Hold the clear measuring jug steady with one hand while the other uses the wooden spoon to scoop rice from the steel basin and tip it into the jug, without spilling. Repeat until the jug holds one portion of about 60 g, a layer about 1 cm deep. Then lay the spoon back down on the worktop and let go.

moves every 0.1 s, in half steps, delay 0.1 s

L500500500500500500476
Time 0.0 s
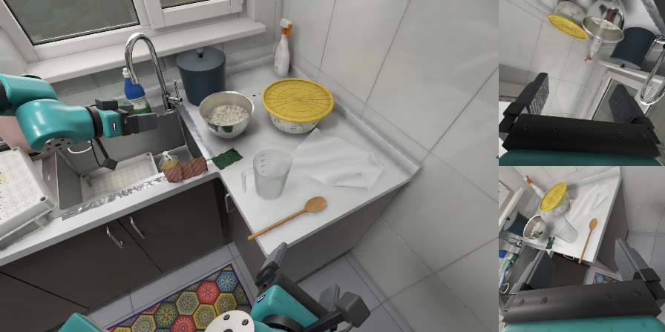C551 R523610285539540583578534447094 L431606378562541567422522558094

L503504497501502506500
L508512493503506515500
L516528485505512532500
L526544477506518548500
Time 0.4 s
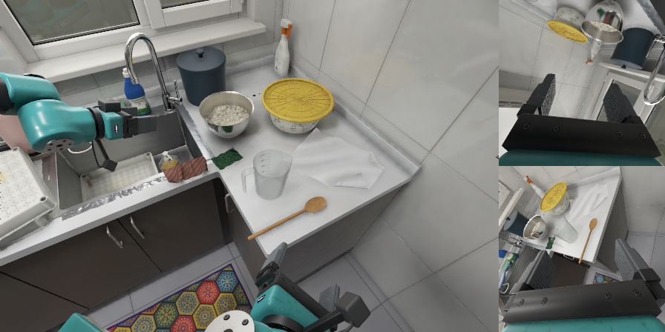C551 R523610285539540583578534447094 L433609376559547565423511562070

L526546473506518548500
L520534482507512534500
L515524487507508524500
L515524489506506520500
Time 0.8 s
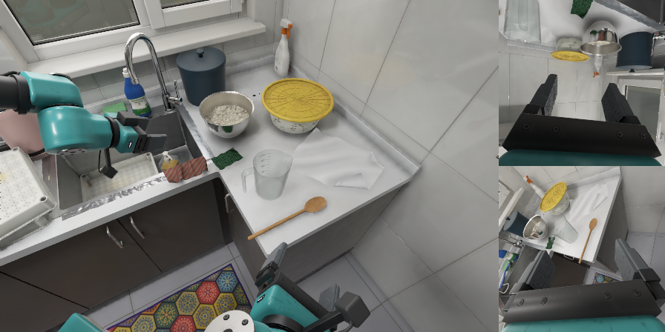C551 R523610285539540583578534447094 L438617372551560562430487570070

L515522489506506518500
L513522487506508518500
L513524487504508519500
L520534482508510528500
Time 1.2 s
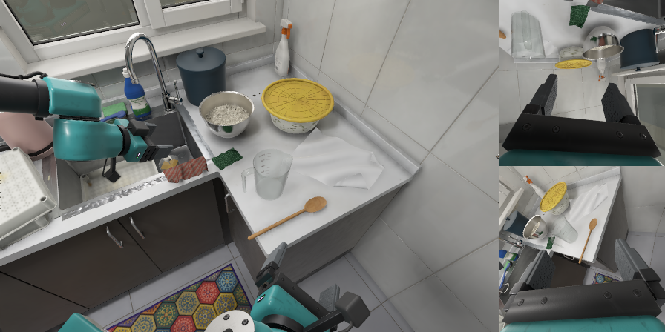C551 R523610285539540583578534447094 L440621370547563562436476573070

L535556471519520545500
L550574460530530560500
L555580457537534563500
L557578455542538560500
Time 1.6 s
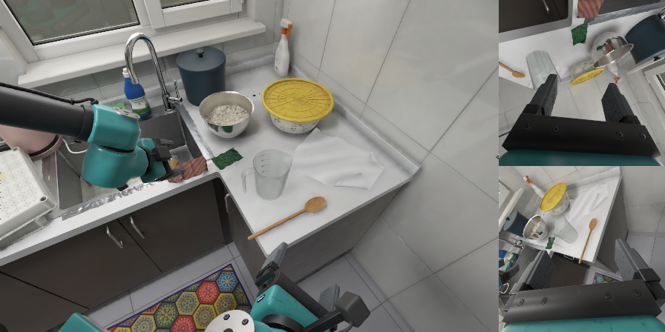C551 R523610285539540583578534447094 L450636362532567567470440574070

L557576457546540553500
L559576456547544547500
L561576454547546539500
L561576454545548528500
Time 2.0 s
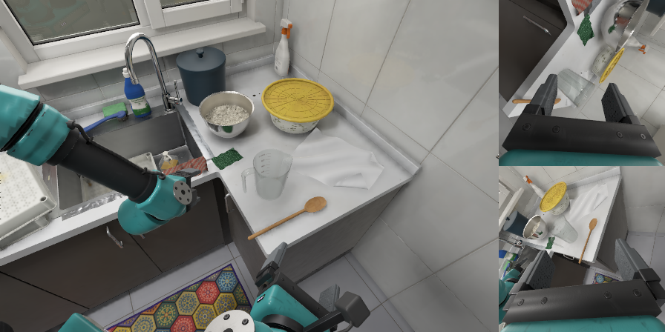C551 R523610285539540583578534447094 L462652353534554577518416551070

L564578451541550517500
L565576449535548508500
L565578449529548496500
L563578448521546486500
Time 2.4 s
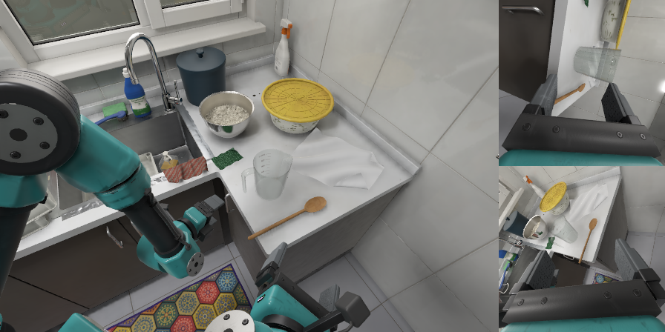C551 R523610285539540583578534447094 L476669342559536573536408516070

L561576448515544477500
L556570451509540467500
L545558461503532460500
L536544469501526459500
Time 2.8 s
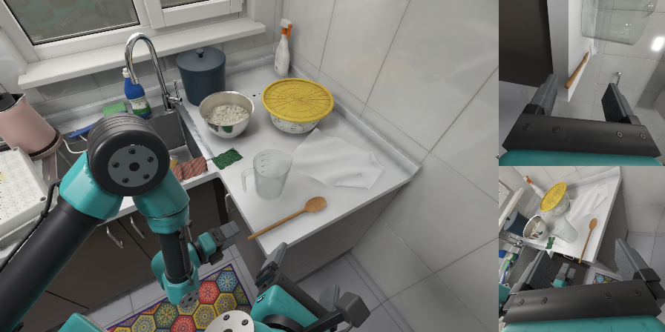C551 R523610285539540583578534447094 L488682333581517556521402500070

L519528480499518469500
L510516490498510479500
L505506497
L500502500
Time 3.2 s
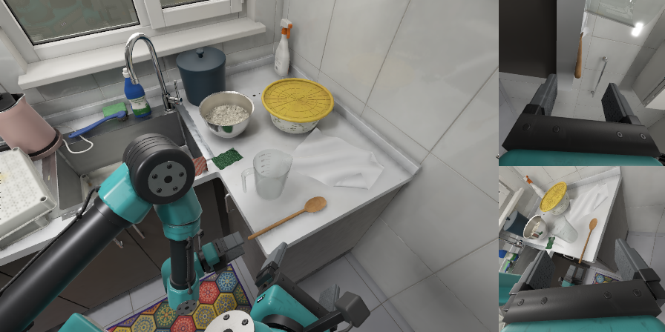C551 R523610285539540583578534447094 L492687329588500547500400500070

L498502502500500500500
hold
L503500505500500500470
L512502513
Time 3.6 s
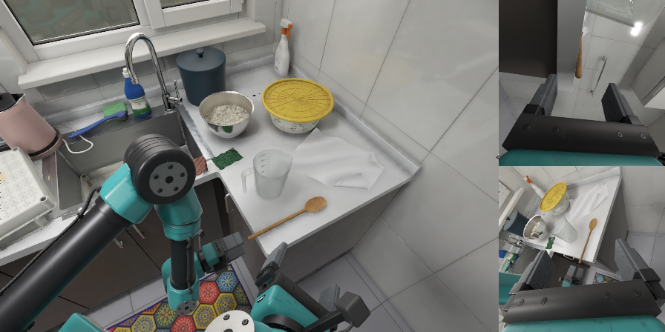C551 R523610285539540583578534447094 L492687329588500547500400500066

L520504521
L525504524
L530502521
L529500517
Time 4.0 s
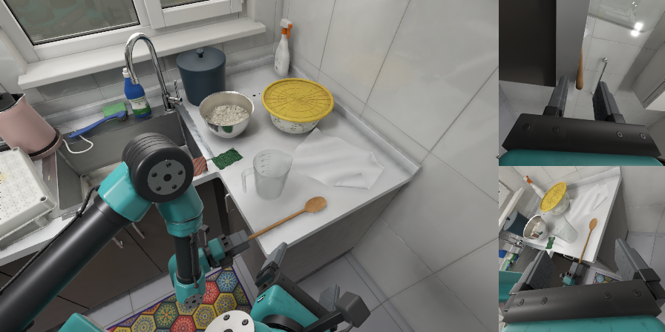C551 R523610285539540583578534447094 L498688334588500547500400500040

L522500511
hold
hold
hold
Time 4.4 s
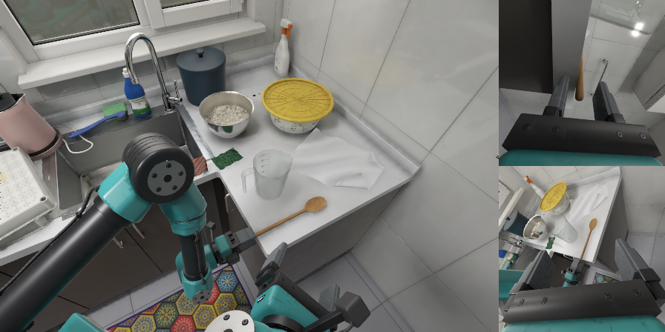C551 R523610285539540583578534447094 L500688335588500547500400500040

hold
L502500502
L505500503
L507500504
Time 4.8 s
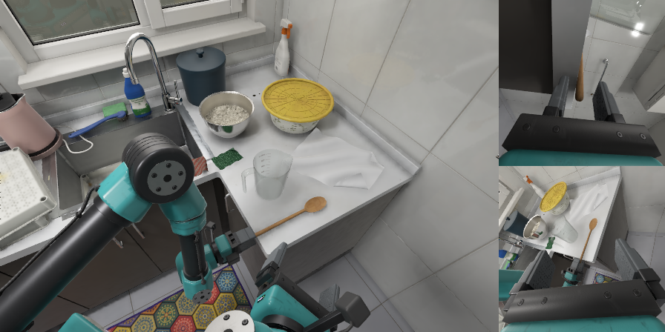C551 R523610285539540583578534447094 L501688336588500547500400500040

L509500504
L509500504
L509500504
L500500500
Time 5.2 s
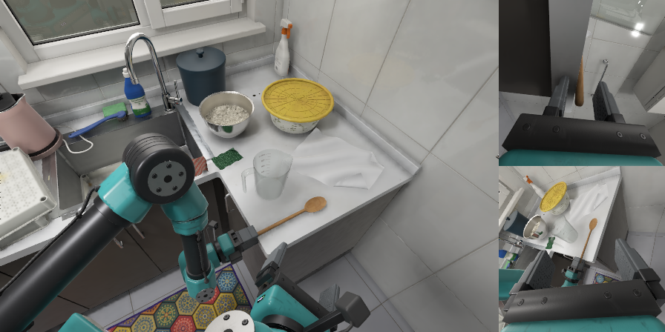C551 R523609285539540583578534447094 L502688336588500547500400500040

hold
hold
hold
hold
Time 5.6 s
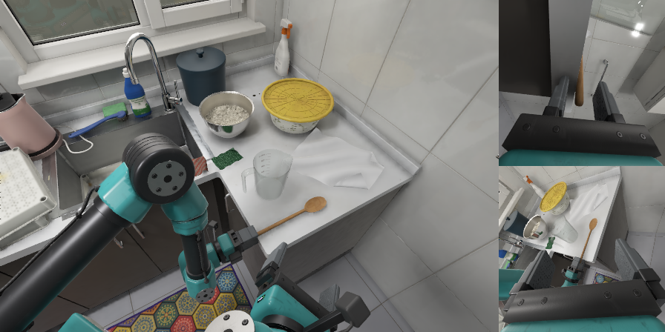C551 R523610285539540583578534447094 L502688336588500547500400500040

hold
L500500500500502500460
L498500500
L498500500
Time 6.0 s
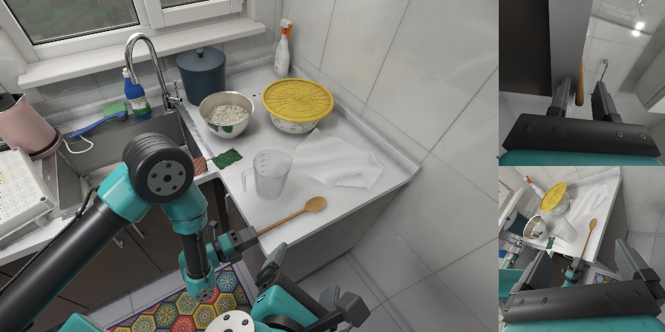C551 R523610285539540583578534447094 L502688336589500546500400500026

hold
hold
hold
hold
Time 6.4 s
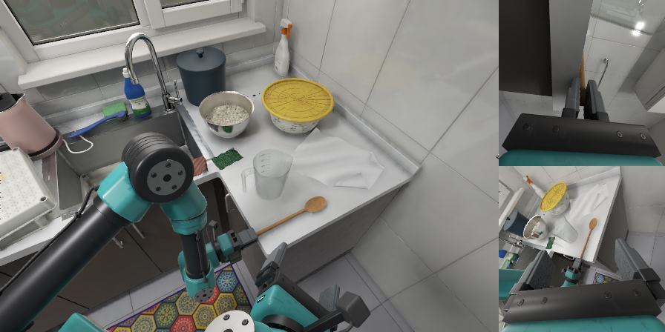C551 R523610285539540583578534447094 L502688336589500546500400500011

R500500500500500500460 L498484500
R500500500500500500460 L498462498
R500500500500500500460 L498434498
R500500500500500500460 L497412497
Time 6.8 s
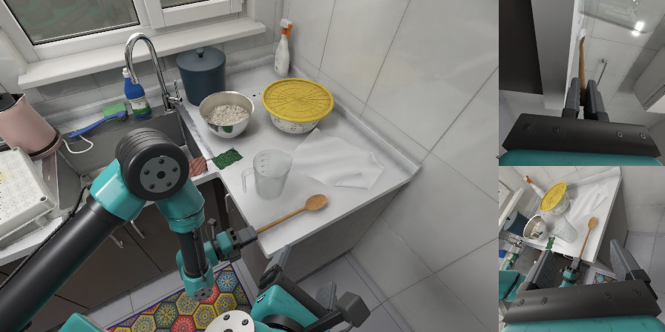C551 R523610285539540583578534447076 L502683336589500546500400500011

R500500500500500500462 L495398497
L497392497
L497388497
R500500502 L494390499
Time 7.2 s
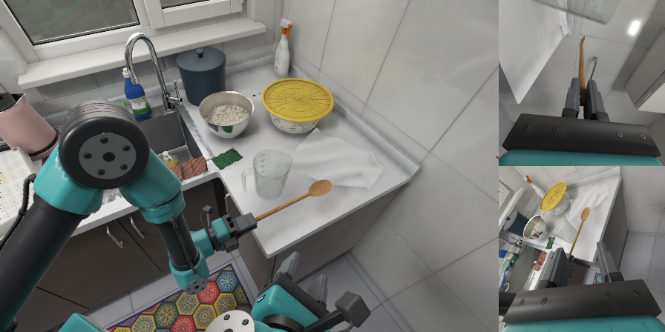C551 R523610285539540583578534447036 L501657335589500546500400500011

R505502513499498496500 L488392508
R512504529498496489500 L480400516500500502500
R521510554498492481500 L461426538497498505500
R527514573497488475500 L443450561494496507500
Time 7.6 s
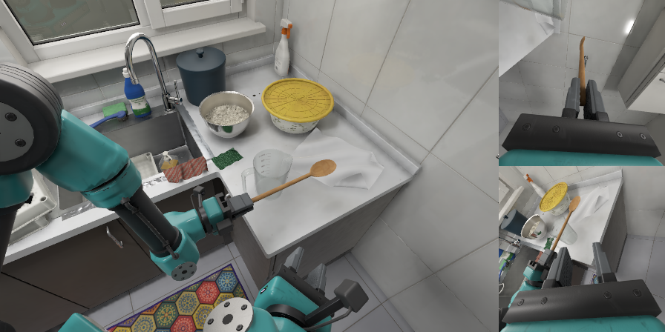C551 R526611291539538584582527449034 L496637339589503546503400501011

R525518590498486473500 L435470574494494509500
R523522593500484473500 L435478574494494511500
R516528596502482474500 L436484576494494511500
R508536596503480476500 L436484578494494511500
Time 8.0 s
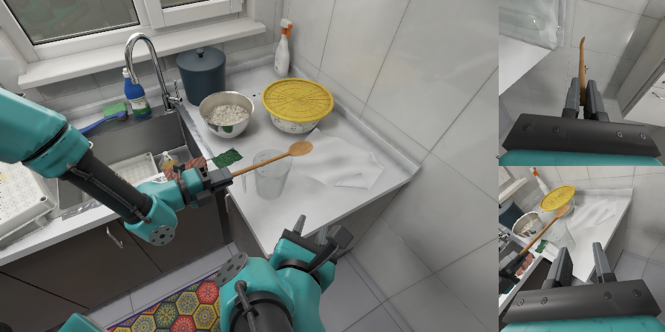C551 R530615308536532587590512458034 L483632353586511549509401506011

R497540596502478480500 L436484576494494511500
R490544590504476482500 L436484576495494511500
R483550588505474485500 L436484578496494509500
R478556583505472489500 L436486576494494509500
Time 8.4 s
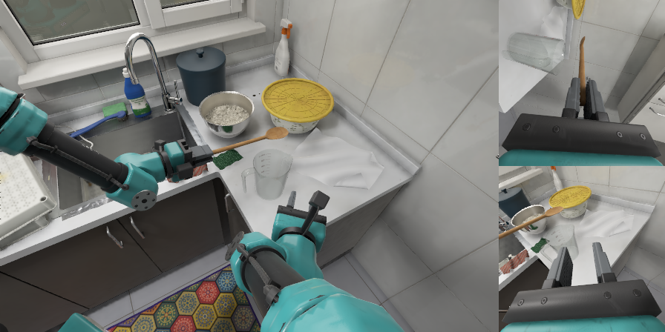C551 R529625331523525594597498477034 L468628372583521552518402512011

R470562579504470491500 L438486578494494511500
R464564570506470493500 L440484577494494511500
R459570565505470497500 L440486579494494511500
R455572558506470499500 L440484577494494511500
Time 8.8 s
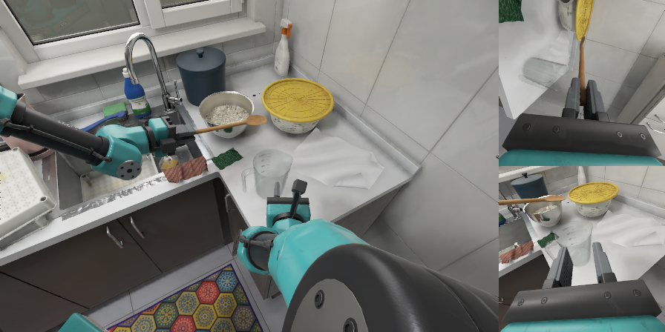C551 R521640347502522598600493499034 L454625389578531554525405518011

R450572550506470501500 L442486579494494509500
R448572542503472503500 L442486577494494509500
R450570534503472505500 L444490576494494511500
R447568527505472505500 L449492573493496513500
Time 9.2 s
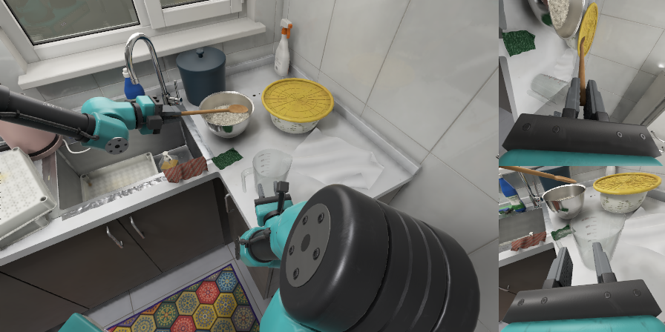C551 R512653356484519597598495518034 L443623404574539555531408524011

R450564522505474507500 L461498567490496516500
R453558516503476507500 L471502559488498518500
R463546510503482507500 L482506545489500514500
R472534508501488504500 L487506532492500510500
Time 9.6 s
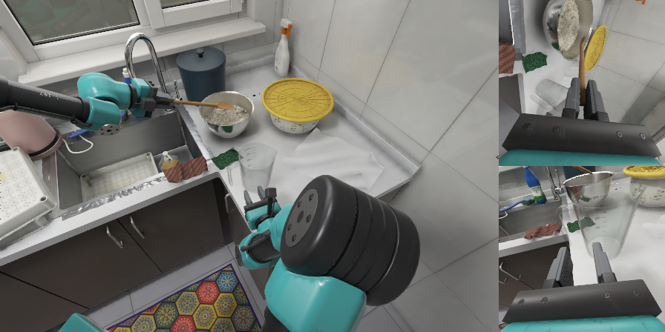C551 R500667360464514592593499536034 L435623419567553552542415533011

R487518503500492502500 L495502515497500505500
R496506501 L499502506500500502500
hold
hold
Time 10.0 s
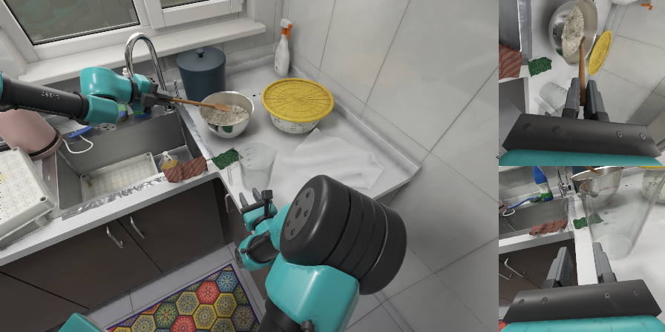C551 R498670361461514591592500540034 L434624421565556551545417534011

R490500510
R474502523
R459504536
R454504543
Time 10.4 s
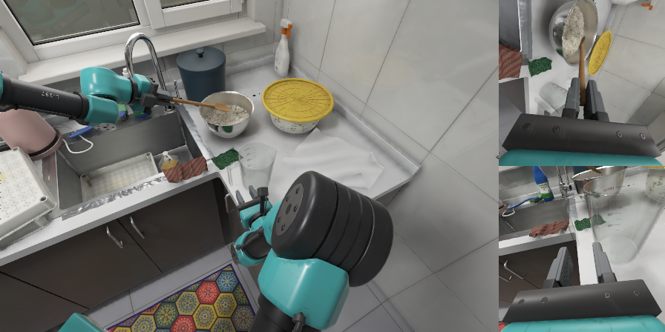C551 R493670365461514591592500540034 L434624421565556551545417534011

R458504544
R466504542
R473504539
R480504536
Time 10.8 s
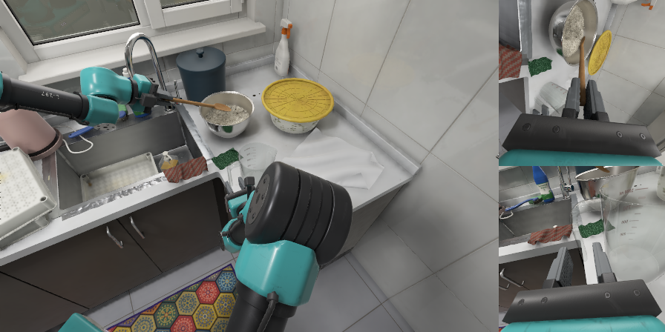C551 R486671375461514591592500540034 L434624421565556551545417534011

R484506533
R488506528
R492502517
hold
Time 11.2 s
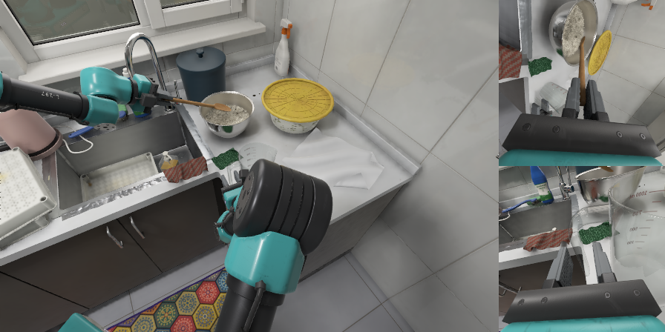C551 R483672380461514591592500540034 L434624421565556551545417534011

hold
hold
R500500500500500500466
hold
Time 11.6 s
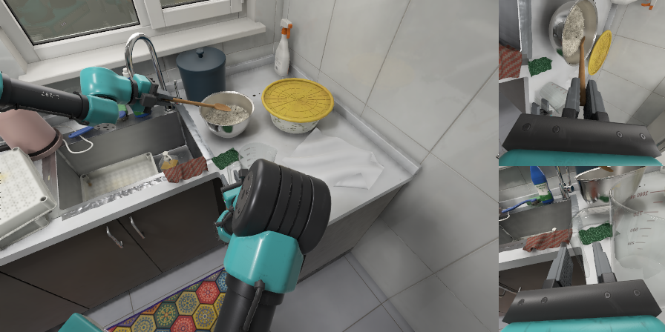C551 R483672380461514591592500540028 L434624421565556551545417534011

hold
hold
hold
hold
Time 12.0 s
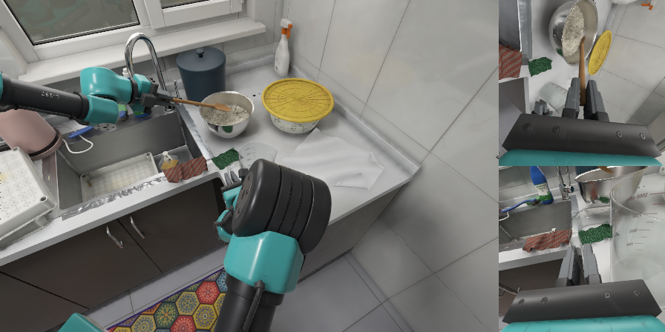C551 R483672381461514591592498540010 L434624421565556551545417534011

hold
hold
hold
hold
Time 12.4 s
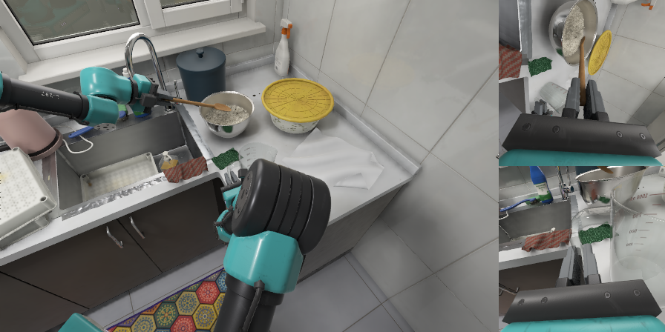C551 R483672381461514591592498540009 L434624421565556551545417534011

L500508500497500503500
L502520502495500505500
L505534507495502505500
L510542510494502507500
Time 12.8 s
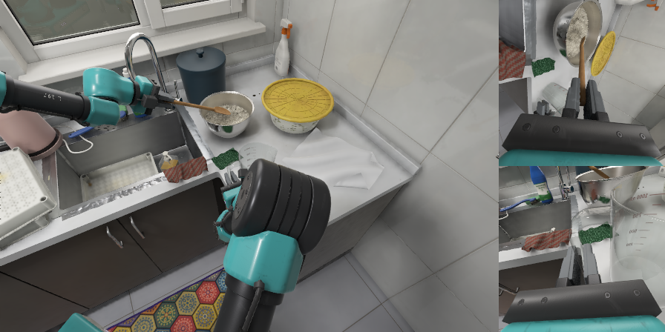C551 R483672381461514591592498540009 L434627421564559549547419536011

R500502500 L517544514
L523540517500500498500
L524540520503500497500
L524542520503500497500
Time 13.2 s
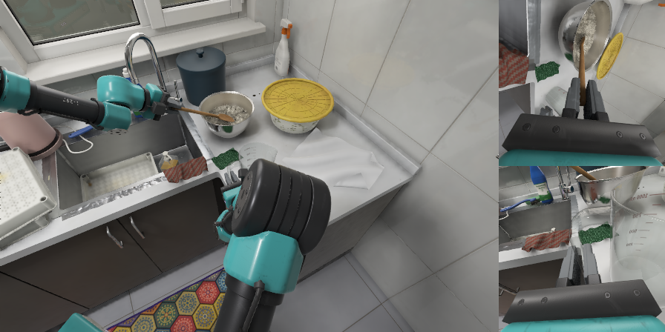C551 R483672381461514591592498540009 L438636424564560548548420537011

L525540518503500495500
L522540513506500491500
L515536507511500486500
L507532504514500483500
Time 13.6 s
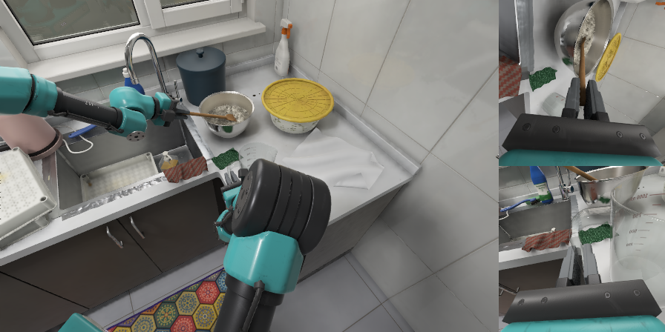C551 R483672381461514591592498540009 L443645428568552552541414531011

L500524500515500479500
L495518497518500475500
L493510496517500477500
L491502494517500479500
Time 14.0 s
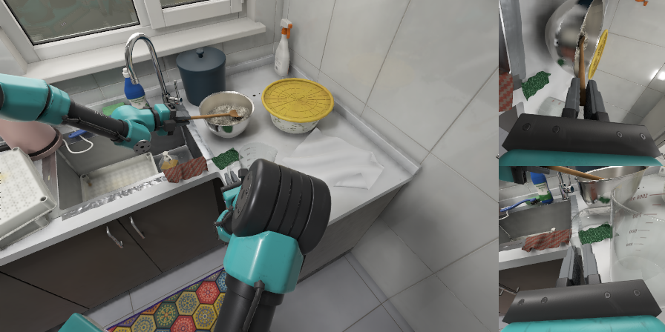C551 R483672381461514591592498540009 L442649427575533557526406520011

L488494491515500479500
L484490488515500479500
L481490486515500479500
L479490485517500479500
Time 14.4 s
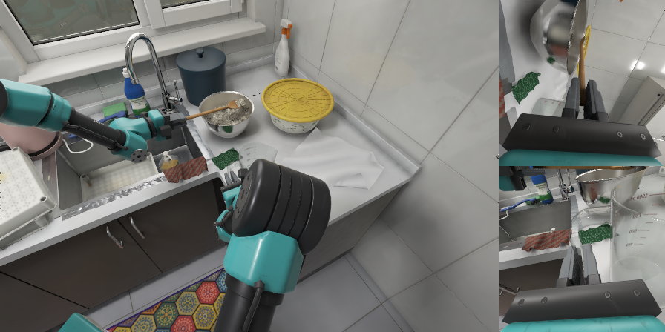C551 R483672381461514591592498540009 L439648425579514560511401509011

L483490486517500479500
L485488486515500479500
L488490489512502482500
L491492494509502488500
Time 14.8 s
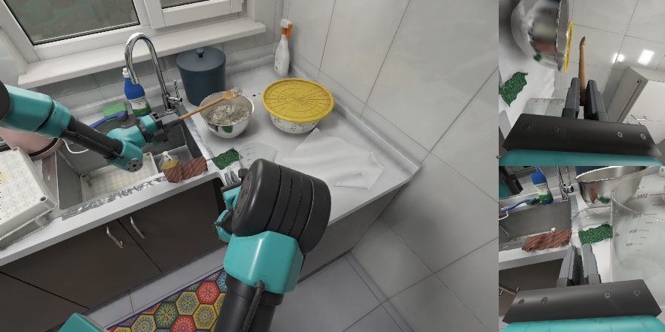C551 R483672381461514591592498540009 L435645422579496561496400497011

L497496497506500493500
hold
hold
hold
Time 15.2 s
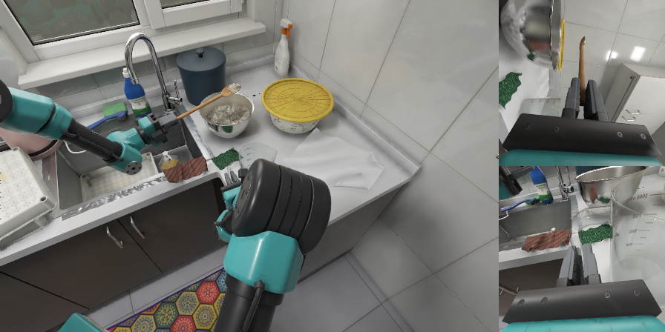C551 R483672381461514591592498540009 L435645422579492560494400495011

hold
hold
hold
L501502494500502500500
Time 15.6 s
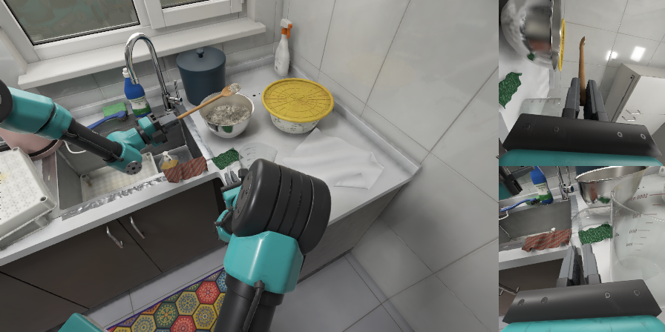C551 R483672381461514591592498540009 L435645422579492560494400495011

L501502486500504500500
L501502478500506498500
L503504470500508498500
L504506462500510500500
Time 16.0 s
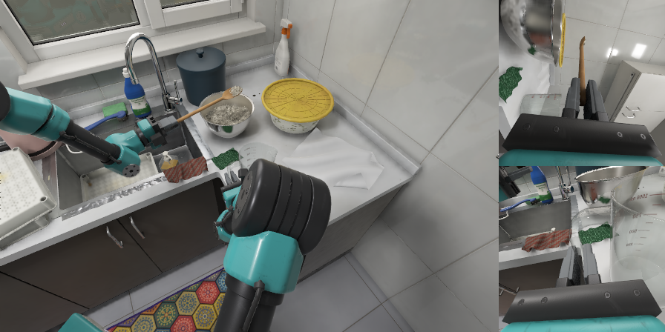C551 R483672381461514591592498540009 L435645418581492558493400495011

L504506456500512500500
L504506452502514500500
L507506450502514500500
L509506451500514498500
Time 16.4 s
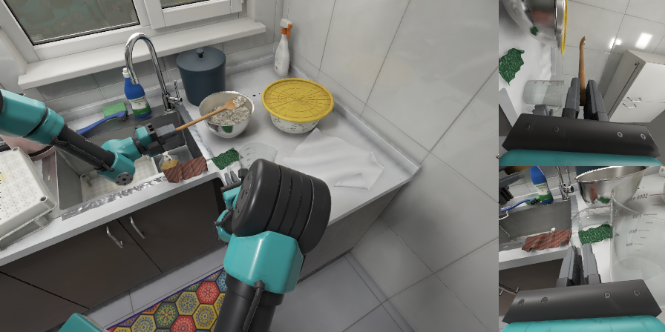C551 R483672381461514591592498540009 L437647407587492549493400496011

L508506453500514498500
L507506450500514500500
L509508451500514500500
L508508453500514500500
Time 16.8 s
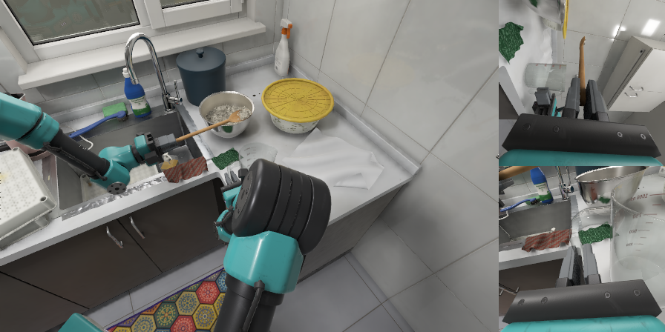C551 R483672381461514591592498540009 L438648396591492540493400496011

L508506453500514500500
L510506453500514500500
L513506452500514498500
L513506452500512498500
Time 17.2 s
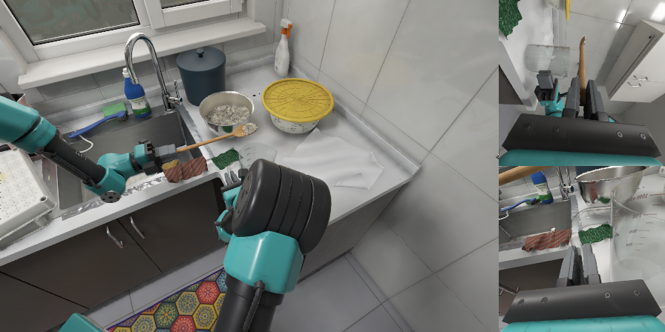C551 R483672381461514591592498540009 L441650385595492530492400497011

L512506454500512500500
L512506456498514500500
L511504457494512499500
L509498467480508500500
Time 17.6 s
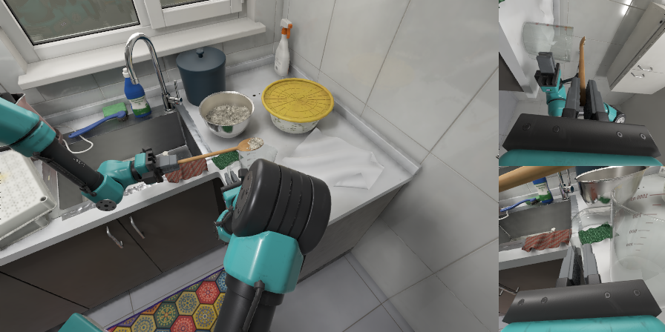C551 R483672381461514591592498540009 L443651377597492522492400499011

L507490479467502499500
L503488486464500498500
L503488488463498500500
L502486490463498500500
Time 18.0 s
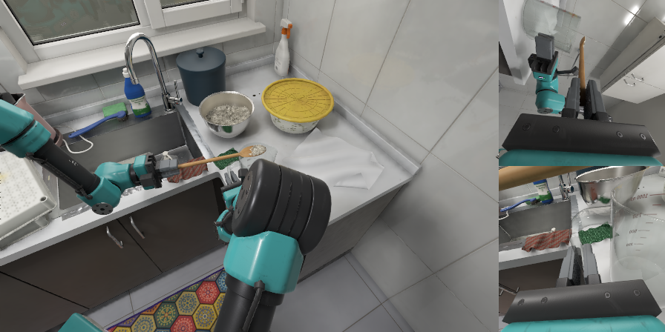C551 R483672381461514591592498540009 L444649372597497523491404526011

L502486492464498498500
L503486495464500498500
L503486495463500500500
L503484497461498500500
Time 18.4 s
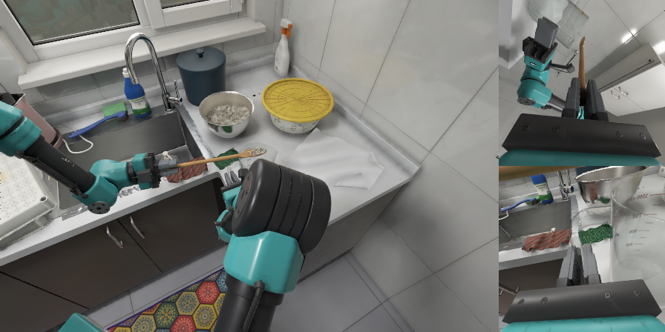C551 R483672381461514591592498540009 L445646370597503523491413549011

L500484498464498498500
L502486498464498498500
L502486498464498498500
L502486500464498498500
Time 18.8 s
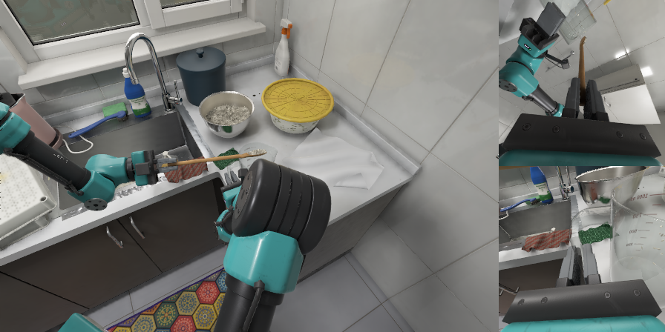C551 R483672381461514591592498540009 L446642370597509523489434574011

L502488502463498500500
L502488502465498500500
L502488502467498499500
L502490502476498499500
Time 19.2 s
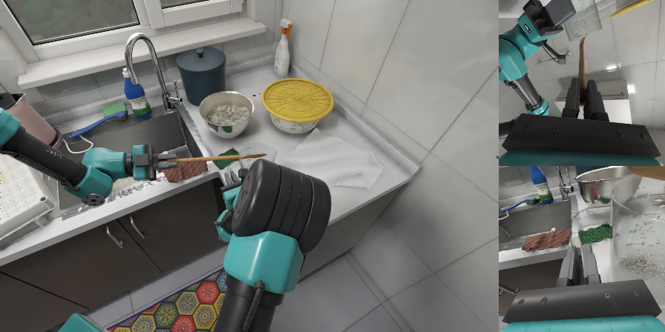C551 R483672381461514591592498540009 L446640370596515522487456589011

L502494502484500499500
hold
L500500502498500500500
hold
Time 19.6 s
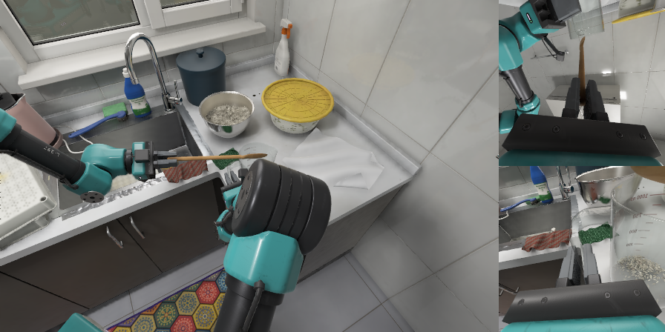C551 R483672381461514591592498540009 L446639371597516521487463592010

hold
hold
hold
L499478506505500503500
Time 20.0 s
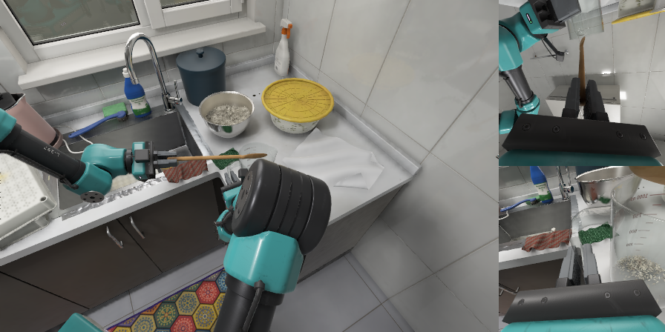C551 R483672381461514591592498540009 L446639371596516521487462592010

L497456516512500509500
L492438527521502515500
L487432540527502518500
L482446555530500521500
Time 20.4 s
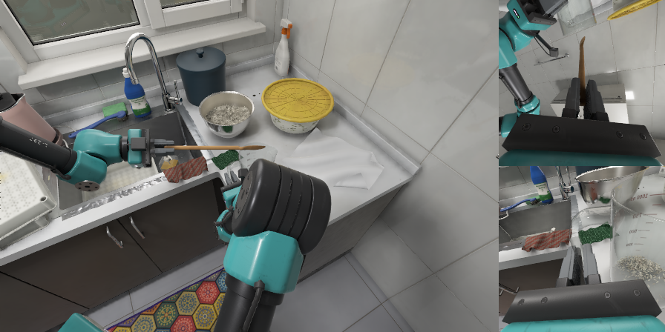C551 R483672381461514591592498540009 L444627376595523522492449586010

L475468566532500521500
L472482572532502521500
L474486572530502521500
L476488573530500521500
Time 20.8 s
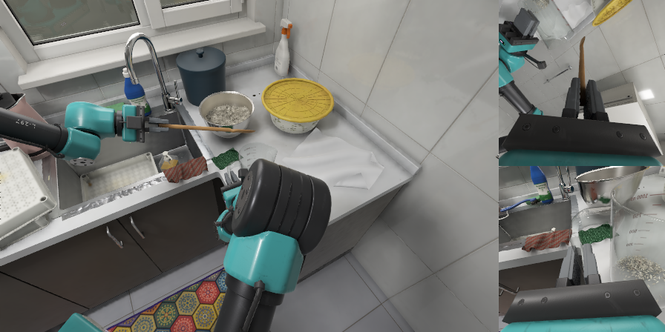C551 R483672381461514591592498540009 L439622391590533528504430571010

L477490567530500521500
L477490567532500521500
L477494567532502521500
L478496565532502521500
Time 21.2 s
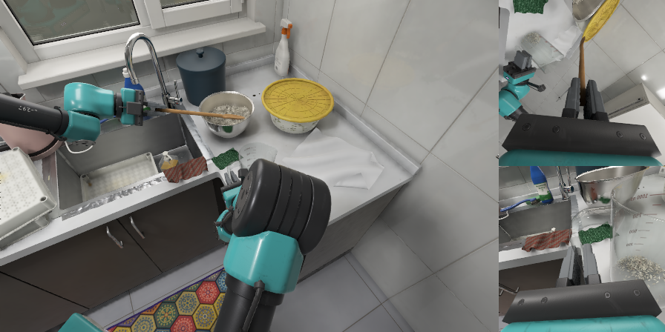C551 R483672381461514591592498540009 L434620404585540535516418555010

L478498565530500521500
L480500563530500521500
L480506561530502521500
L484512554523500524500
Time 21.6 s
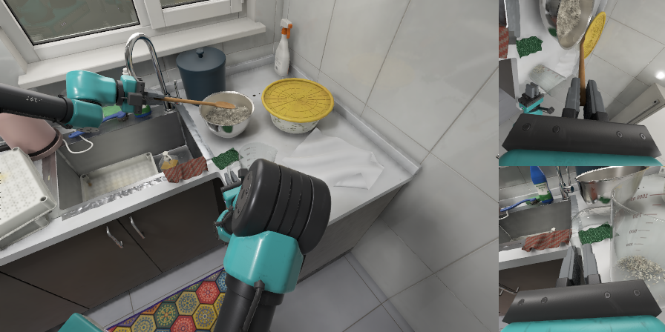C551 R483672381461514591592498540009 L429621420578545544533411533010

L490524547512496527500
L501534531500492527500
L508538518491492521500
L517542514491494514500
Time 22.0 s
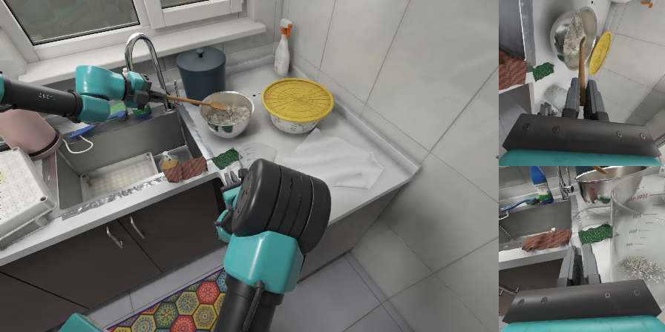C551 R483672381461514591592498540009 L429627427566558548548419533010

L520544519496496507500
L526546520
L526544520500498498500
L526542520503500495500
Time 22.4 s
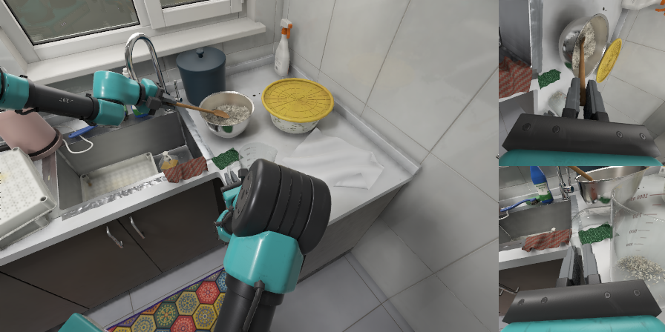C551 R483672381461514591592498540009 L433636431563561548550421535011

L527542518505500495500
L522540513508500492500
L514536509511500486500
L503532503514500481500
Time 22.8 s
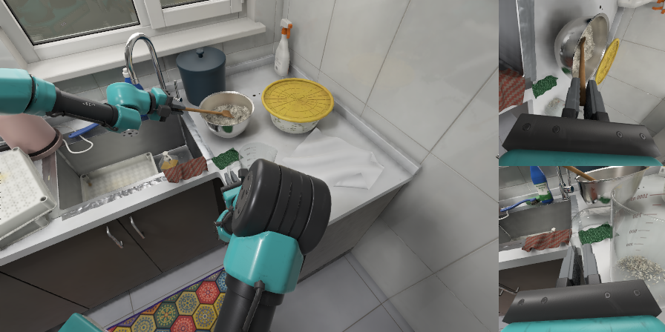C551 R483672381461514591592498540009 L438645434568552551543414529011

L498524498518500475500
L495516497518500473500
L491508496518500475500
L488500491517500477500
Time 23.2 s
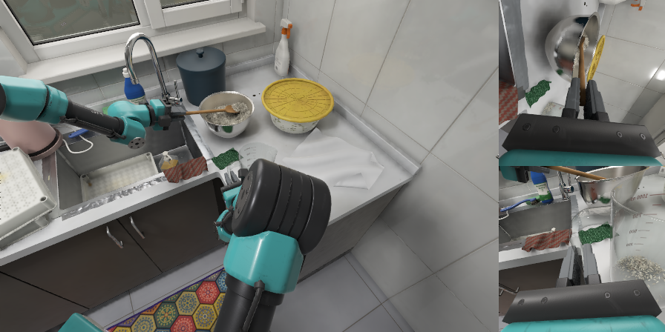C551 R483672381461514591592498540009 L437649434576531557526405517011

L484492488517500477500
L481488486517500477500
L481488484517500477500
L481488486517500477500
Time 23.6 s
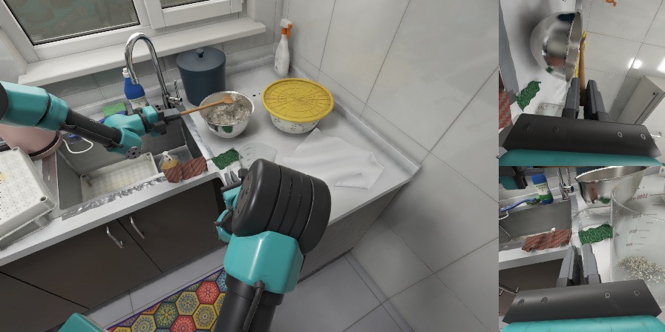C551 R483672381461514591592498540009 L433647431579510560510401504011

L483488486515500477500
L488490489513500480500
L491494494511500486500
hold
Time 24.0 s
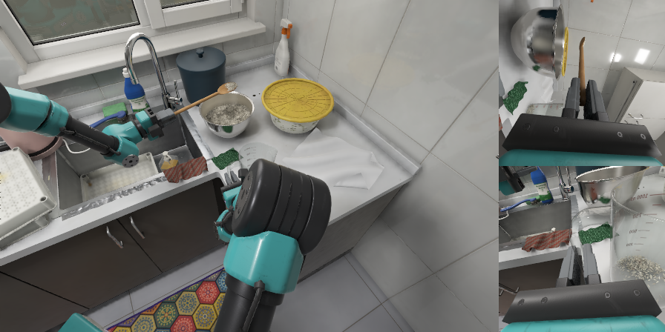C551 R483672381461514591592498540009 L430645428579493561496400494011

hold
hold
hold
hold
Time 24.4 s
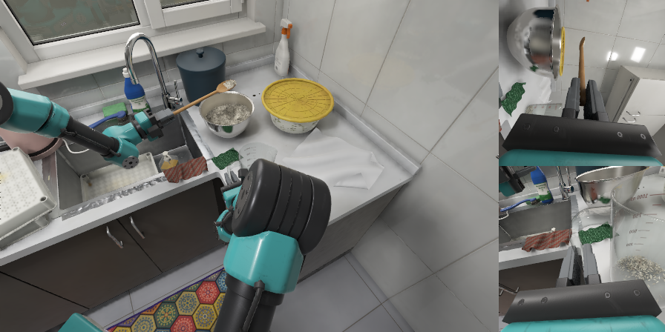C551 R483672381461514591592498540009 L430645428579492560495400493011

hold
L502500492500502500500
L503500484
L506502475500504498500
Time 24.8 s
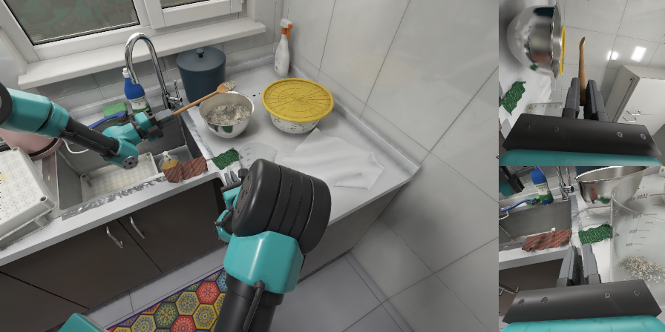C551 R483672381461514591592498540009 L430645427580492560495400493011

L507504467500506498500
L509506457500506500500
L511506451500508500500
L512506447500508500500
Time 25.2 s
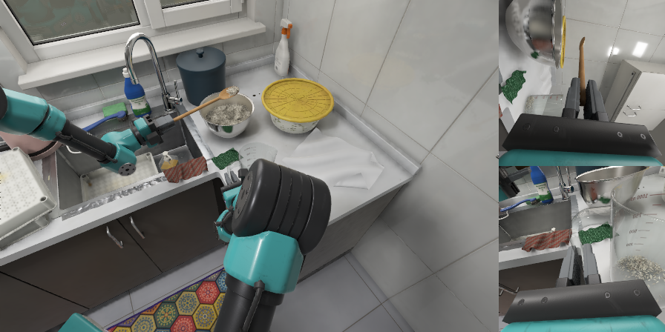C551 R483672381461514591592498540009 L432646418582492556495400494011

L512506445502508500500
L514504444502510498500
L514506444500510498500
L514506444500510500500
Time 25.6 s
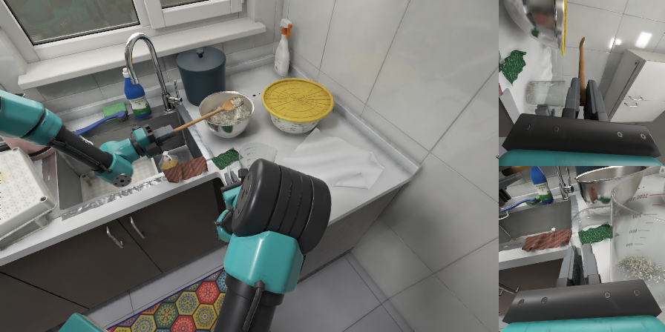C551 R483672381461514591592498540009 L435647405586491551494400494011

L514506446500508500500
L514506446500508500500
L516506444500510500500
L516506444500510500500
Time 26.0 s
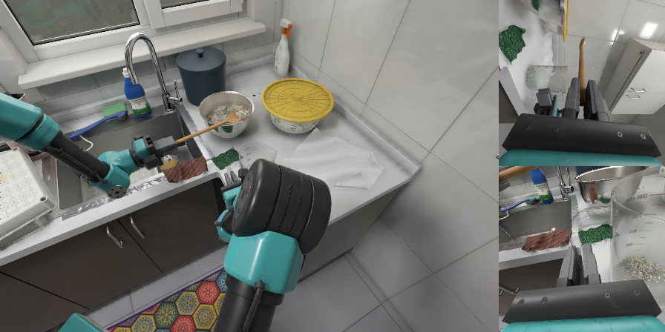C551 R483672381461514591592498540009 L438648393589492545494400494011

L514506446500508498500
L514506446500508498500
L516506444500510500500
L516506444500510500500
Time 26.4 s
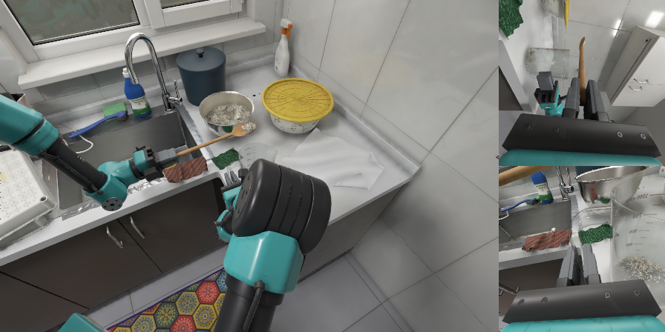C551 R483672381461514591592498540009 L442650381592492539493400494011

L516506446500508500500
L515504452505508503500
L510500463511508506500
L504496482520506511500
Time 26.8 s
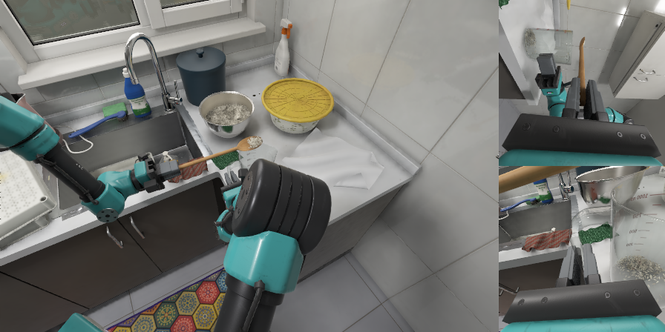C551 R483672381461514591592498540009 L445650371594493533496400491011

L500492500530504515500
L498488508531502517500
L498486510533502518500
L498486510533502518500
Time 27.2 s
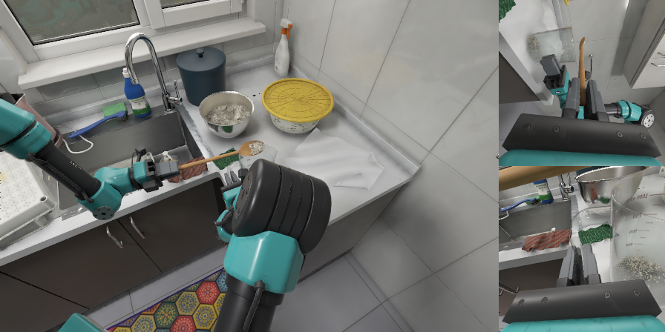C551 R483672381461514591592498540009 L445648372596498530508405469011

L498486508531500517500
L499484506531500515500
L499486506533502516500
L499486504533502518500
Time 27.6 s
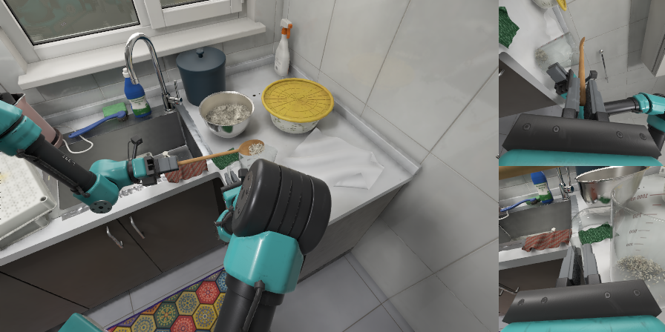C551 R483672381461514591592498540009 L444645373596504529519418447011

L502486502531502517500
L502486502531502517500
L502486502533500518500
L502486500533500518500
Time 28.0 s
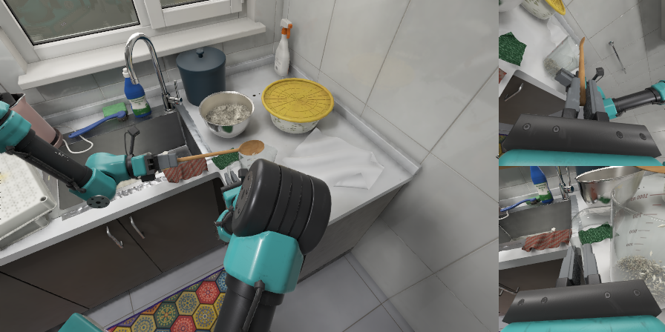C551 R483672381461514591592498540009 L445642374595510529529436429011

L502486500531502517500
L502488498529502517500
L502490498528502514500
L502492498522500511500
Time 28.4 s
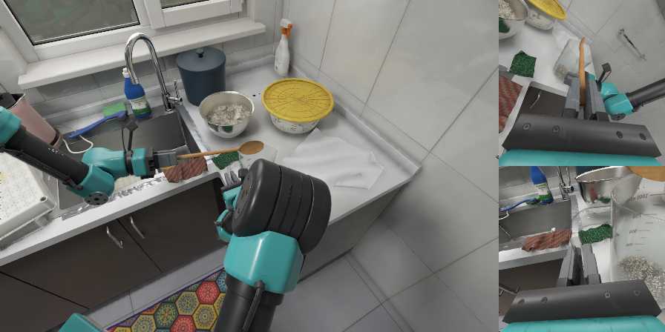C551 R483672381461514591592498540009 L445640373594516531534458416011

L502494498515500507500
L502496498507500504500
hold
hold
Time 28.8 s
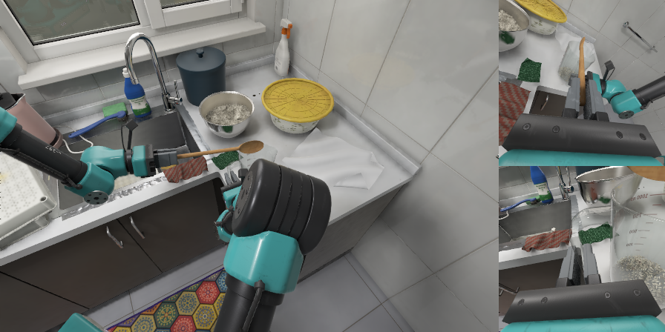C551 R483672381461514591592498540009 L445639373593517532536465413011

L497484503492496498500
L496466509484492497500
L497452516477488495500
L495452521471486494500
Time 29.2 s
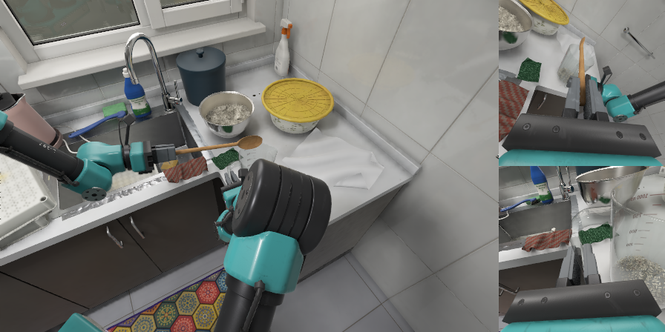C551 R483672381461514591592498540009 L445633375592519535540455420011

L492462529469484493500
L488478534467482491500
L487488538467482491500
L487492542467482493500
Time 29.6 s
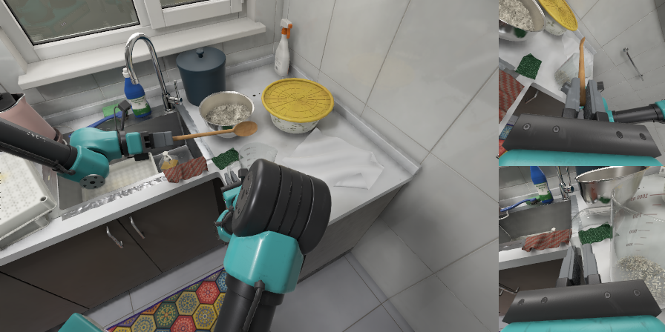C551 R483672381461514591592498540009 L442627382588523542546435439011

L486494544469484493500
L488494544469484493500
L488492544467482493500
L488492546467482493500
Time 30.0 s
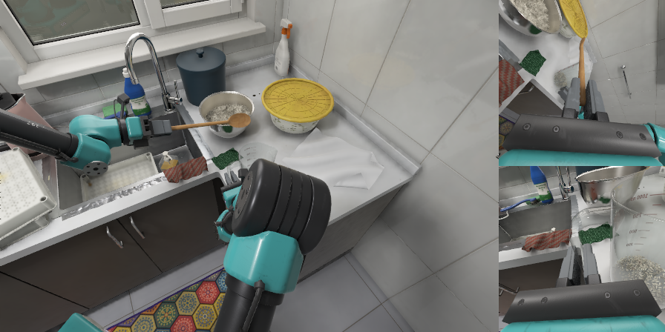C551 R483672381461514591592498540009 L440626392584529546548420463011

L487490548467482491500
L487490550467482491500
L488490553467482493500
L488490555467482493500
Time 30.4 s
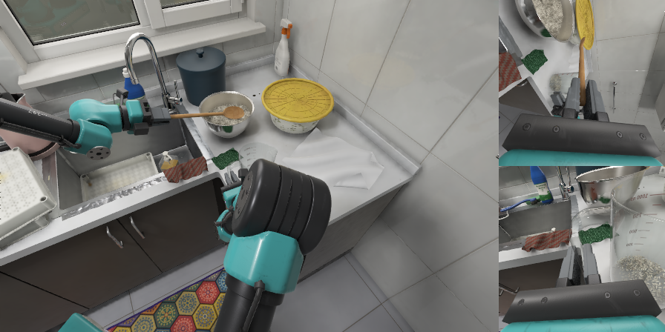C551 R483672381461514591592498540009 L437624401580535549546412488011

L488490555469482493500
L486492552468482495500
L489500551467482499500
L494512544470482506500
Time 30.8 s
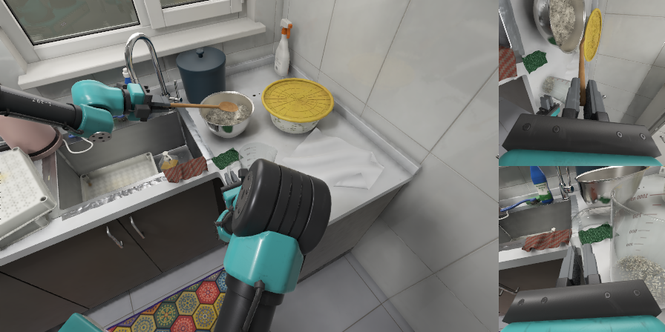C551 R483672381461514591592498540009 L434623414574546549543412519011

L501526533477484513500
L508534520482488517500
L517542516489492512500
L523544517494496507500
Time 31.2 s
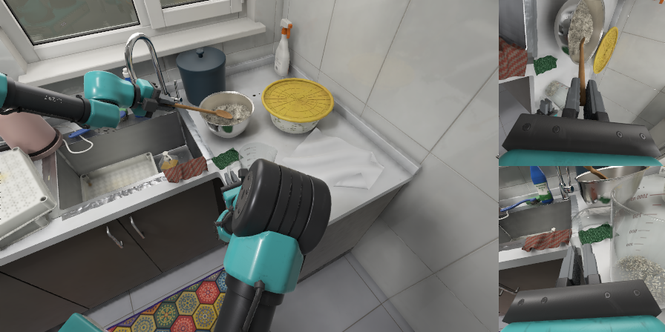C551 R483672381461514591592498540009 L435629419564560548548420535011

L525546518498498502500
L526544520502500498500
L528540521503500497500
L527540518503500497500
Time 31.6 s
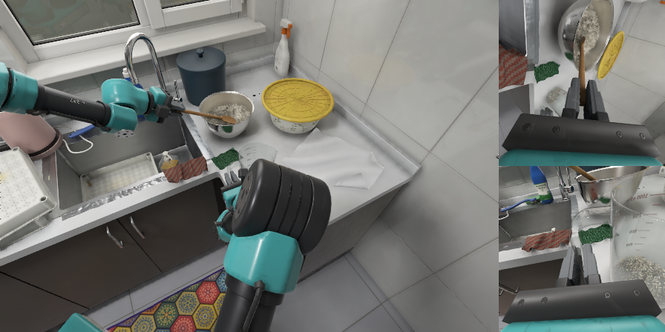C551 R483672381461514591592498540009 L441639424564560549548420536011

L519538514506500491500
L514534509511500486500
L506530501515502479500
L497524495518502475500
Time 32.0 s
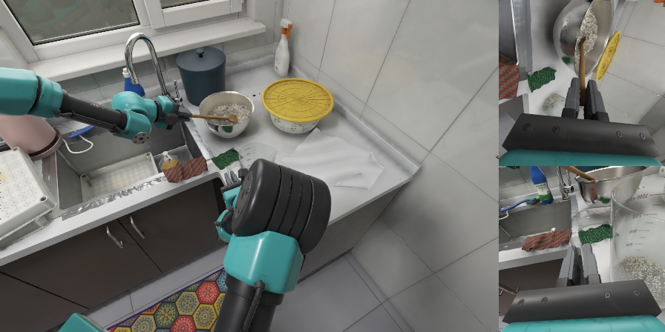C551 R483672381461514591592498540009 L444647426570548553539413529011

L491518496520500474500
L491510494520500474500
L488502491518500475500
L484494488517500477500
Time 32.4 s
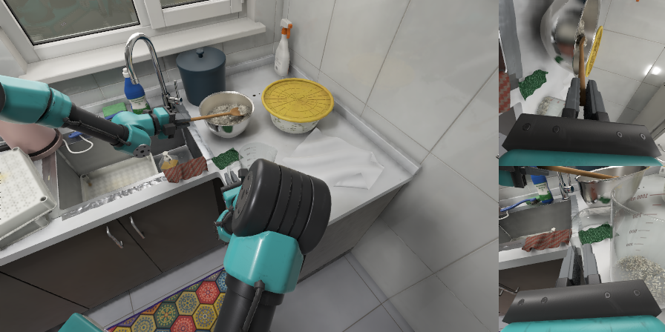C551 R483672381461514591592498540009 L442649425577526558521403515011

L481490486517500477500
L481488484517500477500
L481488486517500477500
L484490488515500477500
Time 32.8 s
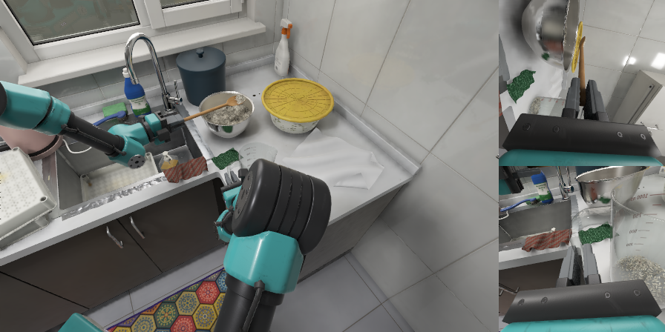C551 R483672381461514591592498540009 L438646421579505561505400502011

L488490491514500481500
L491492494511500486500
hold
hold
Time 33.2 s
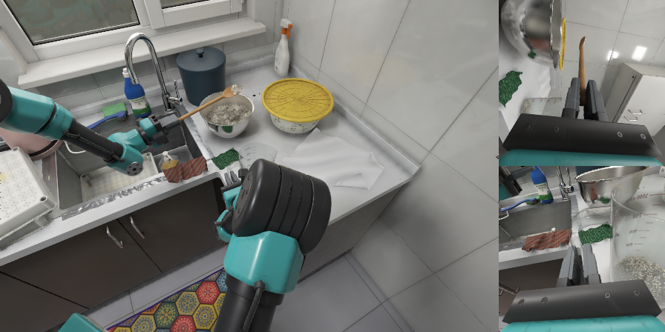C551 R483672381461514591592498540009 L436645420579492561494400494011

hold
hold
hold
hold
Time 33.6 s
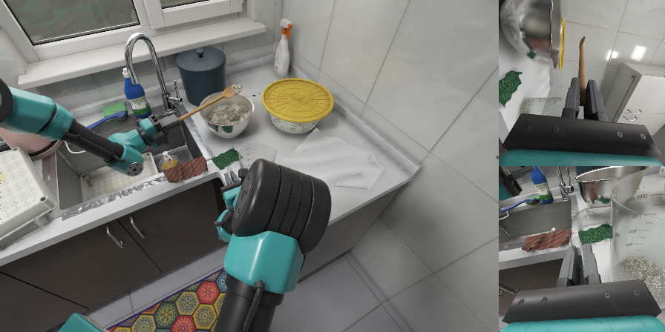C551 R483672381461514591592498540009 L436645420579492561494400494011

hold
hold
hold
hold
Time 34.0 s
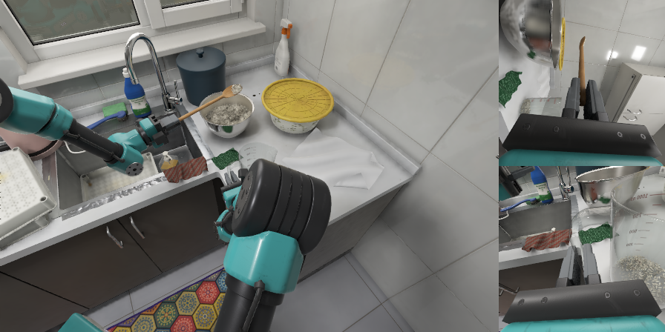C551 R483672381461514591592498540009 L436645420579492561494400494011

hold
hold
L499500494500502498500
L501502486500504498500
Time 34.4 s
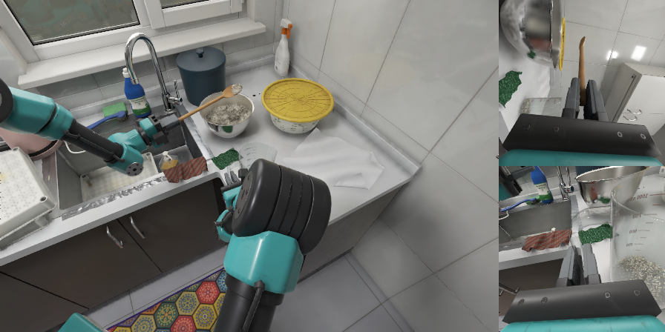C551 R483672381461514591592498540009 L436645420579492560494400494011

L503502478500506500500
L502502472500508500500
L502504462500512500500
L504506456502514500500
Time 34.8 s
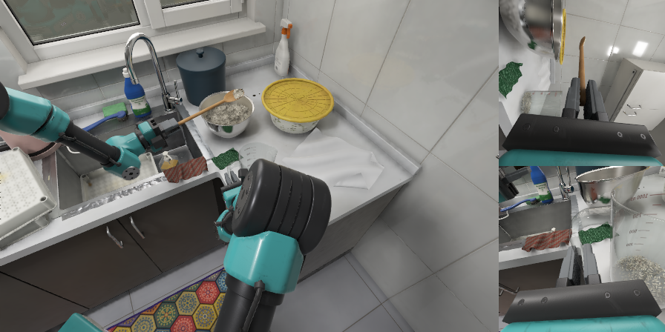C551 R483672381461514591592498540009 L437646415582492556494400495011

L504506454502512498500
L504506452500512498500
L504508452500514500500
L506508452500514500500
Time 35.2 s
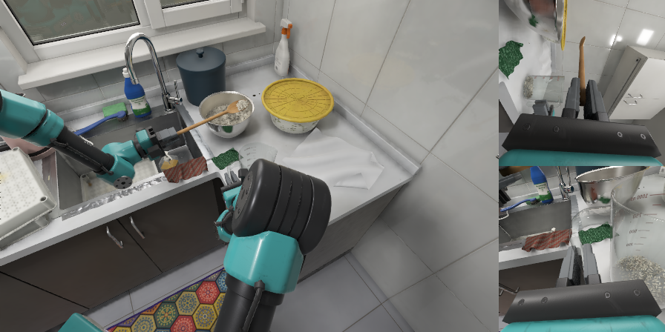C551 R483672381461514591592498540009 L438647403588492547493400495011

L506506452500514500500
L509506451500514500500
L508508453500514500500
L508506455500514500500
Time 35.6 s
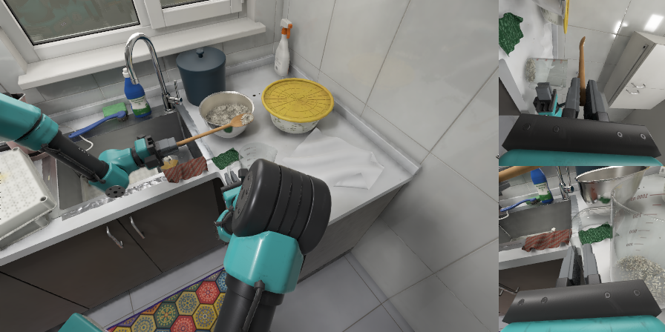C551 R483672381461514591592498540009 L439648393592492539493400496011

L508506455500514498500
L510506453500514498500
L512508454500514500500
L512506454500514500500
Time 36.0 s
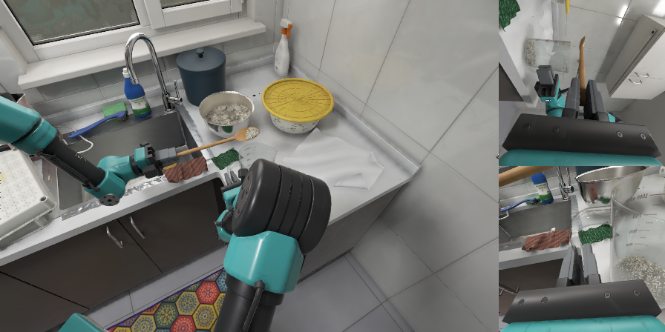C551 R483672381461514591592498540009 L442650382596492527492400497011

L510504455496512499500
L509502459490510500500
L507496469480506500500
L504492480469502499500
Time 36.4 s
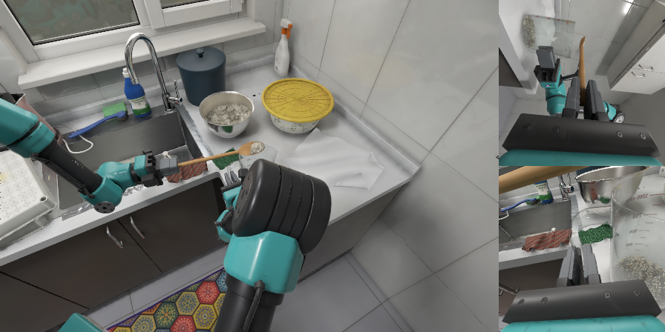C551 R483672381461514591592498540009 L444650373598494521492400506011

L501488486464500498500
L501486488462500498500
L500486490464498498500
L502488492463498500500
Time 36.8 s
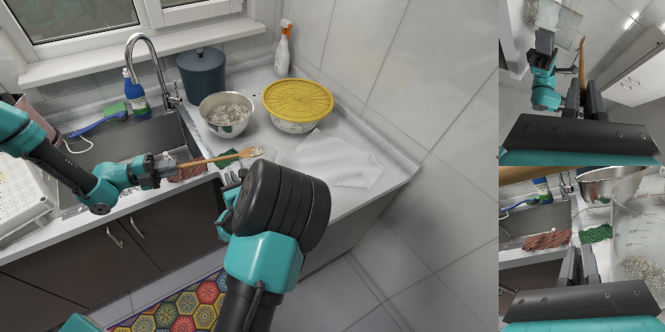C551 R483672381461514591592498540009 L444648371597499523491406533011

L502486492464498498500
L499486494464498498500
L499486496464498498500
L501486496463500500500
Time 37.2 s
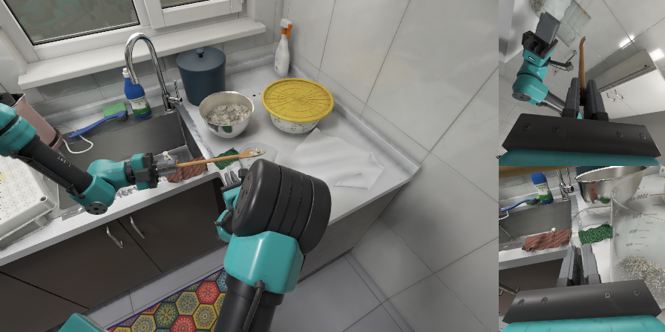C551 R483672381461514591592498540009 L444645369597505524489419558011

L501486496463500500500
L500484498466498499500
L500486498464498498500
L500488500464498498500
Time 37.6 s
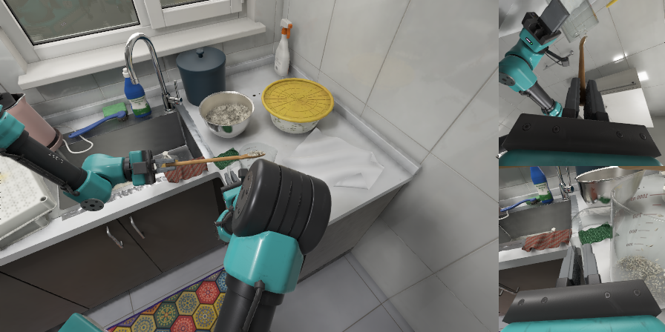C551 R483672381461514591592498540009 L444642369597510523489436576011

L500488502466498499500
L500488502469498499500
L500492502475498501500
L500496500484500500500
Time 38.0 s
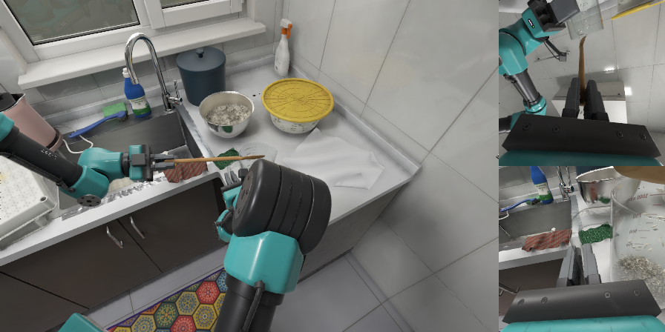C551 R483672381461514591592498540010 L444639369596515522487457589011

L500498500
L500498500498500500500
hold
hold
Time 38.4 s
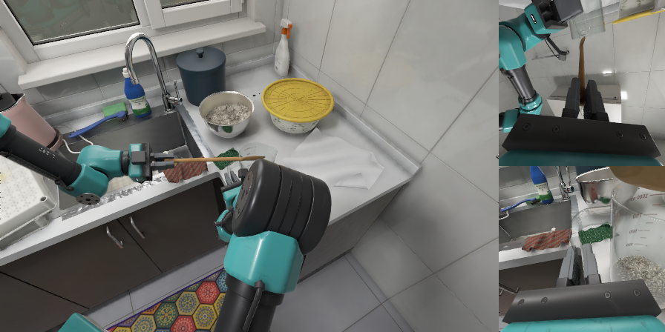C551 R483672381461514591592498540009 L444639369596517521487462592011

hold
hold
hold
L498480508505500503500
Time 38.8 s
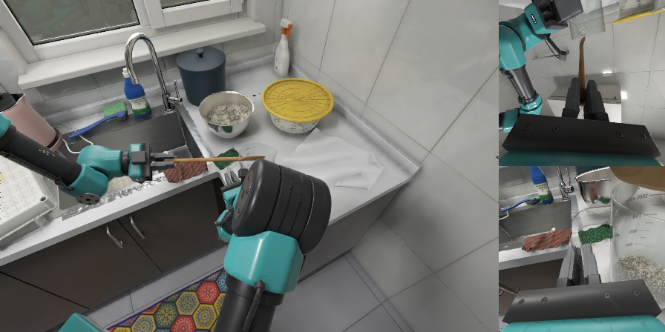C551 R483672381461514591592498540009 L444639369596517521487462591011

L497456516512500509500
L494438529519500514500
L491432543527500518500
L483444558530500521500
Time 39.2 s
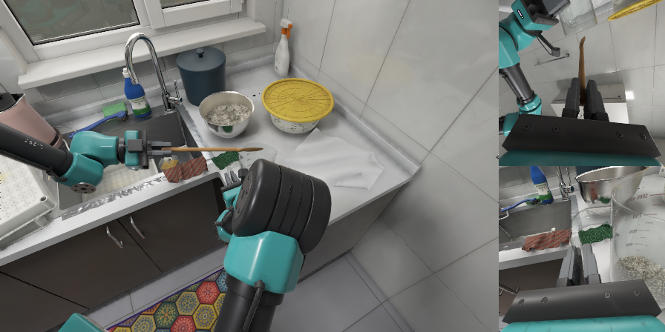C551 R483672381461514591592498540009 L443629374595522523491451587011

L477468567530500521500
L476482573530502521500
L478486573532502521500
L480488573532500521500
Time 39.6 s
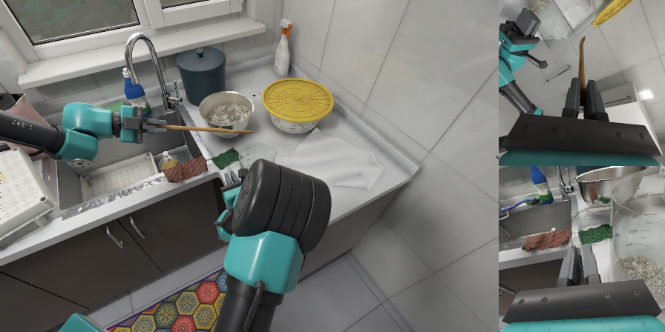C551 R483672381461514591592498540009 L439622388591532527502432573011

L481490569530500521500
L481492568530500521500
L481494568532500521500
L481498566530500521500
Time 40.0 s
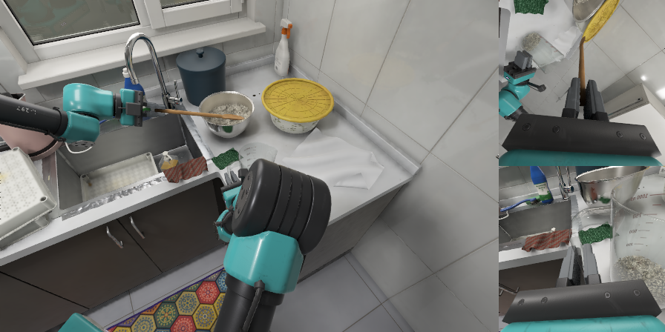C551 R483672381461514591592498540009 L434620405584541537517417553011

L483500566530500523500
L483502566530500523500
L486508563527498524500
L491520549515496524500
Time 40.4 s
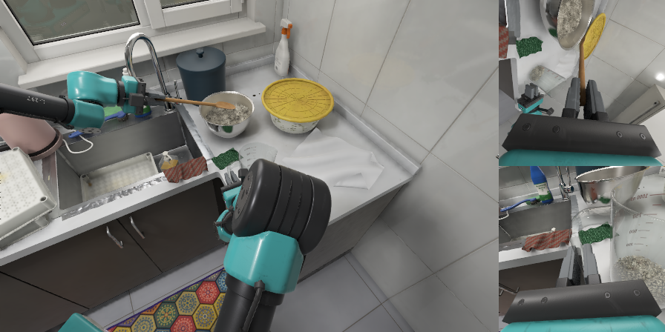C551 R483672381461514591592498540009 L430621418577546544531412536011

L499530534503494525500
L507538522495492523500
L513540515490492518500
L519546516492496510500
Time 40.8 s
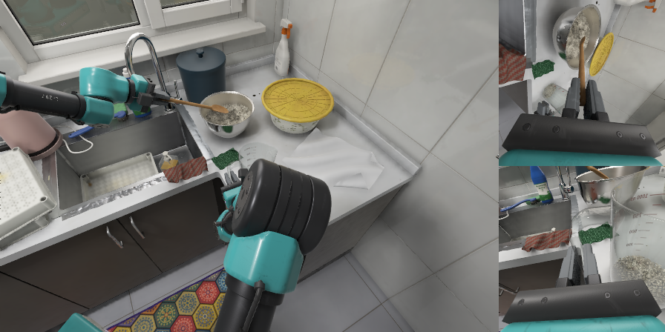C551 R483672381461514591592498540009 L431629425564560548546420539011

L522546519
L527546518502500498500
L527540518505498497500
L526540520503498497500
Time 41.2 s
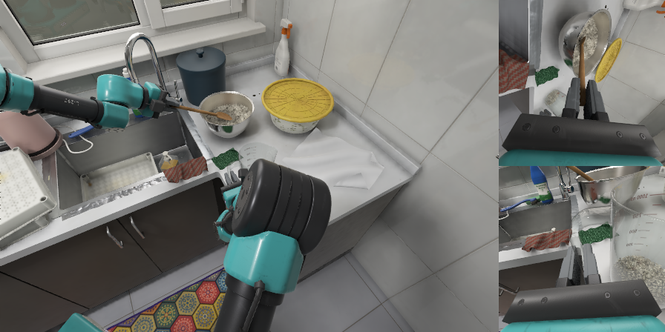C551 R483672381461514591592498540009 L436639429564560548546420538011

L524540520503500495500
L520536513508500490500
L513532507512500484500
L504526501515500479500
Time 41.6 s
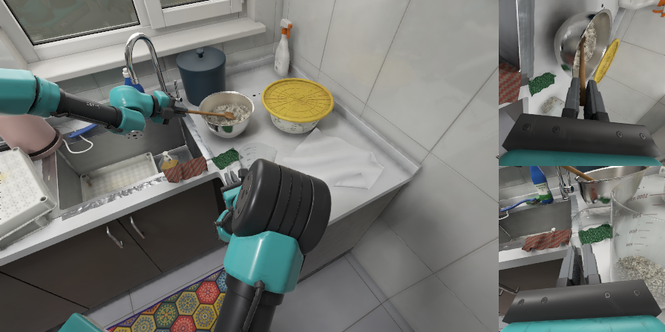C551 R483672381461514591592498540009 L440646432569551552539414534011

L497520497520500476500
L493512494520500474500
L491506494518500475500
L487500493517500477500
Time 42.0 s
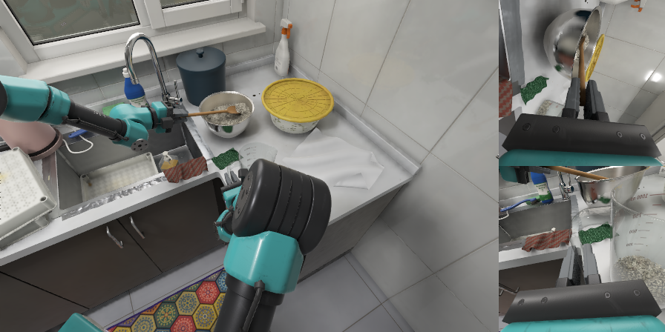C551 R483672381461514591592498540009 L439649431576530558522405521011

L484496488517500477500
L481494486518500475500
L477496483518500475500
L479496483520500474500
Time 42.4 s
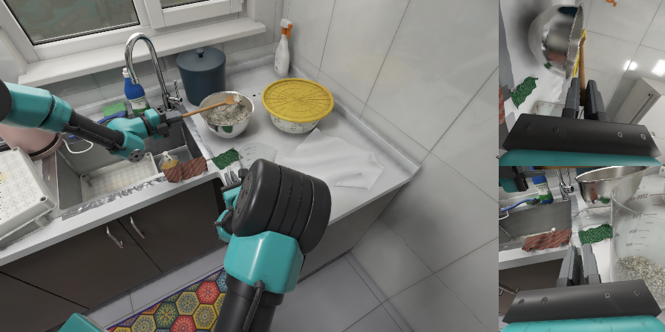C551 R483672381461514591592498540009 L435648428579508561505400507011

L485498486518502473500
L488498491515502479500
L493498494512500484500
L497500497
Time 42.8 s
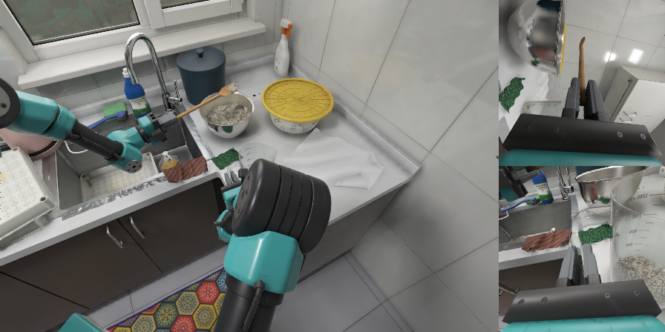C551 R483672381461514591592498540009 L432648426579488560489401495011

L498500500503500497500
hold
hold
hold
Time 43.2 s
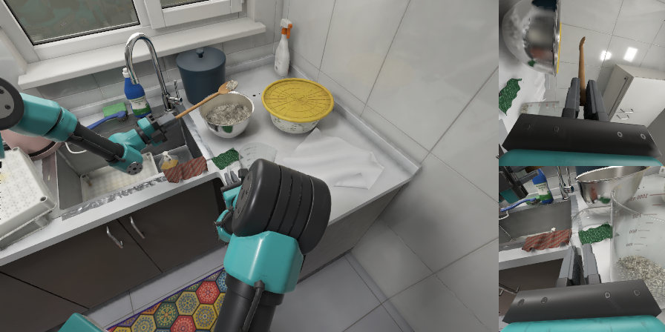C551 R483672381461514591592498540009 L432648426579486560487401494011

hold
hold
hold
L501500494
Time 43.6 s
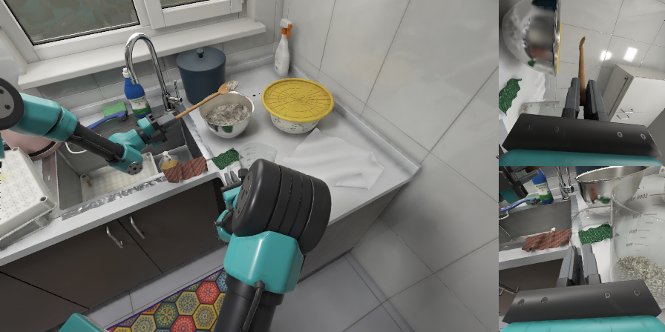C551 R483672381461514591592498540009 L432648426579486560487401494011

L503502484500502500500
L506504475500504500500
L507504467500506500500
L509504457500508500500
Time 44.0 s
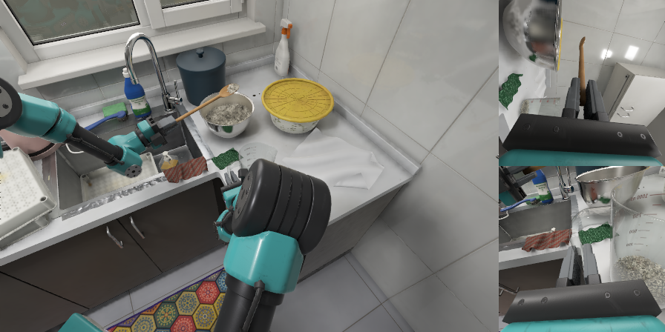C551 R483672381461514591592498540009 L433648422580487558487401495011

L509504451500508500500
L510506447500508500500
L512506447500508498500
L513506450502510498500
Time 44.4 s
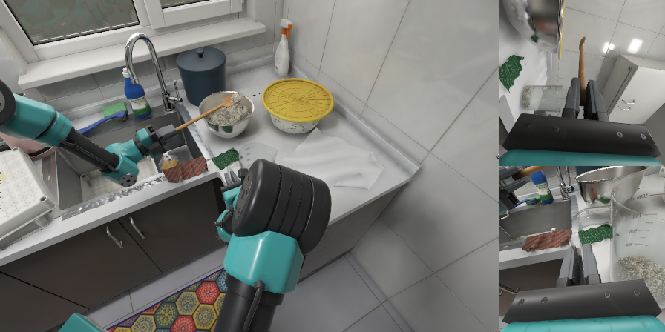C551 R483672381461514591592498540009 L435650410584487553487401496011

L511506449502510500500
L512506447500508500500
L514506448500508500500
L513506450500510500500
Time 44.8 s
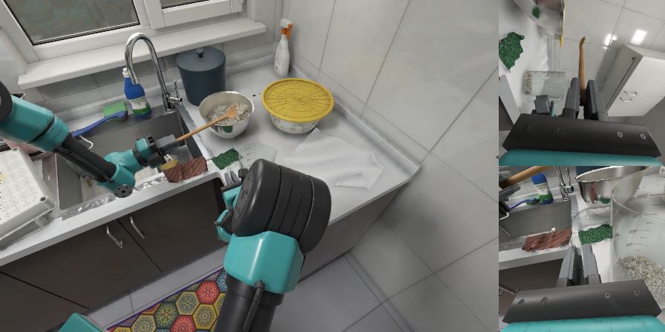C551 R483672381461514591592498540009 L438651400586487548487401496011

L512506447500510500500
L511506449500508498500
L513506450500508498500
L513506450500508500500
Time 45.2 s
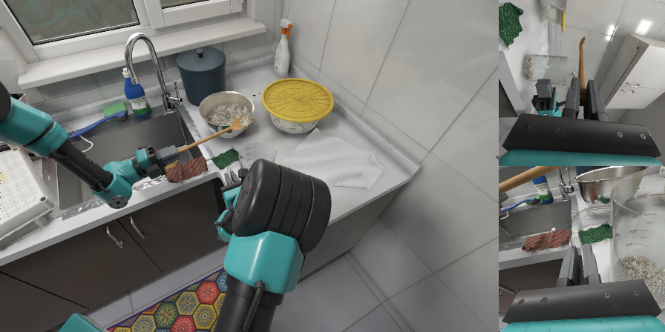C551 R483672381461514591592498540009 L440652389589486543486401497011

L514506448500508500500
L513506450500510500500
L515506450500510500500
L513504452504508501500
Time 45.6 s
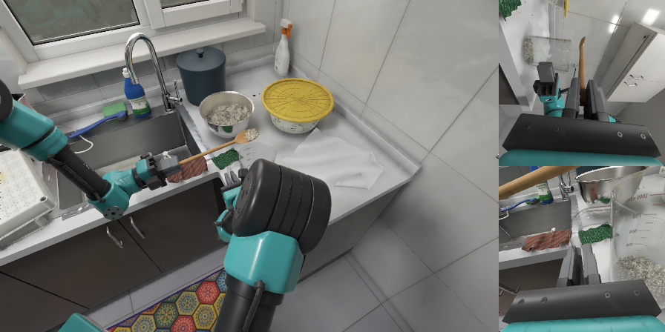C551 R483672381461514591592498540009 L443653377592487537487401498011

L511502457509508504500
L505494479518506510500
L498488500527502516500
L494484509531500519500
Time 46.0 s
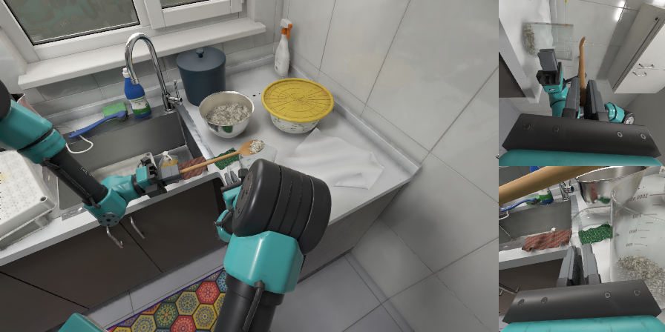C551 R483672381461514591592498540009 L445653370594489531493401488011

L494484511533500519500
L494482509533500518500
L494482509531500517500
L496482507531500519500
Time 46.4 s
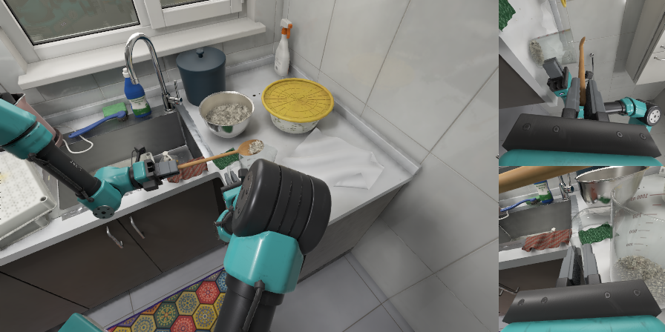C551 R483672381461514591592498540009 L444649373596497529509408462011

L499482506533502519500
L499482504533502519500
L497482503533500518500
L500482502533500518500
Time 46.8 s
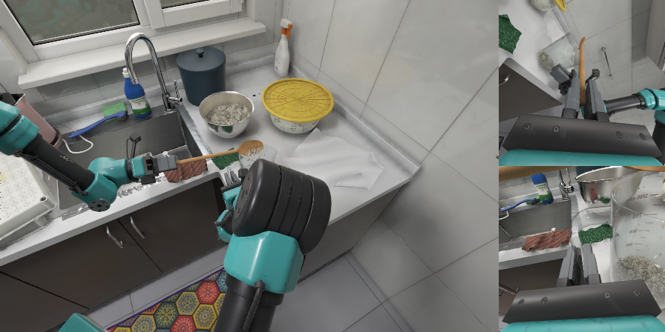C551 R483672381461514591592498540010 L443645374596505528521422441011

L500482500533500519500
L500482498533500519500
L502484498531500519500
L502486498529500517500
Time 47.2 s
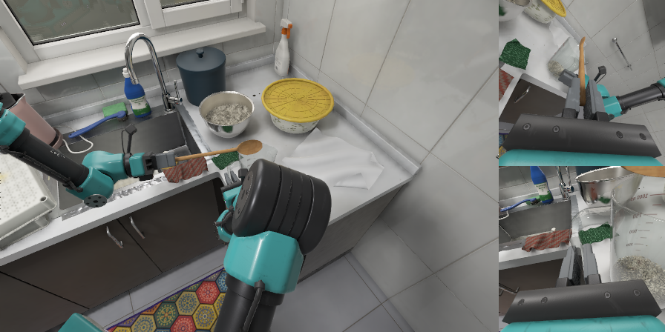C551 R483672381461514591592498540009 L443641374595513530531443424011

L503486497527502516500
L503488497522502513500
L500494498514500509500
L500498500507500504500
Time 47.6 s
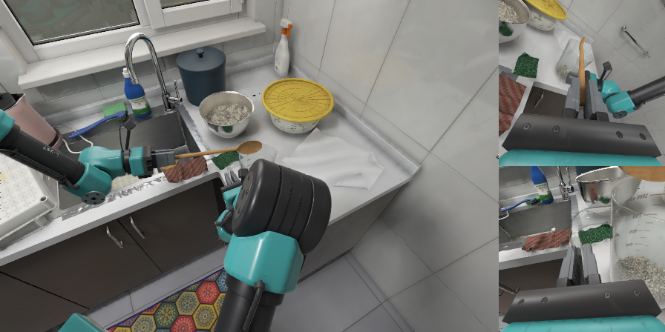C551 R483672381461514591592498540009 L444639373593517531536459416011

hold
hold
hold
L499484504494496499500
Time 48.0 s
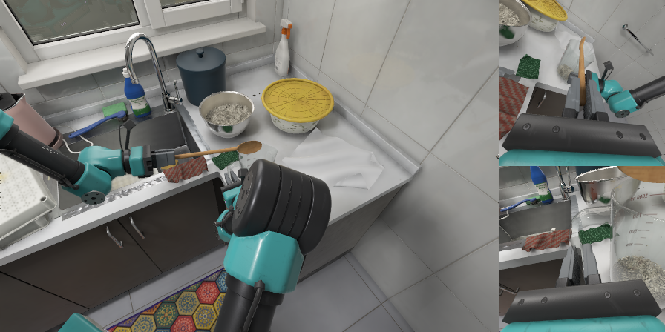C551 R483672381461514591592498540009 L444639373593517531536460416011

L498466508486492497500
L497454514479488495500
L493450523471484494500
L491462531469484493500
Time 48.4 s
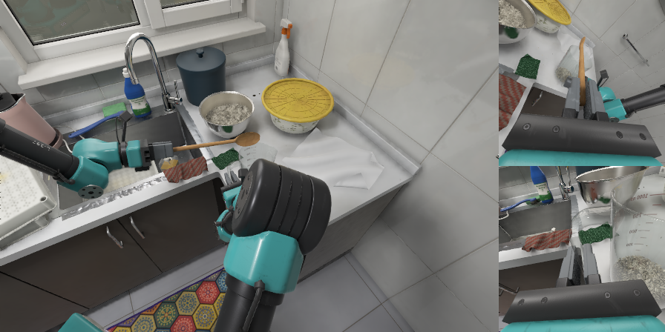C551 R483672381461514591592498540009 L443630376591520536541446426011

L490476537469484491500
L487488540469482491500
L486492544469482493500
L486494546467484493500
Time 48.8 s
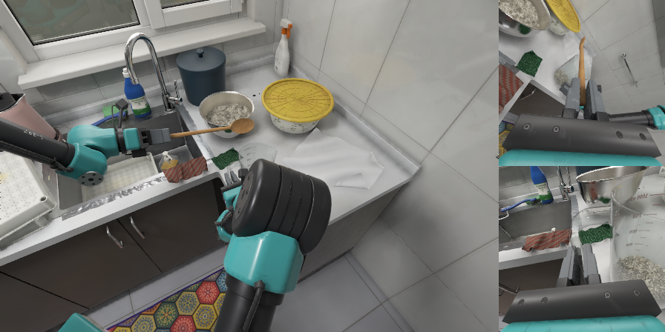C551 R483672381461514591592498540009 L440627385587524543546429447011

L488494546467484493500
L487492548469482493500
L487492548469482493500
L487492550469482493500
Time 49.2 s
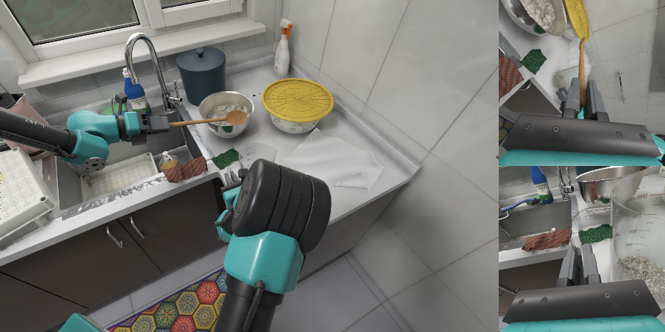C551 R483672381461514591592498540009 L438625394583530547547417469011

L488490553469484493500
L488490555467484493500
L486490554469482493500
L486490556469482493500
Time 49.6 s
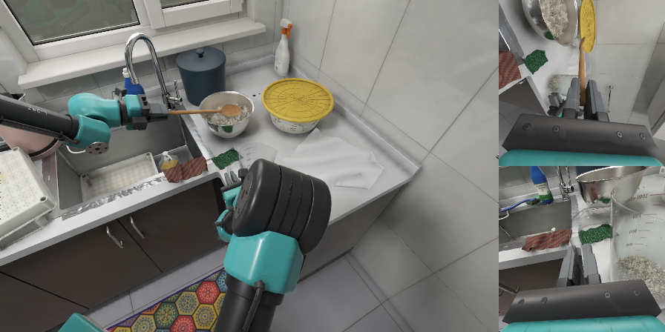C551 R483672381461514591592498540009 L435623407578538549544410500011

L488492557468482495500
L490500555467482499500
L494508548471484502500
L498520536476484509500
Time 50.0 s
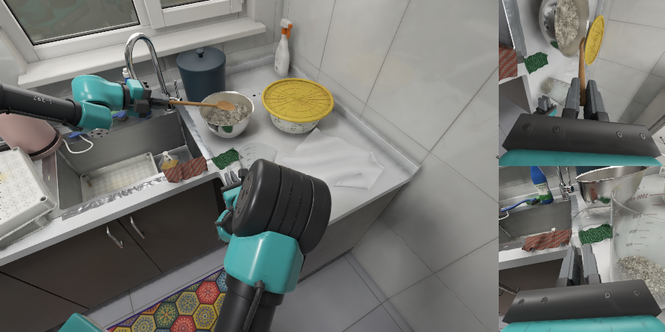C551 R483672381461514591592498540009 L432623419572549548542413527011

L505532522482486517500
L513542517486490515500
L519544516492496508500
L523546517497498503500
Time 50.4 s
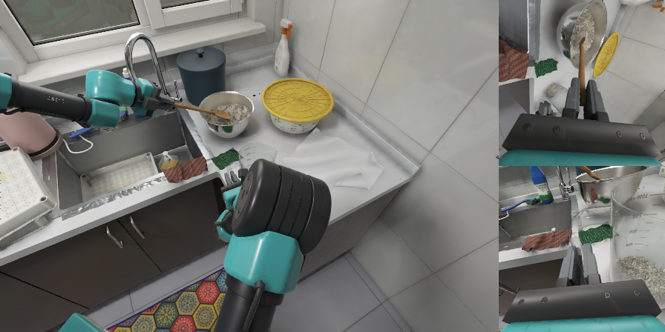C551 R483672381461514591592498540009 L435632423563561547547421539011

L523544517502500500500
L525542518502500498500
L527538518503500497500
L529536519503500497500
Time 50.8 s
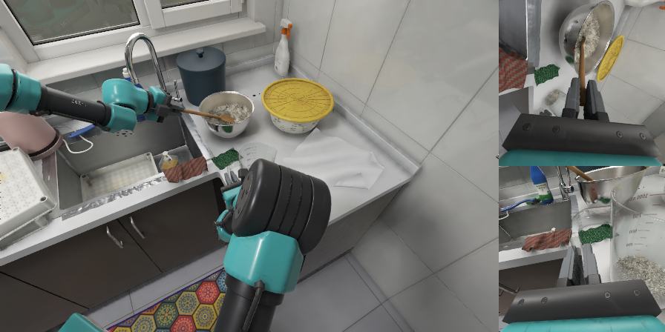C551 R483672381461514591592498540009 L439640427564560548546420538011

L525532518503500495500
L516530510508500490500
L506526501514500483500
L497520497517500477500
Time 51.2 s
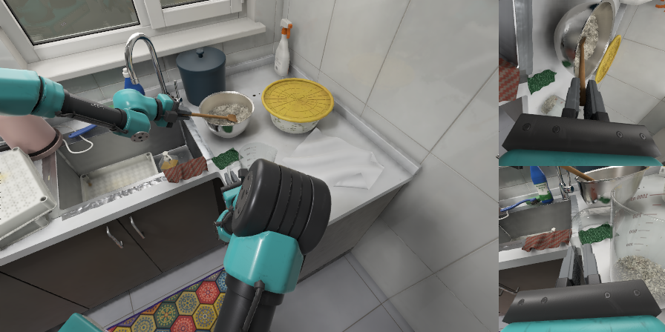C551 R483672381461514591592498540009 L443647429569551552539414532011

L491516496518500473500
L491510494518500473500
L491504494517500477500
L486498491517500479500
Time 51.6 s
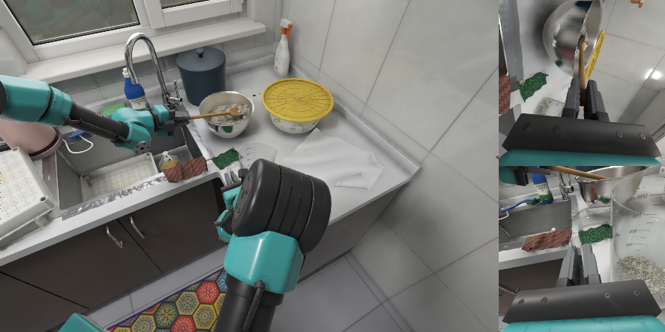C551 R483672381461514591592498540009 L441649428576530558522405520011

L483496486517500477500
L481494486518500475500
L479498485518502473500
L481496486520502474500
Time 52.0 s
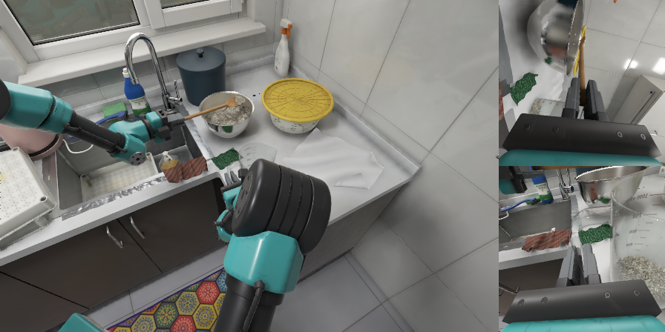C551 R483672381461514591592498540009 L437648425579507560505400506011

L485498486520500476500
L490498492515500479500
L493498494512500484500
L497500497506500491500
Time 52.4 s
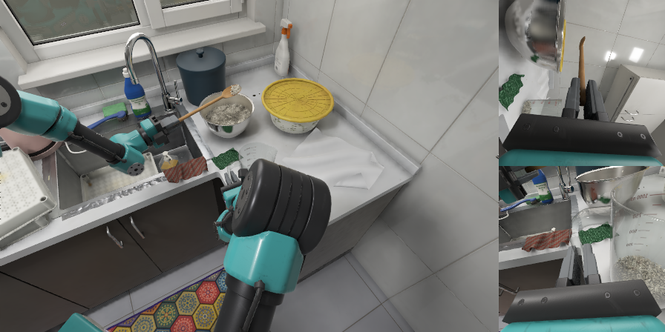C551 R483672381461514591592498540009 L435648423579489560490401495011

hold
hold
hold
hold
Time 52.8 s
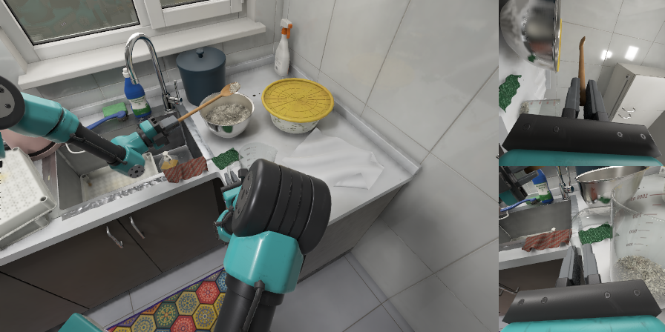C551 R483672381461514591592498540009 L434648423579486560488401493011

hold
hold
hold
hold
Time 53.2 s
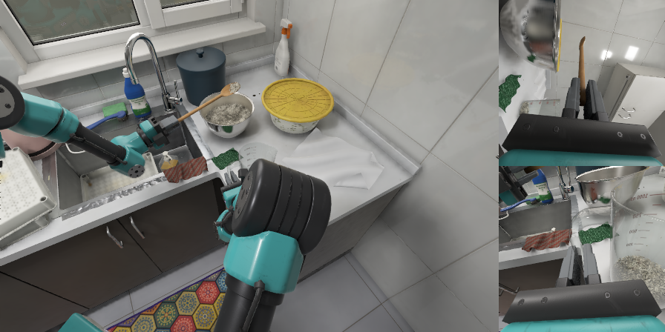C551 R483672381461514591592498540009 L434648423579486560488401493011

L501500494500502500500
L501502486500504500500
L501502478500506500500
L503504470500508500500
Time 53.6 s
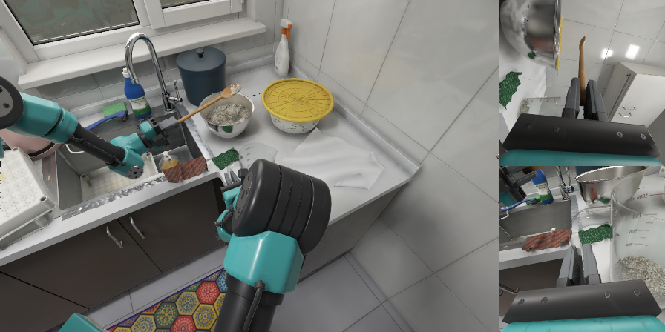C551 R483672381461514591592498540009 L435648420580487558488401494011

L504504462500510500500
L505506458500512498500
L506506456500512498500
L506506454500512500500
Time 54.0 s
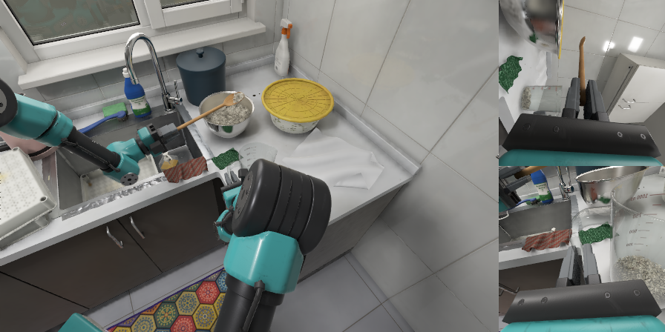C551 R483672381461514591592498540009 L436649411585486551487401495011

L506506452500512500500
L506506456500512500500
L508506457500512500500
L508506455500512500500
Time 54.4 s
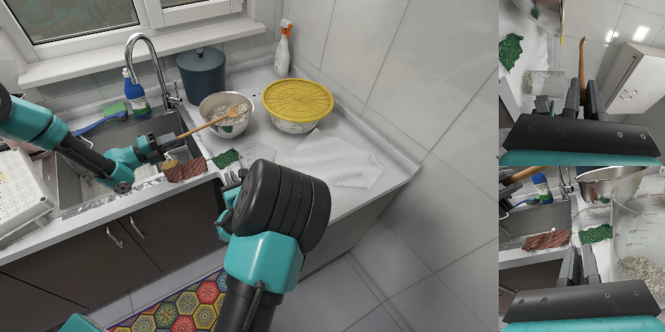C551 R483672381461514591592498540009 L437650401589487544487401496011

L510506455500512498500
L509506457500514498500
L509506457500514500500
L509506457500512500500
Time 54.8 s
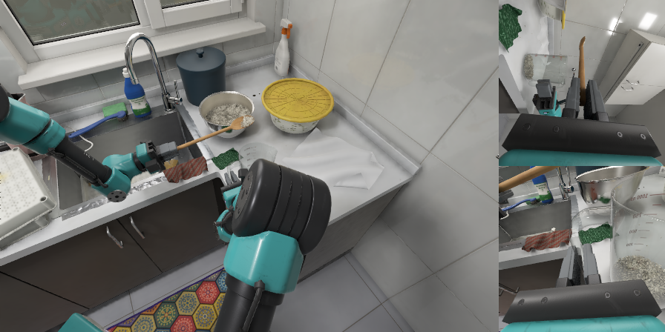C551 R483672381461514591592498540009 L439652391593487535487401498011

L512506456500512500500
L512506456500512500500
L511506457500512498500
L511506459498512498500
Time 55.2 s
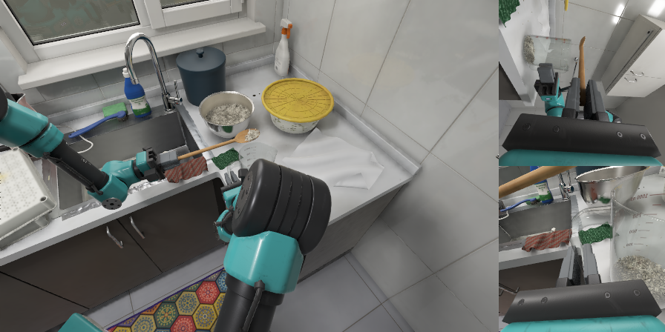C551 R483672381461514591592498540009 L442653382595486527486401499011

L511504457494512499500
L511500459490510500500
L509494469480506500500
L504488480467502501500
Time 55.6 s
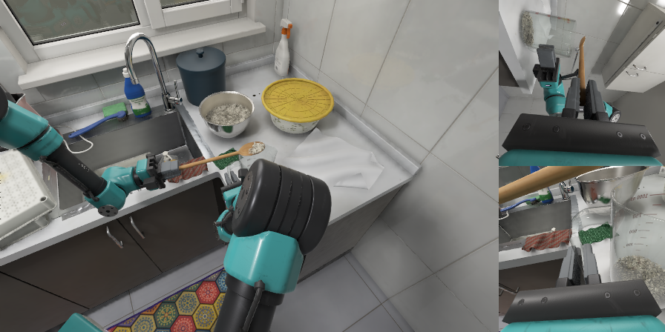C551 R483672381461514591592498540009 L444653374597488521486401506011

L501486486463500500500
L500484490463500500500
L500482490463500500500
L500482492463500500500
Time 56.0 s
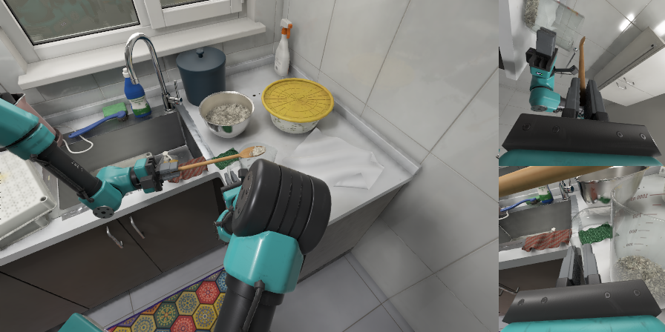C551 R483672381461514591592498540009 L444650371597495524487408536011

L502482492463500500500
L503482495463500500500
L501482496463498500500
L500484498463498500500
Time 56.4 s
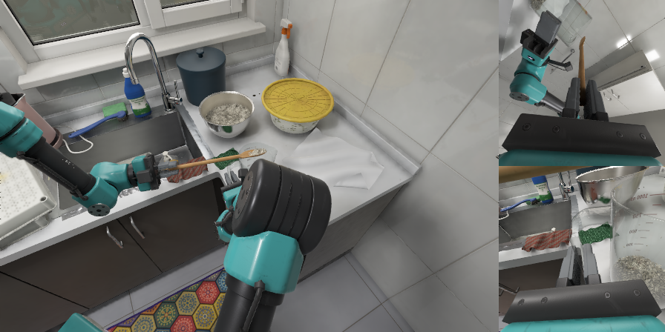C551 R483672381461514591592498540009 L445646369597502525486422561011

L502482498463500500500
L502482498463500500500
L500482502463498500500
L499484504463498502500
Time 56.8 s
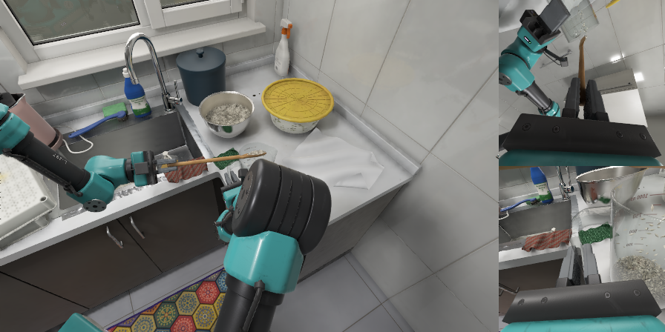C551 R483672381461514591592498540010 L445642369597510524486442580011

L501484504465500500500
L502486502469500499500
L502490502475500501500
L502494502484500500500
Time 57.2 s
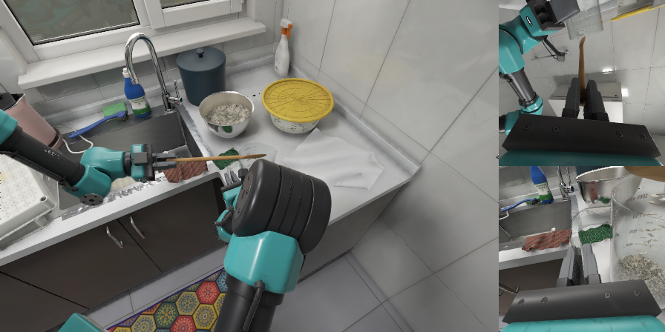C551 R483672381461514591592498540010 L445640370597515522486461591011

L500498502492500500500
hold
hold
hold
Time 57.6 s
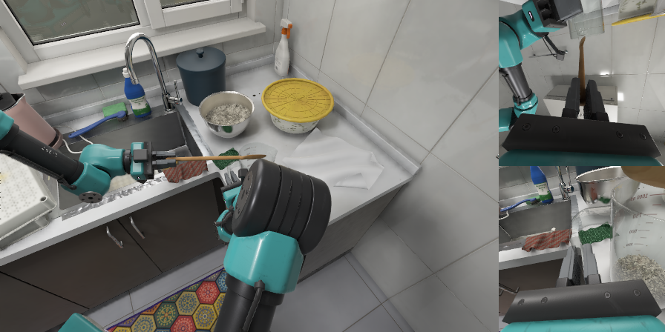C551 R483672381461514591592498540009 L445639370596517521486466593011

hold
hold
hold
L499478506505500503500
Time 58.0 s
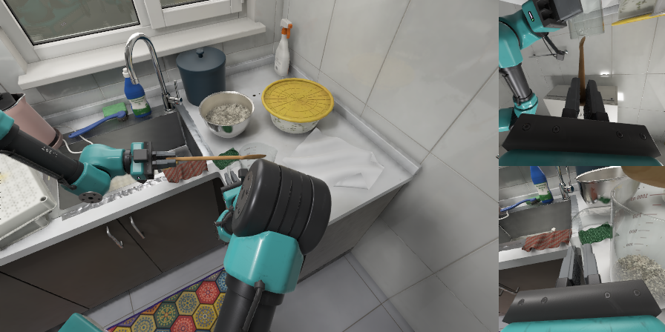C551 R483672381461514591592498540009 L445639370596517521486466593011

L497456516512500509500
L494438529521500515500
L489432543527502518500
L481446557530502521500
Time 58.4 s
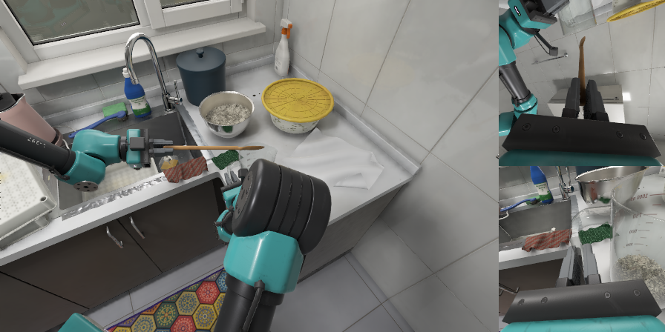C551 R483672381461514591592498540009 L444627376595524523491452587011

L474468570530500521500
L472482574530500521500
L473486574532500521500
L475488574532500521500
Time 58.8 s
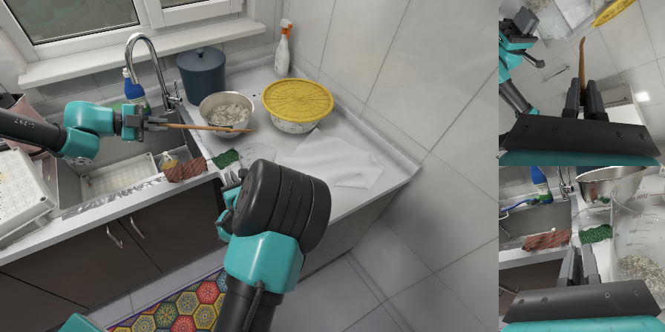C551 R483672381461514591592498540009 L438622392590534529502432574011

L476490573530500521500
L477492569530500521500
L476494571532500521500
L479498569532500521500
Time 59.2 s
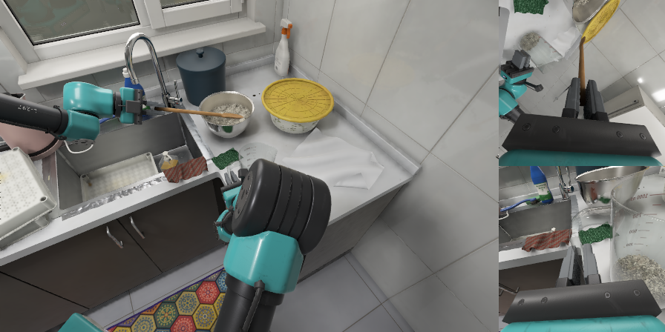C551 R483672381461514591592498540009 L433620407584541537515419556011

L479498567532500523500
L480502565530500523500
L482508564528500523500
L486518552517498524500
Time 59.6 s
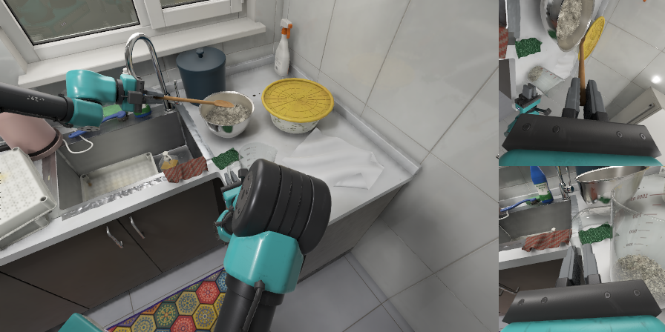C551 R483672381461514591592498540009 L428621422576546546531412537011

L496530538505494526500
L505538526494492525500
L513542515489492520500
L517544514494494511500
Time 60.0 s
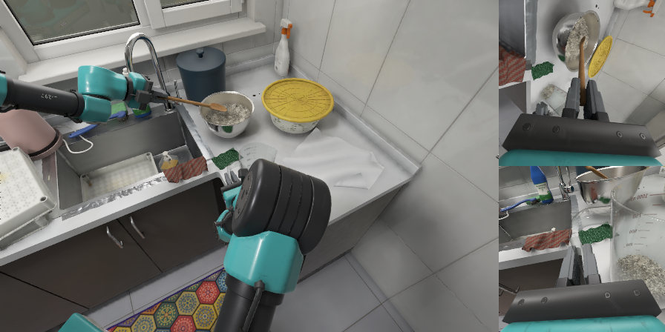C551 R483672381461514591592498540009 L428628428565558548544419539011

L523546517
L526544520
L526542520500500498500
L526540520502500498500
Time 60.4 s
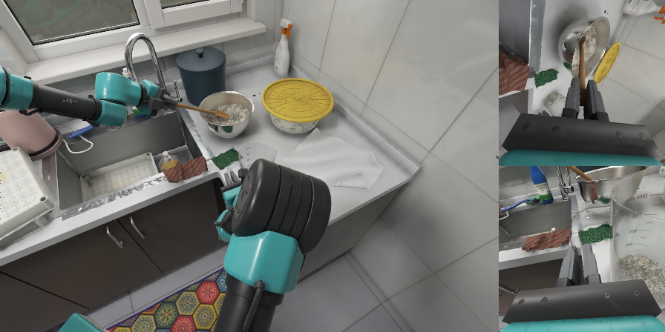C551 R483672381461514591592498540009 L434638432564560548545420541011

L528538521503500497500
L521532515506500491500
L511530506511500486500
L502526498517498479500
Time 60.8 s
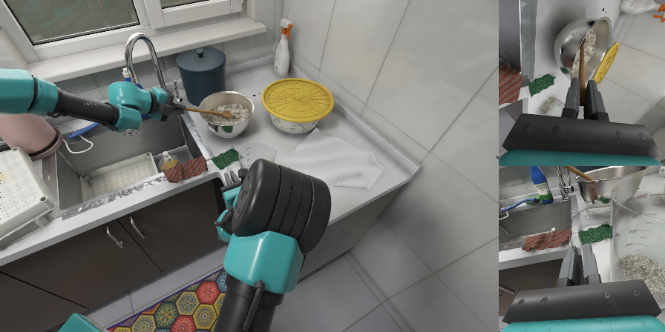C551 R483672381461514591592498540009 L438646435568553551539415536011

L495522495518498473500
L491514496520500474500
L489510495520500476500
L488502491517500477500
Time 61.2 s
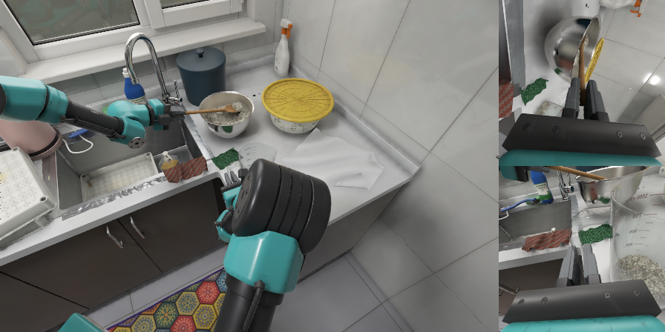C551 R483672381461514591592498540009 L437649434576531558521405523011

L484498488518500475500
L481494486518500475500
L481496484518500473500
L481496486520500474500
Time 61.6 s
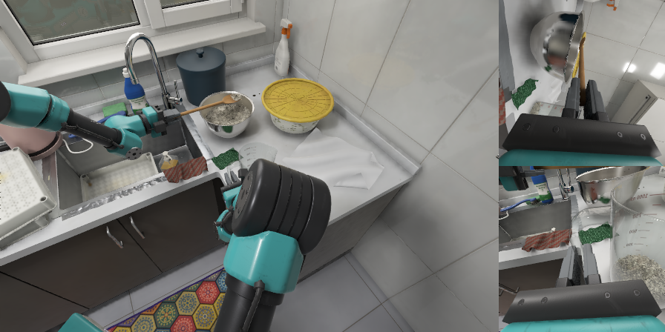C551 R483672381461514591592498540009 L433648431579511560506401511011

L485500486520502474500
L488498491517502477500
L493500494512500484500
L498498498506500491500
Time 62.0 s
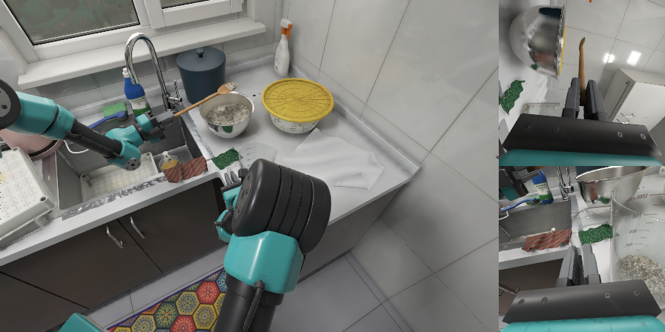C551 R483672381461514591592498540009 L430648429579488560487401497011

hold
hold
L500500500
hold
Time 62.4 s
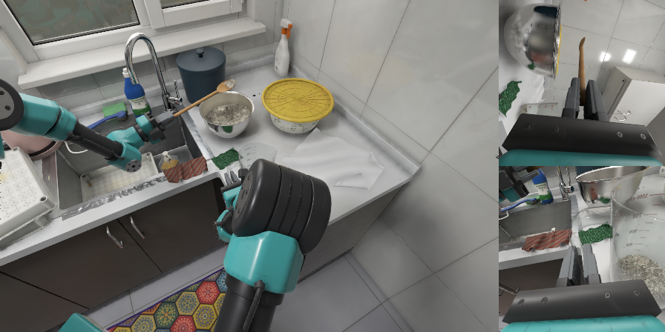C551 R483672381461514591592498540009 L430648429579487560486401496011

hold
L502500492
L503502484500502500500
L506502475500504500500
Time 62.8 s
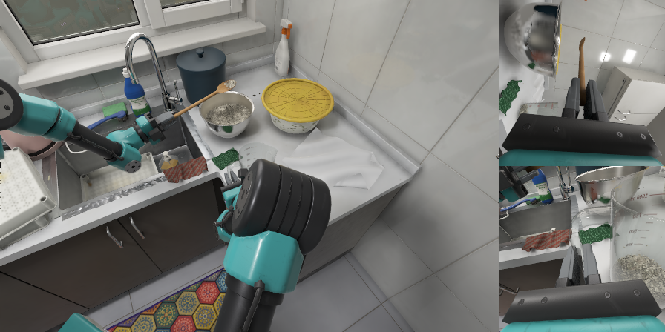C551 R483672381461514591592498540009 L430648427579487560486401496011

L507504469502506500500
L509504459502506500500
L510504453500506498500
L513504450500508498500
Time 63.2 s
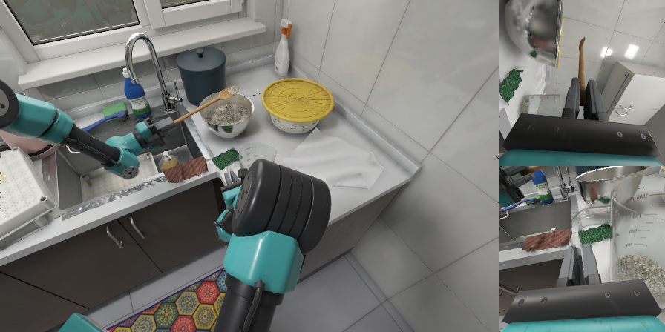C551 R483672381461514591592498540009 L432649420581487557486401496011

L513506450500510500500
L513506450500508500500
L511506449500508500500
L513504450500508500500
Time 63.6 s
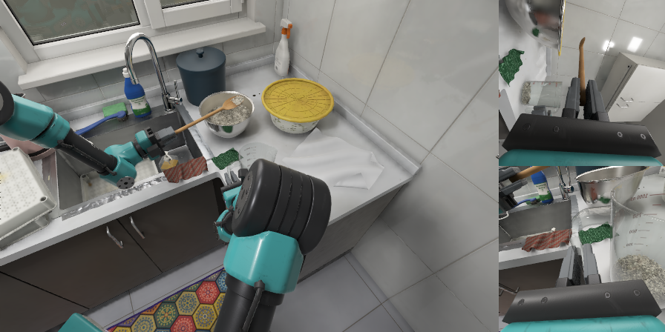C551 R483672381461514591592498540009 L435650409584487552486401497011

L513504450500508500500
L513506450500508498500
L511506449500508498500
L513506450500508500500
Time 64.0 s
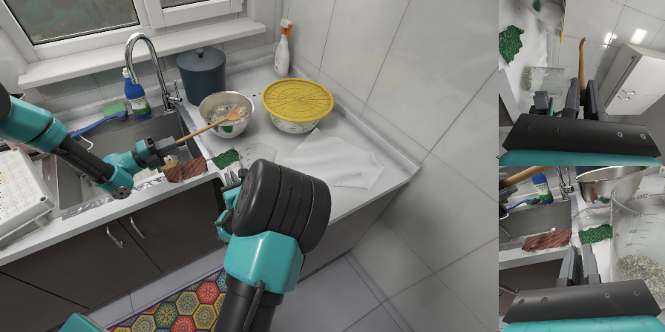C551 R483672381461514591592498540009 L437651398587486547485401498011

L515506450500508500500
L515506450500508500500
L515506450500508500500
L513506450500508500500
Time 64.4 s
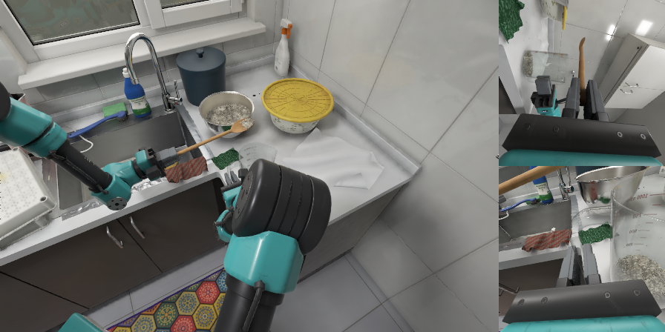C551 R483672381461514591592498540009 L441652385590487541486401499011

L513506450500508498500
L515504452500510498500
L515506452502510500500
L511502457507508504500
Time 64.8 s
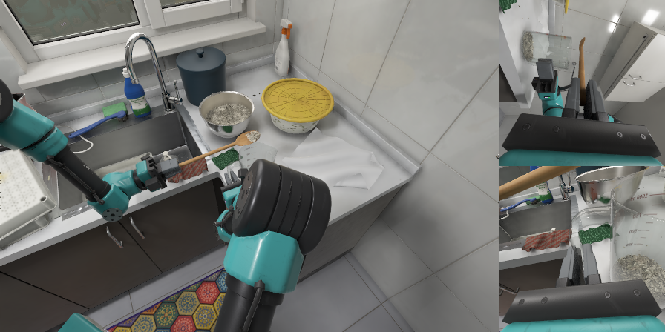C551 R483672381461514591592498540009 L444654375593487535486401500011

L509498467513506507500
L503492488522504513500
L495486503529502517500
L492484510533500519500
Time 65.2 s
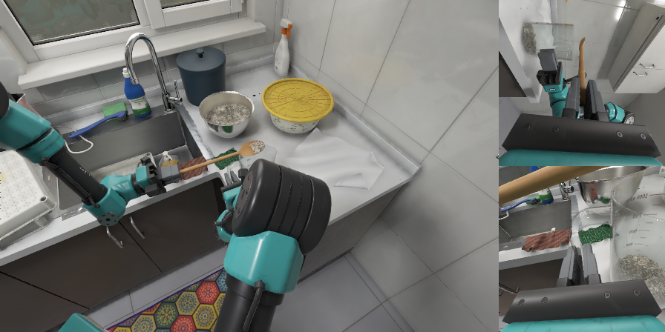C551 R483672381461514591592498540009 L445652371595491530495401485011

L494484509531500519500
L494482507531500517500
L494482507533500518500
L496484507531500519500
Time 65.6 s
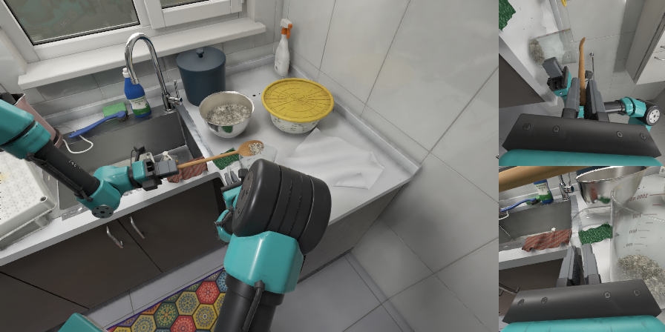C551 R483672381461514591592498540009 L443648373596498528509408462011

L497484503531500519500
L497482503531500517500
L500482502531500517500
L500482502533502519500
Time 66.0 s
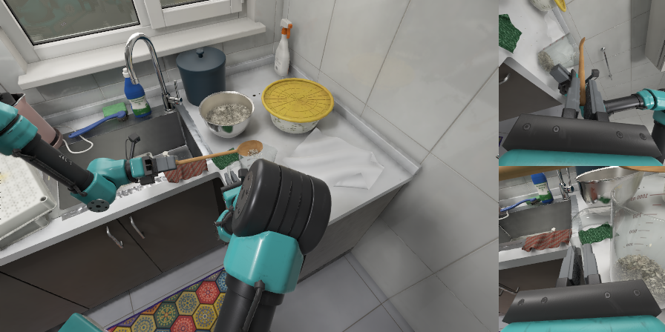C551 R483672381461514591592498540010 L443645373596505528521422442011

L500484500531502519500
L500482500531500519500
L500484498531500519500
L501484496529500517500
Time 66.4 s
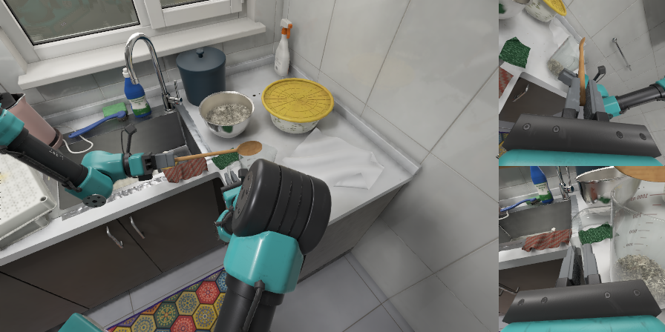C551 R483672381461514591592498540009 L443641373595513530531442425011

L501488496526500514500
L503490497520500511500
L502494498514500509500
hold
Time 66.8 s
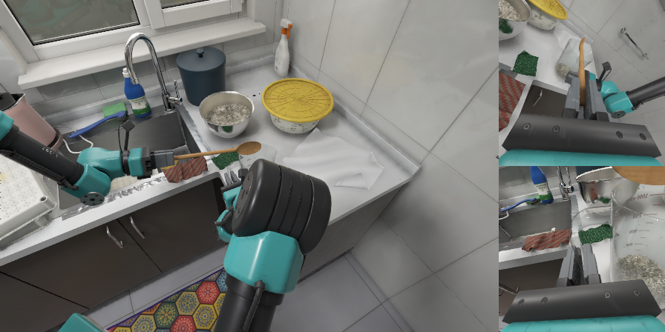C551 R483672381461514591592498540009 L443639373593517531536456418011

L500498500504500501500
hold
hold
L499484504492496498500
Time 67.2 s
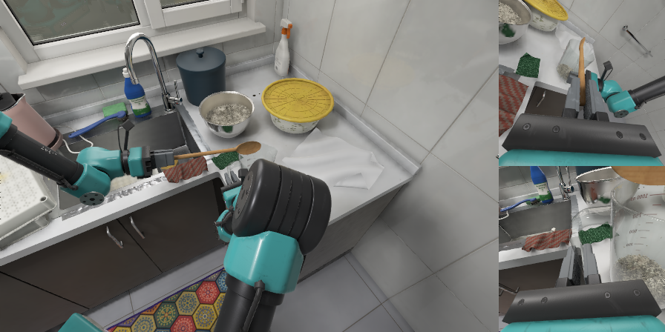C551 R483672381461514591592498540009 L443639373593517532536458417011

L498466508484492497500
L497452516477488495500
L493450523471486494500
L491462531469484493500
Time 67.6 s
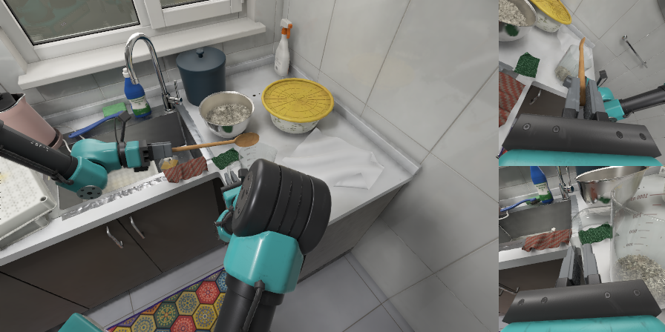C551 R483672381461514591592498540009 L442630376591520536541444428011

L489478539469482491500
L486488544469482491500
L485492548467484493500
L487494548467484493500
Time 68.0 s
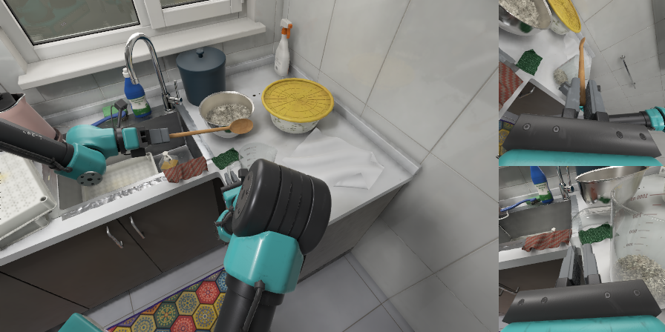C551 R483672381461514591592498540009 L439627385587524543545427449011

L487494550469482493500
L487492550469482493500
L486492552469482493500
L486490554467482493500
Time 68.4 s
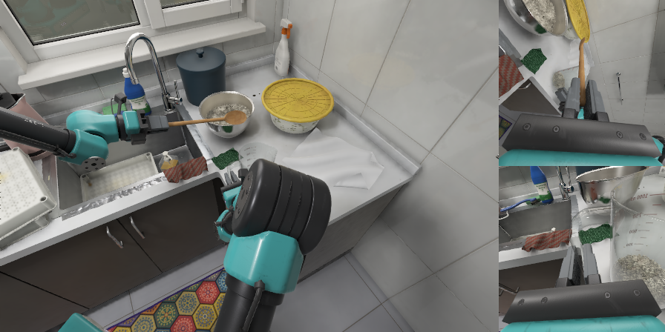C551 R483672381461514591592498540009 L437625396583531547546415475011

L486490554467484493500
L486490556469484493500
L487490559469482493500
L487490561469482493500
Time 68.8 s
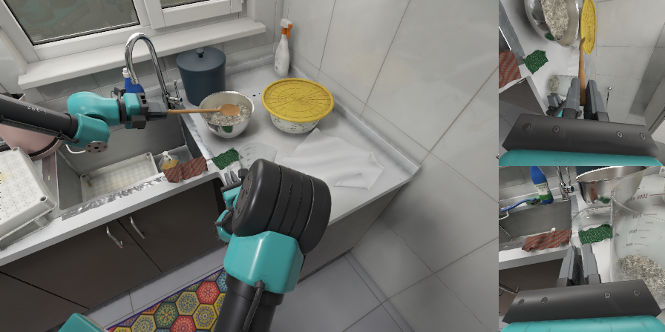C551 R483672381461514591592498540009 L434623408578539549543410503011

L487492559468482495500
L490502553467482499500
L494512548471482504500
L499524534477484511500
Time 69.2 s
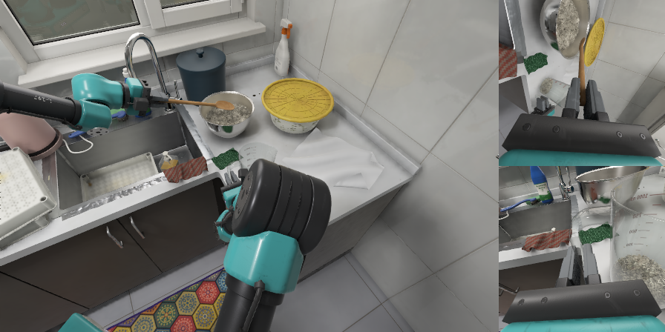C551 R483672381461514591592498540009 L431624420572550549540413529011

L508534520482488517500
L515540514489492514500
L521544517494496509500
L524544520
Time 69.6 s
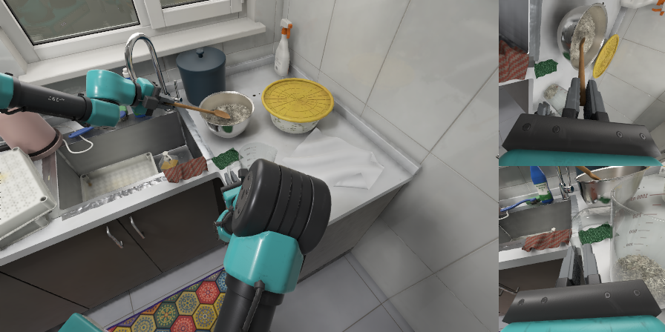C551 R483672381461514591592498540009 L434632424563562547547421541011

L526542520500500498500
L526542520503500497500
L526540520503500497500
L525536518505498495500
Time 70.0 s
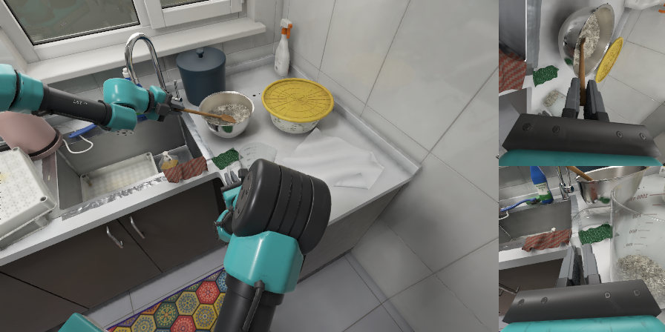C551 R483672381461514591592498540009 L440641429564559548545420539011

L521536515506500491500
L513530507511500486500
L504524501514500481500
L498518498517500477500
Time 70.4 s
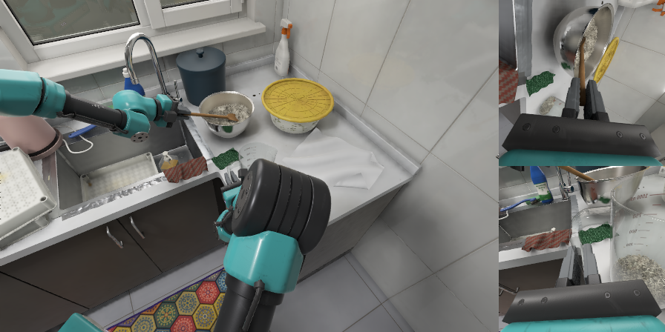C551 R483672381461514591592498540009 L442648431570549553536413533011

L495516497517500477500
L493506494517500477500
L489500494515500479500
L486498491515500479500
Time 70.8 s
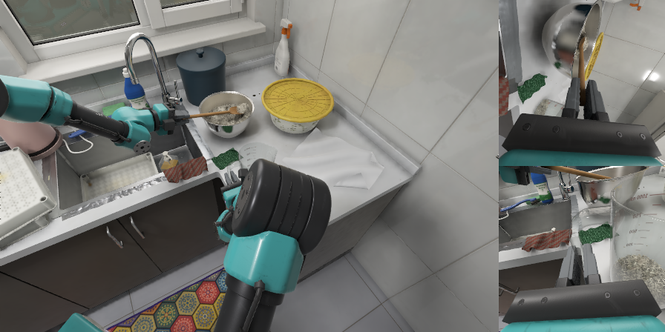C551 R483672381461514591592498540009 L441649430575532558523405522011

L483496486517500477500
L479496483518500475500
L479496483518502475500
L481496486520502474500
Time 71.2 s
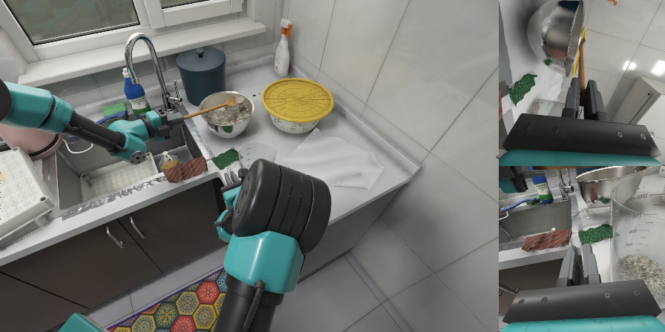C551 R483672381461514591592498540009 L437648426579508560504400508011

L482498488520500476500
L488498489515500479500
L491498494512500484500
L497500497506500491500
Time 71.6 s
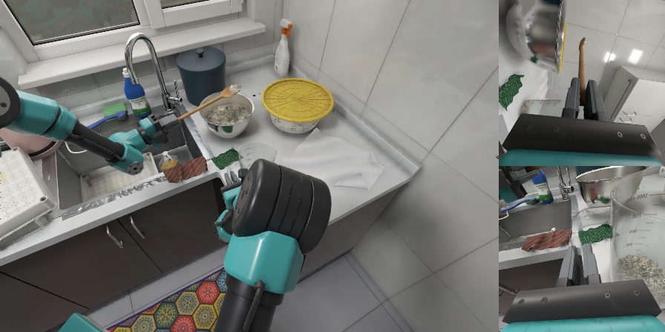C551 R483672381461514591592498540009 L434648424579488560488401496011

L500500500
hold
hold
hold
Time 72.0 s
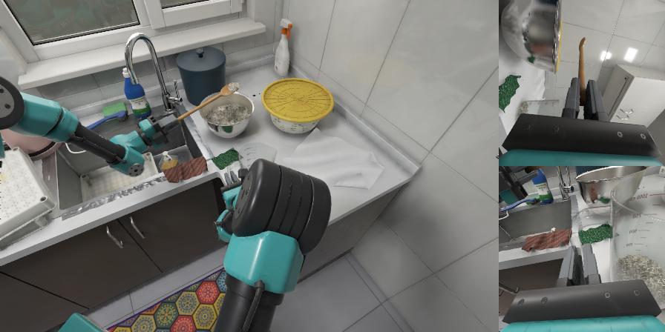C551 R483672381461514591592498540009 L434648424579487560487401495011

hold
hold
hold
hold
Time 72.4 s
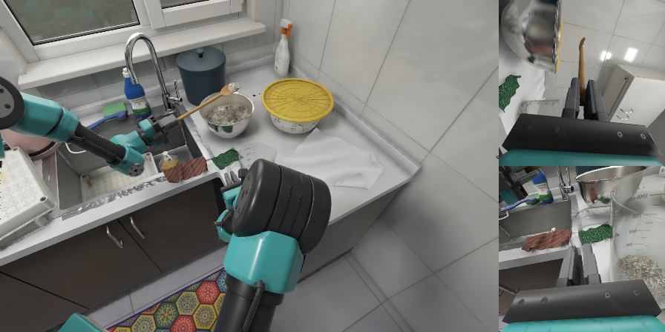C551 R483672381461514591592498540009 L434648424579487560487401495011

hold
L501500494500502500500
L501502486500504500500
L501502476502506498500
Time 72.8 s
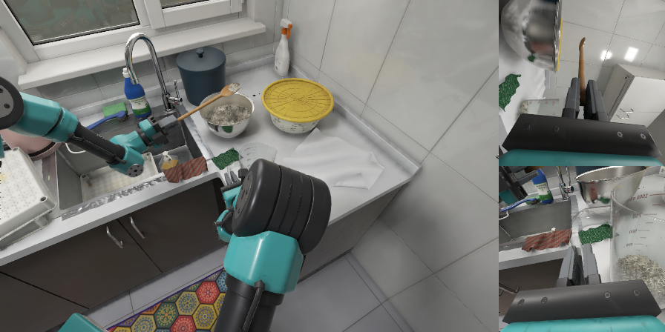C551 R483672381461514591592498540009 L434648423579487559487401496011

L503504470502508498500
L504506462500510500500
L506506456500510500500
L506506454500512500500
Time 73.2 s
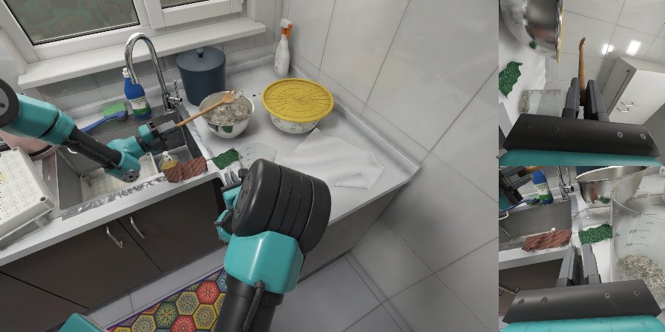C551 R483672381461514591592498540009 L435649414583486554487401496011

L508506455500512500500
L508506455500512500500
L508506455500512498500
L508506455500512498500
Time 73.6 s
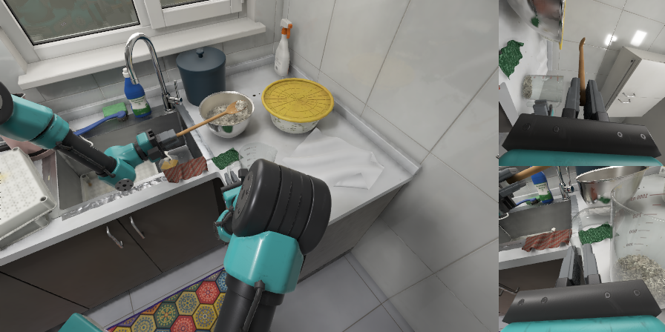C551 R483672381461514591592498540009 L436650405587487547486401497011

L510506455500512500500
L510504455500512500500
L510506455500512500500
L510506455500512500500
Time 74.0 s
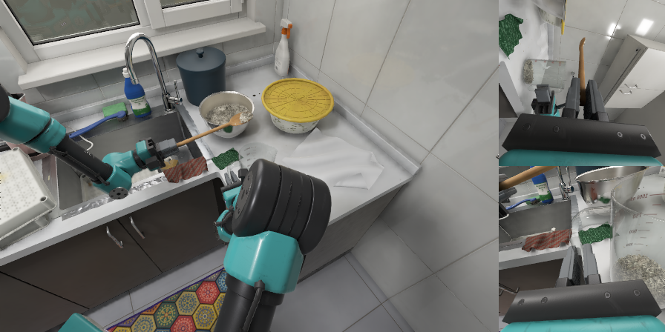C551 R483672381461514591592498540009 L439651394592487538486401499011

L510506455500512500500
L512506456500512500500
L512506456500512498500
L512506456500512498500
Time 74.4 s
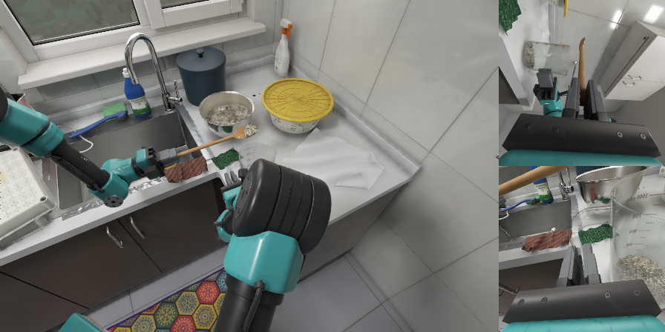C551 R483672381461514591592498540009 L441653385594487530486401500011

L512506456500512500500
L514504456498512500500
L513502460492512500500
L507496469480506500500
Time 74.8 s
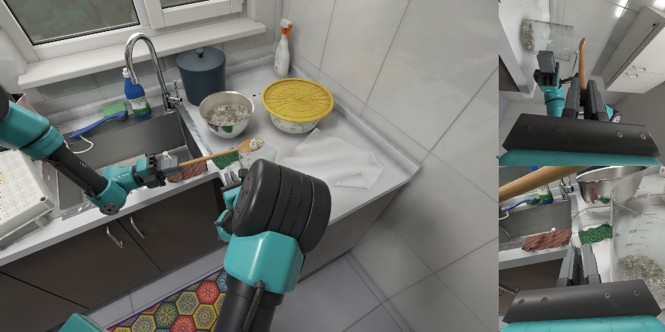C551 R483672381461514591592498540009 L444654375597487522486401504011

L502488480467502499500
L501484486463500500500
L501482488463500502500
L501484488463500500500
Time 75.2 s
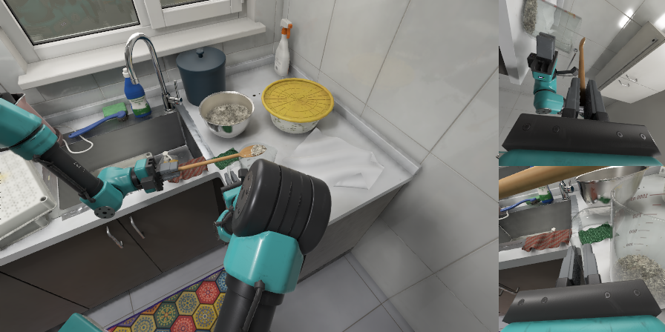C551 R483672381461514591592498540009 L444651371597494524487405530011

L500482492463500500500
L501482494463500500500
L501482494463500500500
L501482496463498500500
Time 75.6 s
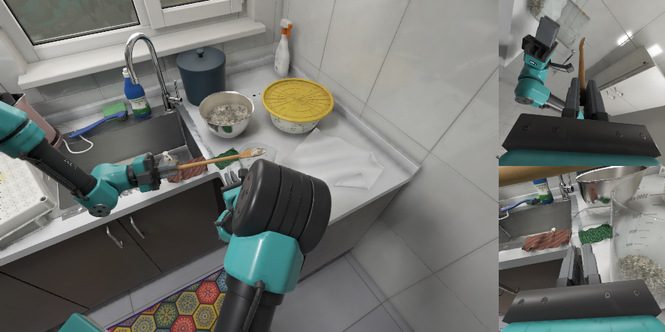C551 R483672381461514591592498540009 L445647370597501525487418555011

L501482496463498500500
L500482498463500500500
L500484500463500500500
L500482502463498500500
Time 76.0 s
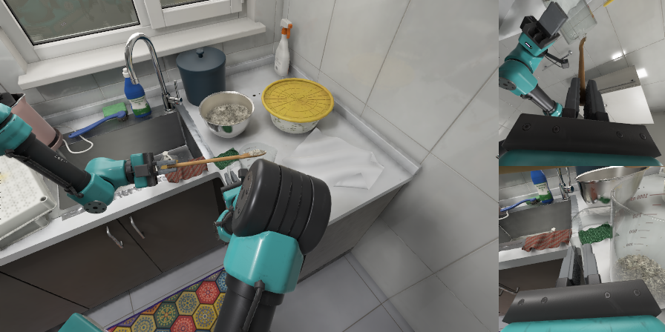C551 R483672381461514591592498540009 L445643369597509524486437576011

L502484502463498500500
L502484502465500500500
L501486504467500501500
L499490504475500501500
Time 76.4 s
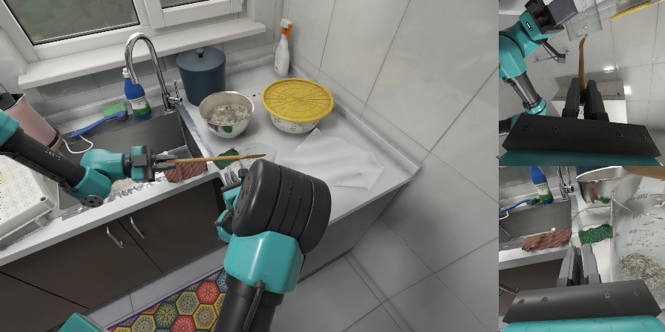C551 R483672381461514591592498540010 L445640370596515522486459590011

L500494502484500500500
L500496500492500500500
hold
hold
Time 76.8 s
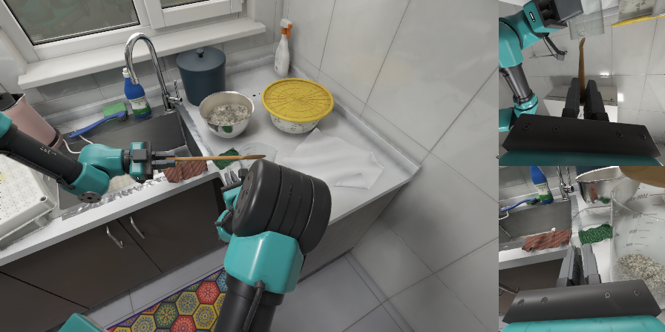C551 R483672381461514591592498540010 L445639370596517521486466593011

hold
hold
hold
L498480508505500503500
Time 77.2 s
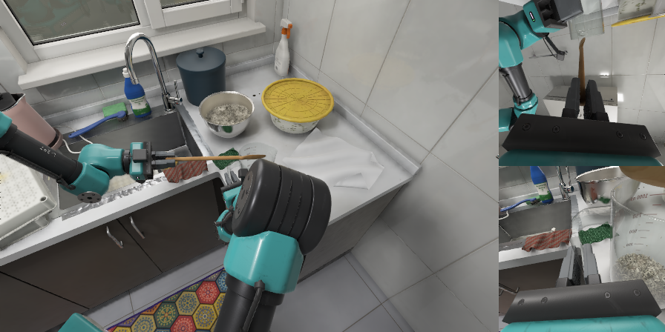C551 R483672381461514591592498540009 L445639370596517521486466593011

L497458516512500509500
L494438527519500514500
L491432539527500518500
L487446550531502519500
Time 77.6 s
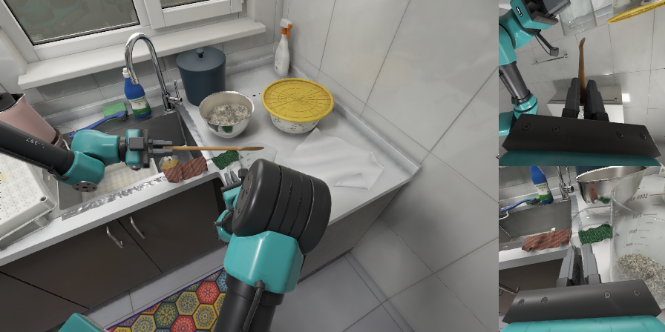C551 R483672381461514591592498540009 L443627376594525524491452587011

L483468558530502521500
L482480564530500521500
L484486562530500521500
L485490560530500521500
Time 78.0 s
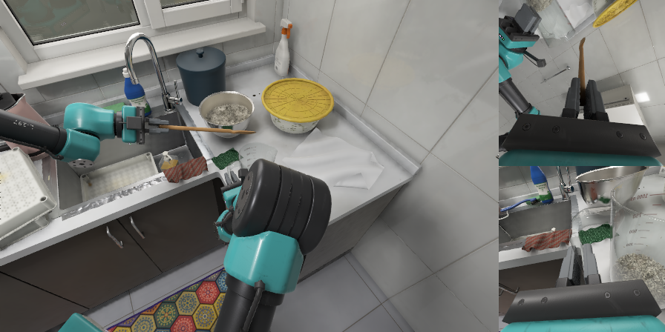C551 R483672381461514591592498540009 L440622389590534529502433574011

L485490560530500521500
L485492560532500521500
L488494557532500521500
L488496557532500521500
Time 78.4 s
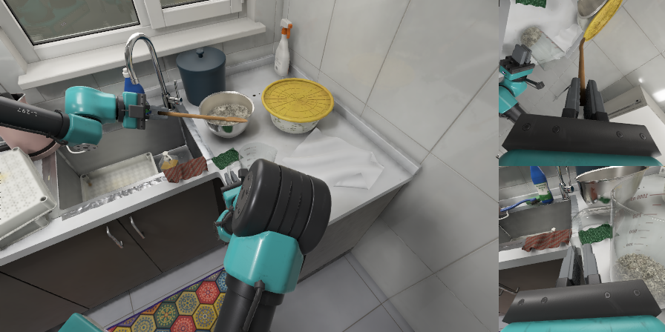C551 R483672381461514591592498540009 L437620402583541537515419557011

L488498555530502521500
L488502555530502523500
L490506555527500524500
L494518546519496527500
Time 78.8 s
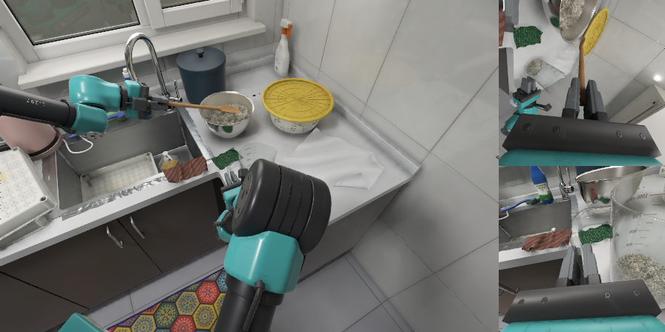C551 R483672381461514591592498540009 L434621414576546545530413538011

L499530534509494526500
L507536524497492524500
L513540517489492520500
L519544514493494513500
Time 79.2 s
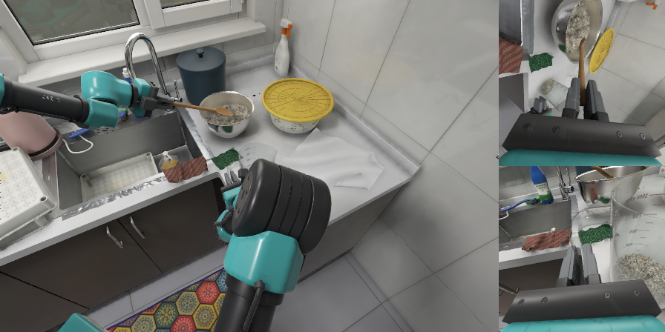C551 R483672381461514591592498540009 L435629420564560548544420540011

L523544517
L527546518
L526544520500500498500
L526538522503500497500
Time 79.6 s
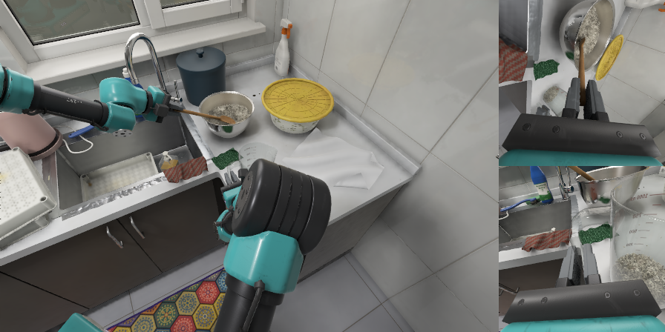C551 R483672381461514591592498540009 L440638424563561549545421541011

L526536520503500495500
L522534513506500491500
L513532507512500484500
L502526500515500479500
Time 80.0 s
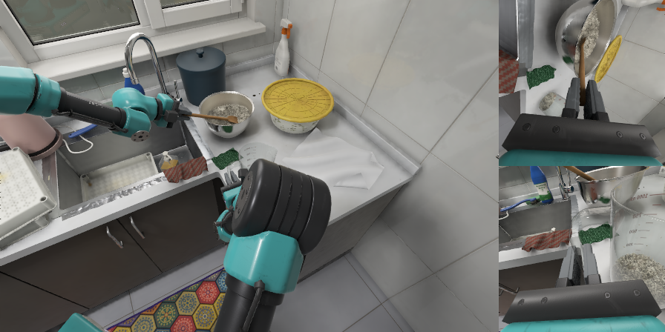C551 R483672381461514591592498540009 L444646427567553552538415536011

L493522494518500473500
L491514494520500474500
L489510494520500476500
L488504491518500475500
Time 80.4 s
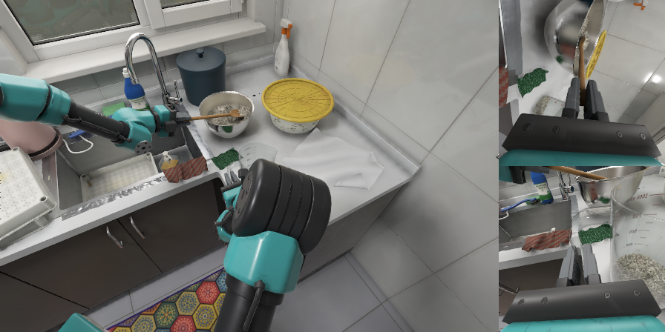C551 R483672381461514591592498540009 L443649426575531558522405523011

L484498488518500475500
L481496486518500475500
L481496484520502474500
L483496486520502474500
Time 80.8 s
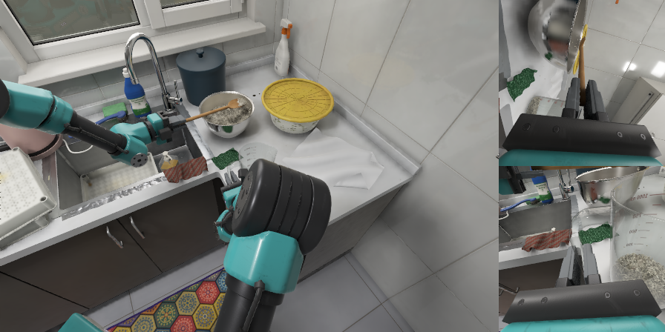C551 R483672381461514591592498540009 L439648423579508561503400509011

L484498488520500474500
L490498492515500479500
L493500494512500484500
hold
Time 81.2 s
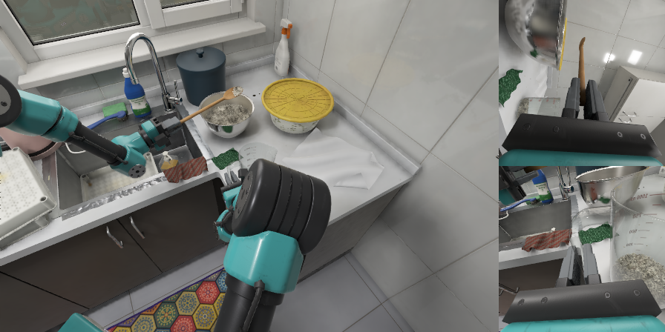C551 R483672381461514591592498540009 L436648421578488561487401497011

L500500500503500497500
hold
hold
hold
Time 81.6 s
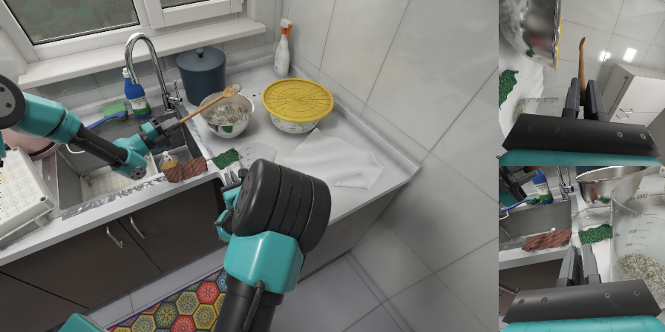C551 R483672381461514591592498540009 L436648421578486561486401496011

hold
hold
hold
hold
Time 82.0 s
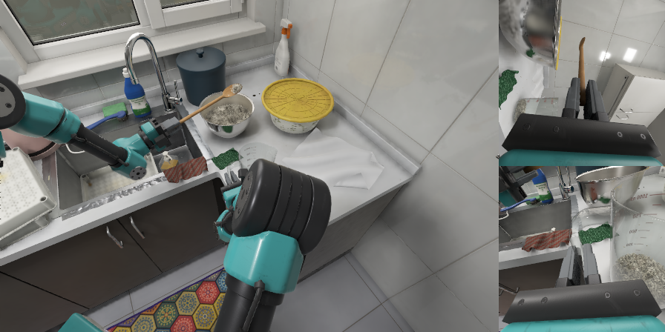C551 R483672381461514591592498540009 L436648421578486561486401496011

hold
L499502494500502500500
L501502484
L504504474500504500500
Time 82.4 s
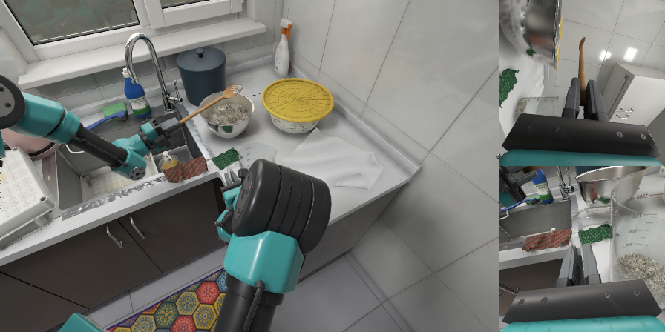C551 R483672381461514591592498540009 L436648419579486560486401496011

L505504466500506500500
L505506458500508500500
L507506450500510498500
L507506448500510498500
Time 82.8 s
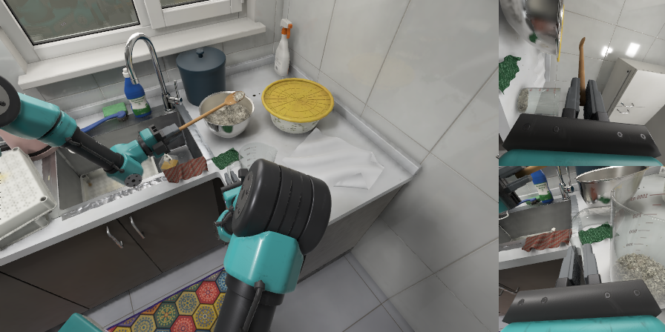C551 R483672381461514591592498540009 L438649410582487556486401497011

L510506447500510500500
L509506449500510500500
L509506451502510500500
L509506451500508500500
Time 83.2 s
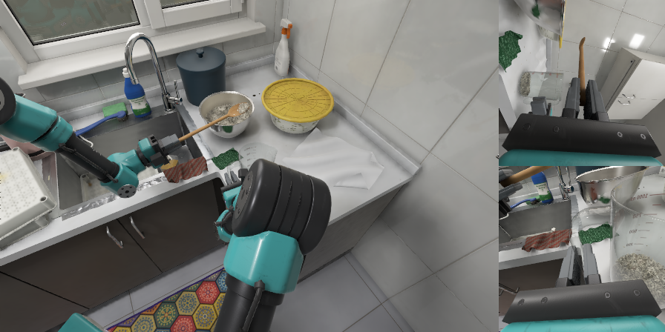C551 R483672381461514591592498540009 L440650399586487550486401498011

L509506449500508500500
L510506447500510498500
L509508449500510498500
L511508449500510500500
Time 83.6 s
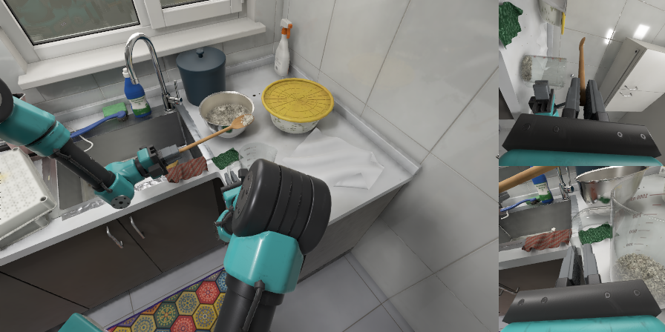C551 R483672381461514591592498540009 L442652387589486544485401499011

L511506449500510500500
L511506449500510500500
L511506451502510500500
L510506453504510501500
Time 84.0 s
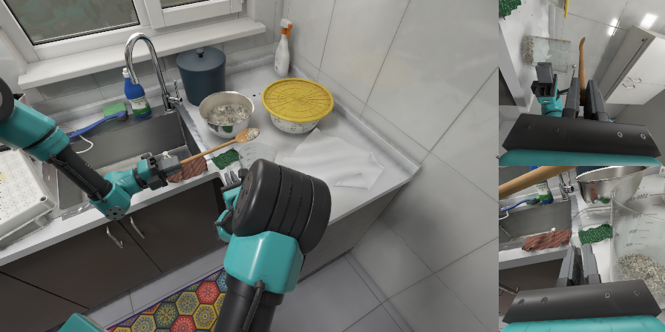C551 R483672381461514591592498540009 L444653376592487537486401500011

L508504457505508503500
L501496476516506510500
L497488495527504516500
L492484508533502519500
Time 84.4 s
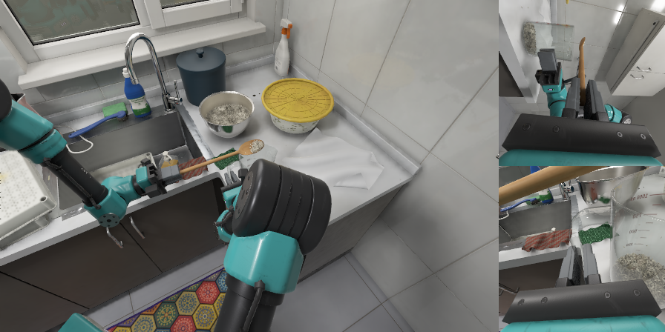C551 R483672381461514591592498540009 L445653371594490531493401489011

L492482510533500519500
L494482509533500518500
L496482507533500518500
L496482507531500517500
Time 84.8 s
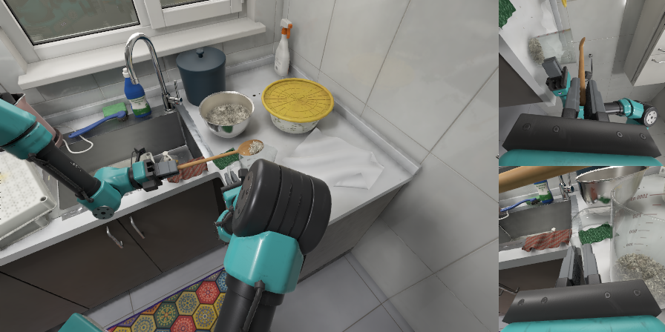C551 R483672381461514591592498540009 L443649373596497529508407464011

L495482505533500519500
L495482503533500519500
L497482503533500519500
L500482502533500519500
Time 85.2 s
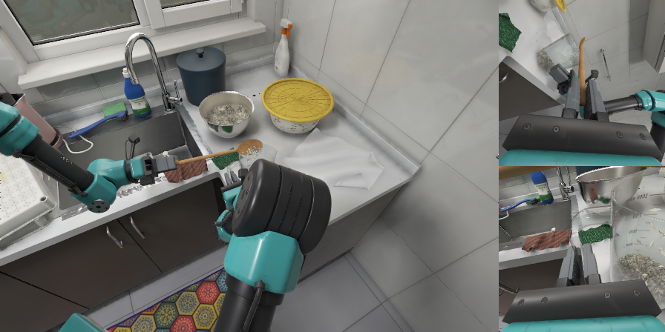C551 R483672381461514591592498540010 L443645374596504529521420443011

L500482500533500519500
L500484500531502519500
L500484498531502519500
L500484498531500517500
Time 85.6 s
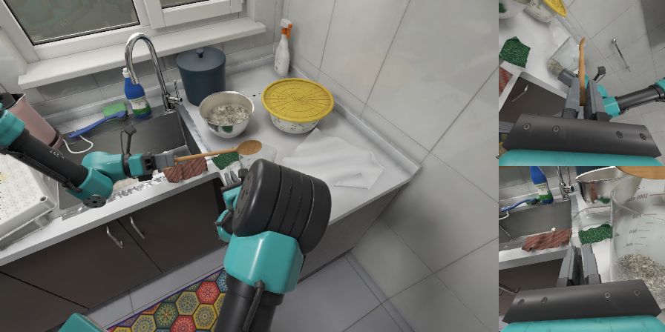C551 R483672381461514591592498540010 L443641373595512530531440426011

L501486496529500517500
L501490496522500513500
L503492497515500507500
L502496500507500504500
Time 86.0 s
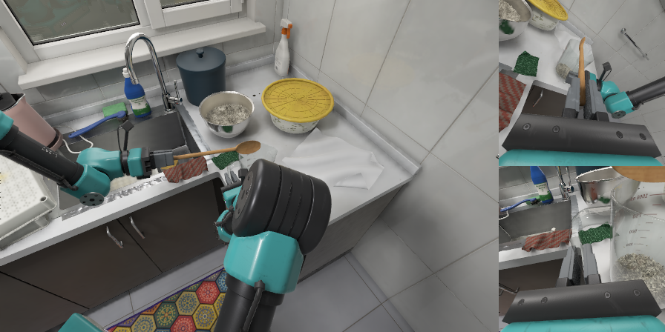C551 R483672381461514591592498540009 L443639373593516532536457417011

L500498500
hold
hold
R500502500499500506523
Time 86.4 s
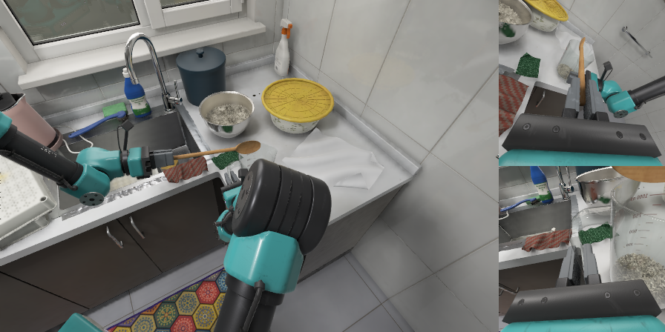C551 R483672381461514591592498540009 L443639373593517532536458417011

hold
hold
hold
hold
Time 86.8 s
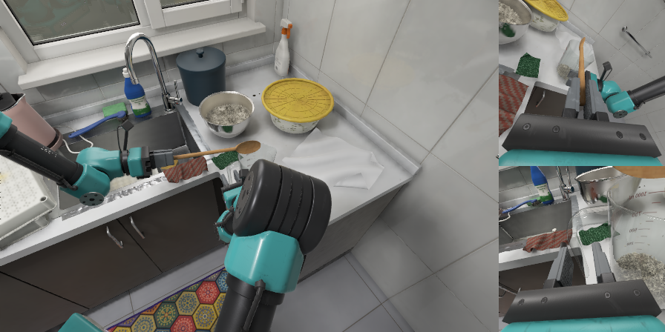C551 R483672381461514591592500540032 L443639373593517532536458417011

hold
hold
hold
R500500498
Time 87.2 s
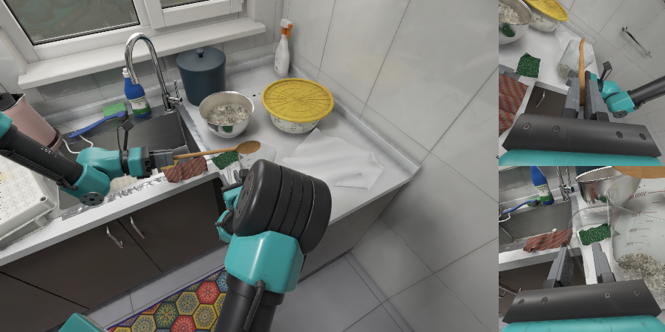C551 R483672381460514591592500540032 L443639373593517532536458417011

R505498485 L501496496493498494500
R513496470 L502494492482496490500
R523492452 L503492486475496484500
R528490439 L505490485471494483500
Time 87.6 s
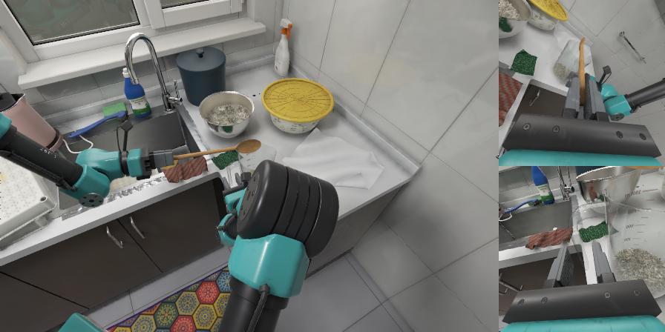C551 R486671374461514591592500540032 L443638371593514533535446423011

R538486431498502500500 L508490481469494483500
R544482432496506499500 L511490480471494481500
R559474435492512498500 L520494476471494481500
R571468438488518499500 L534498468469494481500
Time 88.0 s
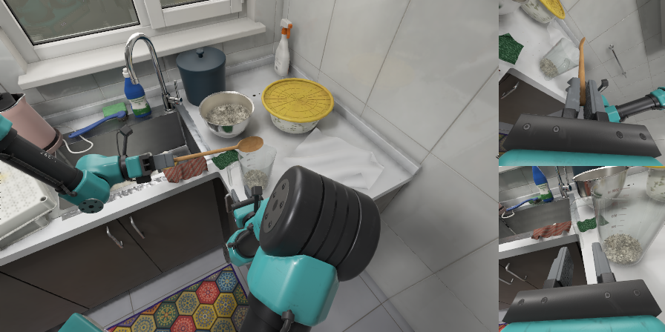C551 R496667359465517592594501535032 L446636367593509535530426439011

R580464442485520501500 L556504461471494483500
R580462444485522501500 L574512453473494484500
R582460442484524499500 L583516447473494484500
R582460442484524499500 L586516445473494484500
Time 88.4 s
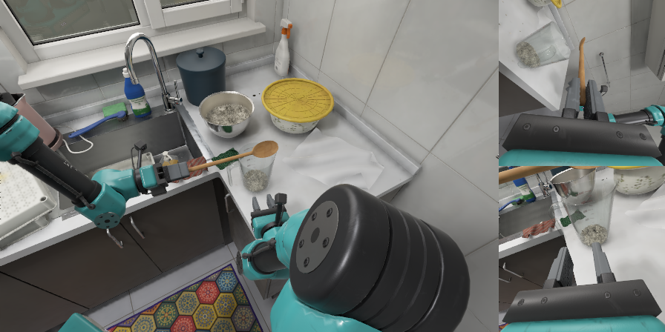C551 R513659347481527594598504519032 L460638357592505538522412458011

R584460443484524500500 L590516444473494484500
R582462442484522500500 L592516445473496484500
R581462440484522499500 L590514444473496484500
R583460440484524499500 L588516446473494484500
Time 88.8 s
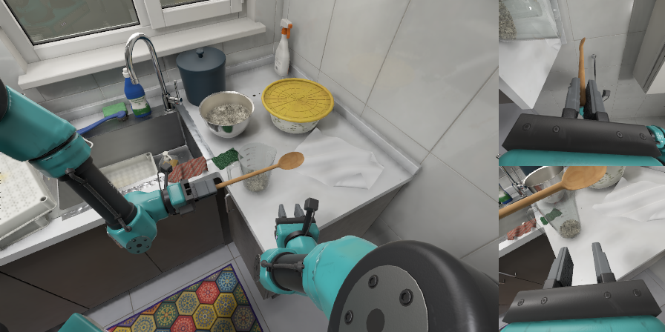C551 R531651334497538592600505502032 L480641345591502541512403478011

R583460440484524499500 L585526447474494486500
R580462442486524499500 L580538454476496487500
R580460442486524499500 L561562464482498488500
R580462442484522500500 L539586480488498491500
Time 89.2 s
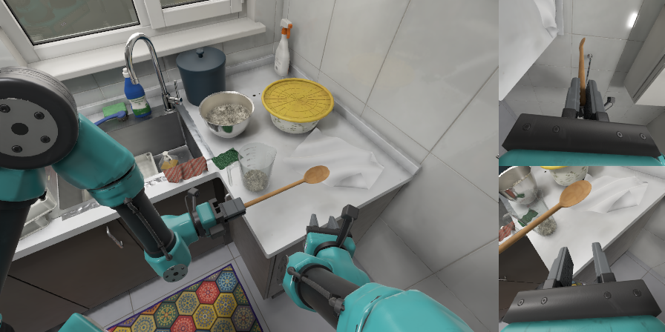C551 R546643322511547588599503485032 L495648336590500544503400494011

R576464445485520501500 L522600495493498496500
R570466450488520499500 L512602501496498499500
R551474464490516498500 L505598503
R534482477492510498500 L505590503498500498500
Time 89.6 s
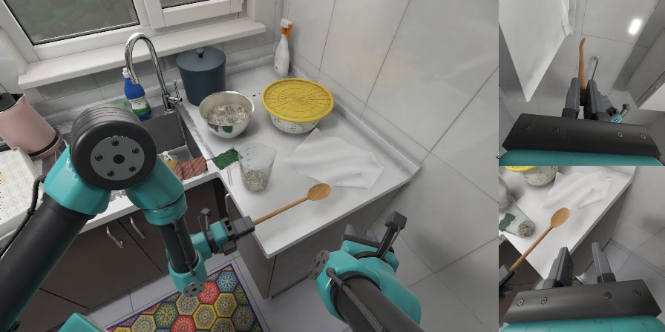C551 R563635309525556579595501469032 L500672335589500546501400499011

R517492489 L503570505
R507496495498502500500 L503550503
L503536503
L504532501
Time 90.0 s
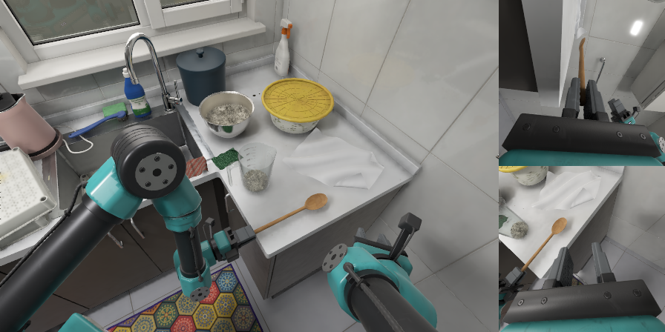C551 R565633308527557577594500467032 L501684336589499546500400499011

L504528501
L502524500
L502514502
hold
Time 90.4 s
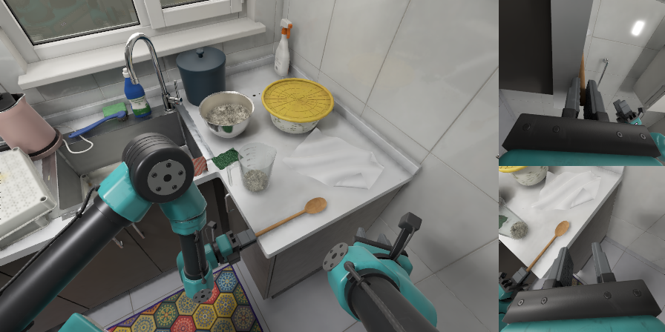C551 R565634308527557577594500467032 L501689336589500546500400500011

L500500500
hold
R500500500500500500540 L500500498500500500540
R500500500500500500540 L500500500500500500540
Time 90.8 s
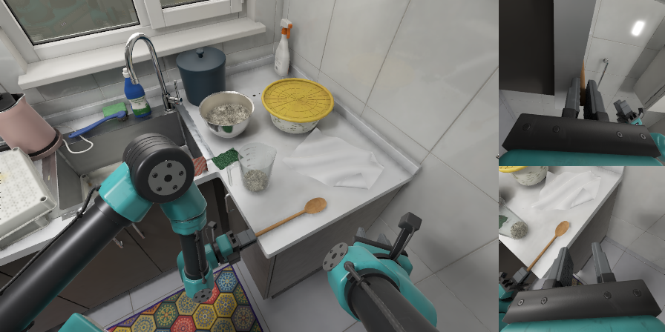C551 R565634308527557577594500467038 L501689336589500546500400500015

R500500500500500500540 L500500500500500500540
R500500500500500500540 L500500500500500500540
R500500500500500500538 L500500500500500500540
L500500500500500500540
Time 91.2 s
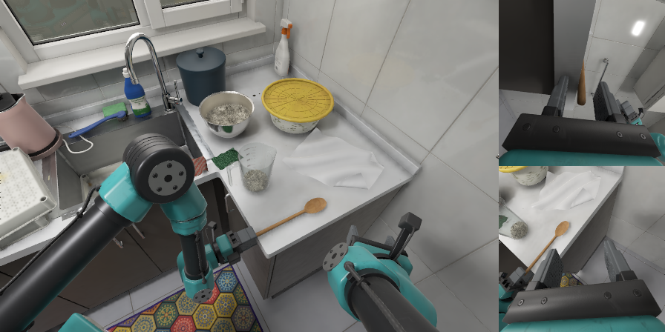C551 R565634308527557577594500467074 L501689336589500546500400500051

L500500500500500500540
L500500500500500500534
hold
hold
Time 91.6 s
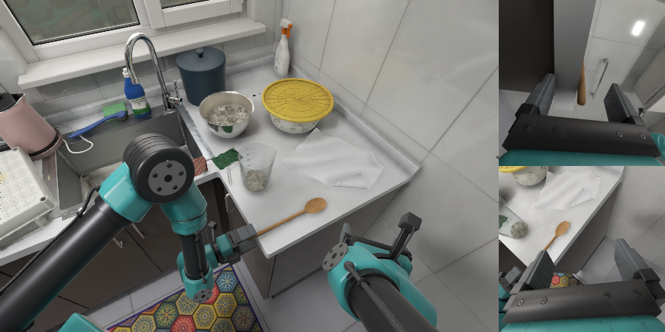C551 R565634308527557577594500467094 L501689336589500546500400500087

hold
hold
hold
hold
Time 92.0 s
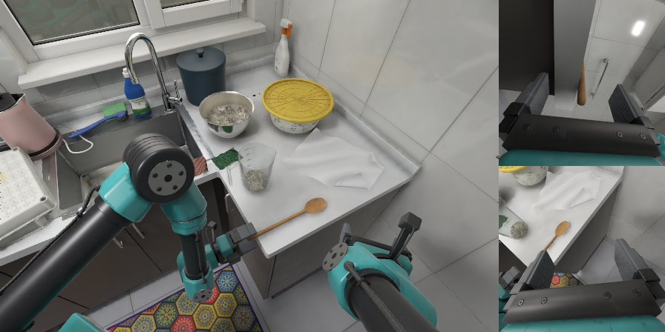C551 R565634308527557577594500467094 L501689336589500546500400500094

L498500500
L489500495
L480500489
L471500483
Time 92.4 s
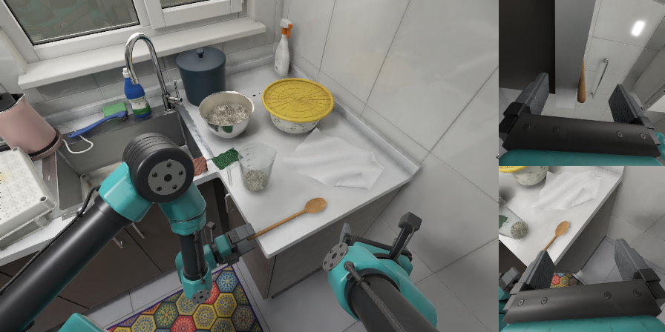C551 R565634308527557577594500467094 L499689335589500546500400500094

L464500480
L457500480497500503500
L452500477496500507500
L448500474493500513500
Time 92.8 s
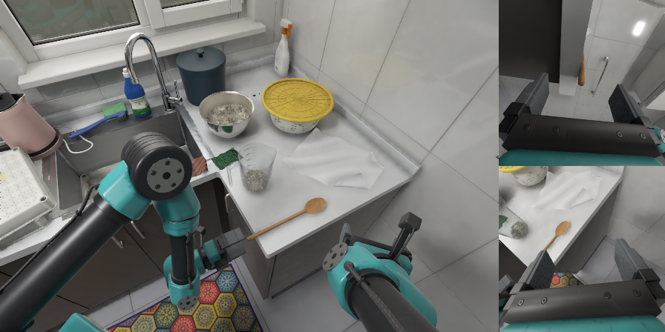C551 R565634308527557577594500467094 L490689330589503546503400501094

L448500474490500518500
L458498478492500517500
L470500485495500513500
L485500493496500507500
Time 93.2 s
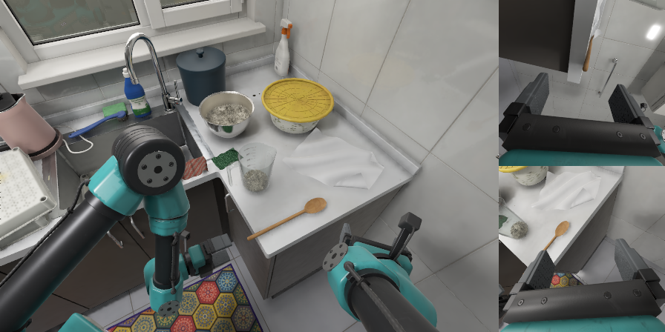C551 R565634308527557577594500467094 L480689325588516545515401507094

hold
hold
hold
hold
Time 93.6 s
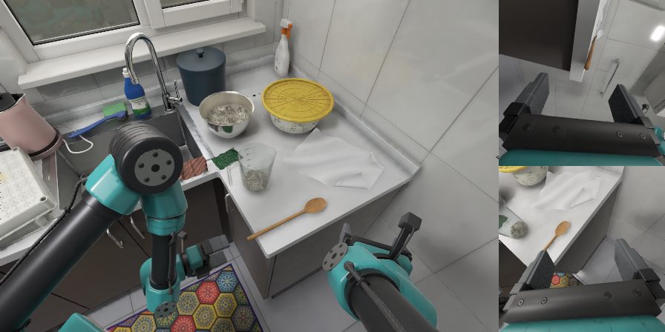C551 R565634308527557577594500467094 L480689325588517545516402508094

hold
hold
hold
hold
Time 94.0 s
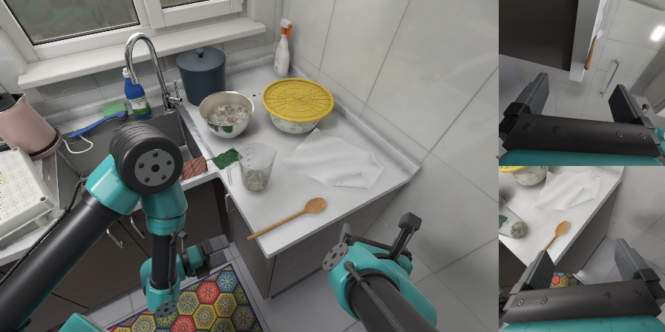C551 R565634308527557577594500467094 L480689325588517545516402508094

hold
hold
hold
hold
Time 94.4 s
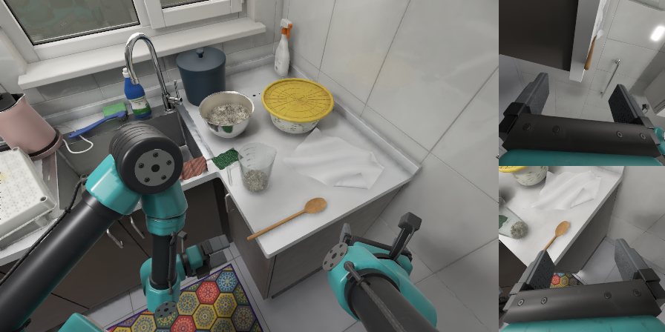C551 R565634308527557577594500467094 L480689325588517545515402508094

hold
hold
hold
hold
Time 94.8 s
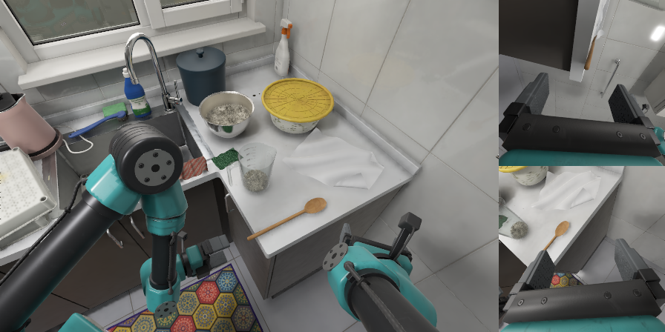C551 R565634308527557577594500467094 L480689325588517545515402508094

done
